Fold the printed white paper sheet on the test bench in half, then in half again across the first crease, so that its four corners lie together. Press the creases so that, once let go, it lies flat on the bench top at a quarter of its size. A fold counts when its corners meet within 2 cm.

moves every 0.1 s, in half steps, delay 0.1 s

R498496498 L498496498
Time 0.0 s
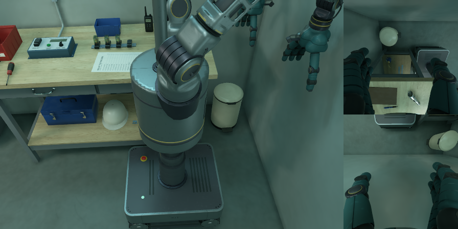C547 R655704508500600500497500600202t500381732i537616735m500616735r463616735e584547456 L617720627499600499504499400202t500620732i537383734m500383734r463383734e556545593

E496500
E484499
E466497
E445496
E424494
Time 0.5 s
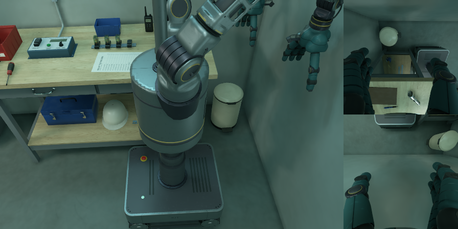C547 R655704508500600500497500600202t500381732i537616735m500616735r463616735e584547456 L617720627499600499504499400202t500620732i537383734m500383734r463383734e556545593

E403493
E383492
E365490
E349489
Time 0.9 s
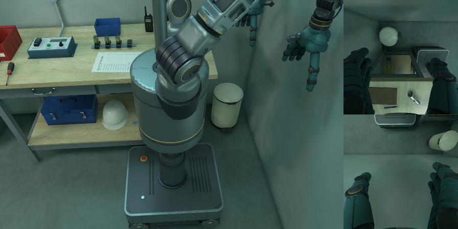C547 R655704508500600500497500600202t500381732i537616735m500616735r463616735e584547456 L617720627499600499504499400202t500620732i537383734m500383734r463383734e556545593

E335488
E324487
E315487
E309486
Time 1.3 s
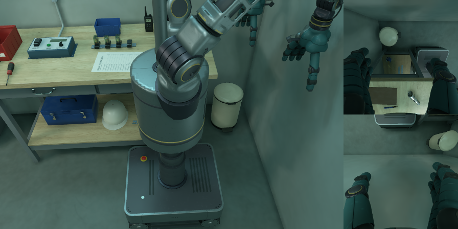C547 R655704508500600500497500600202t500381732i537616735m500616735r463616735e584547456 L617720627499600499504499400202t500620732i537383734m500383734r463383734e556545593

E306486
E306486
E308486
E313486
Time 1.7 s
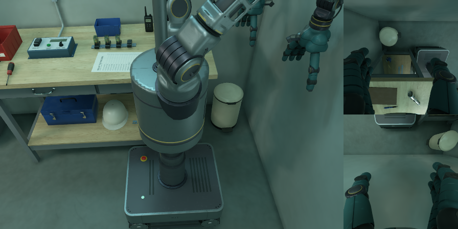C547 R655704508500600500497500600202t500381732i537616735m500616735r463616735e584547456 L617720627499600499504499400202t500620732i537383734m500383734r463383734e556545593

E321487
E332488
E346489
E361490
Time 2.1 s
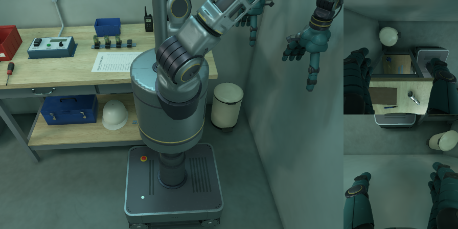C547 R655704508500600500497500600202t500381732i537616735m500616735r463616735e584547456 L617720627499600499504499400202t500620732i537383734m500383734r463383734e556545593

E378491
E397492
E418494
E440495
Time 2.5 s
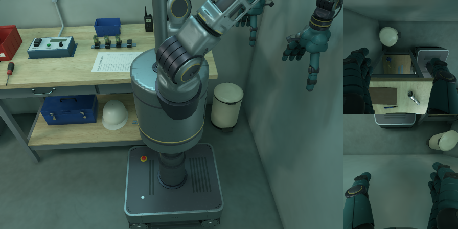C547 R655704508500600500497500600202t500381732i537616735m500616735r463616735e584547456 L617720627499600499504499400202t500620732i537383734m500383734r463383734e556545593

E463497
hold
hold
hold
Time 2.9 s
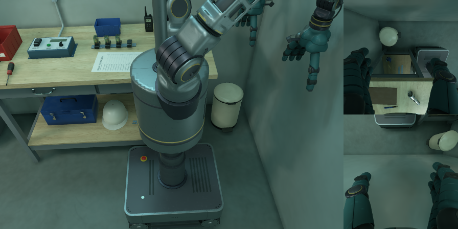C547 R655704508500600500497500600202t500381732i537616735m500616735r463616735e584547456 L617720627499600499504499400202t500620732i537383734m500383734r463383734e556545593

hold
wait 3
E505500
E516501
E532502
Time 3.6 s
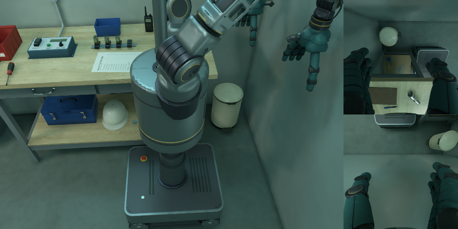C547 R655704508500600500497500600202t500381732i537616735m500616735r463616735e584547456 L617720627499600499504499400202t500620732i537383734m500383734r463383734e556545593

E552503
E572503
E591504
E609505
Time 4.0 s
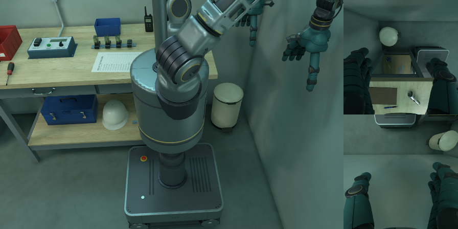C547 R655704508500600500497500600202t500381732i537616735m500616735r463616735e584547456 L617720627499600499504499400202t500620732i537383734m500383734r463383734e556545593

E626505
E642506
E656507
E668507
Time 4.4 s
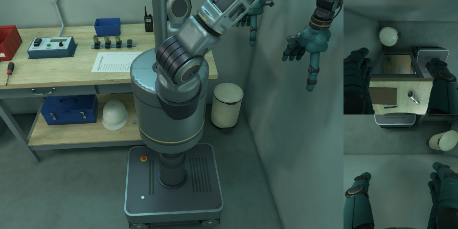C547 R655704508500600500497500600202t500381732i537616735m500616735r463616735e584547456 L617720627499600499504499400202t500620732i537383734m500383734r463383734e556545593

E679508
E687508
E693509
E696509
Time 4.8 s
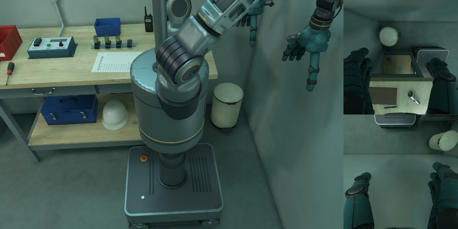C547 R655704508500600500497500600202t500381732i537616735m500616735r463616735e584547456 L617720627499600499504499400202t500620732i537383734m500383734r463383734e556545593

E697509
E696508
E693508
E688508
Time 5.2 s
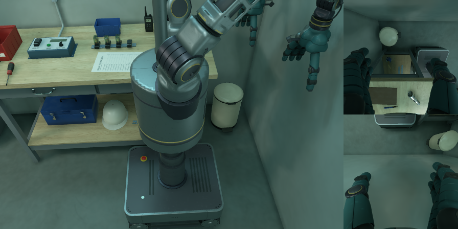C547 R655704508500600500497500600202t500381732i537616735m500616735r463616735e584547456 L617720627499600499504499400202t500620732i537383734m500383734r463383734e556545593

E680508
E670507
E658507
E644506
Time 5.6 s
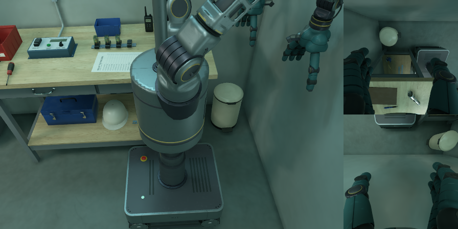C547 R655704508500600500497500600202t500381732i537616735m500616735r463616735e584547456 L617720627499600499504499400202t500620732i537383734m500383734r463383734e556545593

E629506
E612505
E594504
E575503
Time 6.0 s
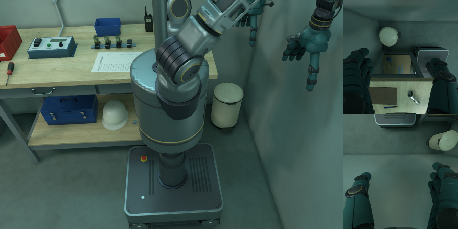C547 R655704508500600500497500600202t500381732i537616735m500616735r463616735e584547456 L617720627499600499504499400202t500620732i537383734m500383734r463383734e556545593

E555502
E534502
hold
hold
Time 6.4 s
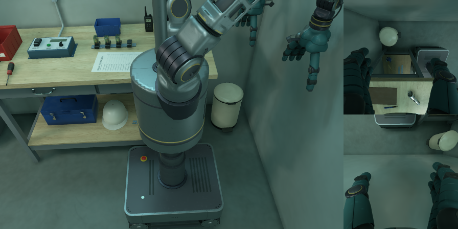C547 R655704508500600500497500600202t500381732i537616735m500616735r463616735e584547456 L617720627499600499504499400202t500620732i537383734m500383734r463383734e556545593

hold
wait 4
R497500498 L497494498
R497506498e505514503 Le500508500
R497512498e505522503 Le497514498
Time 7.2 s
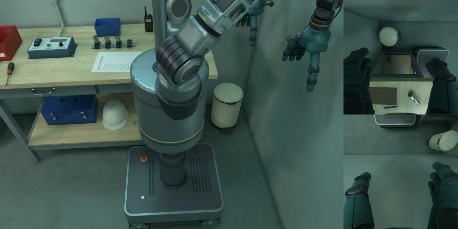C547 R655704508500600500497500600202t500381732i537616735m500616735r463616735e584547456 L617720627499600499504499400202t500620732i537383734m500383734r463383734e555545593

R498520496e505530503 Le493518495
R500524497e505536503 L500494497e489520495
R497530498e505542503 Le487524494
R497534498e505544503 Le485526494
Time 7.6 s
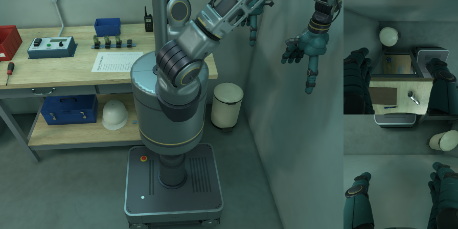C547 R655710508500600500497500600202t500381732i537616735m500616735r463616735e584553456 L617720627500600499504500400202t500620732i537383734m500383734r463383734e552549592

R497538498e505546503 Le485528494
R498538499e506548502 Le485530494
R498538499e506548502 Le486530492
R500534497e503544502 Le487530494
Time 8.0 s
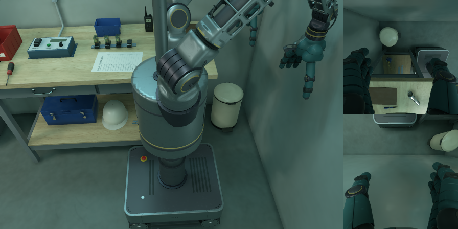C547 R655718508500600500497500600202t500381732i537616735m500616735r463616735e584562456 L617720627500600500504500400202t500620732i537383734m500383734r463383734e547553590

R498532496e503542502 Le489528495
R497528498e503536502 L497498498e492526497
R498522499e505530503 Le497522498
R498514499e505524503 Le500518500
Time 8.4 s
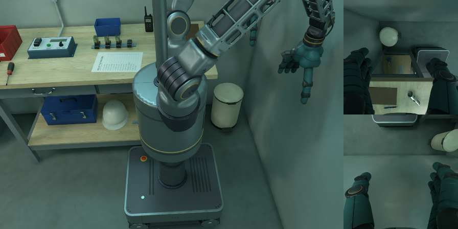C547 R655726508500600500497500600202t500381732i537616735m500616735r463616735e584569456 L617720627500600500504500400202t500620732i537383734m500383734r463383734e543558588

R498508499e505516503
hold
hold
hold
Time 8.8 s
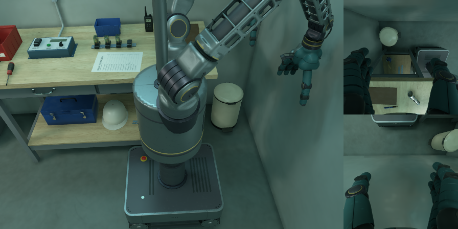C547 R655727508500600500497500600202t500381732i537616735m500616735r463616735e584570456 L617720627499600499504499400202t500620732i537383734m500383734r463383734e543558588

hold
R492498470498504499500t500504500i500496500m500496500r500496500 L475494497500496500500t500495500i500505500m500505500r500505500
R484500442497508500500t500510500i500490500m500490500r500490500 L452490498500492500500t500490500i500510500m500510500r500510500
R477500415496510499500t500511500i500488500m500488500r500488500 L433486497501490498500t500488500i500512500m500512500r500512500
R473502403496512499500t500510499i500489499m500489499r500489499 L428484498501490498500t500490500i500511500m500511500r500511500
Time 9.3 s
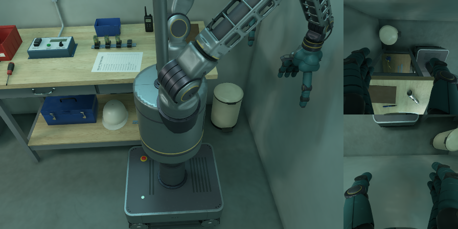C547 R654728501500600498501502600192t500388733i537609735m500609735r463609735e582567452 L611719627499600500508500400193t500612732i537391735m500391735r463391735e537556587

R473502393494514501500t500507499i500489499m500489499r500489499 L420484499500488500500t500492500i500511500m500511500r500511500
R473504390492514501500t500506500i500489500m500489500r500489500 L411482501499486502500t500494500i500504500m500504500r500504500
R474504388492514501500t500506500i500488500m500488500r500488500 L404482501499484502500t500494500i500504500m500504500r500504500
R471504389492514501500t500508500i500487500m500487500r500487500 L398482501499484502500t500503500i500501500m500501500r500501500
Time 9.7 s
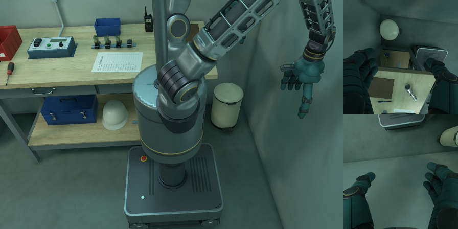C547 R648729479500600495510505599169t500397732i537594734m500594734r463594734e578563443 L594716627500600500517500401172t500602733i537402735m500402735r463402735e523550585

R469504388492514501500t500508500i500488500m500488500r500488500 L398482501499484502500t500497502i500506501m500506501r500506501
R469504388490514500500t500509499i500488500m500488500r500488500e488490482 L400482503499484502500t500499500i500501500m500501500r500501500
R468504389489516502500t500509499i500487500m500487500r500487500e489492485 L401482501499486504500t500495500i500501500m500501500r500501500
R467506391490516503500t500510499i500488500m500488500r500488500e491494481 L400482503499486504500t500490500i500503500m500503500r500503500
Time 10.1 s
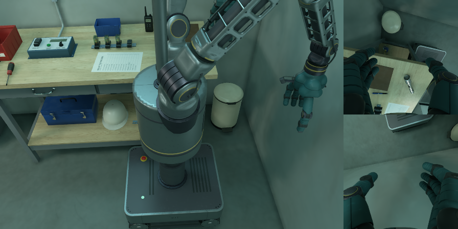C547 R642731455499599490521510597143t500407732i537579734m500579734r463579734e574559436 L573713628501600500528500404167t500600733i537405735m500405735r463405735e506546582

R467506391490516503500t500511500i500488500m500488500r500488500 L400482503499484504500t500500499i500499500m500499500r500499500
R465506390490516503500t500511500i500488500m500488500r500488500 L400482503500484503500t500496500i500502500m500502500r500502500
R465506390490516503500t500512500i500488500m500488500r500488500 L400482503500484503500t500503498i500498499m500498499r500498499
R465506390490514503500t500512500i500488500m500488500r500488500 L399482504498484503500t500502499
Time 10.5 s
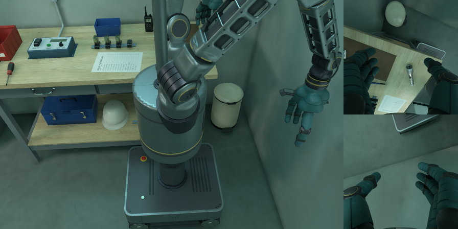C547 R636732432496599485532515593116t500419732i537564734m500564734r463564734e572558429 L553710629501600500539500408161t500596733i537406735m500406735r463406735e490544576

R463506393490514503500t500512500i500488500m500488500r500488500 L399482504498484503500
R463506393489516502500t500512500i500488500m500488500r500488500 L399482507499486504500
R460506393489516502500t500512500i500488500m500488500r500488500 L398482506500486503500i500499500m500499500r500499500
R455506394490516503500t500512500i500488500m500488500r500488500 L399482507500484503500
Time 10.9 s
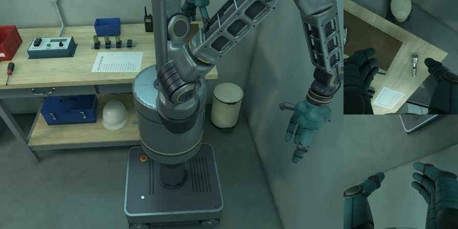C547 R628734409492598480542521588088t500433732i537549734m500549734r463549734e571557422 L532707630501600500549499413165t500598732i537405734m500405734r463405734e476543568

R454506396490516503500t500512500i500488500m500488500r500488500e503504485 L399482504499484504500
R451506396490518503500t500512500i500488500m500488500r500488500e506506487 L399482504501484506500
R452506398489518505500t500512500i500490500m500490500r500490500e509508487 L399484504501484506500
R451506396489516505500t500512500i500495500m500495500r500495500e510510483 L398486501499484504500
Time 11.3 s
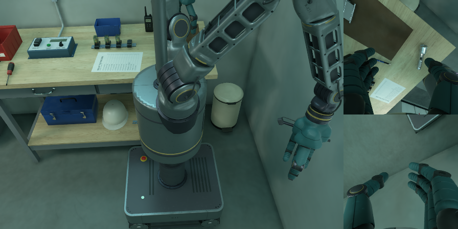C547 R618736387487596477552527581059t500447732i537534734m500534734r463534734e570558417 L511704631501600500558499419166t500598732i537404734m500404734r463404734e465543559

R447506399491516506500t500512500i500497500m500497500r500497500e510512483 L399488497500482503500
R442506405491518506500t500512500e510512483 L400492495500482503500
R437506406491518506500t500512500e512512484 L400496488501482506500
R432506410489518505500t500503499i500497499m500497499r500497499e512512484 L400498485501482506500
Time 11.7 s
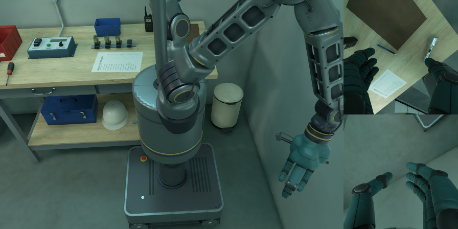C547 R607738366480594474561533572041t500461732i537530734m500530734r463530734e571560411 L491703630501600500568499427166t500598732i537404734m500404734r463404734e458544549

R429506413491518506500t500501500i500499500m500499500r500499500e513512482 L403500481499480504500
R425506415491518506500t500501500e514516480 L403502478499480504500
R424506417491518506500t500507499i500498500m500498500r500498500 L401502477499480504500
R421506422490518507500t500501500i500501500m500501500r500501500 L401504477499480504500
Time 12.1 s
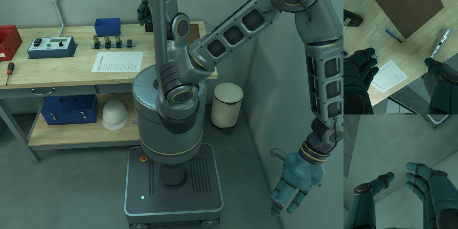C547 R591739348473592472568539562036t500464731i537529734m500529734r463529734e572562405 L471703626501600500578499437166t500598732i537404734m500404734r463404734e454545541

R417506427491520509500t500501500i500501500m500501500r500501500 L401504477501480506500e494500474
R411506432491520509500t500500501 L400504478501480506500e495502477
R408506437493518507500 L400502478499480504500
R404506442493518507500 L400504478499480504500
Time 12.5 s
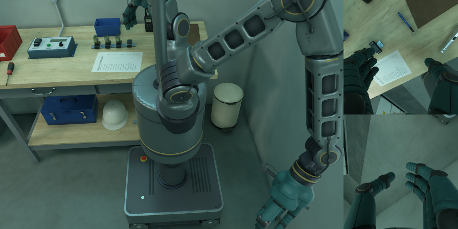C547 R573741332464589473574545549035t500467732i537530734m500530734r463530734e574566399 L451705620501600500586499450166t500598732i537404734m500404734r463404734e450546535

R403504446491520509500 L402508479499480504500
R401504449493520510500 L406512477501480506500e496502499
R399504455493520510500 L411520476501480506500e492502504
R396504460493520510500 L417526475501478506500e495502514
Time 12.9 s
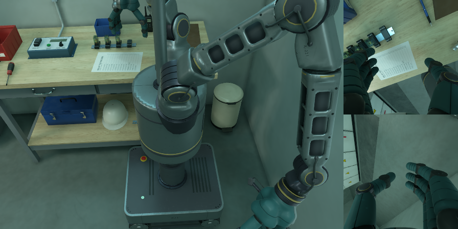C547 R552743321455586475578552536034t500467732i537530734m500530734r463530734e576570391 L432707615501600500593499462166t500598732i537404734m500404734r463404734e447548533

R394504469495520511500 L424534473499478504500e497504522
R393504475496520509500 L429542472499478504500e494506525
R389504480496522509500 L435548471500478507500e489506529
R388504485495522511500 L443552469500478507500e486508530
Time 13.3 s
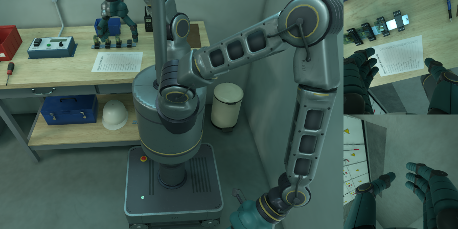C547 R530744314446582480578558523034t500467732i537530734m500530734r463530734e576576383 L417716609502600500598498478166t500598732i537404734m500404734r463404734e441551536

R389504490495520511500 L451550473501480506500e488508531
R390502496497518510500 L457544477501484506500e489510529
R389500505497520510500 L462536481500486507500e490508525
R390502510499520509500 L467532484498486506500e489506522
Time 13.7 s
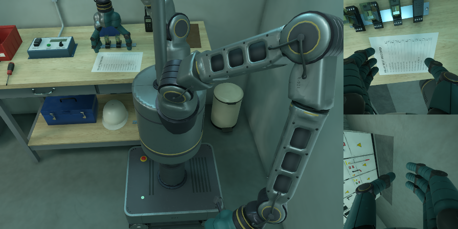C547 R506746312437577488576564510034t500467732i537530734m500530734r463530734e577583374 L407727603501600500600499492166t500598732i537404734m500404734r463404734e435554539

R391502516499518509500 L480518491499492504500e498502520
R390502517497518510500
R392500521497520510500 L499496504
R395500526500520510500
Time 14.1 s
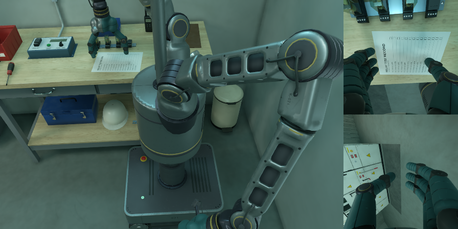C547 R482747315431572496572569498034t500467732i537530734m500530734r463530734e575590365 L403730601500600500600500497166t500598732i537404734m500404734r463404734e434555541

R395500534500520510500
R396502539500520510500
R397500545500520510500
R398500548500520510500
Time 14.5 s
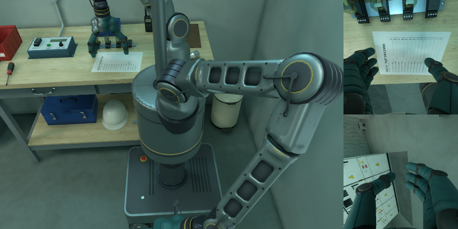C547 R459748323426567508566574488034t500467732i537530734m500530734r463530734e570598354 L403730601499600500600501496166t500598732i537404734m500404734r463404734e435555542

R403500551503520510500
R405500555503520510500
R410498561503520510500
R413498568503520510500
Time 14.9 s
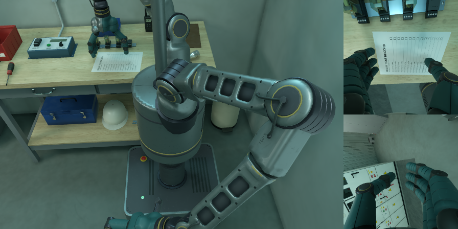C547 R438748334424561520558579480034t500467732i537530734m500530734r463530734e563606343 L403730601499600500600501496166t500598732i537404734m500404734r463404734e435555542

R415500572503520510500
R416500573503520510500e464552455
R420498575503520510500e460552457
R424498579504520508500e451548458
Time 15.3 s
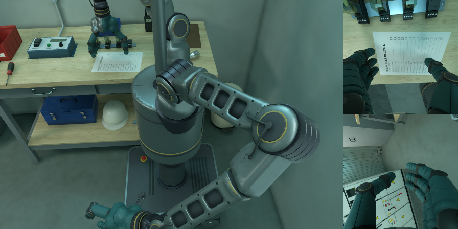C547 R419749349424555533549583474034t500467732i537530734m500530734r463530734e555617333 L403730601499600500600501496166t500598732i537404734m500404734r463404734e435555542

R430498585504522508500
R434498590506522509500
R440498592506522509500
R441498593507522507500
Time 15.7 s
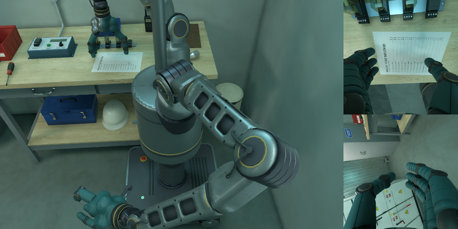C547 R404749367426549547539587471034t500467732i537530734m500530734r463530734e544628325 L403730601499600500600501496166t500598732i537404734m500404734r463404734e435555542

R446496597505522506500
R451498600505522506500
R457498602507522507500
R461498603507522507500
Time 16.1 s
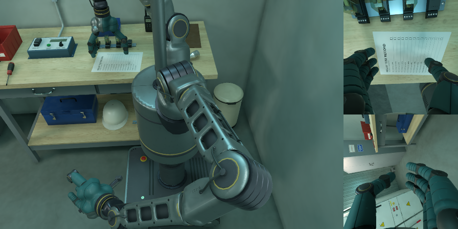C547 R393750388433542561529591469034t500467732i537530734m500530734r463530734e529638318 L403730601499600500600501496166t500598732i537404734m500404734r463404734e435555542

R468498604508522506500
R471498607508522506500
R475498607508522506500
R481498609507522505500
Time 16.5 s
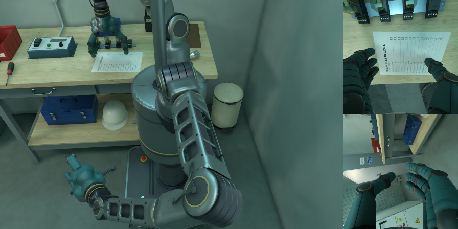C547 R385750411442534574519594472034t500467732i537530734m500530734r463530734e513649315 L403730601499600500600501496166t500598732i537404734m500404734r463404734e435555542

R487498611507522505500
R495498611509524504500
R499498612509524504500
R500498603508522503500
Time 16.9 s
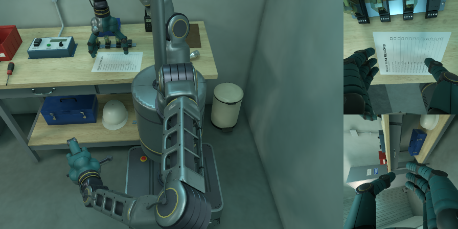C547 R383750435454526585511597476034t500467732i537530734m500530734r463530734e495660315 L403730601499600500600501496166t500598732i537404734m500404734r463404734e435555542

R503496566
R504496522500504500500
hold
L503498500
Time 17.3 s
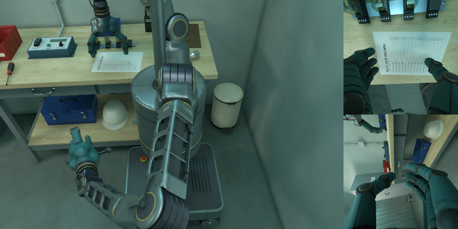C547 R383750447461523589508597478034t500467732i537530734m500530734r463530734e489663315 L403730601499600500600501496166t500598732i537404734m500404734r463404734e435555542

hold
L502498501
R502496501 L502496504
hold
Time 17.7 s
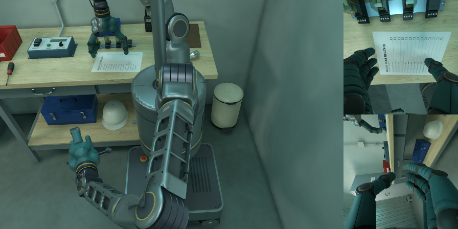C547 R383750446461523589508597478034t500467732i537530734m500530734r463530734e489663315 L403730601499600500600501496166t500598732i537404734m500404734r463404734e435555542

hold
hold
R508496545506510502500
R512498590509520504500
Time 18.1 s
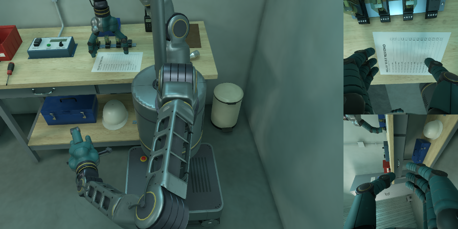C547 R383750447461523589508597478034t500467732i537530734m500530734r463530734e487664316 L403730601499600500600501496166t500598732i537404734m500404734r463404734e435555542

R518500616510524503500e420558519
R525498613510524503500
R533498609510524503500 L503496502
R537498607509524501500
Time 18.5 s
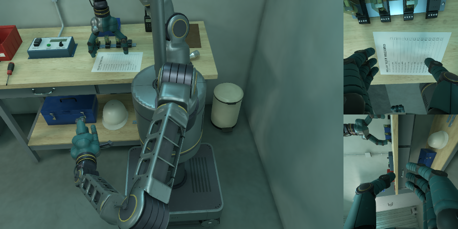C547 R388750470476514596502599486034t500467732i537530734m500530734r463530734e471677321 L403730601499600500600501497166t500598732i537404734m500404734r463404734e435554542

R542498606510526500500
R546498604510526500500
R549500596510524500500
R550498589508522499500
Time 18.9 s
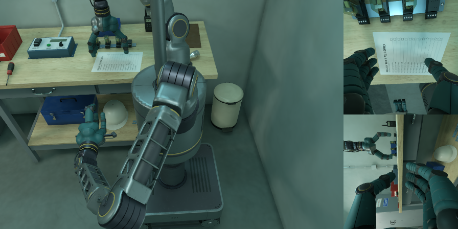C547 R397750492494505600500600495034t500467732i537530734m500530734r463530734e454687329 L403730601499600500600501496166t500598732i537404734m500404734r463404734e436554542

R544500576507520500500 L503498500
R535498562506516499500
R522498535
hold
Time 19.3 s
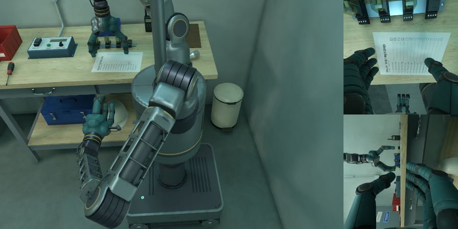C547 R406750507507499600501600501034t500467732i537530734m500530734r463530734e445693336 L403730601499600500600501496166t500598732i537404734m500404734r463404734e436554542

R502498497499500502500
hold
hold
R502498501
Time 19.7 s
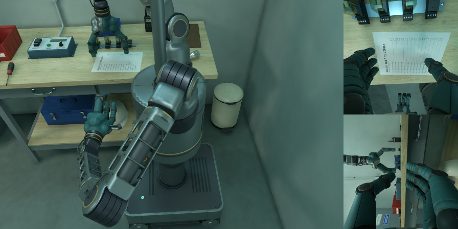C547 R406750507508500600500600500034t500467732i537530734m500530734r463530734e445693336 L403730601499600500600501496166t500598732i537404734m500404734r463404734e436554542

hold
hold
L502496497
hold
hold
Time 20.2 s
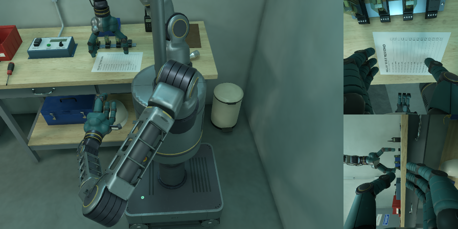C547 R406750507508500600500600500034t500467732i537530734m500530734r463530734e445693336 L403730601499600500600501496166t500598732i537404734m500404734r463404734e436554542

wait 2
R502496501
R499496502
R495494504502498504500
R492492504504494505500e503510502
R491490506504492505500e502506501
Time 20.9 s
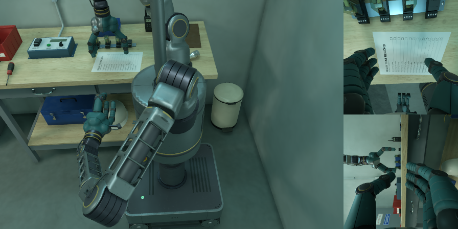C547 R405749508506498600498600502034t500467732i537530734m500530734r463530734e445694336 L403730601499600500600501496166t500598732i537404734m500404734r463404734e436554542

R488488506504492505500e502506501
R484488506504492508500e506512502
R481488506504490508500e508516503
R478488507504488508500e509516501
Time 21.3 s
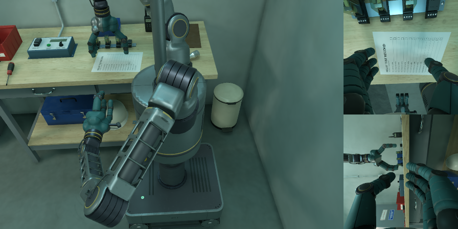C547 R401747509500496600493600504034t500467732i537530734m500530734r463530734e445695337 L403730601499600500600501496166t500598732i537404734m500404734r463404734e436554542

R478488507505486511500e509516501
R475488507505486511500e510520503
R473490508505484511500e510522503
R471490506504482512500e512522504
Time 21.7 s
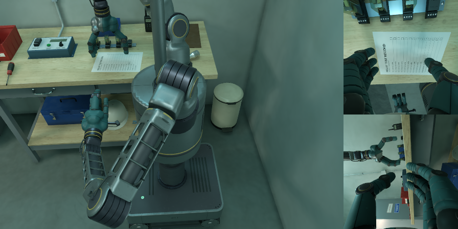C547 R395745511491492599485599506034t500467732i537530734m500530734r463530734e447699337 L403730601499600500600501496166t500598732i537404734m500404734r463404734e436554542

R472492505501482513500e513520502
R472492505501482513500e516524502
R469496505499482512500e517528504
R469498502499480512500e517526504
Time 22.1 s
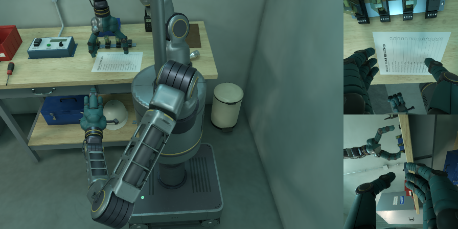C547 R388744512480490597475597504034t500467732i537530734m500530734r463530734e449703338 L403730601499600500600501496166t500598732i537404734m500404734r463404734e436554541

R469502502496480512500e517526504
R473504503496482512500e518530506
R475506504495482511500e518530506
R476508503492482511500e518528506
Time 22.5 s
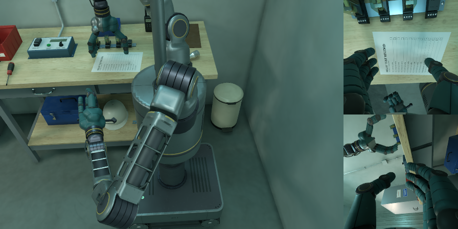C547 R381745513468491594466594498034t500467732i537530734m500530734r463530734e452708339 L403730601499600500600501496166t500598732i537404734m500404734r463404734e436554542

R479512502490482510500e521528505
R483514503490484510500e521530508
R488516504489486509500e521530508
R491518506489488509500e520532509
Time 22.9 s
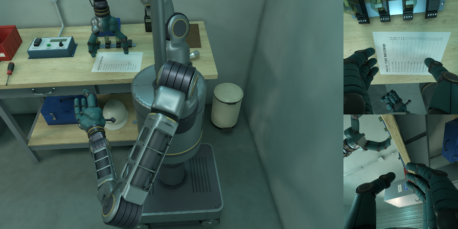C547 R376749514458495591459590487034t500467732i537530734m500530734r463530734e455713340 L403730601499600500600501496166t500598732i537404734m500404734r463404734e436554542

R494518508487490508500e520530509
R499520509486492510500e520528509
R505518511486496510500e519528508
R509518511487496508500e519528508
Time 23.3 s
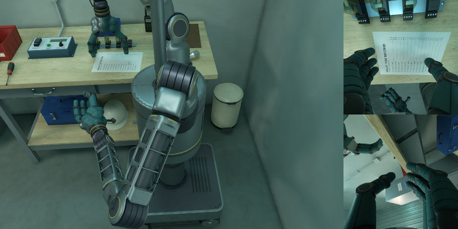C547 R375754516454500589454586476034t500467732i537530734m500530734r463530734e459719342 L403730601499600500600501496166t500598732i537404734m500404734r463404734e436554542

R512516514488498506500e517526510
R517512517487500508500e517524510
R519512518487502508500e516524512
R522508521489504509500e515524510
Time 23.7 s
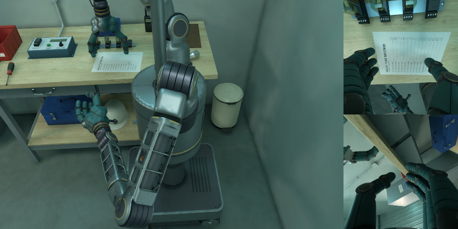C547 R378758519453505588450580468034t500467732i537530734m500530734r463530734e463724344 L403730601499600500600501496166t500598732i537404734m500404734r463404734e436554542

R523506519491506509500e515522510
R528504522493508507500e512520511
R533502523493508503500e514520512
R537504524495512497500
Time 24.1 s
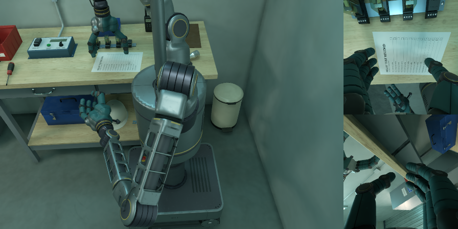C547 R383760524457508590445576466034t500467732i537530734m500530734r463530734e466729347 L403730601499600500600501496166t500598732i537404734m500404734r463404734e436554541

R540506523499516487500
R541510519503518478500e510516510
R541508515508518469500e514518508
R543502508509520463500e508510506
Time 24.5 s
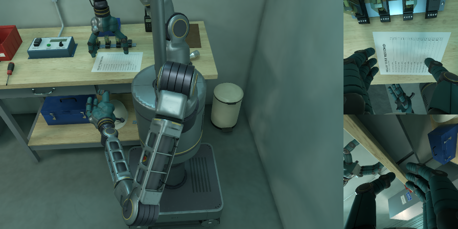C547 R392762528469512594453584474034t500467732i537530734m500530734r463530734e468732348 L403730601499600500600501496166t500598732i537404734m500404734r463404734e436554541

R543494506511520461500e499502502
R540486502511520464500e496498502
R539482501510520468500
R534476497511520471500
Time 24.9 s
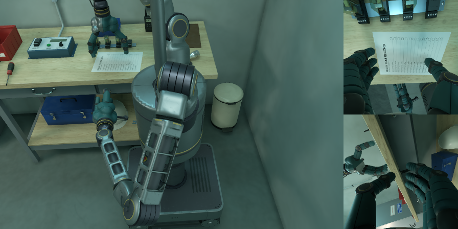C547 R401760529486510598475596486034t500467732i537530734m500530734r463530734e467731348 L403730601499600500600501496166t500598732i537404734m500404734r463404734e436554542

R531474498509518474500e489498502
R528474495508516479500e486494500
R523472495507516483500e487496501
R520474492508514486500e493500503
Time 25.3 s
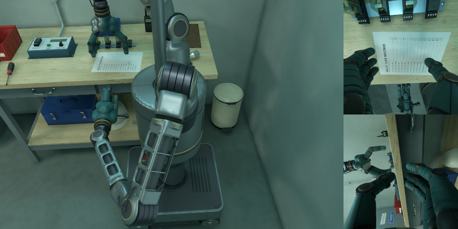C547 R407755528499506600491599494034t500467732i537530734m500530734r463530734e465730348 L403730601499600500600501496166t500598732i537404734m500404734r463404734e436554542

R519476494508512489500e495500504
R516478494507510490500e496502502
R511480495506508492500e498502503
R508486496503504495500
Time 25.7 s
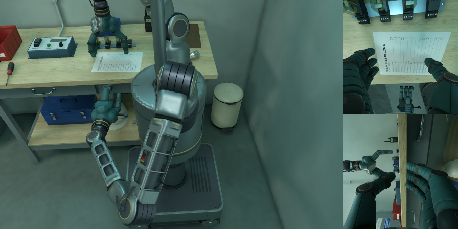C547 R411751527506501600499600499034t500467732i537530734m500530734r463530734e463729348 L403730601499600500600501496166t500598732i537404734m500404734r463404734e436554542

R505490496502502497500
R504496498501502498500
hold
R502496501
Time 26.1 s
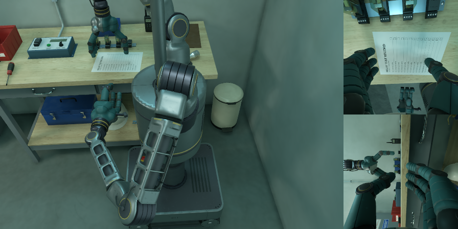C547 R411750527508500600500600500034t500467732i537530734m500530734r463530734e464729348 L403730601499600500600501496166t500598732i537404734m500404734r463404734e436554542

hold
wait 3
R502498497
hold
hold
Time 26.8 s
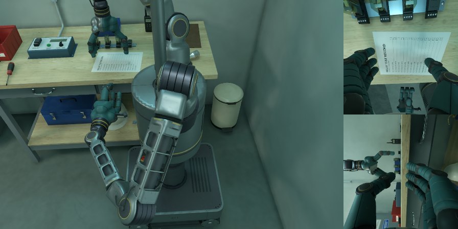C547 R411749527508500600500600500034t500467732i537530734m500530734r463530734e464729348 L403730601499600500600501496166t500598732i537404734m500404734r463404734e436554542

hold
L509518501
L517540504
L518550506
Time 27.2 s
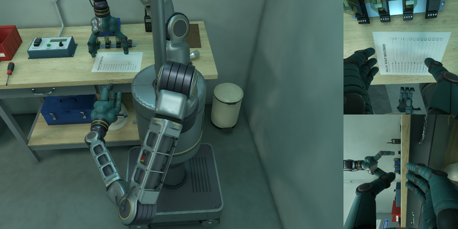C547 R411749526508500600500600500034t500467732i537530734m500530734r463530734e464729348 L404733601499600500600501496166t500598732i537404734m500404734r463404734e433556545

L512544504500500503500
L507532500
L504520498
hold
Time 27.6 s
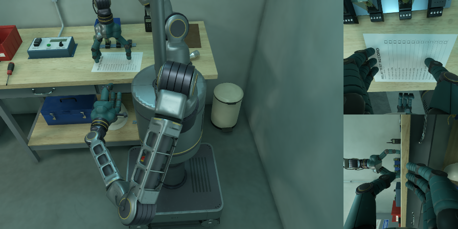C547 R411749527508500600500600500034t500467732i537530734m500530734r463530734e464729348 L406742602499600500600501496166t500598732i537404734m500404734r463404734e430559551

hold
L501502498
hold
hold
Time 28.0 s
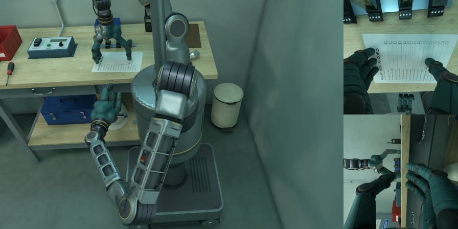C547 R411749527508500600500600500034t500467732i537530734m500530734r463530734e464729348 L406743602500600500600500497167t500599732i537404734m500404734r463404734e430559551

L501506498
L503510500
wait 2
Lt500499501r500500501
hold
R502496504 L501510496
R502496511 L492510487
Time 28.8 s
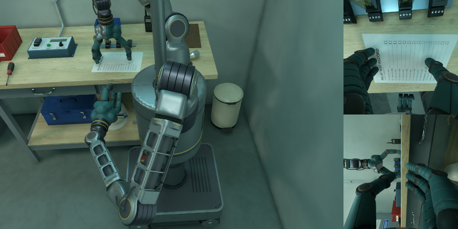C547 R411749527508500600500600500034t500467732i537530734m500530734r463530734e464729348 L406742602500600500600500497167t500599732i537404734m500404734r463404735e430559551

R503494520500502500500 L483510476500498503500
R504494525 L474510464
R503492524 L467510457502498501500t500497501
R504494515 L465510453503498502500t500496501r500498500e481510462
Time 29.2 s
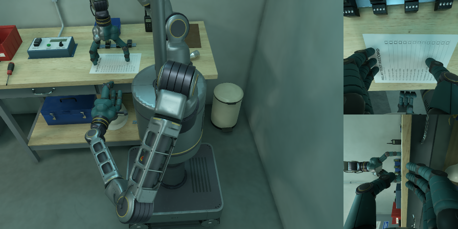C547 R412749531509500600500600500034t500467732i537530734m500530734r463530734e460730351 L401742596499600499600501498169t500601732i537404734m500404734r463406735e428560547

L463510449502496501500e482510460
L463510449t500495501r500497500e482512463
L461508451500496503500t500495501e484510464
L461508451t500495501r500497500e482510463
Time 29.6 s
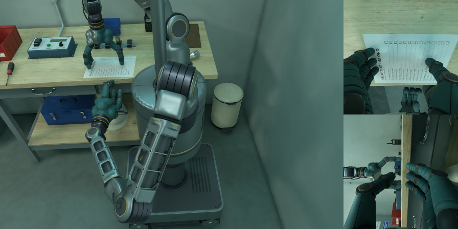C547 R412749532509500600500600500034t500467732i537530734m500530734r463530734e460730351 L394742587499600500600501500168t500600732i537404734m500404734r463405735e425561537

R500498500 L460508452500496503500t500495501e485510465
L462508453t500495501e489510470
L465508456500498503500t500495501r500497499e490510473
L470508459500498503500t500495501
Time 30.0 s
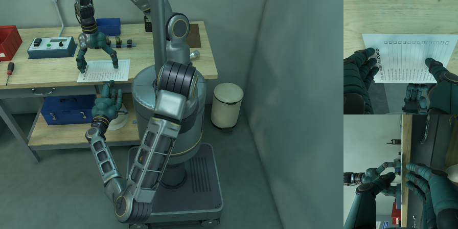C547 R412749532509500600500600500034t500467732i537530734m500530734r463530734e460730351 L386742578500600500600500502167t500599732i537404734m500404734r463404735e423563529

L474506467500498500500t500495501
L479496481500498490500
L484486491500498476500t500497501i500499500r500497500
L486478495500500466500t500502500m500500501
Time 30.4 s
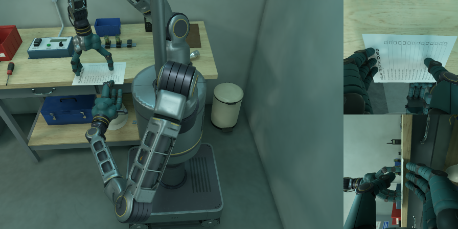C547 R412749532509500600500600500034t500467732i537530734m500530734r463530734e460730351 L381741574506600500600494504164t500595733i537404734m500403734r463402734e419567519

L487476498501500461500t500505500i500498501m500499501
L486476500502500460500i500498501r500498501
L486478500502498460500t500504499i500498500m500498500r500498500
L484480501502500460500i500497500m500498500r500499500
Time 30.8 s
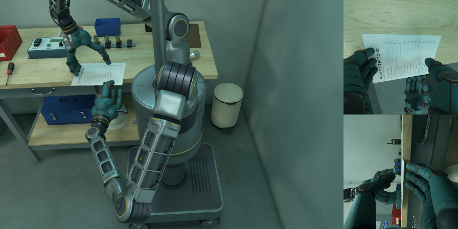C547 R412749532509500600500600500034t500467732i537530734m500530734r463530734e460730351 L379735574530595501595470503169t500600732i537402735m500402735r463401734e409580509

L483482500502500460500t500502499i500497499m500497500r500498500
L483484500503500458500t500502500
L481484499503500458500t500502500i500496500m500496500r500498501
L480486501501500457500i500498500
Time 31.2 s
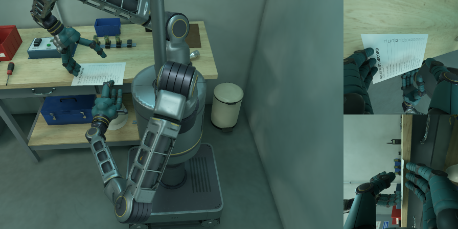C547 R412749532508500600500600500034t500467732i537530734m500530734r463530734e460730351 L374729573553585502585447503173t500602732i537400734m500401735r463400735e398595508

L483490500502500460500m500496499r500498500
L490498500501500471500r500498500
L503504500502500484500i500499500
Lm500495499
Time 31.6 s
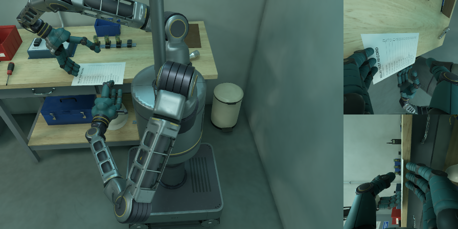C547 R412749532509500600500600500034t500467732i537530734m500530734r463530734e460730351 L371726573565576502576435503173t500603732i537401735m500401735r463401735e392607512

Lr500496499
hold
Li500499499
Lm500495498
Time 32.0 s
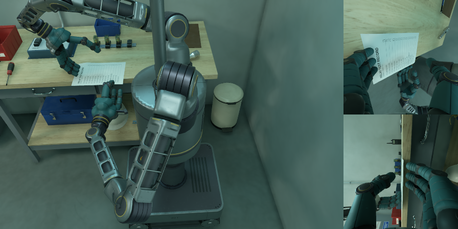C547 R412749532509500600500600500034t500467732i537530734m500530734r463530734e460730351 L371726573565576502576435503174t500603732i537400735m500401735r463401735e392606511

R507496507
R517496522500502500500e483502510 Lr500496500
R522498538e474504519 Li500499500m500495499
R518498547
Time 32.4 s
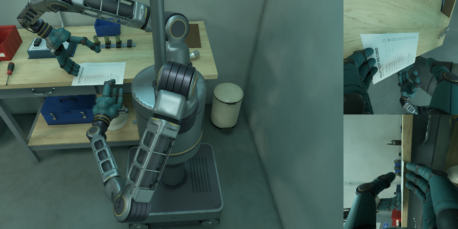C547 R414749536510500600500600500034t500467732i537530734m500530734r463530734e457731352 L371726573565576502576435503175t500603732i537400734m500400734r463400735e392606512

R511498547
R504498540 Lr500496499
R502498528
R501498513499500502500 Li500499500r500495499
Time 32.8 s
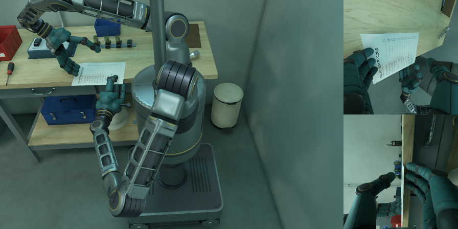C547 R415748544510500600500600500034t500467732i537530734m500530734r463530734e453733358 L371726573565576502576435503175t500603732i537400734m500400734r463400735e392606512

Li500499501
hold
Rt500505500i500496500m500496500r500496500
hold
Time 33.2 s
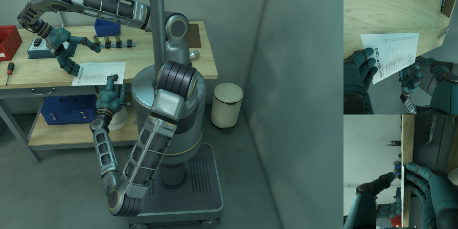C547 R416748545510500600500600500033t500468732i537529734m500529734r463529734e452733358 L371726573565576502576435503175t500603732i537400735m500400734r463400735e392606511

Rt500505500i500496500m500496500r500496500
Rt500505500i500496500m500496500r500496500
Rt500505500i500496500m500496500r500496500 Lm500495500
Rt500505500i500496500m500496500r500496500
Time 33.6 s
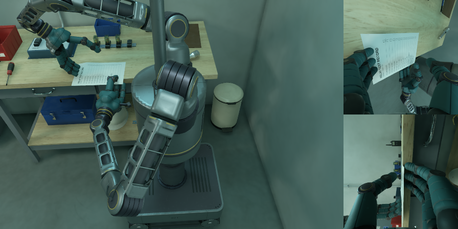C547 R416748545510500600500600500021t500474732i537524734m500524734r463524734e452733358 L371726573565576502576435503175t500603732i537400735m500400734r463400735e392606511

Rt500505500i500496500m500496500r500496500
Rt500505500i500496500m500496500r500496500
Rt500505500i500496500m500496500r500496500
Rt500505500i500496500m500496500r500496500 Lr500495499
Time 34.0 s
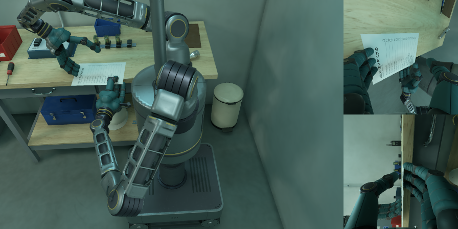C547 R416748545510500600500600500011t500480732i537519734m500519734r463519734e452733358 L371726573565576502576435503175t500603732i537400735m500400735r463400735e392606511

Rt500505500i500496500m500496500r500496500 Li500499499
Rt500505500i500496500m500496500r500496500
Rt500505500i500496500m500496500r500496500 Lm500495499
Rt500505500i500495500m500495500r500495500
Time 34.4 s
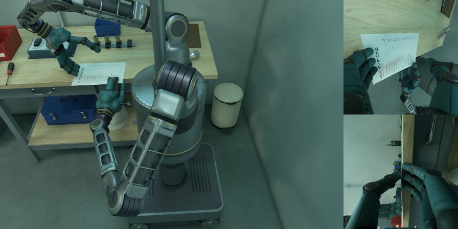C547 R416748545510500600500600500001t500486732i537514734m500514734r463514734e452733358 L371726573565576502576435503175t500603732i537399734m500400735r463400735e392606511

Rt500505500i500495500m500495500r500495500
Rt500506500i500495500m500495500r500495500 Li500500501
Rt500502499i500495500m500498499r500495500
Ri500495500r500495500
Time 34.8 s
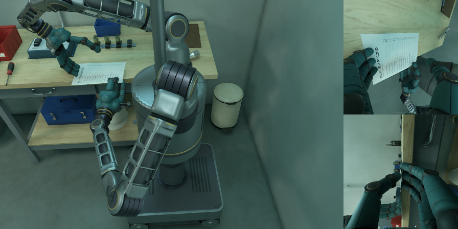C547 R415748545510500600500600500000t500487734i537509735m500514736r463509735e452733358 L371726573565576502576435503175t500603732i537400735m500400735r463400735e392606511

Rt500506497i500500499m500495498r500499499
Rt500510497i500499499m500493498r500499499
Rt500513495i500498498m500491497r500498498 Li500500499
Rt500513495 Lm500495498
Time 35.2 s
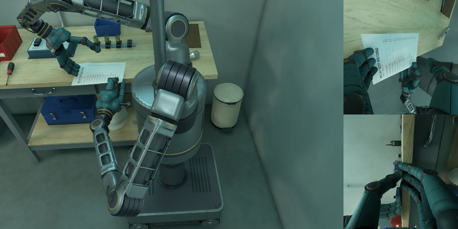C547 R415748545510500600500600500000t500488733i537506733m500515736r463507734e452733358 L371726573565576502576435503175t500603732i537400735m500400735r463400735e392606511

hold
hold
Rr500498499
Lm500495499r500494499
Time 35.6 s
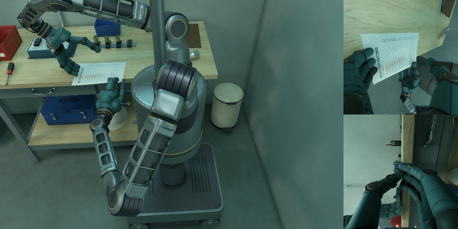C547 R415748545510500600500600500000t500489733i537505733m500515736r463506733e452733358 L371726573565576502576435503175t500603732i537400734m500400734r463400734e392606512

hold
R500496500500500490500 Li500500501
R500496500501500478500 Lm500495500
R500494500500500468500e493496500 Lr500494500
R500494500501500464500
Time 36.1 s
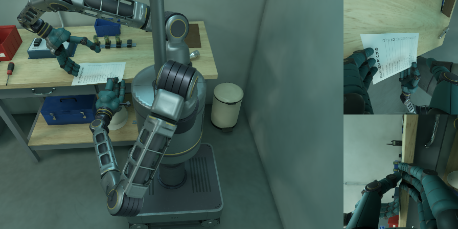C547 R415748545510499599510599500000t500489733i537505732m500516736r463506733e451732358 L371726573565576502576435503175t500603732i537400735m500400734r463400734e392606511

R498492499501500461500e511512505 Li500499500m500496499
R497492500502500460500 Lr500494499
R497490500502500460500e517518507
R496490502501500461500e513514506
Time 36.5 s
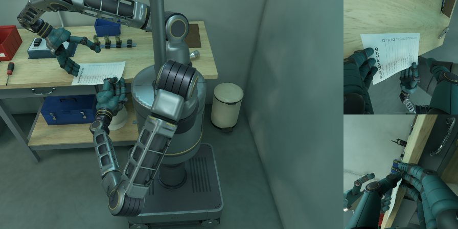C547 R415747544509495599539592501000t500490732i537505732m500516736r463505733e453734358 L371726573565576502576435503175t500603732i537400735m500400735r463400735e392606512

R494486501501500461500e508508503
R493484500501500461500e509510504
R493484500501500461500e512512504 Lr500493498
R493484500501500461500e515514506
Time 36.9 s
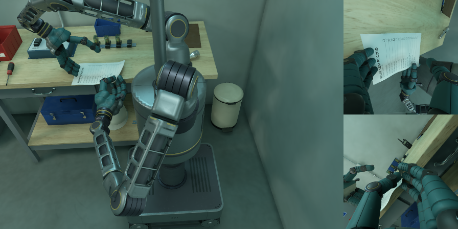C547 R413744544508492599564577501000t500490732i537505732m500516736r463505733e455736359 L371726573565576502576435503175t500603732i537400735m500400735r463400735e392606512

R492482501501498461500e509508504
R490482500501498461500e506506502
R489484502501500461500e507508505
R486484500502500460500
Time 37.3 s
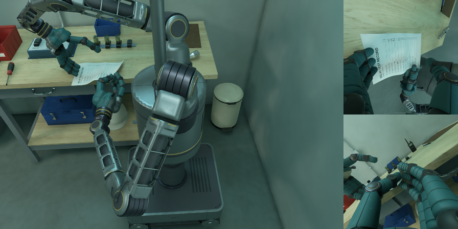C547 R411741544505490599583555502000t500490732i537505732m500516736r463505733e456737359 L371726573565576502576435503175t500603732i537400735m500400734r463400735e392606511

R486484500502500460500e505506503 Li500499499
R486486500501500461500e505506503
R484486501502498462500e507508505
R483486500501498461500e504506505 Li500499500
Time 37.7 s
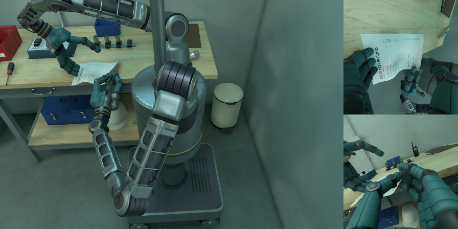C547 R407738544502489599596528502000t500490732i537505732m500516736r463505733e456737360 L371726573565576502576435503175t500603732i537400734m500400734r463400735e392606512

R483488500501500461500e505508506
R480488501501500461500e503506507
R477488501502498460500e501506506 Lm500496500
R478490499502498460500e498502503
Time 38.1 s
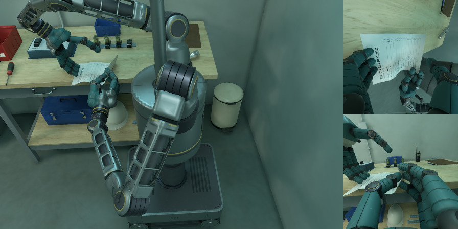C547 R403736544498488599600499502000t500490732i537505732m500516736r463505733e456738360 L372726573565576502576435503175t500603732i537400734m500400734r463400734e392606512

R478490499501500461500e499502504
R478490499501500461500e497500505
R477492501501500461500e495500504
R477494501501498461500e492498501
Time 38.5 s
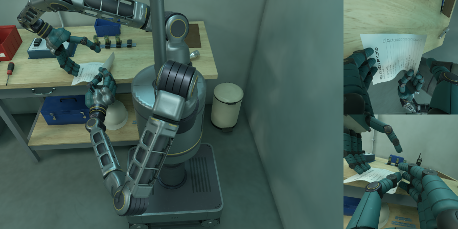C547 R398735544495488599595469502000t500490732i537505732m500516736r463505733e455737361 L371726573565576502576435503175t500603732i537400734m500400735r463400735e392606511

R476492500501498461500e492498501
R474494499499500460500e487494501 Lm500497499
R473494500500500458500e486492502
R473496500502500460500e483490503
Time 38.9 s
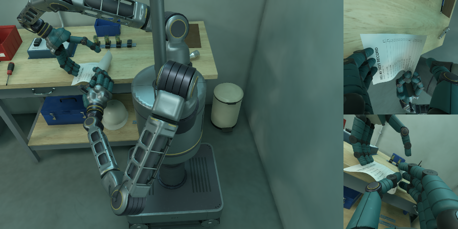C547 R392734544491490599582443501000t500490732i537505732m500517736r463505733e452736361 L372726573565576502576435503175t500603732i537400734m500400734r463400735e392606511

R471494499501500461500e483490503 Li500500501
R468496500501498461500e484492501 Lm500497500
R467496498499498460500e482490502
R467498501499500460500e479488502 Li500499500
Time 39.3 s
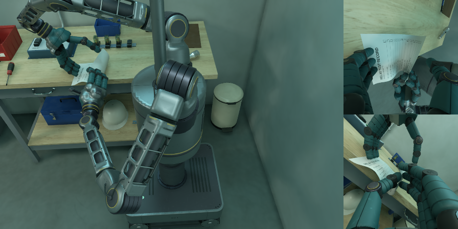C547 R385733544489492599561421501000t500491732i537505732m500517736r463505733e448733361 L371726573565576502576435503175t500603732i537400735m500400735r463400735e392606511

R464496499501500461500e478488504
R463496501501500461500e478488504
R463500501501498461500e475486504
R461500499501498461500e475484504 Li500498499
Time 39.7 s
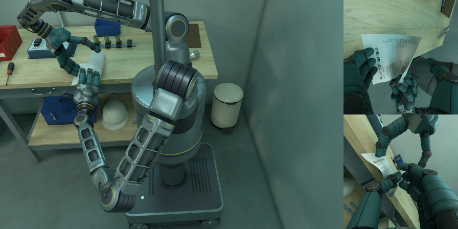C547 R377733544487495599536407500000t500491732i537505732m500517736r463505733e443730362 L371726573565576502576435503175t500603732i537401735m500400735r463400735e392606511

R457506499499498460500e474482506
R454510499498500462500e473486510
R458516500495500469500
R466522500493498478500e469478505 Lt500498500i500500499m500499499r500497499
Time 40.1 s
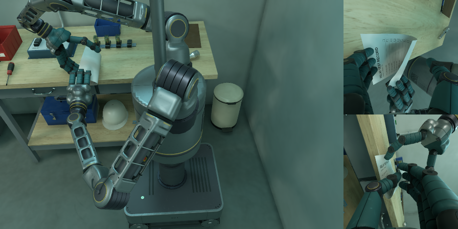C547 R368735544487500599508400501000t500491732i537505732m500517736r463505733e437726363 L371726573565576502576435503175t500603732i537400735m500400735r463400735e392606511

R478516499494498488500e483486503 L500502500i500501500m500499500r500499500
R493506500498498496500e494496501 L488494499502502494500t500493502i500503501m500503501r500503501
Re498496499 L471486499502502504500t500487502i500507501m500506501r500507501
L457480499500502514500t500484502i500509501m500508501r500509501
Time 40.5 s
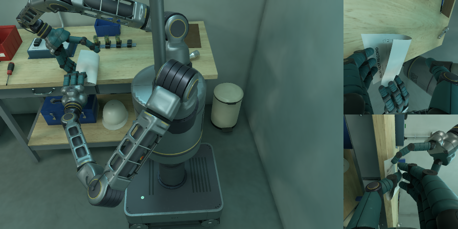C547 R364739544486503599499400503000t500491732i537505732m500517736r463505733e434724363 L369726573565576502576435502169t500599732i537402735m500402735r463402735e391607512

L462460498499500522500t500502499i500501499m500501499r500501499
L478440499500500527500t500503500i500500499m500499500r500499500
L496424499500500527500t500509498i500496499m500497499r500496499
L508422499501500520500
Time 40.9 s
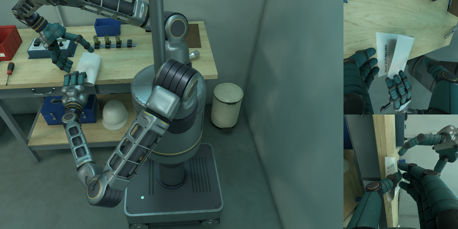C547 R364739544486503599500400503000t500491732i537505732m500517736r463505733e435724363 L362718573552585501585448502162t500595733i537406734m500405735r463405735e399592511

L508448499
L504478498
L501498498500500497500
L502500501
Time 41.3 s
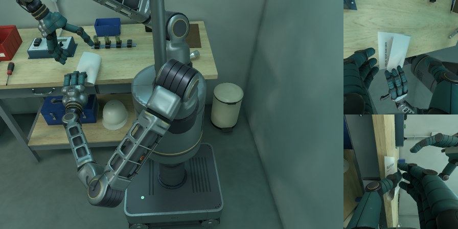C547 R364739543486503599500400503000t500491732i537505732m500517736r463505733e434724363 L363709573546589501589454502166t500599732i537405734m500404735r463404734e404586510

hold
R503496500
R496496499497500500500
R488498496
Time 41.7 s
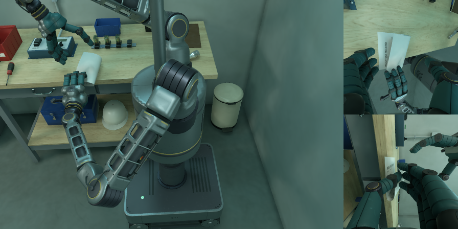C547 R364739544486503599500400503000t500491732i537505732m500517736r463505733e434723363 L363709573547588501588453502167t500599732i537404734m500404735r463404734e404586511

R481498496496500502500
R481498496
R482498497496500502500e488496506
R487498498e494500505
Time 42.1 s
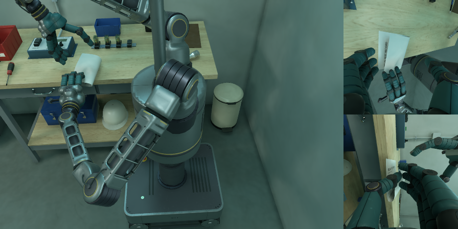C547 R360739543486506599501400506000t500491732i537505732m500517736r463505733e431721364 L363710573547588501588453502167t500599732i537404734m500404735r463404734e404586511

R491496499e497502505
hold
hold
hold
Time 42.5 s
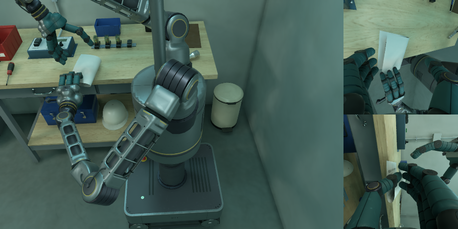C547 R358739543486507599501400507000t500491732i537505732m500517736r463505733e431721364 L363709573547588501588453502167t500599732i537404734m500404735r463404734e404586511

hold
hold
R496500502
R489502505
R487504508
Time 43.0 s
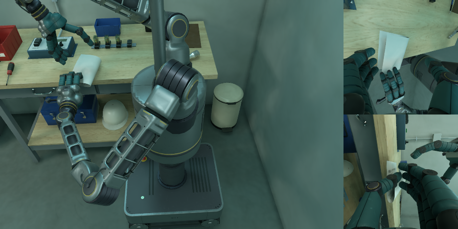C547 R357739543486507599501400507000t500491732i537505732m500517736r463505733e430722365 L363709573547588501588453502167t500599732i537404734m500404735r463404734e404586511

R489502509
R494500505
R499498502
hold
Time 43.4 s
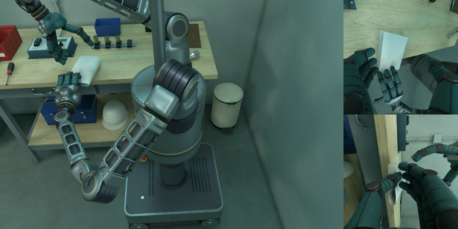C547 R355740544486506599501400507000t500491732i537505732m500517736r463505733e429722367 L363710573547588501588453502167t500599732i537404734m500404735r463404734e404586511

hold
hold
L515490496500510500500
L529484491500522500500
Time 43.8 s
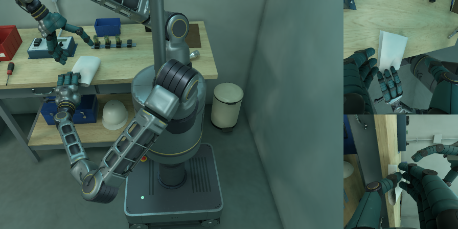C547 R355740544486507599501400507000t500491732i537505732m500517736r463505733e429722367 L363709573547588501588453501167t500599732i537404734m500404735r463404734e404586511

L543480488500528500500e511486498
L551480487500528500500e516482494
L569488483500522500500e525472489
L584498481500512500500e534466480
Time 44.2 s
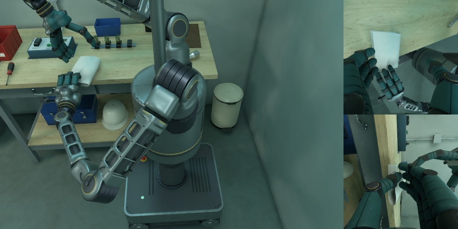C547 R355740544486506599501400507000t500491732i537505732m500517736r463505733e429723367 L372706570546589492587454484167t500599732i537404734m500404734r463404734e409580509

L598504479e537466475
L602510477e537470472
L595518479e530478475
L583530483e517492480
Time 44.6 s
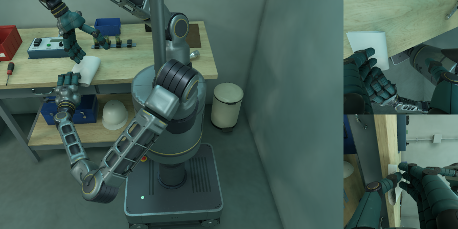C547 R355740544486506599501400507000t500491732i537505732m500517736r463505733e429723367 L392709566544589490587455481167t500599732i537404734m500404734r463404734e419571504

R500500500499500502500 L558544487e494510488
R500502500 L535556493e475526494
R500502500 L517558497
R502502501 L507552500
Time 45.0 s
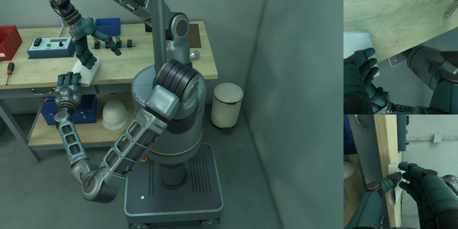C547 R355741544486507599502400507000t500491732i537505732m500517736r463505733e429723367 L403719563545589490587454481167t500599732i537404734m500404734r463404734e416574502

R503500500500500503500 L504546501500500500500
R503502500 L504542501
L503540500
L503532500
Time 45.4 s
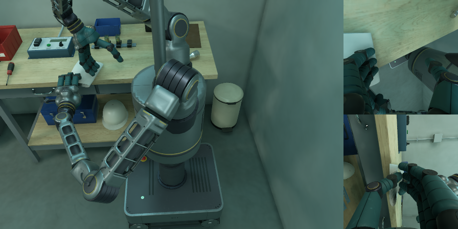C547 R355742544486506599503400507000t500491732i537505732m500517736r463505733e430724367 L403730563547588490586452481167t500599732i537404734m500404734r463404734e411580504

L501518498
hold
Li500496500m500496500r500496500
Lm500495500r500495500
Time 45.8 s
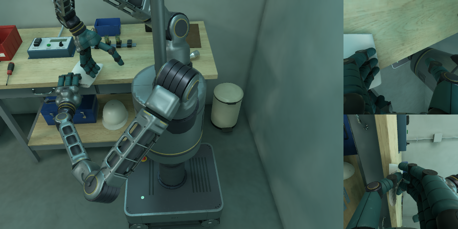C547 R355742544486506599503400507000t500491732i537505732m500517736r463505733e430724368 L403732563543590491588456481163t500599732i537407734m500408735r463408735e412578504

L503508500i500495500m500494500r500494500
R502496501 Li500494500m500493500r500493500
Li500493499m500492499r500492499
Li500493499m500492499r500492499
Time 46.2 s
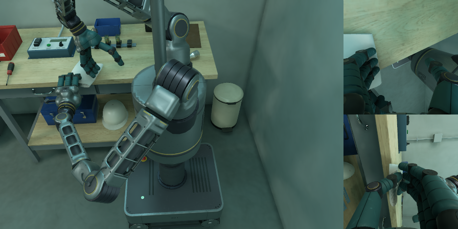C547 R355742544486506599503400507000t500491732i537505732m500517736r463505733e430724368 L403732563542590491588457481163t500599732i537407735m500407735r463407735e412578504

Li500492499m500492499r500491499
Lm500491499
Li500492499r500490499
Lm500491498r500490498
Li500492498m500491498r500490498
R500498503 Lm500491498r500490498
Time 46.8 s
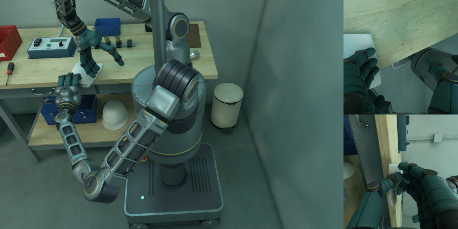C547 R355742544486506599503400507000t500491732i537505732m500517736r463505733e430724368 L403732563542590491588457481165t500599732i537405735m500405735r463405735e413577504

Lm500491498r500490498
Li500493499
Lr500490498
hold
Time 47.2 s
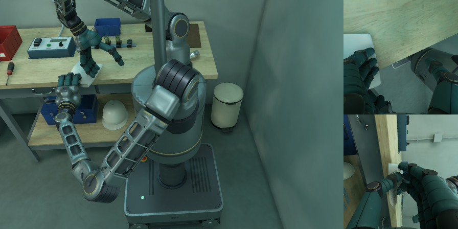C547 R355742544486506599503400507000t500491732i537505732m500517736r463505733e430724368 L403732563542590491588457481167t500599732i537403734m500404734r463404735e413577504

Li500494499
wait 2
R500494500t500502497i500506501m500495497r500506501 Li500495499m500493499
R500492500t500487499i500517502m500505498r500517502
R502488501t500481500i500523502m500512498r500517501
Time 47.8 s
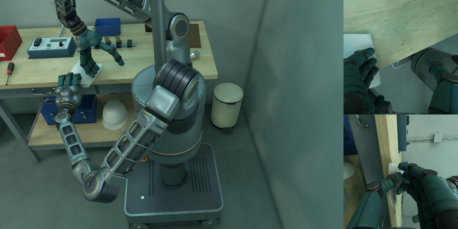C547 R355741544486506599503400507000t500490731i537508733m500517736r463508733e430724368 L403732563542590491588457481167t500599732i537403734m500403734r463404734e413577504

R501488498t500477501i500518501m500514499r500518501
R502492480t500485501i500511501r500512501
R504496456m500504500 Li500496500
R504498436i500502500
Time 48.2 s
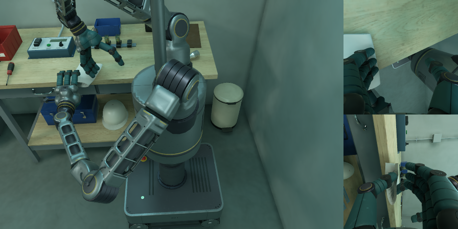C547 R355740541486507599503400507033t500469732i537529735m500530734r463528735e432722364 L403732563542590491588457481167t500599732i537403734m500403734r463404734e413577504

R503498431500500503500
R506500440500502510500 Lm500494499r500492499
R511500456500502517500
R516502477500502527500 L500508510
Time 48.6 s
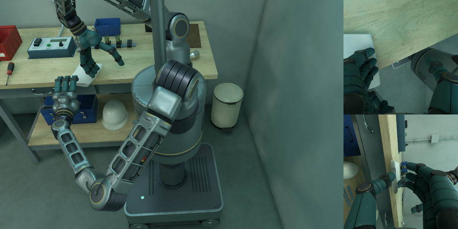C547 R356740528485506599508401507035t500467732i537530735m500530734r463530735e441724357 L403732563542590491588457481167t500599732i537403735m500403734r463403734e413577504

R517502490502502536500 L501508520
R520504497502502538500 L499506539r500493499
R518504498501502537500 L502506553500500490500i500497499e460540525
R520504497501502537500 L502508560500500490500m500497500r500495499e456542530
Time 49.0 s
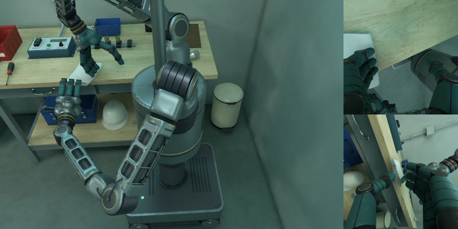C547 R359741525485502599533406507035t500467732i537530735m500530734r463530735e450734360 L402732568542590491588457482169t500599732i537402735m500401734r463401734e411578508

R520504497501502537500 L502508560r500497499e458540534
R520502497502500536500e533534516 L504508557i500499500m500498500r500497500e461540531
R520502497502502536500e521520508 L504504547m500498500r500498500
R518504496501502537500e517512504 L504480525i500499500m500499500r500498500
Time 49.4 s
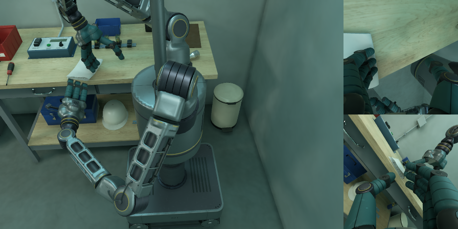C547 R363742524486498599557418507035t500467732i537530735m500530734r463530735e457741363 L402732579542590490589457483169t500599731i537403734m500402734r463401734e407580515

R518504496501502537500e514512505 L500458500r500499500
R521502495501502537500e514510505 L490460459i500501500m500502500r500503500
R520502492501502537500e514510505 L484480425i500502500m500503500r500504500
R519502491501502537500e516514509 L480502417
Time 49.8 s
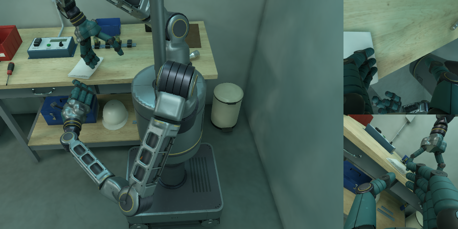C547 R367743523488495599578437506035t500467732i537530735m500530734r463530735e461743363 L401726576545589490587454482169t500599731i537402734m500402734r463401734e410579509

R517504493501502537500e514512508 L483516431
R521502495501502537500e508506503 L492534460
R520502497502502536500e504502501 L501544488
R520502497501502537500e503502500 L504532501
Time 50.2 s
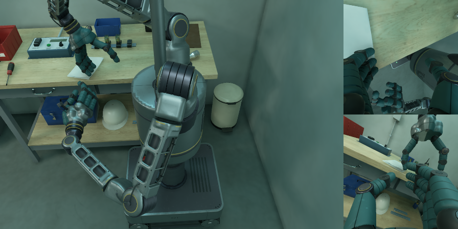C547 R371744522491491599592461505035t500467732i537530735m500530734r463530735e464745364 L398731564546588492586453482167t500599731i537403734m500404734r463404734e409582503

R518502496502502536500e502502501 L509516501
R511502498499502522500 Lm500496500
R503500500500500507500 Li500496500m500495500r500495500
R500498503 Lr500494500
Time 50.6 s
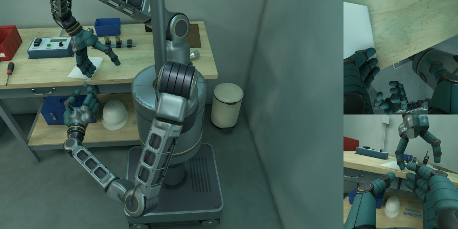C547 R374745521494489599598480504035t500467732i537530735m500530734r463530735e464745363 L398732564542590492589457482164t500599732i537406734m500407734r463408734e410580504

Lm500494500r500493500
Li500495500m500493500r500492500
Lr500492500
R504498501500500507500e497500500 L502498501i500495500m500493499r500491499
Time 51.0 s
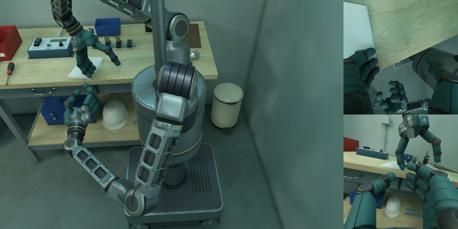C547 R374745521493489599598480504035t500467732i537530735m500530734r463530735e464745364 L398732564542591492589457482164t500599732i537406735m500406735r463407735e411580504

R511500498501502523500e500500500 L502474501498502489500m500493499
R518502496500502534500e502502501 L504460515498504489500i500497500m500494499r500493499
R521502495501502537500e504502501 L510464541i500501500m500501500r500501500
R522502496501500537500e503500500 L514480566i500503500m500504500r500504500
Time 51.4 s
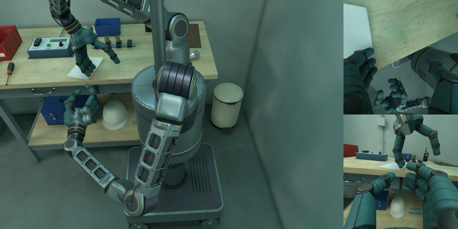C547 R376745520496488599600498504035t500467732i537530735m500530734r463530735e465745363 L398727565545589490587454481171t500599732i537401735m500399734r463399734e411579505

R520502499501500537500e502500501 L517490583r500505500
R519502501499502539500e500502503 L517496586
R520502502498502538500e499502502 L519498584
R522500501499500536500e500500500 L517504573502500501500
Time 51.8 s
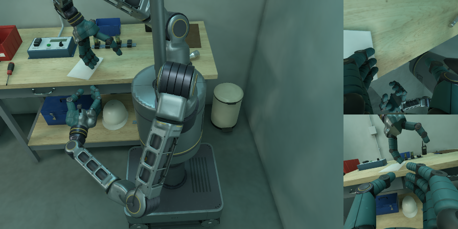C547 R380746520500488599597526503035t500467732i537530735m500530734r463530735e466745363 L401725582546588489586452481168t500599731i537404735m500403734r463403734e406581518

R522500501499500536500e502500501 L514516556
R520502499499502539500e502500501 L510528534
R520504499499502539500e499502502 L505538513
R520502499499502536500e500502500 L503534500
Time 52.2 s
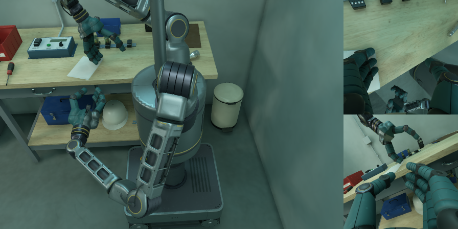C547 R384747520503490599586552503035t500467732i537530735m500530734r463530735e468745363 L403730593546588488586452481168t500599731i537404735m500403734r463403734e402585524

R522500501499500536500e503502500 L505518496
R518500503499500529500e503500500 Li500495499m500496500r500496500
Lm500495500
R502500501500502503500 Li500494499r500495500
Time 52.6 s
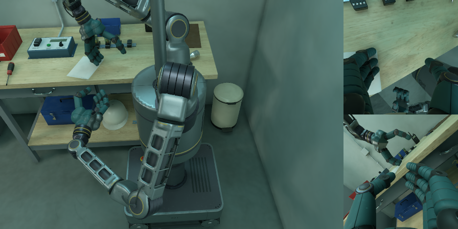C547 R388748520505491600571570503035t500467732i537530735m500530734r463530735e469746362 L403732593542590490588457480164t500599732i537408735m500407735r463407734e404583524

R502498501500502500500 Li500493499m500494500r500494500
Li500492499m500493500r500493500
R502496501 Lm500492500r500492500
Li500492499
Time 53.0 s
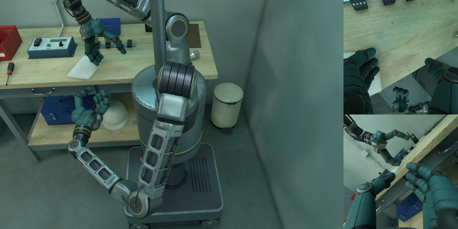C547 R388748520505491599571570502035t500467732i537530735m500530734r463530735e468746363 L403732593542590490588457480164t500599732i537407735m500407735r463407735e404583524

R502498501499500502500 L502508497i500492499m500492499r500492499
R509500501500500514500e501500498 L501488496498504489500i500492499m500491499r500491499
R516500502499500529500e499494492 L498466489498508489500
R522500501498500538500e496486485 L494462471499508492500i500499500m500498499r500498499
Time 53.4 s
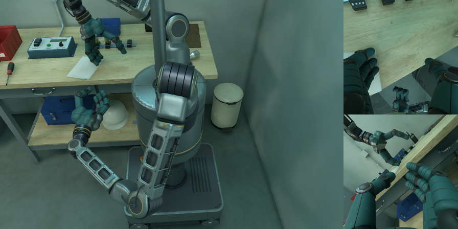C547 R389748520506492599566575502035t500467732i537530735m500530734r463530735e468745362 L403730592543590489587456478170t500599732i537400734m500400735r463400735e405582523

R523500499499500539500e491480481 L490470449499506494500i500504500m500504500r500504500
R523502499499500539500e489478480 L485484431i500505500m500505500
R520502499501500537500e490480483 L483494427r500503500
R522502501499500536500e492480484 L486510441
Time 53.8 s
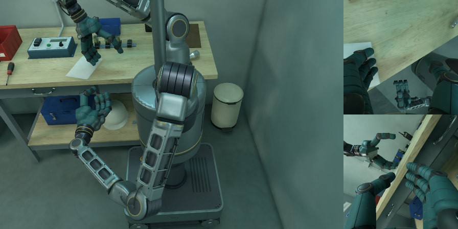C547 R393749521507495600542591502035t500467732i537530735m500530734r463530735e467741358 L400726581544589487585454475168t500599731i537403734m500403734r463402734e407581515

R522500501498500538500e500490490 L493524461
R522500501498502538500e508500496 L500536483
R522502501499502536500e503496492 L503538495
R520502502500502532500e495486487 L503524500
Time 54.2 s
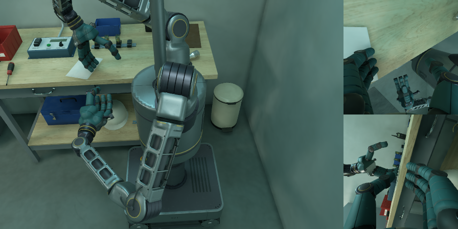C547 R397750520508498600516599501035t500467732i537530735m500530734r463530735e469740356 L398731574545588488585453476166t500599732i537404734m500405734r463406734e406583512

R518502503499500526500e495488489
R508498503500500514500e500496497 Lm500496500r500495500
R502498501e499500502 Lr500494500
Re496500502 Li500496501m500495500r500493500
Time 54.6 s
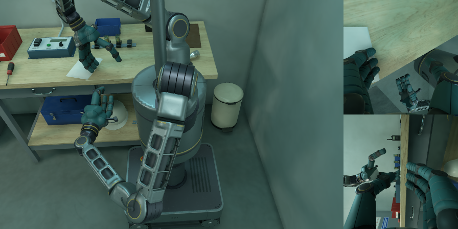C547 R400750521508499600500600501035t500467732i537530735m500530734r463530735e469738354 L399732574541590488587457475164t500599732i537406734m500407734r463408735e407582512

Lm500494500r500492500
L503508500t500496500i500502500m500501500r500500499
L496494502497498490500t500490500i500509500m500508500r500507499
L488478506497494490500t500487500i500511499m500511499r500510499
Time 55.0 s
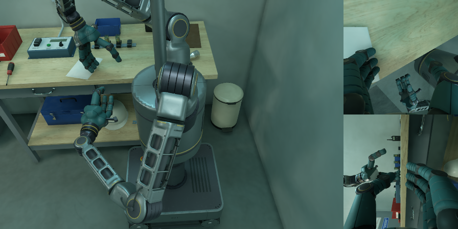C547 R400751521509499600500600501035t500467732i537530735m500530734r463530735e468738354 L398732574541590488587457475161t500597732i537408735m500408735r463409735e407582512

L483470510496486495500t500489500i500504500m500504500r500505500
R503496500 L485472511494478501500i500505500m500505500r500504500
R503496500499500502500 L488484514493470507500t500502501i500503501m500502501r500503501
L488494514493466510500t500504500i500502500m500502500r500503500
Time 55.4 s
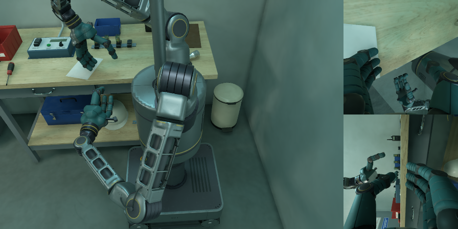C547 R400751521509499600500600500035t500467732i537530735m500530734r463530735e468738354 L395727576544590491589456487141t500586732i537416735m500416735r463417734e408579514

L486500512494464513500t500498500i500501500m500501500
L484500513495464514500t500494500i500502500m500502500r500502500
L482500514496464512500t500487500i500506500m500506500r500506500
L481500513495464511500t500499500i500500499m500500499r500500501
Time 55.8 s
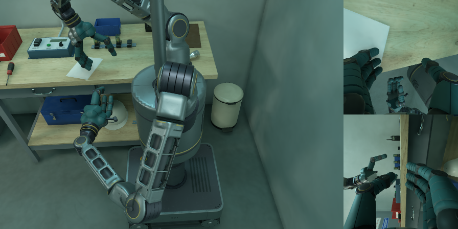C547 R400751521509500600500600500035t500467732i537530735m500530734r463530735e468738354 L391728579537593497592463513138t500585732i537419735m500418735r463420735e412574517

L478500514494464513500t500501500i500499500m500499500r500498500e514484515
L475502514495464514500e516482516
L475502511495464514500e517482522
R503498500 L474500513495466514500
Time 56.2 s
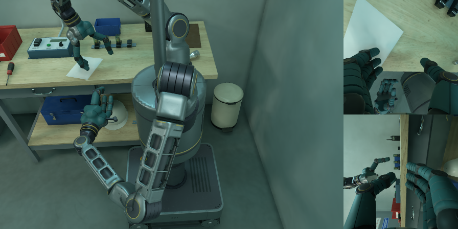C547 R400751521509500600500600500035t500467732i537530735m500530734r463530735e468738354 L386729582530595501587472540137t500583732i537419735m500419735r463419735e416570521

L472502512494466513500
L470502511494464513500
L467502508495464514500
L464502509495466514500
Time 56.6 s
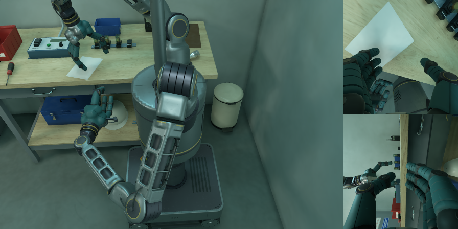C547 R400751521509500600500600500035t500467732i537530735m500530734r463530735e468738354 L379730585521598503576481563137t500583732i537419735m500418735r463419735e419567528

L463502508495466514500
L461502507495464514500
L460500504492464514500
L459500503492466514500
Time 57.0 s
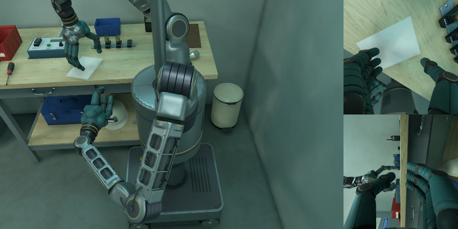C547 R400751521509500600500600500035t500467732i537530735m500530734r463530735e468738354 L370732586512599504557490581137t500583732i537419735m500418735r463419735e421565537

L456500503492466514500
L458500500494466513500
L461498499495470514500
L468498497496476512500
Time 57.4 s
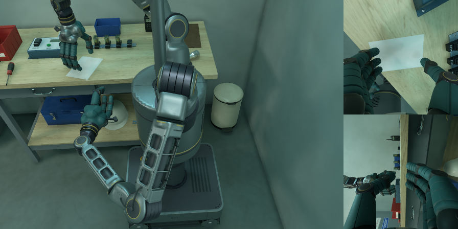C547 R400751521509500600500600500035t500467732i537530735m500530734r463530735e468738354 L361733587504600501535498594137t500583732i537419735m500418735r463419735e422564545

L482498497497486508500
hold
L503496500
hold
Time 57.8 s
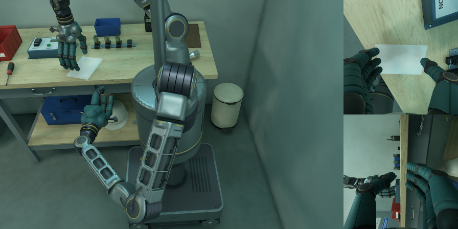C547 R400751521509500600500600500035t500467732i537530735m500530734r463530735e468738354 L357733586500600499526501596137t500583732i537419735m500418735r463419735e423564548

L503496500499500502500
hold
R505498511 L506508499e489508492
R509496529 L511526498500502500500e477516481
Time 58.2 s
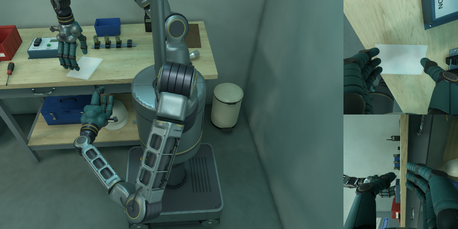C547 R400751521509500600500600500035t500467732i537530735m500530734r463530735e468738354 L357733586499600499526501596137t500583732i537419735m500418735r463419735e423564548

R513496544 L513538499e470524484
R514496549 L509538501
R512498538 L507532500
R509498519 L506524499
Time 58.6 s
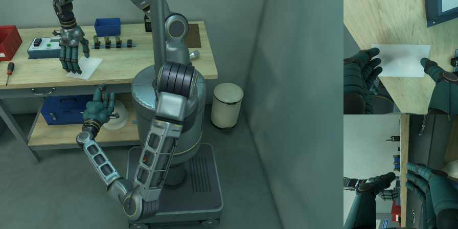C547 R402750530509500600500600500035t500467732i537530735m500530734r463530735e464740358 L359741586500600499527501596137t500583732i537419735m500418735r463419735e418569547

L508512496500506500500
L514508490499514502500
L524508487500524500500
L532508483500530500500
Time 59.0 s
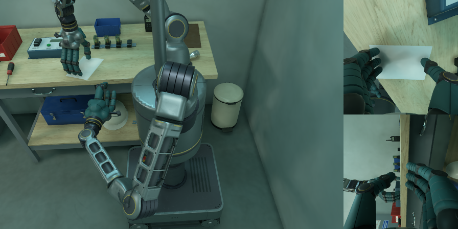C547 R403751531509500600500600500035t500467732i537530735m500530734r463530735e464740358 L360742586499600499533501594137t500584732i537419735m500419735r463419734e418568545

L536508481500534500500
L539508479500538500500
L541508477498538499500m500499500
L541508477498538499500
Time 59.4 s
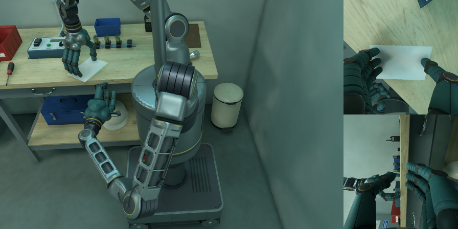C547 R403751531509500600500600500035t500467732i537530735m500530734r463530735e464740358 L366742582499600500556501583137t500585732i537419735m500419735r463419734e420566541

L542508476498538499500r500499501
L542508476498540499500
L542508476498538499500
L542508476497538500500r500499500
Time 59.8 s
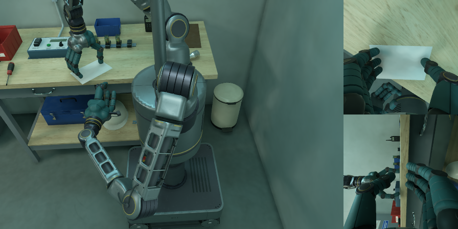C547 R403751531509500600500600500035t500467732i537530735m500530734r463530735e464740358 L374742578499600500577501564137t500584732i537419735m500419735r463419735e422564535

L545508475500538500500
L544508472500538500500e502498472
L544508472497538500500e503498478
L543508474497538500500e504498481
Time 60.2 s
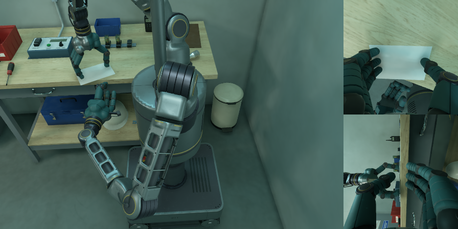C547 R403751531509500600500600500035t500467732i537530735m500530734r463530735e464740358 L381742574499600501591501540137t500583732i537419735m500418735r463418734e425562528

L542508476497538500500
L540508475499536502500t500501500m500501500
L536508477499532502500
L531508480499528502500r500501501
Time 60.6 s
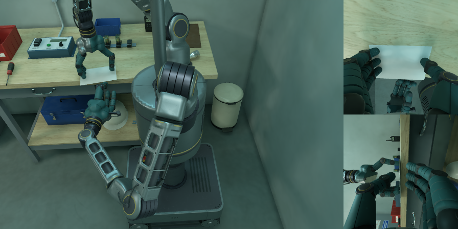C547 R403751531509500600500600500035t500467732i537530735m500530734r463530735e464740358 L389742569499600501599501515137t500583732i537419735m500418735r463417734e427560523

L520504485499520494500t500503501i500499500m500501500r500500501
L507496490498510482500t500504501m500499500e466536441
L496486495500504468500t500505500i500496500m500497500r500499501e446560417
L492482497502500460500t500502500i500496500r500498501e433578408
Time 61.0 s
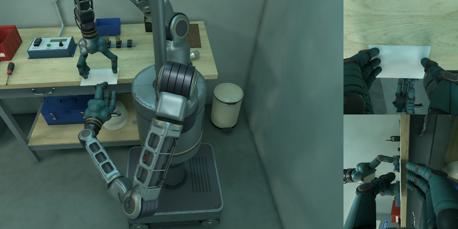C547 R403751531509500600500600500035t500467732i537530735m500530734r463530735e464740358 L391741567505600500600495503141t500586732i537418735m500417734r463416735e424564514

L491482499503498458500t500504500i500494500m500494500r500496501e431586421
L491482499502498460500t500503500i500494500r500496500e432588440
L491482499503500458500t500504500i500493500m500495500r500494500
L490484500503500458500t500504500i500493500m500494500r500493500
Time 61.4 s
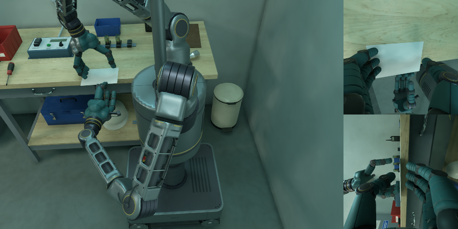C547 R403751531509500600500600500035t500467732i537530735m500530734r463530735e464740358 L390735566530595501595470503149t500589732i537413735m500413735r463413735e413578502

L488484499503498458500t500504500i500492500m500494500r500493500
L487484501501498457500t500505500i500491499m500493500r500492500
L486486500501500457500i500492499m500493500r500492500
L483488500501500457500t500505499i500490498m500492499r500490499
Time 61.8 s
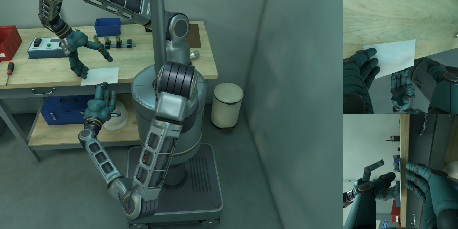C547 R403751531509500600500600500035t500467732i537530735m500530734r463530735e464740358 L387730566553585502585447503158t500594732i537407735m500408735r463408735e402593500

L488492499501500464500t500504499m500492499r500490499
L500498500t500505500i500489499m500490499r500488499
L509502501t500504500m500490499
L512504501t500505500i500488499m500489499r500486498
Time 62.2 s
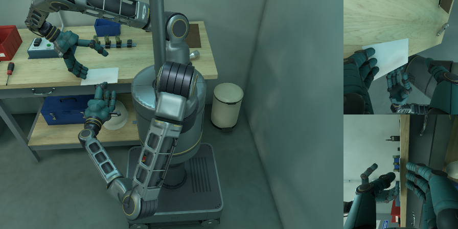C547 R402751531509500600500600500035t500467732i537530735m500530734r463530735e464740358 L385727566566575502575434503168t500599732i537403735m500403735r463404735e397600502

L507506500i500489498m500490499
hold
Lr500490497
Li500492498
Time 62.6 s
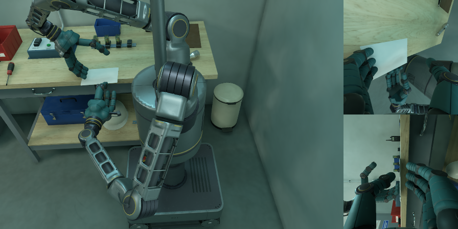C547 R403751531509500600500600500035t500467732i537530735m500530734r463530735e464740358 L385726566566576502575434502175t500603732i537399735m500400735r463400735e398599502

Lm500492498r500490497
hold
R502498504
R507496517500498500500 Lm500493498
R513496536500496500500 Li500493498
R513496551500496500500
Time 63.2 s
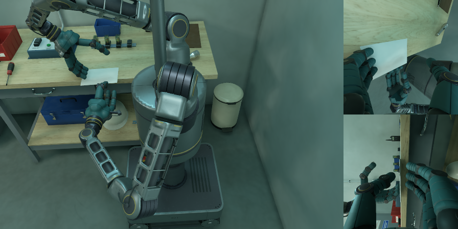C547 R404750534508500600500600500035t500467732i537530735m500530734r463530735e464741359 L385726566566575503575434502176t500603732i537399735m500399734r463400735e398600502

R509498553
R504498547500498500500e473504520
R501498537e474500516
R499498522e484500508
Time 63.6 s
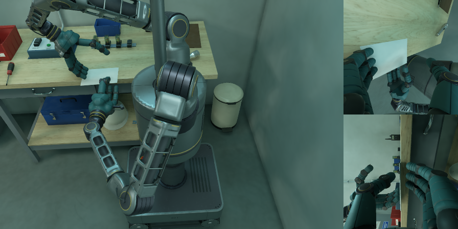C547 R404750544507499600500600501035t500467732i537530735m500530734r463530735e459743364 L385726566566575502575434503176t500603732i537399734m500399734r463400735e398600502

Re495500504 Li500493499
hold
Rt500503500i500498500m500499501r500497500 Li500494499r500490498
R502498501t500506500i500495500m500496501r500495500 Lm500494499
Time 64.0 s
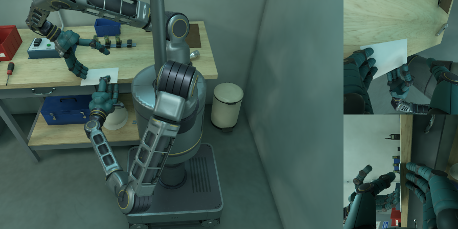C547 R404750545506500600500600500034t500467732i537530735m500530734r463529735e458743365 L385726566566575503575434503176t500603732i537399735m500399734r463400734e398600501

Rm500495500r500494500
Rt500505500i500495500m500494500r500494500
Rt500505500i500495500m500494500r500494500
Rt500505500i500495500m500495500r500494500
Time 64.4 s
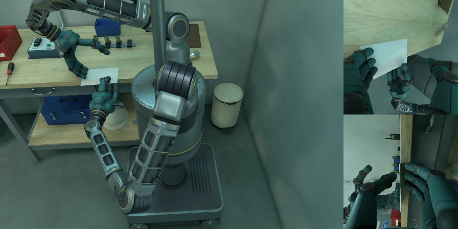C547 R404750545506500600500600500021t500474732i537524735m500524735r463522735e458743365 L385726566566575503575434503176t500603732i537399735m500399734r463400735e398599502

Rt500505500i500495500m500494500r500494500 Li500494498
Rt500505500i500495500m500494500r500494500
Rt500505500i500495500m500494500r500494500
Rt500505500i500495500m500494500r500494500
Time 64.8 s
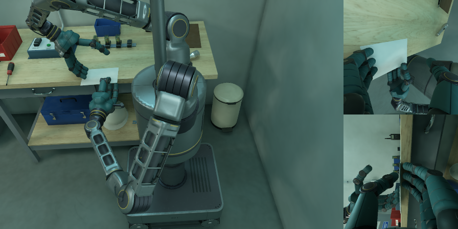C547 R404750545506500600500600500009t500480732i537518735m500517735r463515735e458743365 L385726566566575502575434503176t500603732i537399734m500399734r463400735e398599502

Rt500505500i500495500m500494500r500494500 Li500495499
Rt500505500i500495500m500494500r500494500
Rt500505500i500495500m500494500r500494500 Lm500495499
Rt500505500i500495500m500494500
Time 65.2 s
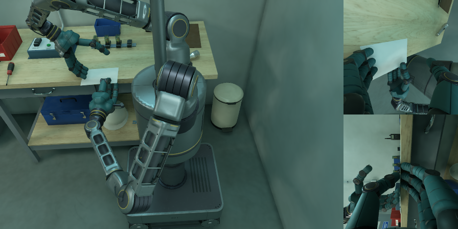C547 R404750545506500600500600500000t500484733i537512735m500512736r463508735e458743365 L385726566566575502575434503176t500603732i537399734m500399734r463400735e398599502

Rt500503500i500494500m500493499
Rt500503499i500499500m500495498r500498499
Rt500509496i500497498m500492496r500496498
Rt500515493i500495497m500489495r500493497
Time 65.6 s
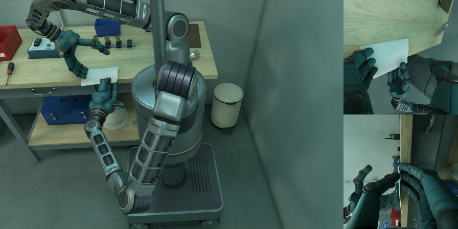C547 R404750545506500600500600500000t500484733i537508734m500512737r463505735e458743365 L385726566566575502575434503175t500603732i537399734m500400734r463400735e398599502

Rt500519492i500493497m500487495r500492497 Li500495499
Rr500493497
Rt500518492
Lr500489497
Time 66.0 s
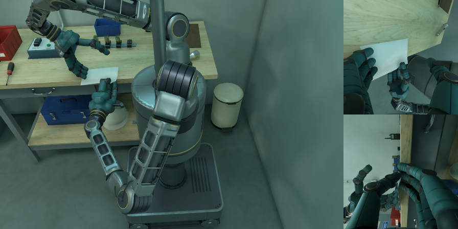C547 R404750545506500600500600500000t500485733i537501732m500513737r463501733e458743365 L385726566566575502575434503175t500603732i537399734m500400734r463400735e398599502

Li500496499
Li500496500
R504496501500500497500
R503492500500500486500
R503486500500500476500
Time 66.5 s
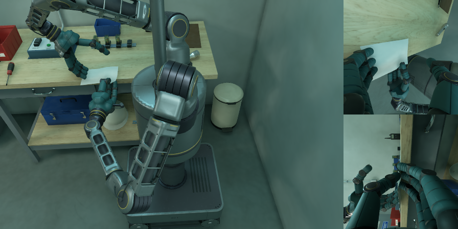C547 R404750545506500600502600500000t500485733i537501732m500512737r463501733e458742364 L385726566566575503575434503175t500603732i537400735m500400734r463400735e398599501

R502482501502500467500
R502480501502500462500
R500482500503500461500
R497480500503500461500e489492495
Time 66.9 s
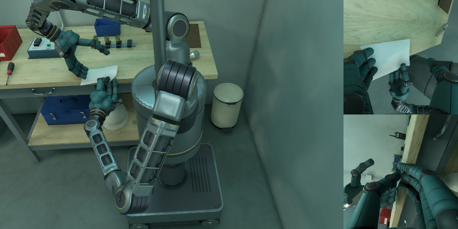C547 R404747545506497600527596501000t500486733i537501732m500513737r463499732e456740363 L385726566566575503575434503175t500603732i537400735m500400734r463400735e398599501

R496480502503500461500
R494480501503500461500m500485494
R493482500502500462500 Lr500488497
R491482499502500462500
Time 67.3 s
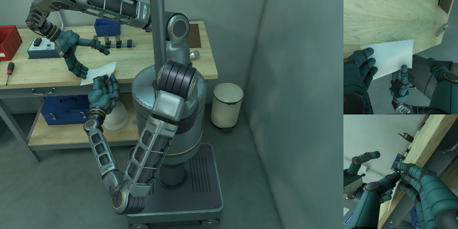C547 R403743545504493600554584503000t500486733i537501732m500513737r463498731e453738362 L385726566566575503575434503175t500603732i537400735m500400734r463400734e398600501

R493482500503500461500e489488495
R492482501503500461500e494494498
R490484500502500462500e505506503 Li500495498
R488484499502500462500e512512504
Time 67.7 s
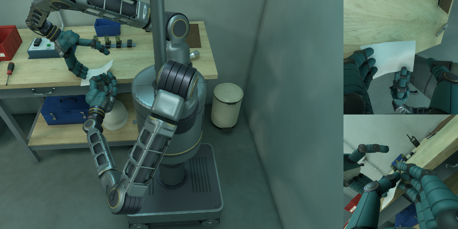C547 R401740545502491600576565504000t500486733i537501732m500513737r463498731e452736361 L385726566566575503575434503175t500603732i537400735m500400734r463400734e398600501

R490484500503498461500e514514505
R489484502503498461500e508506503
R490486500502500462500e505506503 Li500496499
R487486501502500462500e505506503
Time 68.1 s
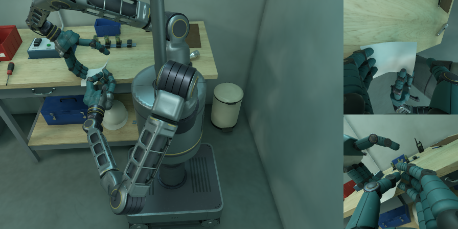C547 R398737545499489599591541506000t500487732i537501732m500514737r463498731e453737361 L385726566566575502575434503176t500603732i537399734m500399734r463400734e398600502

R487488501502500462500e507510505 Lm500495500
R487488501503500461500e508508506 Li500496500
R486490500503498461500e502502501
R486490500502498462500e502502501
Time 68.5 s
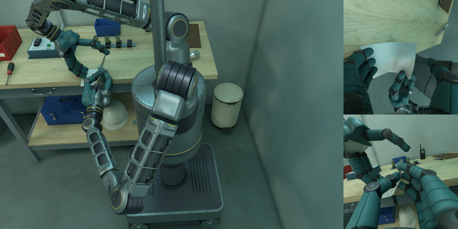C547 R395735544496487599599513506000t500487732i537501732m500514737r463498731e453737362 L385726566566575502575434503175t500603732i537399734m500400735r463399734e398599502

R486492500501500461500e502502501
R486492500502500460500e503504502 Lr500489498
R486494500502500460500e499502502 Lm500495499
R486494500502500462500e500504503
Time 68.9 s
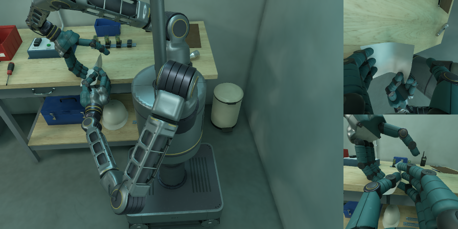C547 R392733544492488599598483506000t500487732i537501732m500514737r463498731e453737362 L385726566565576503576435503175t500603732i537400735m500400735r463400735e398599502

R484494501502500462500e499500502
R484496501502500462500e499500502
R486498500501500461500e496496499
R487498498503498465500e497498498 Li500497499m500495498
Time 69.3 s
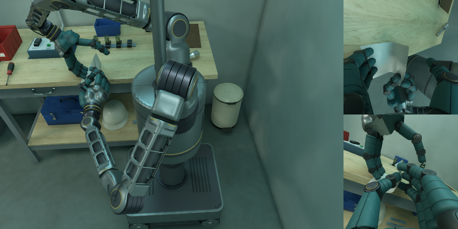C547 R388733544489489599590456505000t500487732i537501732m500514737r463498731e452737362 L385726566565576502576435503175t500603732i537400735m500400735r463400735e398599502

R493498500501498481500e498498499 Lr500489497
hold
R502496501500500500500
hold
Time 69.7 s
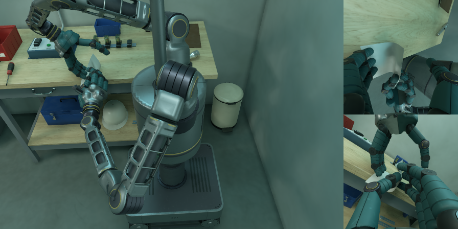C547 R386733544487490599583445505000t500487732i537501732m500514737r463498731e452736361 L385726566565576502576435503175t500603732i537400734m500400734r463400735e398599502

Lm500495499
R499498502501500496500
R494500501501500481500e499502502
R487500501502500467500e494496501
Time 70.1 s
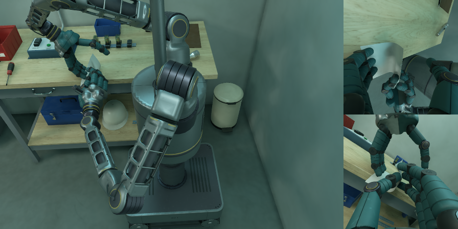C547 R386733544487490599580440504000t500487732i537501732m500514737r463498731e452736361 L385726566565576502576435503175t500603732i537400734m500400734r463400734e398599502

R486500500501500461500e493494500
R486500500501500461500e488490496
R486504500501500461500e488490496
R486504500502500460500e487488498
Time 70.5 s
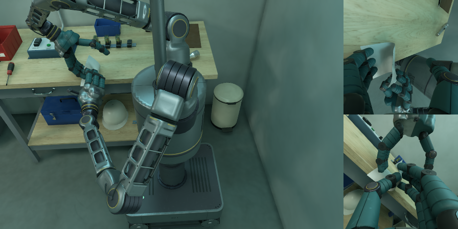C547 R382734544485493599559420503000t500488732i537501732m500514737r463498731e449734361 L385726566565576502576435503175t500603732i537400734m500400734r463400734e398599502

R487504501503500461500e490490497
R490504500502500462500e490492497 Lm500495500
R490504500501500461500e488490496
R488504499501498461500e485486497
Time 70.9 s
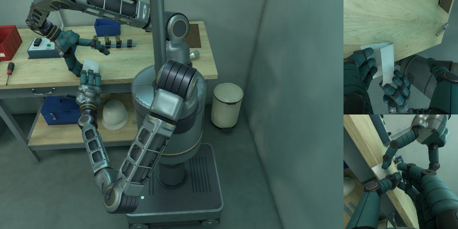C547 R380735543483496598533406502000t500488732i537501732m500514737r463498731e447732360 L385726566565576502576435503175t500603732i537400734m500400735r463400734e398599502

R488506499501498461500e483482496
R492510501501500464500e482482497 Lm500495499
R494514501499500470500e481480496 Li500497500
R499516502495500479500e477476494
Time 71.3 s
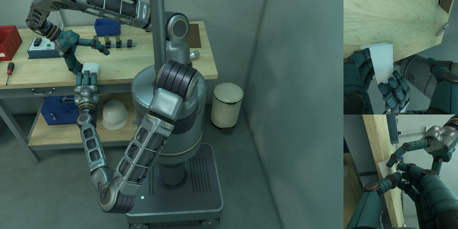C547 R377738543482499598507400501000t500488732i537501732m500514737r463498731e444728359 L385726566565576502576435503175t500603732i537400734m500400735r463400734e398599502

R507520500489500492500e475468490
R510518503487500501500e475466490
R506510502e482476494
Re490488497
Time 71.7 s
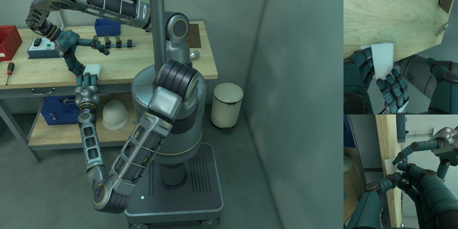C547 R378742543482506598504400507000t500488732i537501732m500514737r463498731e440723358 L385726566565576503576435503175t500603732i537400735m500400735r463400734e398599502

hold
hold
R502498501 L503500502501498491500i500497499r500489498
L499494502500494493500t500497500i500500499m500499499r500497499
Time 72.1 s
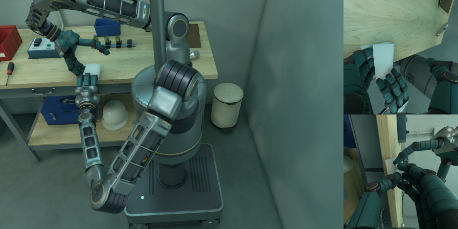C547 R378742543482506598504400507000t500488732i537501732m500514737r463498731e439722357 L385726566566575503575434503176t500603732i537399735m500399735r463399734e398599501

L484494501501496496500t500498501i500501500m500501500r500501500
L471492499500498503500t500492502i500505501m500505501r500506501
L457488499500500510500t500485503i500508502m500509502r500511502
L451480497499500519500t500498499i500504500m500504500r500505500
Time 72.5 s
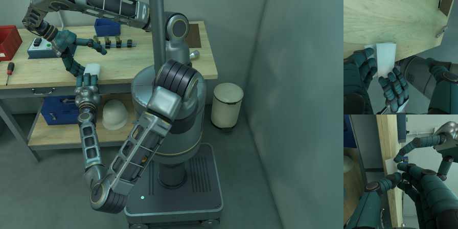C547 R378742543482506598504400507000t500488732i537501732m500514737r463498731e439722357 L379725566564577504577436505165t500596733i537403735m500403735r463403735e398599502

L462460498499500526500t500499500i500502500m500502500r500501500
L483438500498500528500t500507498i500499499m500499499r500498499
L503426500498500523500t500502500i500501500m500501500r500501500
L510430500500500514500t500502499i500499500m500499500r500499500e549440490
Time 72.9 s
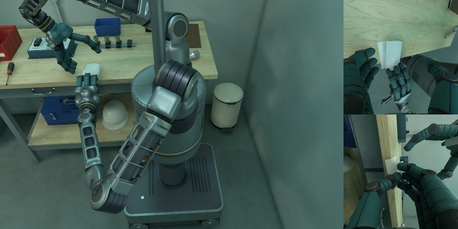C547 R378742543482506598504400507000t500488732i537501732m500514737r463498731e439723357 L374715566549587503587451506165t500598732i537405735m500405735r463405735e407585502

L508456499500500507500i500499500m500499500
Lr500499500
hold
hold
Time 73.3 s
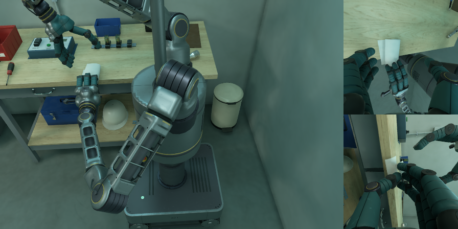C547 R378742543482506598504400507000t500488732i537501732m500514737r463498731e439723357 L374710566546589503589454506166t500598732i537404735m500404735r463404735e411580501

hold
hold
hold
L502496501
hold
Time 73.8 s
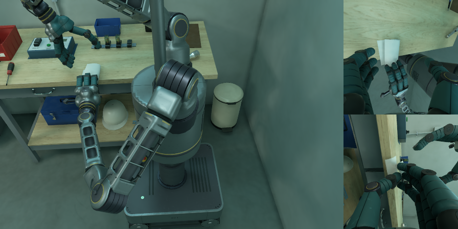C547 R378742543482506598504400507000t500488732i537501732m500514737r463498731e439722357 L374709566547588503588453506166t500598732i537404735m500404735r463404735e411580501

hold
hold
L535498503
L569498507500500503500
L595498508501500506500
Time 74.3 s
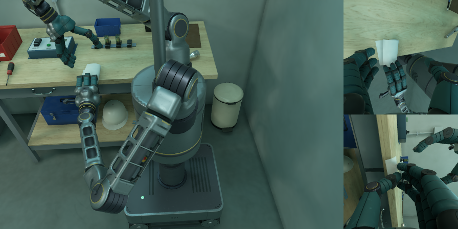C547 R378742543482506598504400507000t500488732i537501732m500514737r463498731e439723357 L381710567546589503588454506166t500598732i537404735m500404735r463404735e414577501

R504496501 L603500507500500507500
L606510506500500507500e553456491
L603520507500500507500e547462492
L594530506500500507500e534472497
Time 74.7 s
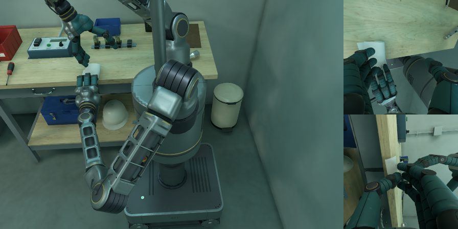C547 R378742543482506598504400507000t500488732i537501732m500514737r463498731e439723357 L402713568540592502592460506166t500598732i537404735m500404735r463404735e427566500

L583538505501500506500e520482502
L557546503
L529548501
L504542501
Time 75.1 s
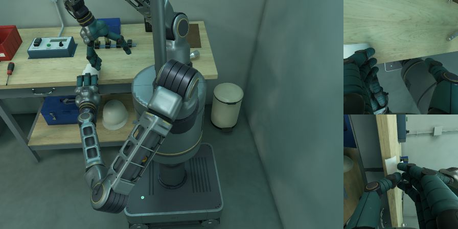C547 R378742543482506598504400507000t500488732i537501732m500514737r463498731e439722357 L414722569537593502593463506166t500598732i537404735m500404735r463404735e428564502

L493530500
L487518498
L484512498
L484510498
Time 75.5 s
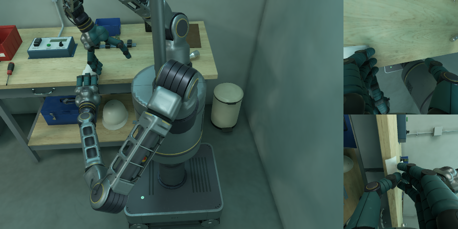C547 R378742543482506598504400507000t500488732i537501732m500514737r463498731e439722357 L411728569538592503592462506166t500598732i537404735m500404735r463404735e423568502

L487508501
L494504501
hold
hold
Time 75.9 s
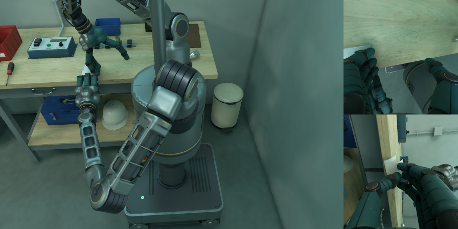C547 R378742543482506598504400507000t500488732i537501732m500514737r463498731e439722357 L409729569538592503592462506166t500598732i537404735m500404735r463404735e421570503

hold
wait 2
L500498500
hold
hold
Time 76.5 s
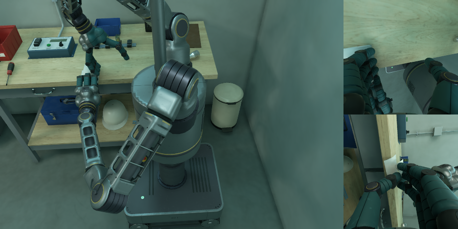C547 R378742543482506598504400507000t500488732i537501732m500514737r463498731e439722357 L409729569538593503592462506166t500598732i537404735m500404735r463404735e421569503

hold
L500478503500496500500
L498460503500492497500
L489444505501490496500e516492484
L478440507500490493500e508500481
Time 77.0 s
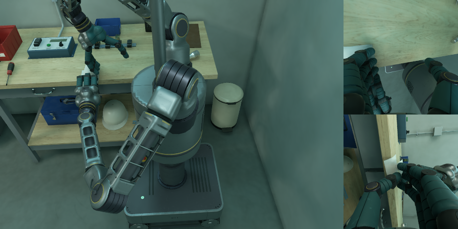C547 R378742544482506598504400507000t500488732i537501732m500514737r463497731e439723357 L408724569538592504592461509166t500598732i537404735m500404735r463404735e425567501

L453442504501492491500
L429448503501496488500
L412460499502498487500
L406474497501500488500
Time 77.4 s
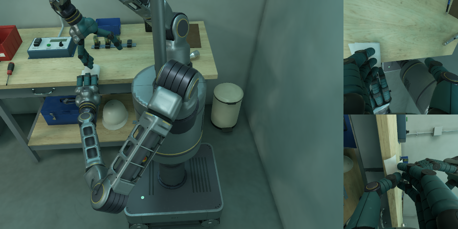C547 R378742543482506598504400507000t500488732i537501732m500514737r463497731e439722357 L397713570543590507589456513166t500598732i537404735m500404735r463404735e421571499

L406492494501500491500
L410504492500500493500
L421512490499502494500e441564510
L437512492500502497500
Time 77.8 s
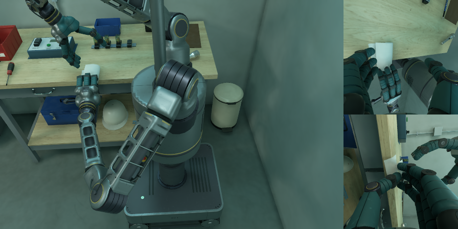C547 R378742543482506598504400507000t500488732i537501732m500514737r463497731e439722357 L377711569550586508585449513166t500598732i537404735m500404735r463404735e409584501

L463508496
hold
hold
hold
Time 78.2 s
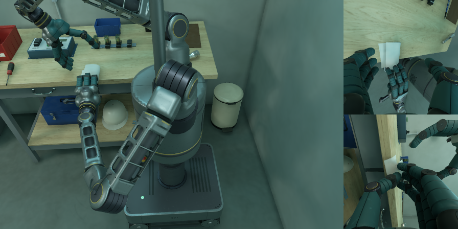C547 R378742543482506598504400507000t500488732i537501732m500514737r463497731e439722357 L371713568552585508584448512166t500598732i537404735m500404735r463404735e406587502

hold
R503496500500500507500 L513514502500500493500
R504492501499500512500 L527530504502502484500
R504492501500502514500 L534542504502502480500
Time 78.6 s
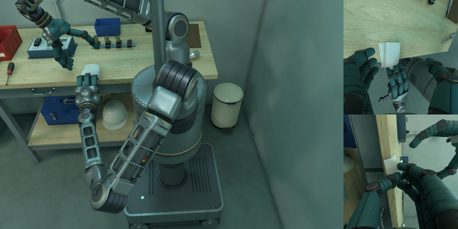C547 R379742543482506598508401507000t500488732i537501732m500514737r463497731e440723357 L372715568554584508583446512166t500598732i537404735m500404735r463404735e403591502

R504492501500502514500 L533544506503502478500
L527542504504502481500
L519538501502500484500
L512530501
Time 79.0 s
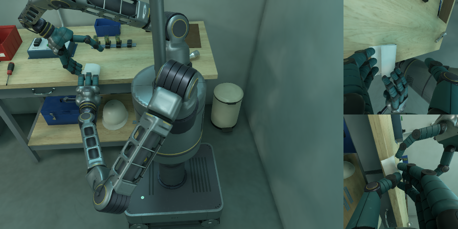C547 R379741543482505598515401508000t500488732i537501732m500515737r463497731e441725358 L378724569566575509574433509166t500598732i537404735m500404735r463404735e396603502

L509524501
hold
L507510500
R500498500500496500500 Li500496499m500496499r500496499
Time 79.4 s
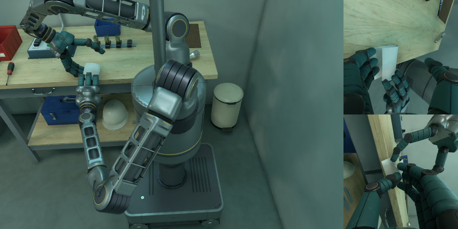C547 R379741543482505598515401508000t500488732i537501732m500515737r463498731e441725358 L379727569566575509574434510163t500598732i537407735m500407735r463407735e396603502

R501498498500492500500 Lm500495499r500495499
R504496498500488500500 Li500494499m500494499r500494499
R504498498500486500500 Lm500493499r500493499
R504498498500486500500 Li500493499m500493499r500493499
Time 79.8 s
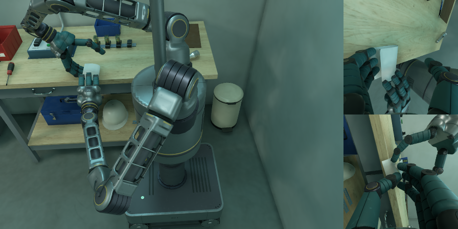C547 R379741543476505597514401508000t500488732i537501732m500514737r463497731e442724356 L379727569565575509575434510163t500598732i537407735m500407735r463407735e396603502

R504498498500488500500 Li500493499m500492499r500492499
R504496498500488500500 Li500493499r500492499
R502498497500490500500 Li500492499m500492499r500491499
Lm500491499
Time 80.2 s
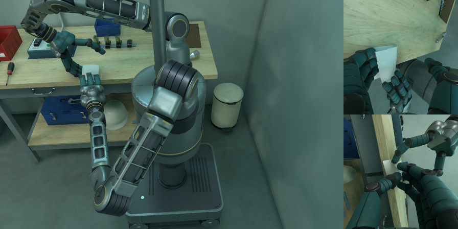C547 R379741542467505594513401510000t500488732i537501732m500514737r463497731e442722355 L379727569565575509574434510163t500598732i537406735m500406735r463406735e396603502

R502498501499498502500 Lt500501500i500492499r500491499
Li500492498m500491498
Li500492498r500491498
Lm500491498r500490498
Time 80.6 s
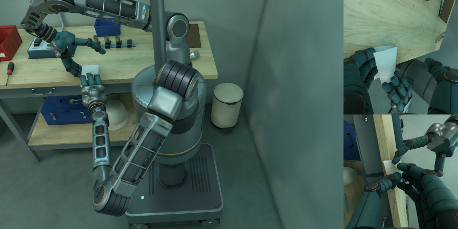C547 R379741542465505594514401510000t500488732i537501732m500514737r463497731e442722355 L380727569565575509574434510165t500599732i537405735m500405735r463406735e396603502

R500498500501498496500 L500510500502500494500i500492498
R500500500500496493500 Li500491498m500491498
R500502500502496494500 Lm500490498r500490498
R500500500501496496500 L502510501i500491499r500489498
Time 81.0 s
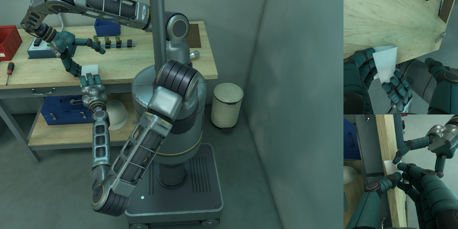C547 R379741542463505593510401510000t500488732i537501732m500514737r463498731e441721355 L380727569566575509574434510165t500599732i537405734m500405735r463406735e396603502

R501500498502494494500
R500500500502494494500 Lm500490498r500489498
Lr500489498
L500508500m500490498
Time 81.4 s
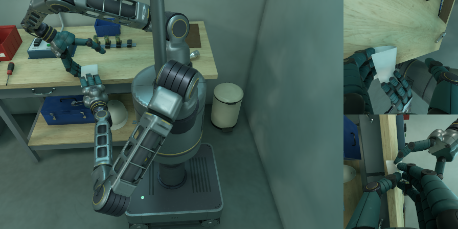C547 R379742541460505592506401509000t500488732i537501732m500514737r463497731e441722355 L380727569566575509574434510166t500599732i537404735m500405734r463405735e396603502

R502498501 L498502499r500488498
L494494498
L487492498500500500500
L477492498499500504500m500495499r500493498
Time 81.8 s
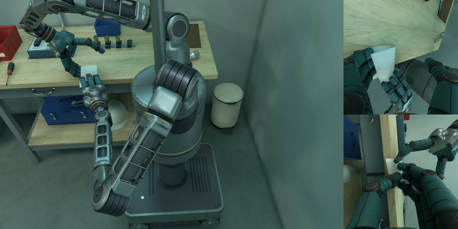C547 R379742541460506592506401509000t500488732i537501732m500514737r463497731e441722355 L378726569566575509574434510173t500599732i537398734m500397733r463398734e396603502

L469486495499502512500i500499499m500499500r500496499
L465476495499502519500i500505501m500506502r500503501
L475458497497500525500i500507501m500508502r500508502
L491442499497498525500i500506501r500508501
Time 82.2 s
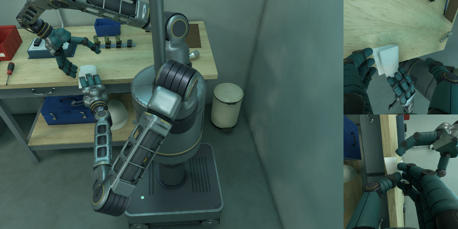C547 R379742541460505592506401509000t500488732i537501732m500514737r463497731e441722355 L371722568556582508582443510171t500599732i537400734m500400734r463398734e400595503

L507438500497500522500r500506501
L513444499497500515500m500502500
L510464503500500507500
hold
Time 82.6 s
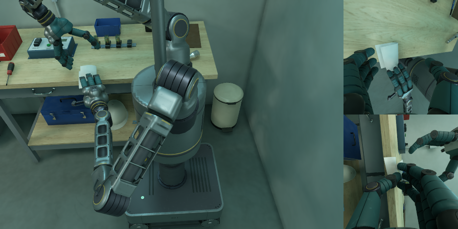C547 R379741541460505592507401509000t500488732i537501732m500514737r463497731e442722355 L372712568545589506588454512167t500599732i537403734m500404735r463404735e410581503

hold
hold
hold
hold
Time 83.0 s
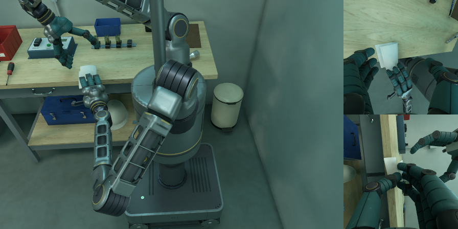C547 R379742541460506592506401509000t500488732i537501732m500514737r463497731e441722355 L372712568546588506588453511166t500599732i537403734m500404735r463404735e410582502

L500502500t500497500i500504500m500503500r500503500
L498506499500498500500i500503500m500502500r500502500
L497510500t500499500i500503500m500502500
L497508500499498502500t500497500i500506500m500505500r500505500
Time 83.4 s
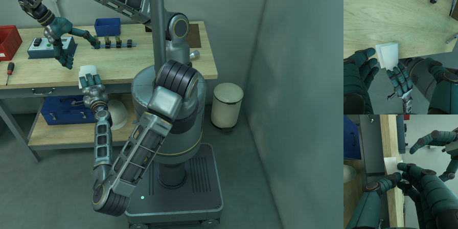C547 R379742541460506592506401509000t500488732i537501732m500514737r463497731e441722355 L371713568546588507587453512162t500597732i537406734m500406734r463405735e409583502

L500508500t500497500e493510495
L500508500500498503500t500494500i500506500m500505500r500505500
L498510499500498503500t500492500i500506500m500505500r500505500
L498508499t500495500i500506500m500505500r500505500
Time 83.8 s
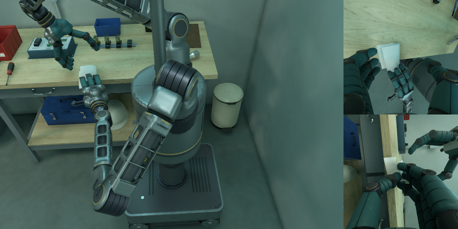C547 R379742541460506592506401509000t500488732i537501732m500514737r463497731e441722355 L370716568545589507588454513151t500591732i537413734m500412734r463411735e408584502

L500508500500498500500t500493500i500505501m500506500r500505500
L498508499499496502500t500497500i500506501m500506500r500505500
L498510499t500493500i500505500m500506500r500505500
L498508499500498503500t500496500i500505500m500506500r500505500
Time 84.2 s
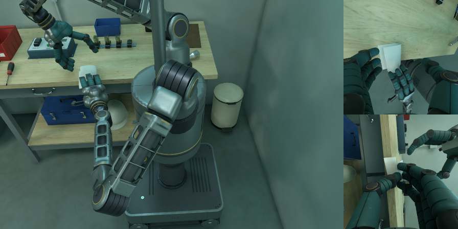C547 R379742541460506592506401509000t500488732i537501732m500514737r463497731e441722355 L370718568545589507588455515139t500586732i537420735m500419734r463417734e407585502

L498508499t500492500i500504500m500505500r500505500
L498508499t500496500i500505500m500506500r500505500
L497508500499498502500t500493500i500505500m500505500r500505500
L497508500499496502500t500496500i500505500m500506500r500505500
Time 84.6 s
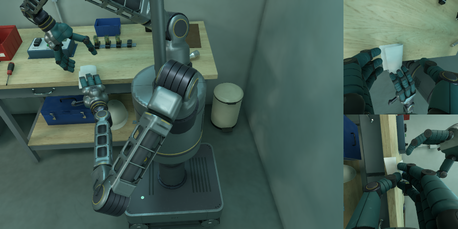C547 R379742541460506592506401509000t500488732i537501732m500514737r463497731e441722355 L369721568544589508588455516126t500580732i537426735m500426734r463423734e406586502

L498508499t500498500i500505500r500505500
L498510499500498503500t500496500i500505500m500505500r500505500
L498510499t500492500i500505500m500504500r500505500
L498508499t500494500i500505500m500505500r500505500
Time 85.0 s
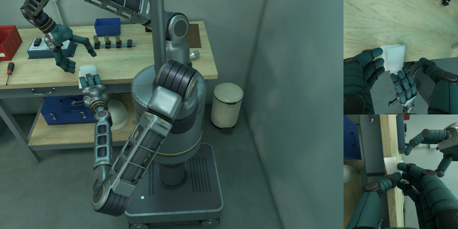C547 R379742541460506592506401509000t500488732i537501732m500514737r463497731e441722355 L368723568543590509588456518116t500575732i537431735m500431734r463429734e406587501

L498508499500498500500t500496500i500505500m500505500r500505500
L498508499t500496500i500505500m500505500r500505500
L498508499t500496500i500505500m500505500r500505500
L497508500t500493500i500505500m500505500r500505500
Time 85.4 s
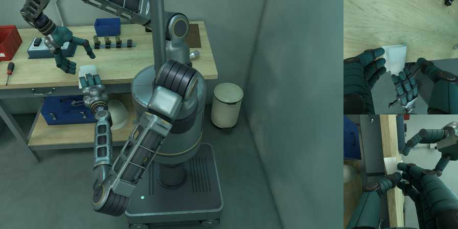C547 R379742541460506592506401509000t500488732i537501732m500514737r463497731e441722355 L367725567543590509588456518105t500570732i537437735m500437734r463435734e405589501

L497508500t500495500i500505500m500505500r500505500
L497508500t500493500i500505500m500505500r500505500
L498506499i500505500m500505500r500505500
L498506499t500495500i500505500m500505500r500505500
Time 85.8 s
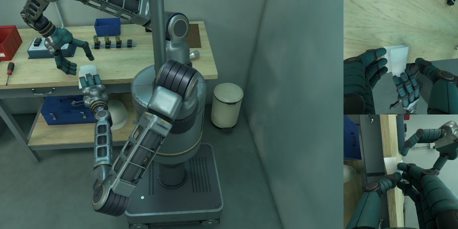C547 R379742541460506592506401509000t500488732i537501732m500514737r463497731e441722355 L366728567543590509588456518092t500563732i537443735m500442734r463440734e404590502

L498508499t500495500i500505500m500505500r500505500
L498508499t500495500i500505500m500505500r500505500
L498508499t500495500i500505500m500505500r500505500
L500510500t500495500i500505500m500505500r500505500
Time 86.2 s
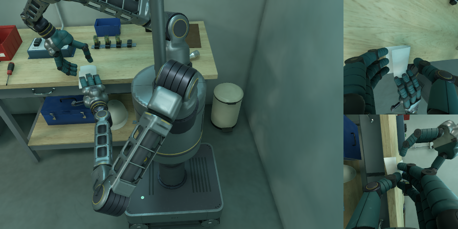C547 R379742541460506592506401509000t500488732i537501732m500514737r463497731e441722355 L365730567543590509588456518081t500558732i537448735m500448734r463446734e403592502

L502510501t500495500i500505500m500505500r500505500
L502510501t500495500i500505500m500505500r500505500
L500508500t500495500i500505500m500505500r500505500
L501510498t500495500i500505500m500505500r500505500
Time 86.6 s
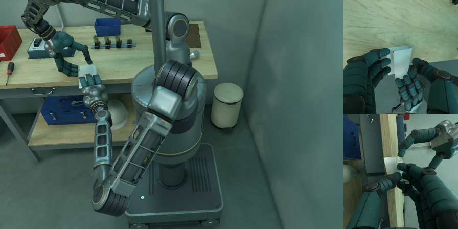C547 R379742541460506592506401509000t500488732i537501732m500514737r463497731e441722355 L365733567543590509588456518070t500552732i537454735m500454734r463452735e401593502

L501510498t500494500i500505500m500505500r500505500
L502510501t500494500r500505500
L502508501t500494500r500504500
L504506501t500496499i500503500m500502500r500502500
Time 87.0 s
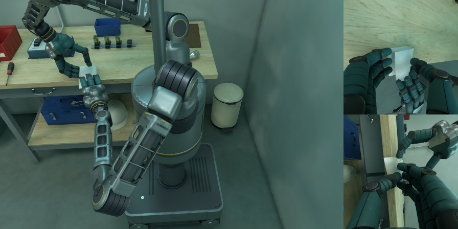C547 R379742541460506592506401509000t500488732i537501732m500514737r463497731e441722355 L365735567543590509588456518059t500546732i537459735m500459734r463458735e400595502

Lt500493498i500504499m500504499r500503499
Lt500499500i500499500m500501500r500501500
Li500498500m500499500
hold
L503498500
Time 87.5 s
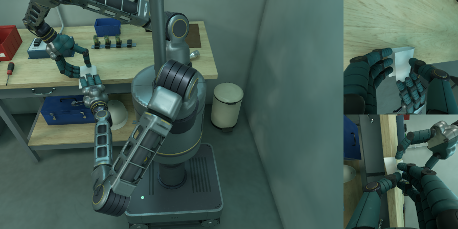C547 R379742541460506592506401509000t500488732i537501732m500514737r463497731e441722355 L365736567543590509588456518055t500543732i537459734m500460734r463459734e400595502

L508504499
L514510498
L516514499
L510516500
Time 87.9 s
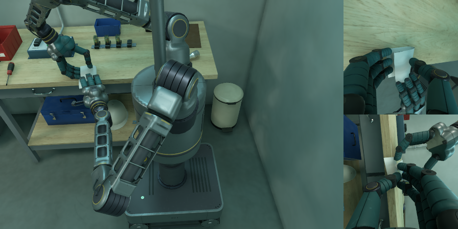C547 R379742541460506592506401509000t500488732i537501732m500514737r463497731e441722355 L367738567543590509588456518056t500544732i537459734m500459734r463459734e400595501

L504510501
Lr500498501
L509506504500504500500m500497501
L513506506501508498500r500496502
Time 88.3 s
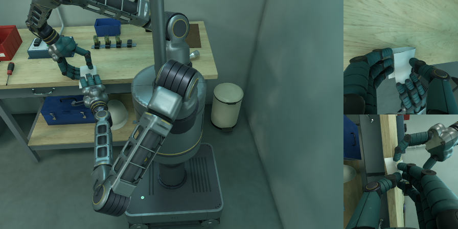C547 R379742541460505592506401509000t500488732i537501732m500514737r463497731e441722355 L367739567542590508589457518054t500544732i537461734m500461733r463462733e401595502

L516506512501510498500i500496502m500496502
L516506512500512497500r500495502
L518506513500512497500m500495502r500494502
L516506512501510496500i500496502
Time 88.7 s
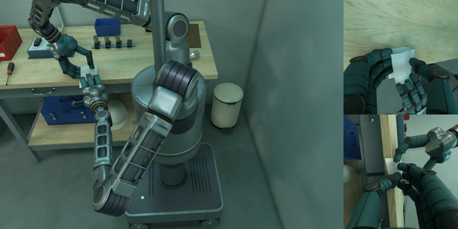C547 R379742541460505592506401509000t500488732i537501732m500514737r463497731e441722355 L369738568542591505590458511054t500544732i537461734m500461734r463461734e400594504

L511506508502506497500i500495502m500495502r500494502
L508508506
Li500495501m500495502
Lr500494502
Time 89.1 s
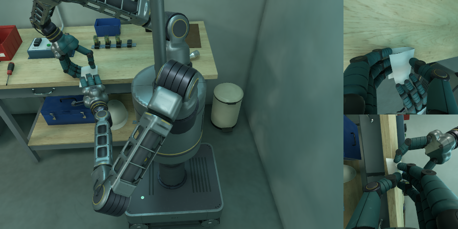C547 R379742541460505592506401509000t500488732i537501732m500514737r463497731e441722355 L370738569542591504590458509055t500544732i537460735m500460735r463460734e400594505

L507508505501502498500i500495501m500494501
L511510505500502507500r500493501
L515512506499500519500i500495501
L518514506498500523500r500493502
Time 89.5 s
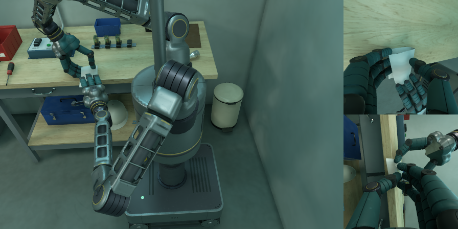C547 R379742541461505592506401509000t500488732i537501732m500514737r463497731e441722355 L371739569535594503593465509055t500544732i537460734m500460734r463460734e403588506

R502496504m500484494 L518514506499502522500t500499500i500497501m500497501r500496501e527462504
Rt500506495i500507501m500491495r500508501 L514516505499502522500t500497499i500501500m500501500r500501500
R499496504t500491499i500518502m500505497r500522503 L511516505501500520500t500494499i500503500m500503500r500502500
R501494506t500481500i500517501m500513497r500519501 L511516505499500519500t500493498i500503500m500503500r500503500
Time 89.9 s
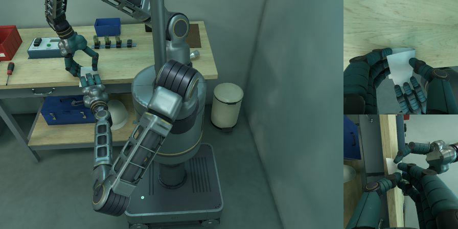C547 R379741542461505592506401509000t500487730i537508732m500515736r463505732e441722356 L372741569517598501598483510051t500541731i537462734m500462734r463462733e411577509

R500492503t500479502i500518502m500517499r500524502 L514514505499502519500
R502490501t500485501i500515501m500512500r500516501 L515514506498502520500t500497500
R502490501t500494500i500511501 L517514504499500522500t500499501
Rt500498500m500501500 L515514503499500522500t500501501r500499501
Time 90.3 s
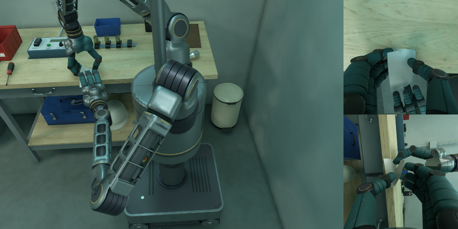C547 R379740542460506592506401509034t500468732i537528734m500530734r463528734e439720355 L373742569500600500600500510045t500536730i537464734m500464734r463463733e419567520

L512514504499502519500m500500501
R500498500 Lt500504502
L500516503500500507500
R500498500 Lt500506503i500500501
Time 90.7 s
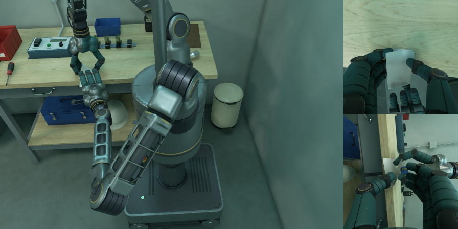C547 R379740542460506592506401509034t500467732i537530734m500530734r463530734e439720355 L375742569494600500599506509042t500533729i537463734m500463734r463463734e424563526

hold
hold
hold
hold
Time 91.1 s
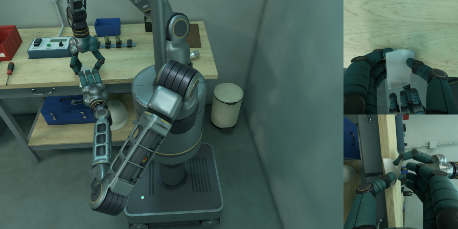C547 R379740542460505592506401509034t500467732i537530734m500530734r463530734e439720355 L375742569494600500599506508042t500533729i537463735m500463734r463463734e423563526

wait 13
R501498481 L496514502
R502498460 L493512503t500507503i500499500m500499500
R502498438 L492510501t500511503i500495500m500495500r500496500
R504496429 L492510501t500508503i500497500m500497500r500497500
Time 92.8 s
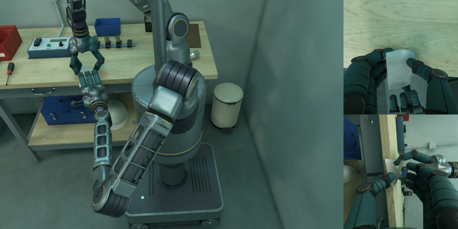C547 R379740536460506592506401509034t500467732i537530734m500530734r463530734e446719350 L374742569494600500599506509044t500535729i537463735m500463734r463463734e423563525

R503496419 L491510506t500513503i500492500m500492500r500492501
R504498415 L492510514t500510503i500498500m500497500r500497500
R503500419 L493510527t500516503i500493500m500493500r500493500
R502498435 L492512539t500513503i500498500m500499500r500498500
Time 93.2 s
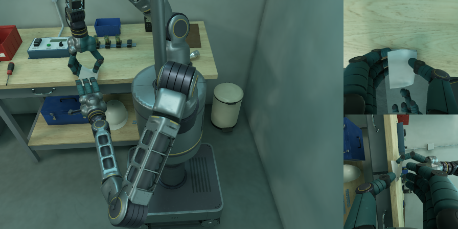C547 R380740519460506592506401509034t500467732i537530734m500530734r463530734e465720340 L372742570494600500599506508057t500541730i537457735m500456735r463457735e422564526

R503496465 L492512546t500519503i500493500m500494500r500494500
L493512551t500515503i500498500m500498500r500498500e491506547
L493512551t500520502i500493500m500493500r500493500
L494512547t500515502i500498500m500497500r500497500
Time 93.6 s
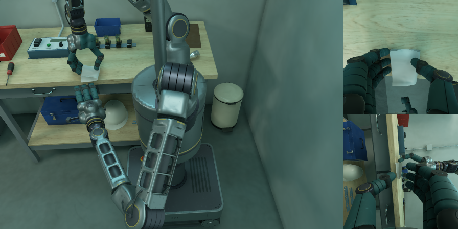C547 R380740512460506592506401509034t500467732i537530734m500530734r463530734e471721338 L371741579495600499600506508072t500552731i537451735m500452735r463452735e419566530

L494512543t500519501i500493500m500492500r500493500
R502498501 L495512535t500514501i500496500m500496500r500496500
L494512525t500517500i500491500m500491500r500491500
L496508517t500512500m500494500r500494500
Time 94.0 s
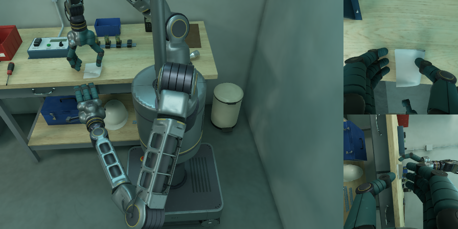C547 R380740512460506592506401509034t500467732i537530734m500530734r463530734e472721338 L369741586495600499600505508093t500566732i537445735m500445735r463445734e417568533

L496492509t500515500i500490500m500490500r500490500
L499470504500498507500t500518500i500487500m500487500r500487500
L506442499500498497500t500520499i500484500m500484500r500483500
L512420496502500484500t500509500i500482500m500482500r500482500
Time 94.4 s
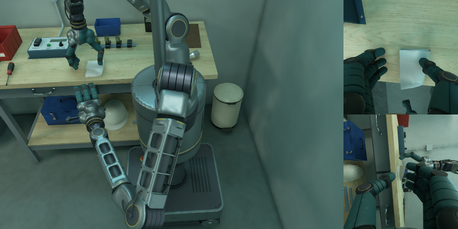C547 R380740512460506592506401509034t500467732i537530734m500530734r463530734e472721338 L368738587494600499599506509123t500584732i537432735m500432735r463432735e421565532

L518414496504500473500t500505500i500482500m500482500r500482500
L520416497505502465500t500508501i500482500m500482500r500482500
L521422498504502463500i500486499m500486499r500486499
L517434500503502468500t500506500e466540451
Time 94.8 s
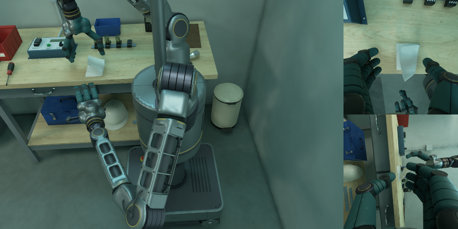C547 R380740512460505592506401509034t500467732i537530734m500530734r463530734e472721338 L372720586512599501599488508157t500595732i537410735m500410735r463409735e420566518

L512460501502500480500m500496500r500497500e472532470
L506486502501500488500e481520489
Lt500501500
L503498502
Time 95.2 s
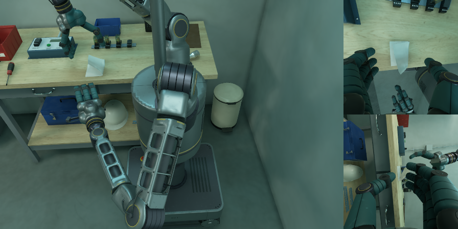C547 R380740512460506592506401509034t500467732i537530734m500530734r463530734e472721338 L374714586523597502597476507166t500598732i537404734m500403735r463404735e417570515

hold
hold
hold
hold
hold
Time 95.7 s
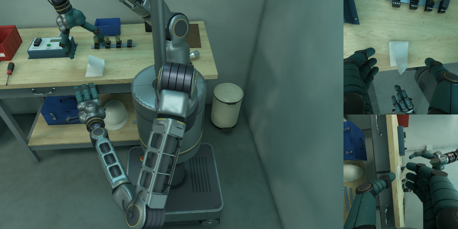C547 R380740512460506592506401509034t500467732i537530734m500530734r463530734e472721338 L374714586524597502597476507167t500599732i537404734m500404735r463404735e417570515

hold
L533488492501500496500
L567478481501500488500
L589472475500502486500
L596470472502502484500
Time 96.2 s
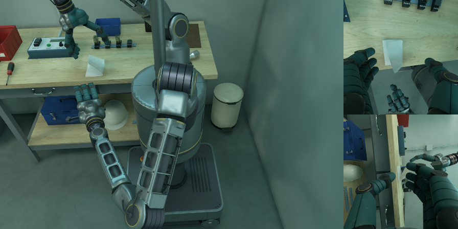C547 R380740512460505592506401509034t500467732i537530734m500530734r463530734e472721338 L386710583530596502595470507167t500599732i537404734m500403735r463404735e422567511

L597480471501502481500e519494459
L595490469501500478500e506506457
L590508470501500478500e494516464
L581524476501500478500
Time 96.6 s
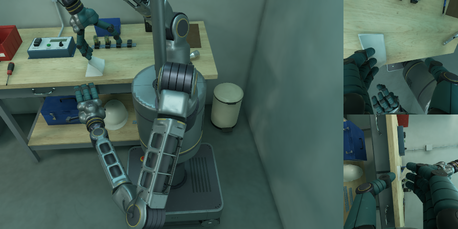C547 R380740512460505592506401509034t500467732i537530734m500530734r463530734e472721339 L405709577540592503591460506167t500599732i537404734m500404735r463404735e427565503

L560548484
L533568494500500490500
L513574499
L502566501
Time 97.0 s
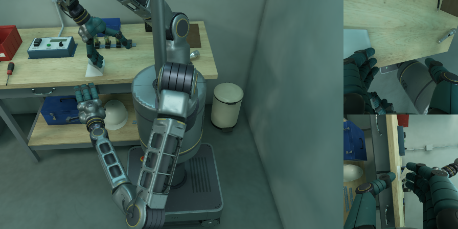C547 R380740512460506592506401509034t500467732i537530734m500530734r463530734e472721338 L413722575548588503588452506167t500599732i537404734m500404735r463404735e419572502

L496552499e468532507
L493542500e476526503
L493532500e482518504
L497524500e487512505
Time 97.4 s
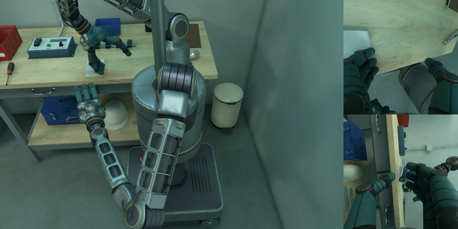C547 R380740512460506592506401509034t500467732i537530734m500530734r463530734e472721338 L412731575547588503588452506165t500599732i537406735m500406735r463407735e413578504

L503520500r500497500e487512501
Li500495500m500495499r500494499
Li500493500m500494499r500492499
L503512500500500493500i500492499m500492499r500491499
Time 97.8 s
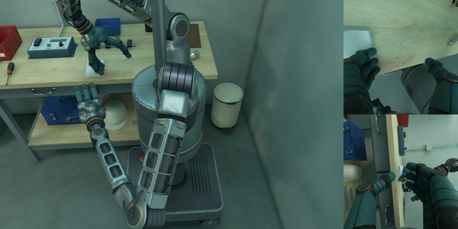C547 R380740512460505592506401509034t500467732i537530734m500530734r463530734e472721338 L412732575543590503590457506162t500599732i537409735m500409735r463410735e414575505

Li500491499m500491499r500489499
L502510501i500490499m500490499r500488499
L502506501i500489499m500490499r500487498
L499484504501496488500i500489498m500490498r500487498
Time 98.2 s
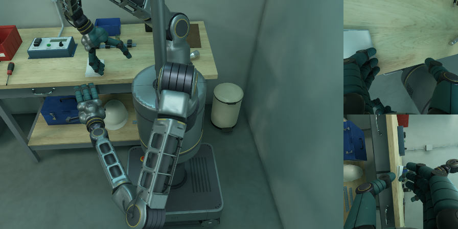C547 R380740512460505592506401509034t500467732i537530734m500530734r463530734e472721338 L412732575543590503590457505164t500599732i537407735m500406735r463407735e415575505

L499462512503492490500i500490498m500490498r500488498
L493462537501492491500i500496499r500493498
L493476561i500504501m500503501r500503501
L493500569i500506501m500506501r500507501
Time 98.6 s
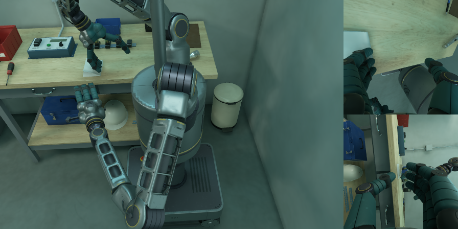C547 R380740512460505592506401509034t500467732i537530734m500530734r463530734e472721338 L410726581545589505588454509173t500599732i537399734m500398733r463396733e415574507

R500498503 L494518557m500506501r500507501e461532534
L498534530e466534517
L503538510r500502500e474530506
L503526500
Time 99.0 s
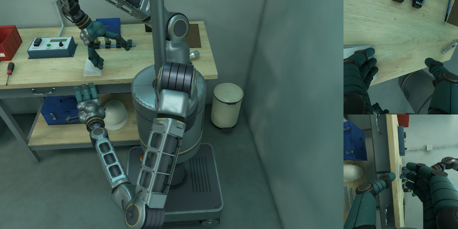C547 R379740512460506592506401509034t500467732i537530734m500530734r463530734e472721338 L409731589546589504588454509165t500599732i537406735m500406734r463405734e409579513

hold
L507514500i500496500
Li500495500m500496500r500496501
Li500494499m500495500
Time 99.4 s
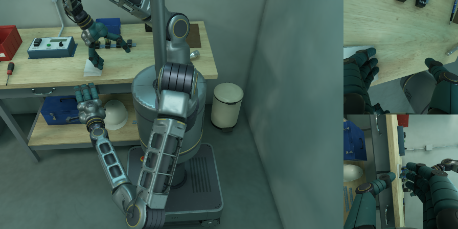C547 R380740512460506592506401509034t500467732i537530734m500530734r463530734e472721338 L409732589542591504590458509163t500599732i537408735m500407735r463407734e411577514

Li500493499m500494500
Li500493499r500495500
Li500492499m500493500r500494500
hold
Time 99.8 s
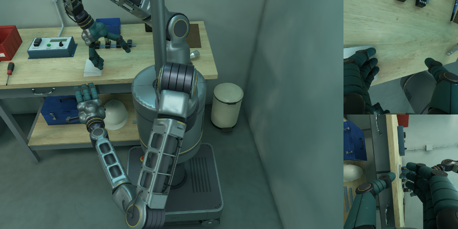C547 R380740512460505592506401509034t500467732i537530734m500530734r463530734e472721338 L409732589542591504590458509164t500599732i537407735m500406735r463406735e411577515

L503502500m500493499r500494500
L503484500i500492498m500492499r500493499
L501462498504502488500
L502440497501504491500i500498499m500499499r500498499
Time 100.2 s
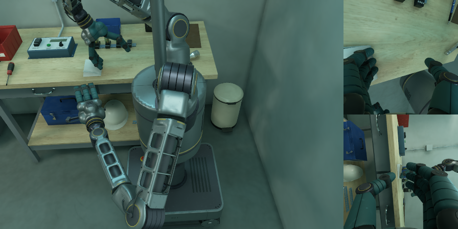C547 R379740512460506592506401509034t500467732i537530734m500530734r463530734e472721338 L409729589544589504589455508171t500598732i537399734m500399735r463400735e411576513

L505432496i500504501m500504500r500503500
L506438499501502496500i500505501r500504500
L503454500m500503500
L501476498500502497500
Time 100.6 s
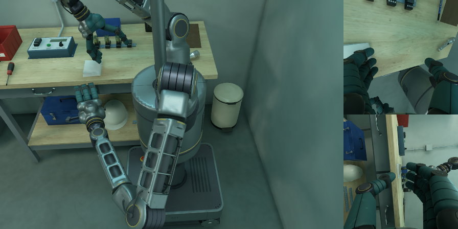C547 R380740512460505592506401509034t500467732i537530734m500530734r463530734e472721338 L409717588546589504589454507168t500599732i537403734m500403734r463403734e417571510

L502492501m500501500
hold
hold
hold
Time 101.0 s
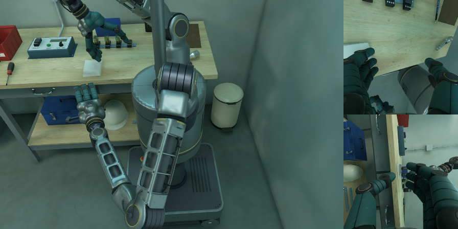C547 R380740512460506592506401509034t500467732i537530734m500530734r463530734e472721338 L409716588547588503588453506167t500599732i537403734m500404734r463403734e417571511

L499512470503500500500e494514467
L494528442507500500500
L492540425509498501500
L491544433507498500500
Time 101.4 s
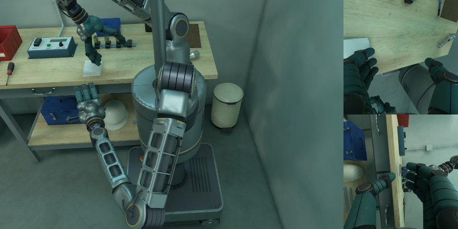C547 R380740512460506592506401509034t500467732i537530734m500530734r463530734e472721338 L408721579547588507588453505167t500599732i537403734m500404734r463404734e416575501

L496548458
L496550485
L500542500
L503530502
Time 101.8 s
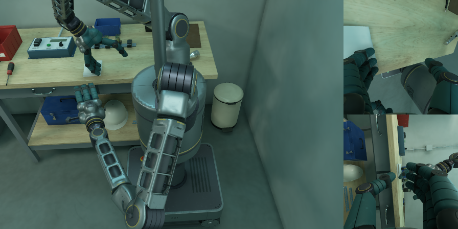C547 R380740512460506592506401509034t500467732i537530734m500530734r463530734e472721338 L407731573547588509588453504166t500599732i537403734m500405734r463408734e413580498

L509522501
L509516501502500497500m500497500r500493500
Lm500496500r500491500
Lm500495500r500490500
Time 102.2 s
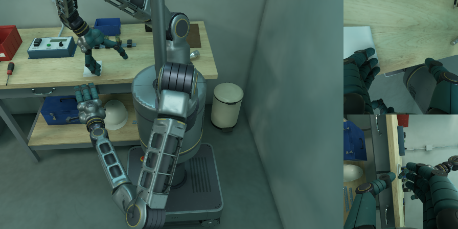C547 R380740512460505592506401509034t500467732i537530734m500530734r463530734e472721338 L407732573542591507591458504163t500599732i537404734m500407735r463410734e415576500

Lm500494500r500488500
Lr500487500
L504512501m500493499r500486499
Lm500493499r500485499
Lm500492499r500484498
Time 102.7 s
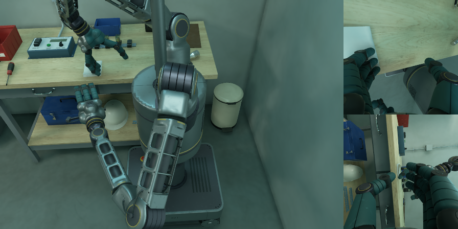C547 R380740512460505592506401509034t500467732i537530734m500530734r463530734e472721338 L407732573541591507591458504164t500599732i537404734m500407735r463410735e415576501

L504506501r500482498
L504490501m500491498r500481497e482532473
L502470501r500481497e494520471
L500450503r500487497e506506475
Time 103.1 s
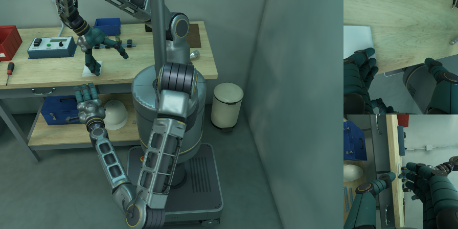C547 R379740512460506592506401509034t500467732i537530734m500530734r463530734e472721338 L407729573543590507590456504171t500598732i537404734m500399734r463394734e416576499

L502440501m500503500r500498499e516492482
L503442502m500505501r500509501e518486488
L504456501m500505501r500512502e512490494
L503476502r500510502e501500496
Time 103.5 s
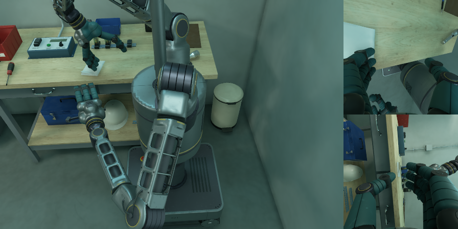C547 R380740512460505592506401509034t500467732i537530734m500530734r463530734e472721338 L407719573545589509589455504168t500599732i537404734m500402734r463399734e421572496

hold
hold
hold
hold
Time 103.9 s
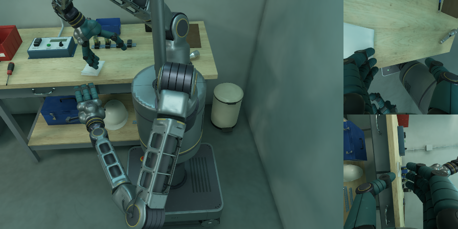C547 R380740512460506592506401509034t500467732i537530734m500530734r463530734e472721338 L407718573546588509588453504168t500599732i537404734m500403734r463403735e421573496

L495508494500512500500
L486522485500526500500
L483534483498532499500
L483538486497528500500
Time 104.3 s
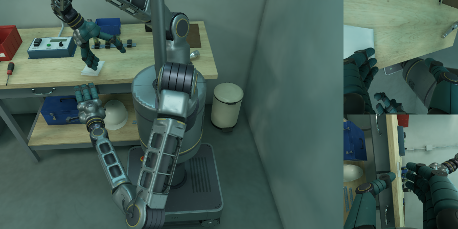C547 R380740512460506592506401509034t500467732i537530734m500530734r463530734e472721338 L405722570548588502588453491168t500599732i537404734m500403734r463403735e415577497

L489544492499518502500
L495546497
L501540498
L504528501
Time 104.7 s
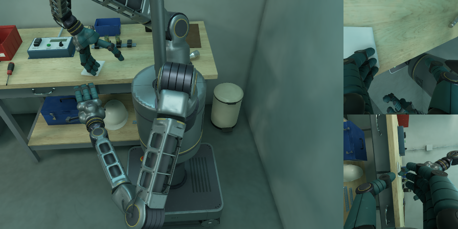C547 R380740512460506592506401509034t500467732i537530734m500530734r463530734e472721338 L402731569547588498587453484167t500599732i537404734m500404735r463407735e410582500

L508522499r500496500
Lr500493500
L507514497r500492499
L507512497501500488500r500490499
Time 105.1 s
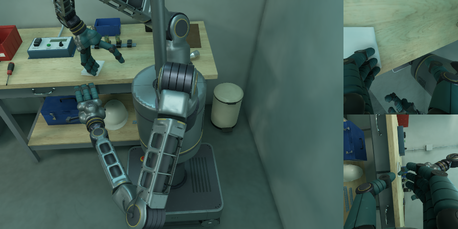C547 R380740512460506592506401509034t500467732i537530734m500530734r463530734e472721339 L402732569542591497589458484165t500599732i537404734m500406735r463410735e411580502

Lm500497500r500489499
Lm500496500r500488499
Lr500487499
L506512499m500496500r500485499
Lr500485498
L504506498m500496500r500484498
L503500500m500496499r500483497e477536484
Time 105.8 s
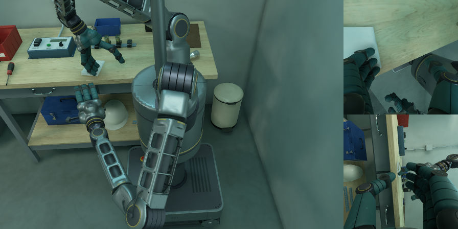C547 R380740512460505592506401509034t500467732i537530734m500530734r463530734e472721338 L403732569542591497589458483165t500599732i537404734m500405735r463409735e412579502

L500492500m500496499r500483497
L500484500r500484497
L500466503m500501500
L503450502m500502500r500496499
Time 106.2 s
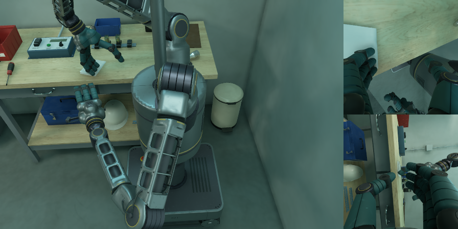C547 R379740512460506592506401509034t500467732i537530734m500530734r463530734e472721338 L403730569545589497588455484169t500598732i537404734m500401734r463393733e412580500

L503440502m500503500r500507501
L503444500r500511502
L504464501r500511502
hold
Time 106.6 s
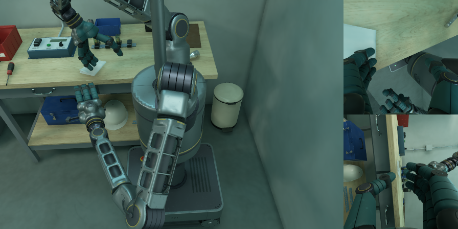C547 R380740512460505592506401509034t500467732i537530734m500530734r463530734e472721338 L403718569546589498587454484167t500599732i537404734m500404734r463400734e417575499

hold
hold
L500500507497488500500
L500502514495474504500
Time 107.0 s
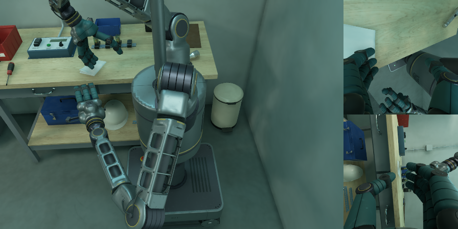C547 R380740512460506592506401509034t500467732i537530734m500530734r463530734e472721338 L403718569547588498587453484167t500599732i537404734m500404734r463403734e416575499

L498504520495466507500e510486503
L495506521495462507500e514484500
L492506521495460507500e515482506
L491506523496460509500e519480511
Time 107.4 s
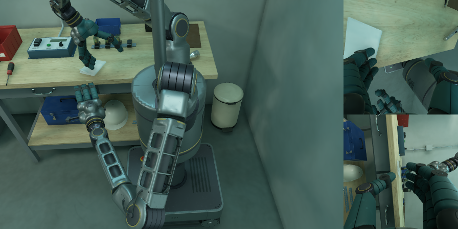C547 R380740512460506592506401509034t500467732i537530734m500530734r463530734e472721338 L402720573543590505590456509167t500599732i537404734m500404734r463403734e419572501

L488506524496462509500
L487506522497462508500
L484506523497462508500
L481506521494460508500
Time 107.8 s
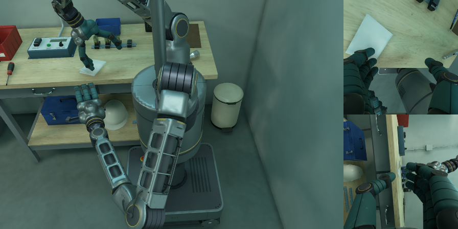C547 R380740512460506592506401509034t500467732i537530734m500530734r463530734e472721338 L398722578536592513585462536167t500599732i537404734m500404734r463404734e423567505

L481506521494460508500
L478508521496462509500
L477508518496462509500
L476506517496462509500
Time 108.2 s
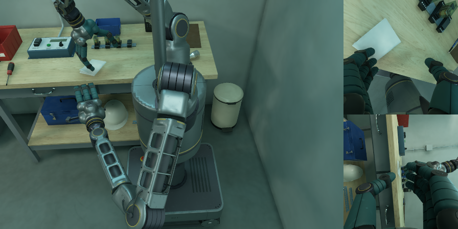C547 R380740512460506592506401509034t500467732i537530734m500530734r463530734e472721338 L393724583527595518573468561167t500599732i537404734m500404734r463404734e426563512

L473506518496462509500
L471508516496462509500
L469508512494462508500
L470506511494462508500e509488539
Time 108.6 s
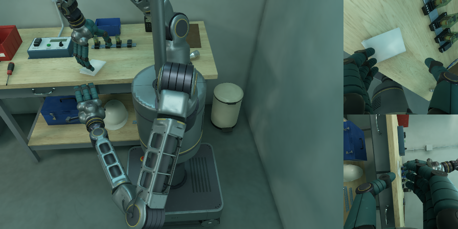C547 R380740512460506592506401509034t500467732i537530734m500530734r463530734e472721338 L387727586516596520553474580167t500599732i537404734m500404734r463404734e429559521

L471504509496466509500e509490536
L475504507497472508500
L487502505497484505500
L496498502
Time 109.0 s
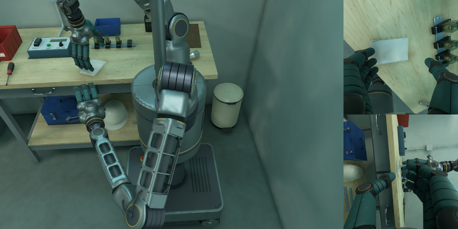C547 R380740512460506592506401509034t500467732i537530734m500530734r463530734e472721338 L380728588508598520534478592167t500599732i537404734m500404734r463404734e430558528

L502496501500500503500
hold
hold
L503518500
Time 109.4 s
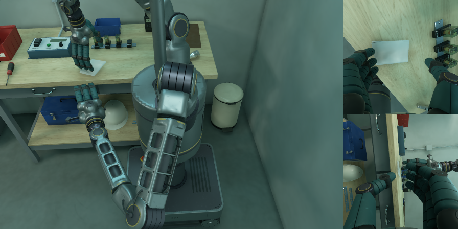C547 R380740512460506592506401509034t500467732i537530734m500530734r463530734e472721338 L380728588507598520533479592167t500599732i537404734m500404734r463404734e431557528

L504536501500500503500
R502498501 L505544503
L505536503501500506500
L506526502
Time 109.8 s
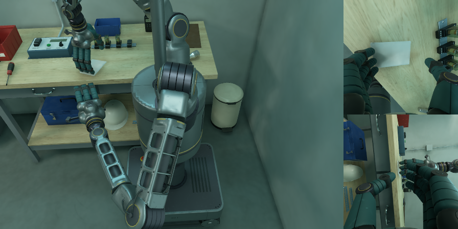C547 R380740512460506592506401509034t500467732i537530734m500530734r463530734e472721338 L380736589506598521534478592167t500599732i537404734m500404734r463404734e425561529

L506518499499500504500
L504516501
Lr500499501
hold
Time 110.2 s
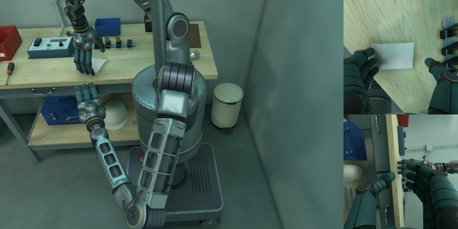C547 R380740512460506592506401509034t500467732i537530734m500530734r463530734e472721338 L381738588504599517534483592167t500599732i537404734m500404734r463405734e426560535

L504510501r500498501
hold
Lr500497501
hold
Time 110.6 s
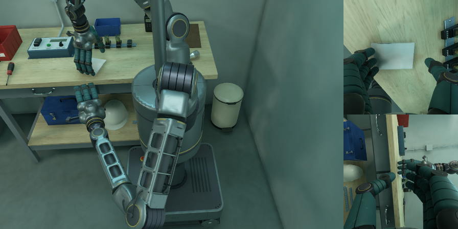C547 R380740512460506592506401509034t500467732i537530734m500530734r463530734e472721338 L380738588504599516534484593167t500599732i537404734m500404734r463405734e426560536

Lr500497501
hold
L504504501r500496501
L503498500511500498500
L502490497
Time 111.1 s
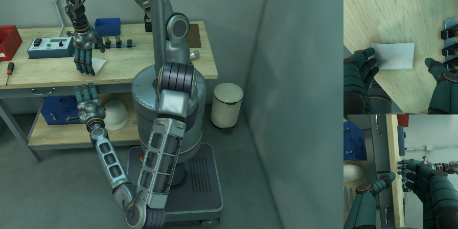C547 R380740512460506592506401509034t500467732i537530734m500530734r463530734e472721338 L381738589504599516534484593167t500599732i537404734m500404734r463404735e426560535

L502480497510500497500
L502462497507500497500
L500446497504500498500r500501499
L501440496501500496500r500502499
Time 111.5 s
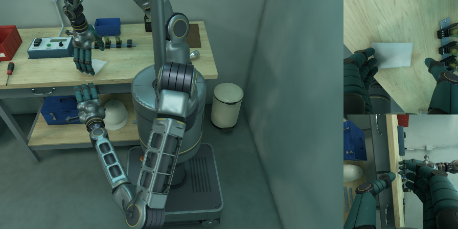C547 R380740512460505592506401509034t500467732i537530734m500530734r463530734e472721338 L380733588505598520534480592167t500599732i537404734m500404734r463402735e430557530

L500444497
L500464500
L500486500
hold
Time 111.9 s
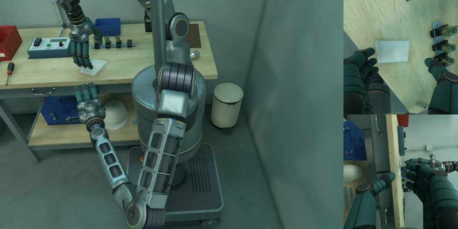C547 R380740512460505592506401509034t500467732i537530734m500530734r463530734e472721339 L380723587506598519533480592166t500598732i537404734m500404734r463404735e435554528

hold
L509518504502504504500
L517540507503508510500
L520552507503508510500e473518496
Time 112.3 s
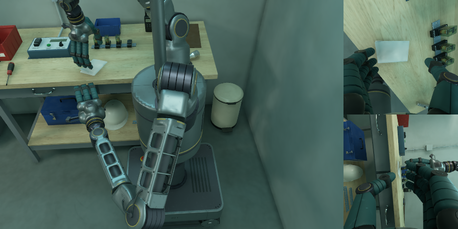C547 R380740512460506592506401509034t500467732i537530734m500530734r463530734e472721338 L381727588506598520535479591166t500598732i537404734m500404734r463404735e432556528

L514546505503504510500
L509536501501502508500
L506526499501500506500
L504518501
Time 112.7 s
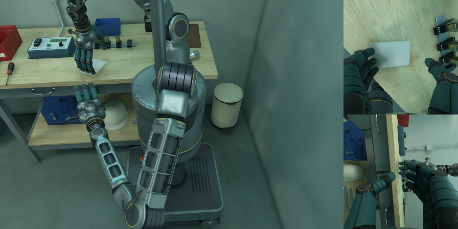C547 R380740512460506592506401509034t500467732i537530734m500530734r463530734e472721338 L383736589501597523540479589166t500598732i537404734m500404734r463404734e428559528

L504518501
L503516502
L504514501
Lr500497501
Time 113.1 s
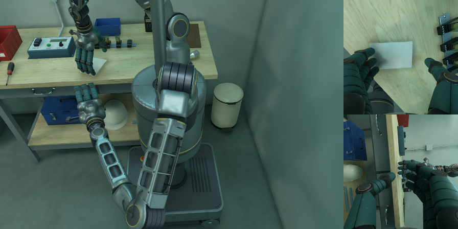C547 R380740512460506592506401509034t500467732i537530734m500530734r463530734e472721338 L383738589500598518540483590166t500598732i537404734m500404734r463406734e429558534

hold
hold
Lr500496501
Lm500500501r500495501
hold
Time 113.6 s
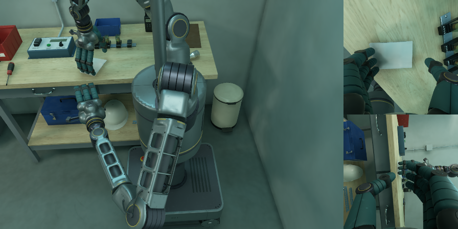C547 R380740512460506592506401509034t500467732i537530734m500530734r463530734e472721338 L383738589500598518540484590166t500599732i537404734m500404734r463406735e429558535

Lr500494500
hold
Lr500493500
Lr500493499
Lr500492499
L504506498
L504498498r500492499
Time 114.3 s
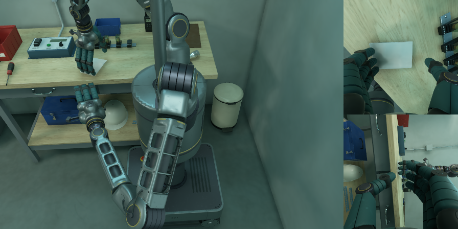C547 R380740512460506592506401509034t500467732i537530734m500530734r463530734e472721338 L383738589500598518540484590166t500599732i537404734m500404735r463406735e429558535

L503490500510500497500r500492499
L501482498508500496500
L500464497505500493500r500498500
L498448499501500491500r500504500
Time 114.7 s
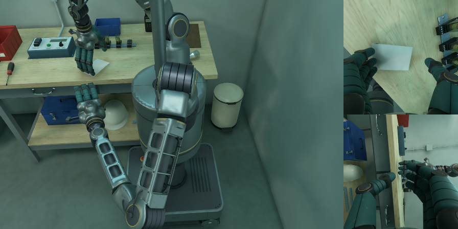C547 R380740512460506592506401509034t500467732i537530734m500530734r463530734e472721338 L383735589501598520539481590166t500599732i537404734m500404735r463398734e430557530

L497442498500500490500r500506500
L496446499499500492500
L498466499499500494500
L502486501
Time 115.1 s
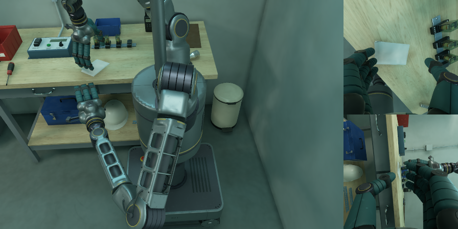C547 R380740512460505592506401509034t500467732i537530734m500530734r463530734e472721339 L382724588506598519538480590166t500599732i537404734m500404735r463403734e435554528

hold
hold
L501478496
L501456491
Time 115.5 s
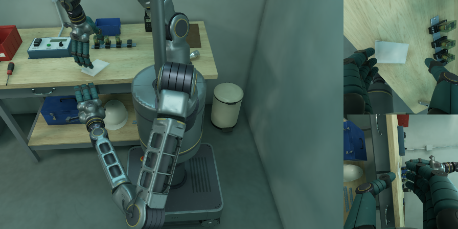C547 R380740512460506592506401509034t500467732i537530734m500530734r463530734e472721338 L382724588508598519538479590166t500599732i537404734m500404735r463403734e435554527

L503438485e536480481
L504430483
L501426481
L503428482
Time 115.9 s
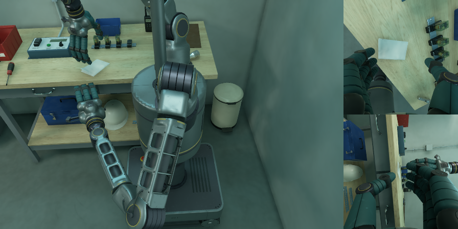C547 R380740512460505592506401509034t500467732i537530734m500530734r463530734e472721339 L382711585506598519538480590166t500599732i537404734m500404735r463404734e446548525

L502436484
L504448488
L502470494
hold
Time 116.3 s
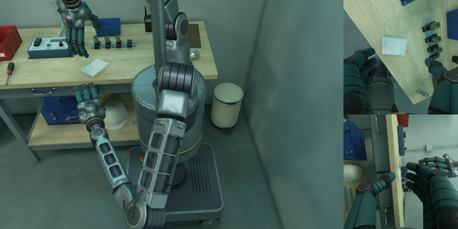C547 R380740512460505592506401509034t500467732i537530734m500530734r463530734e472721339 L382699582506598519538480590166t500599732i537404734m500404735r463404734e454545524

hold
hold
hold
hold
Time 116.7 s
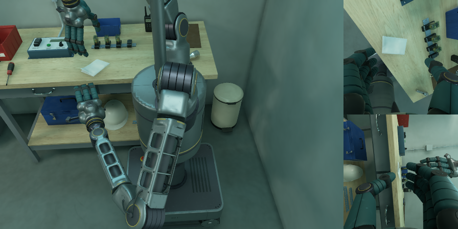C547 R380740512460506592506401509034t500467732i537530734m500530734r463530734e472721338 L382699582507598520538479590166t500599732i537404734m500404735r463404734e453545523

L503496500
L504496501
hold
hold
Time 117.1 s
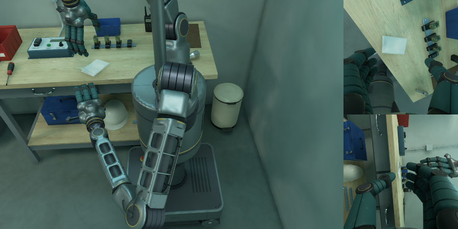C547 R380740512460506592506401509034t500467732i537530734m500530734r463530734e472721338 L382699582507598519538479590166t500599732i537404734m500404735r463404734e454545523

hold
hold
hold
hold
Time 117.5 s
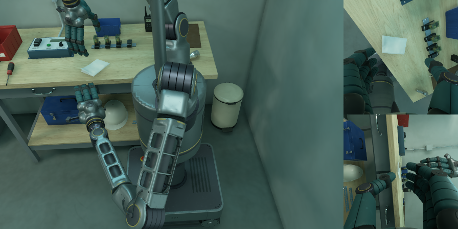C547 R380740512460506592506401509034t500467732i537530734m500530734r463530734e472721338 L382699582507598519538479590166t500599732i537404734m500404735r463404734e453545523

hold
hold
hold
hold
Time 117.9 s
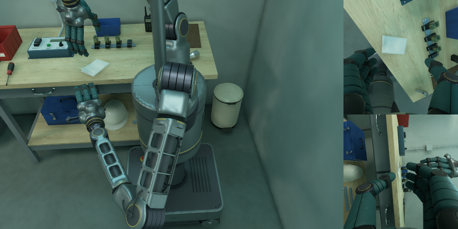C547 R380740512460506592506401509034t500467732i537530734m500530734r463530734e472721338 L382699582507598519538479590166t500599732i537404734m500404735r463404734e453545523

done
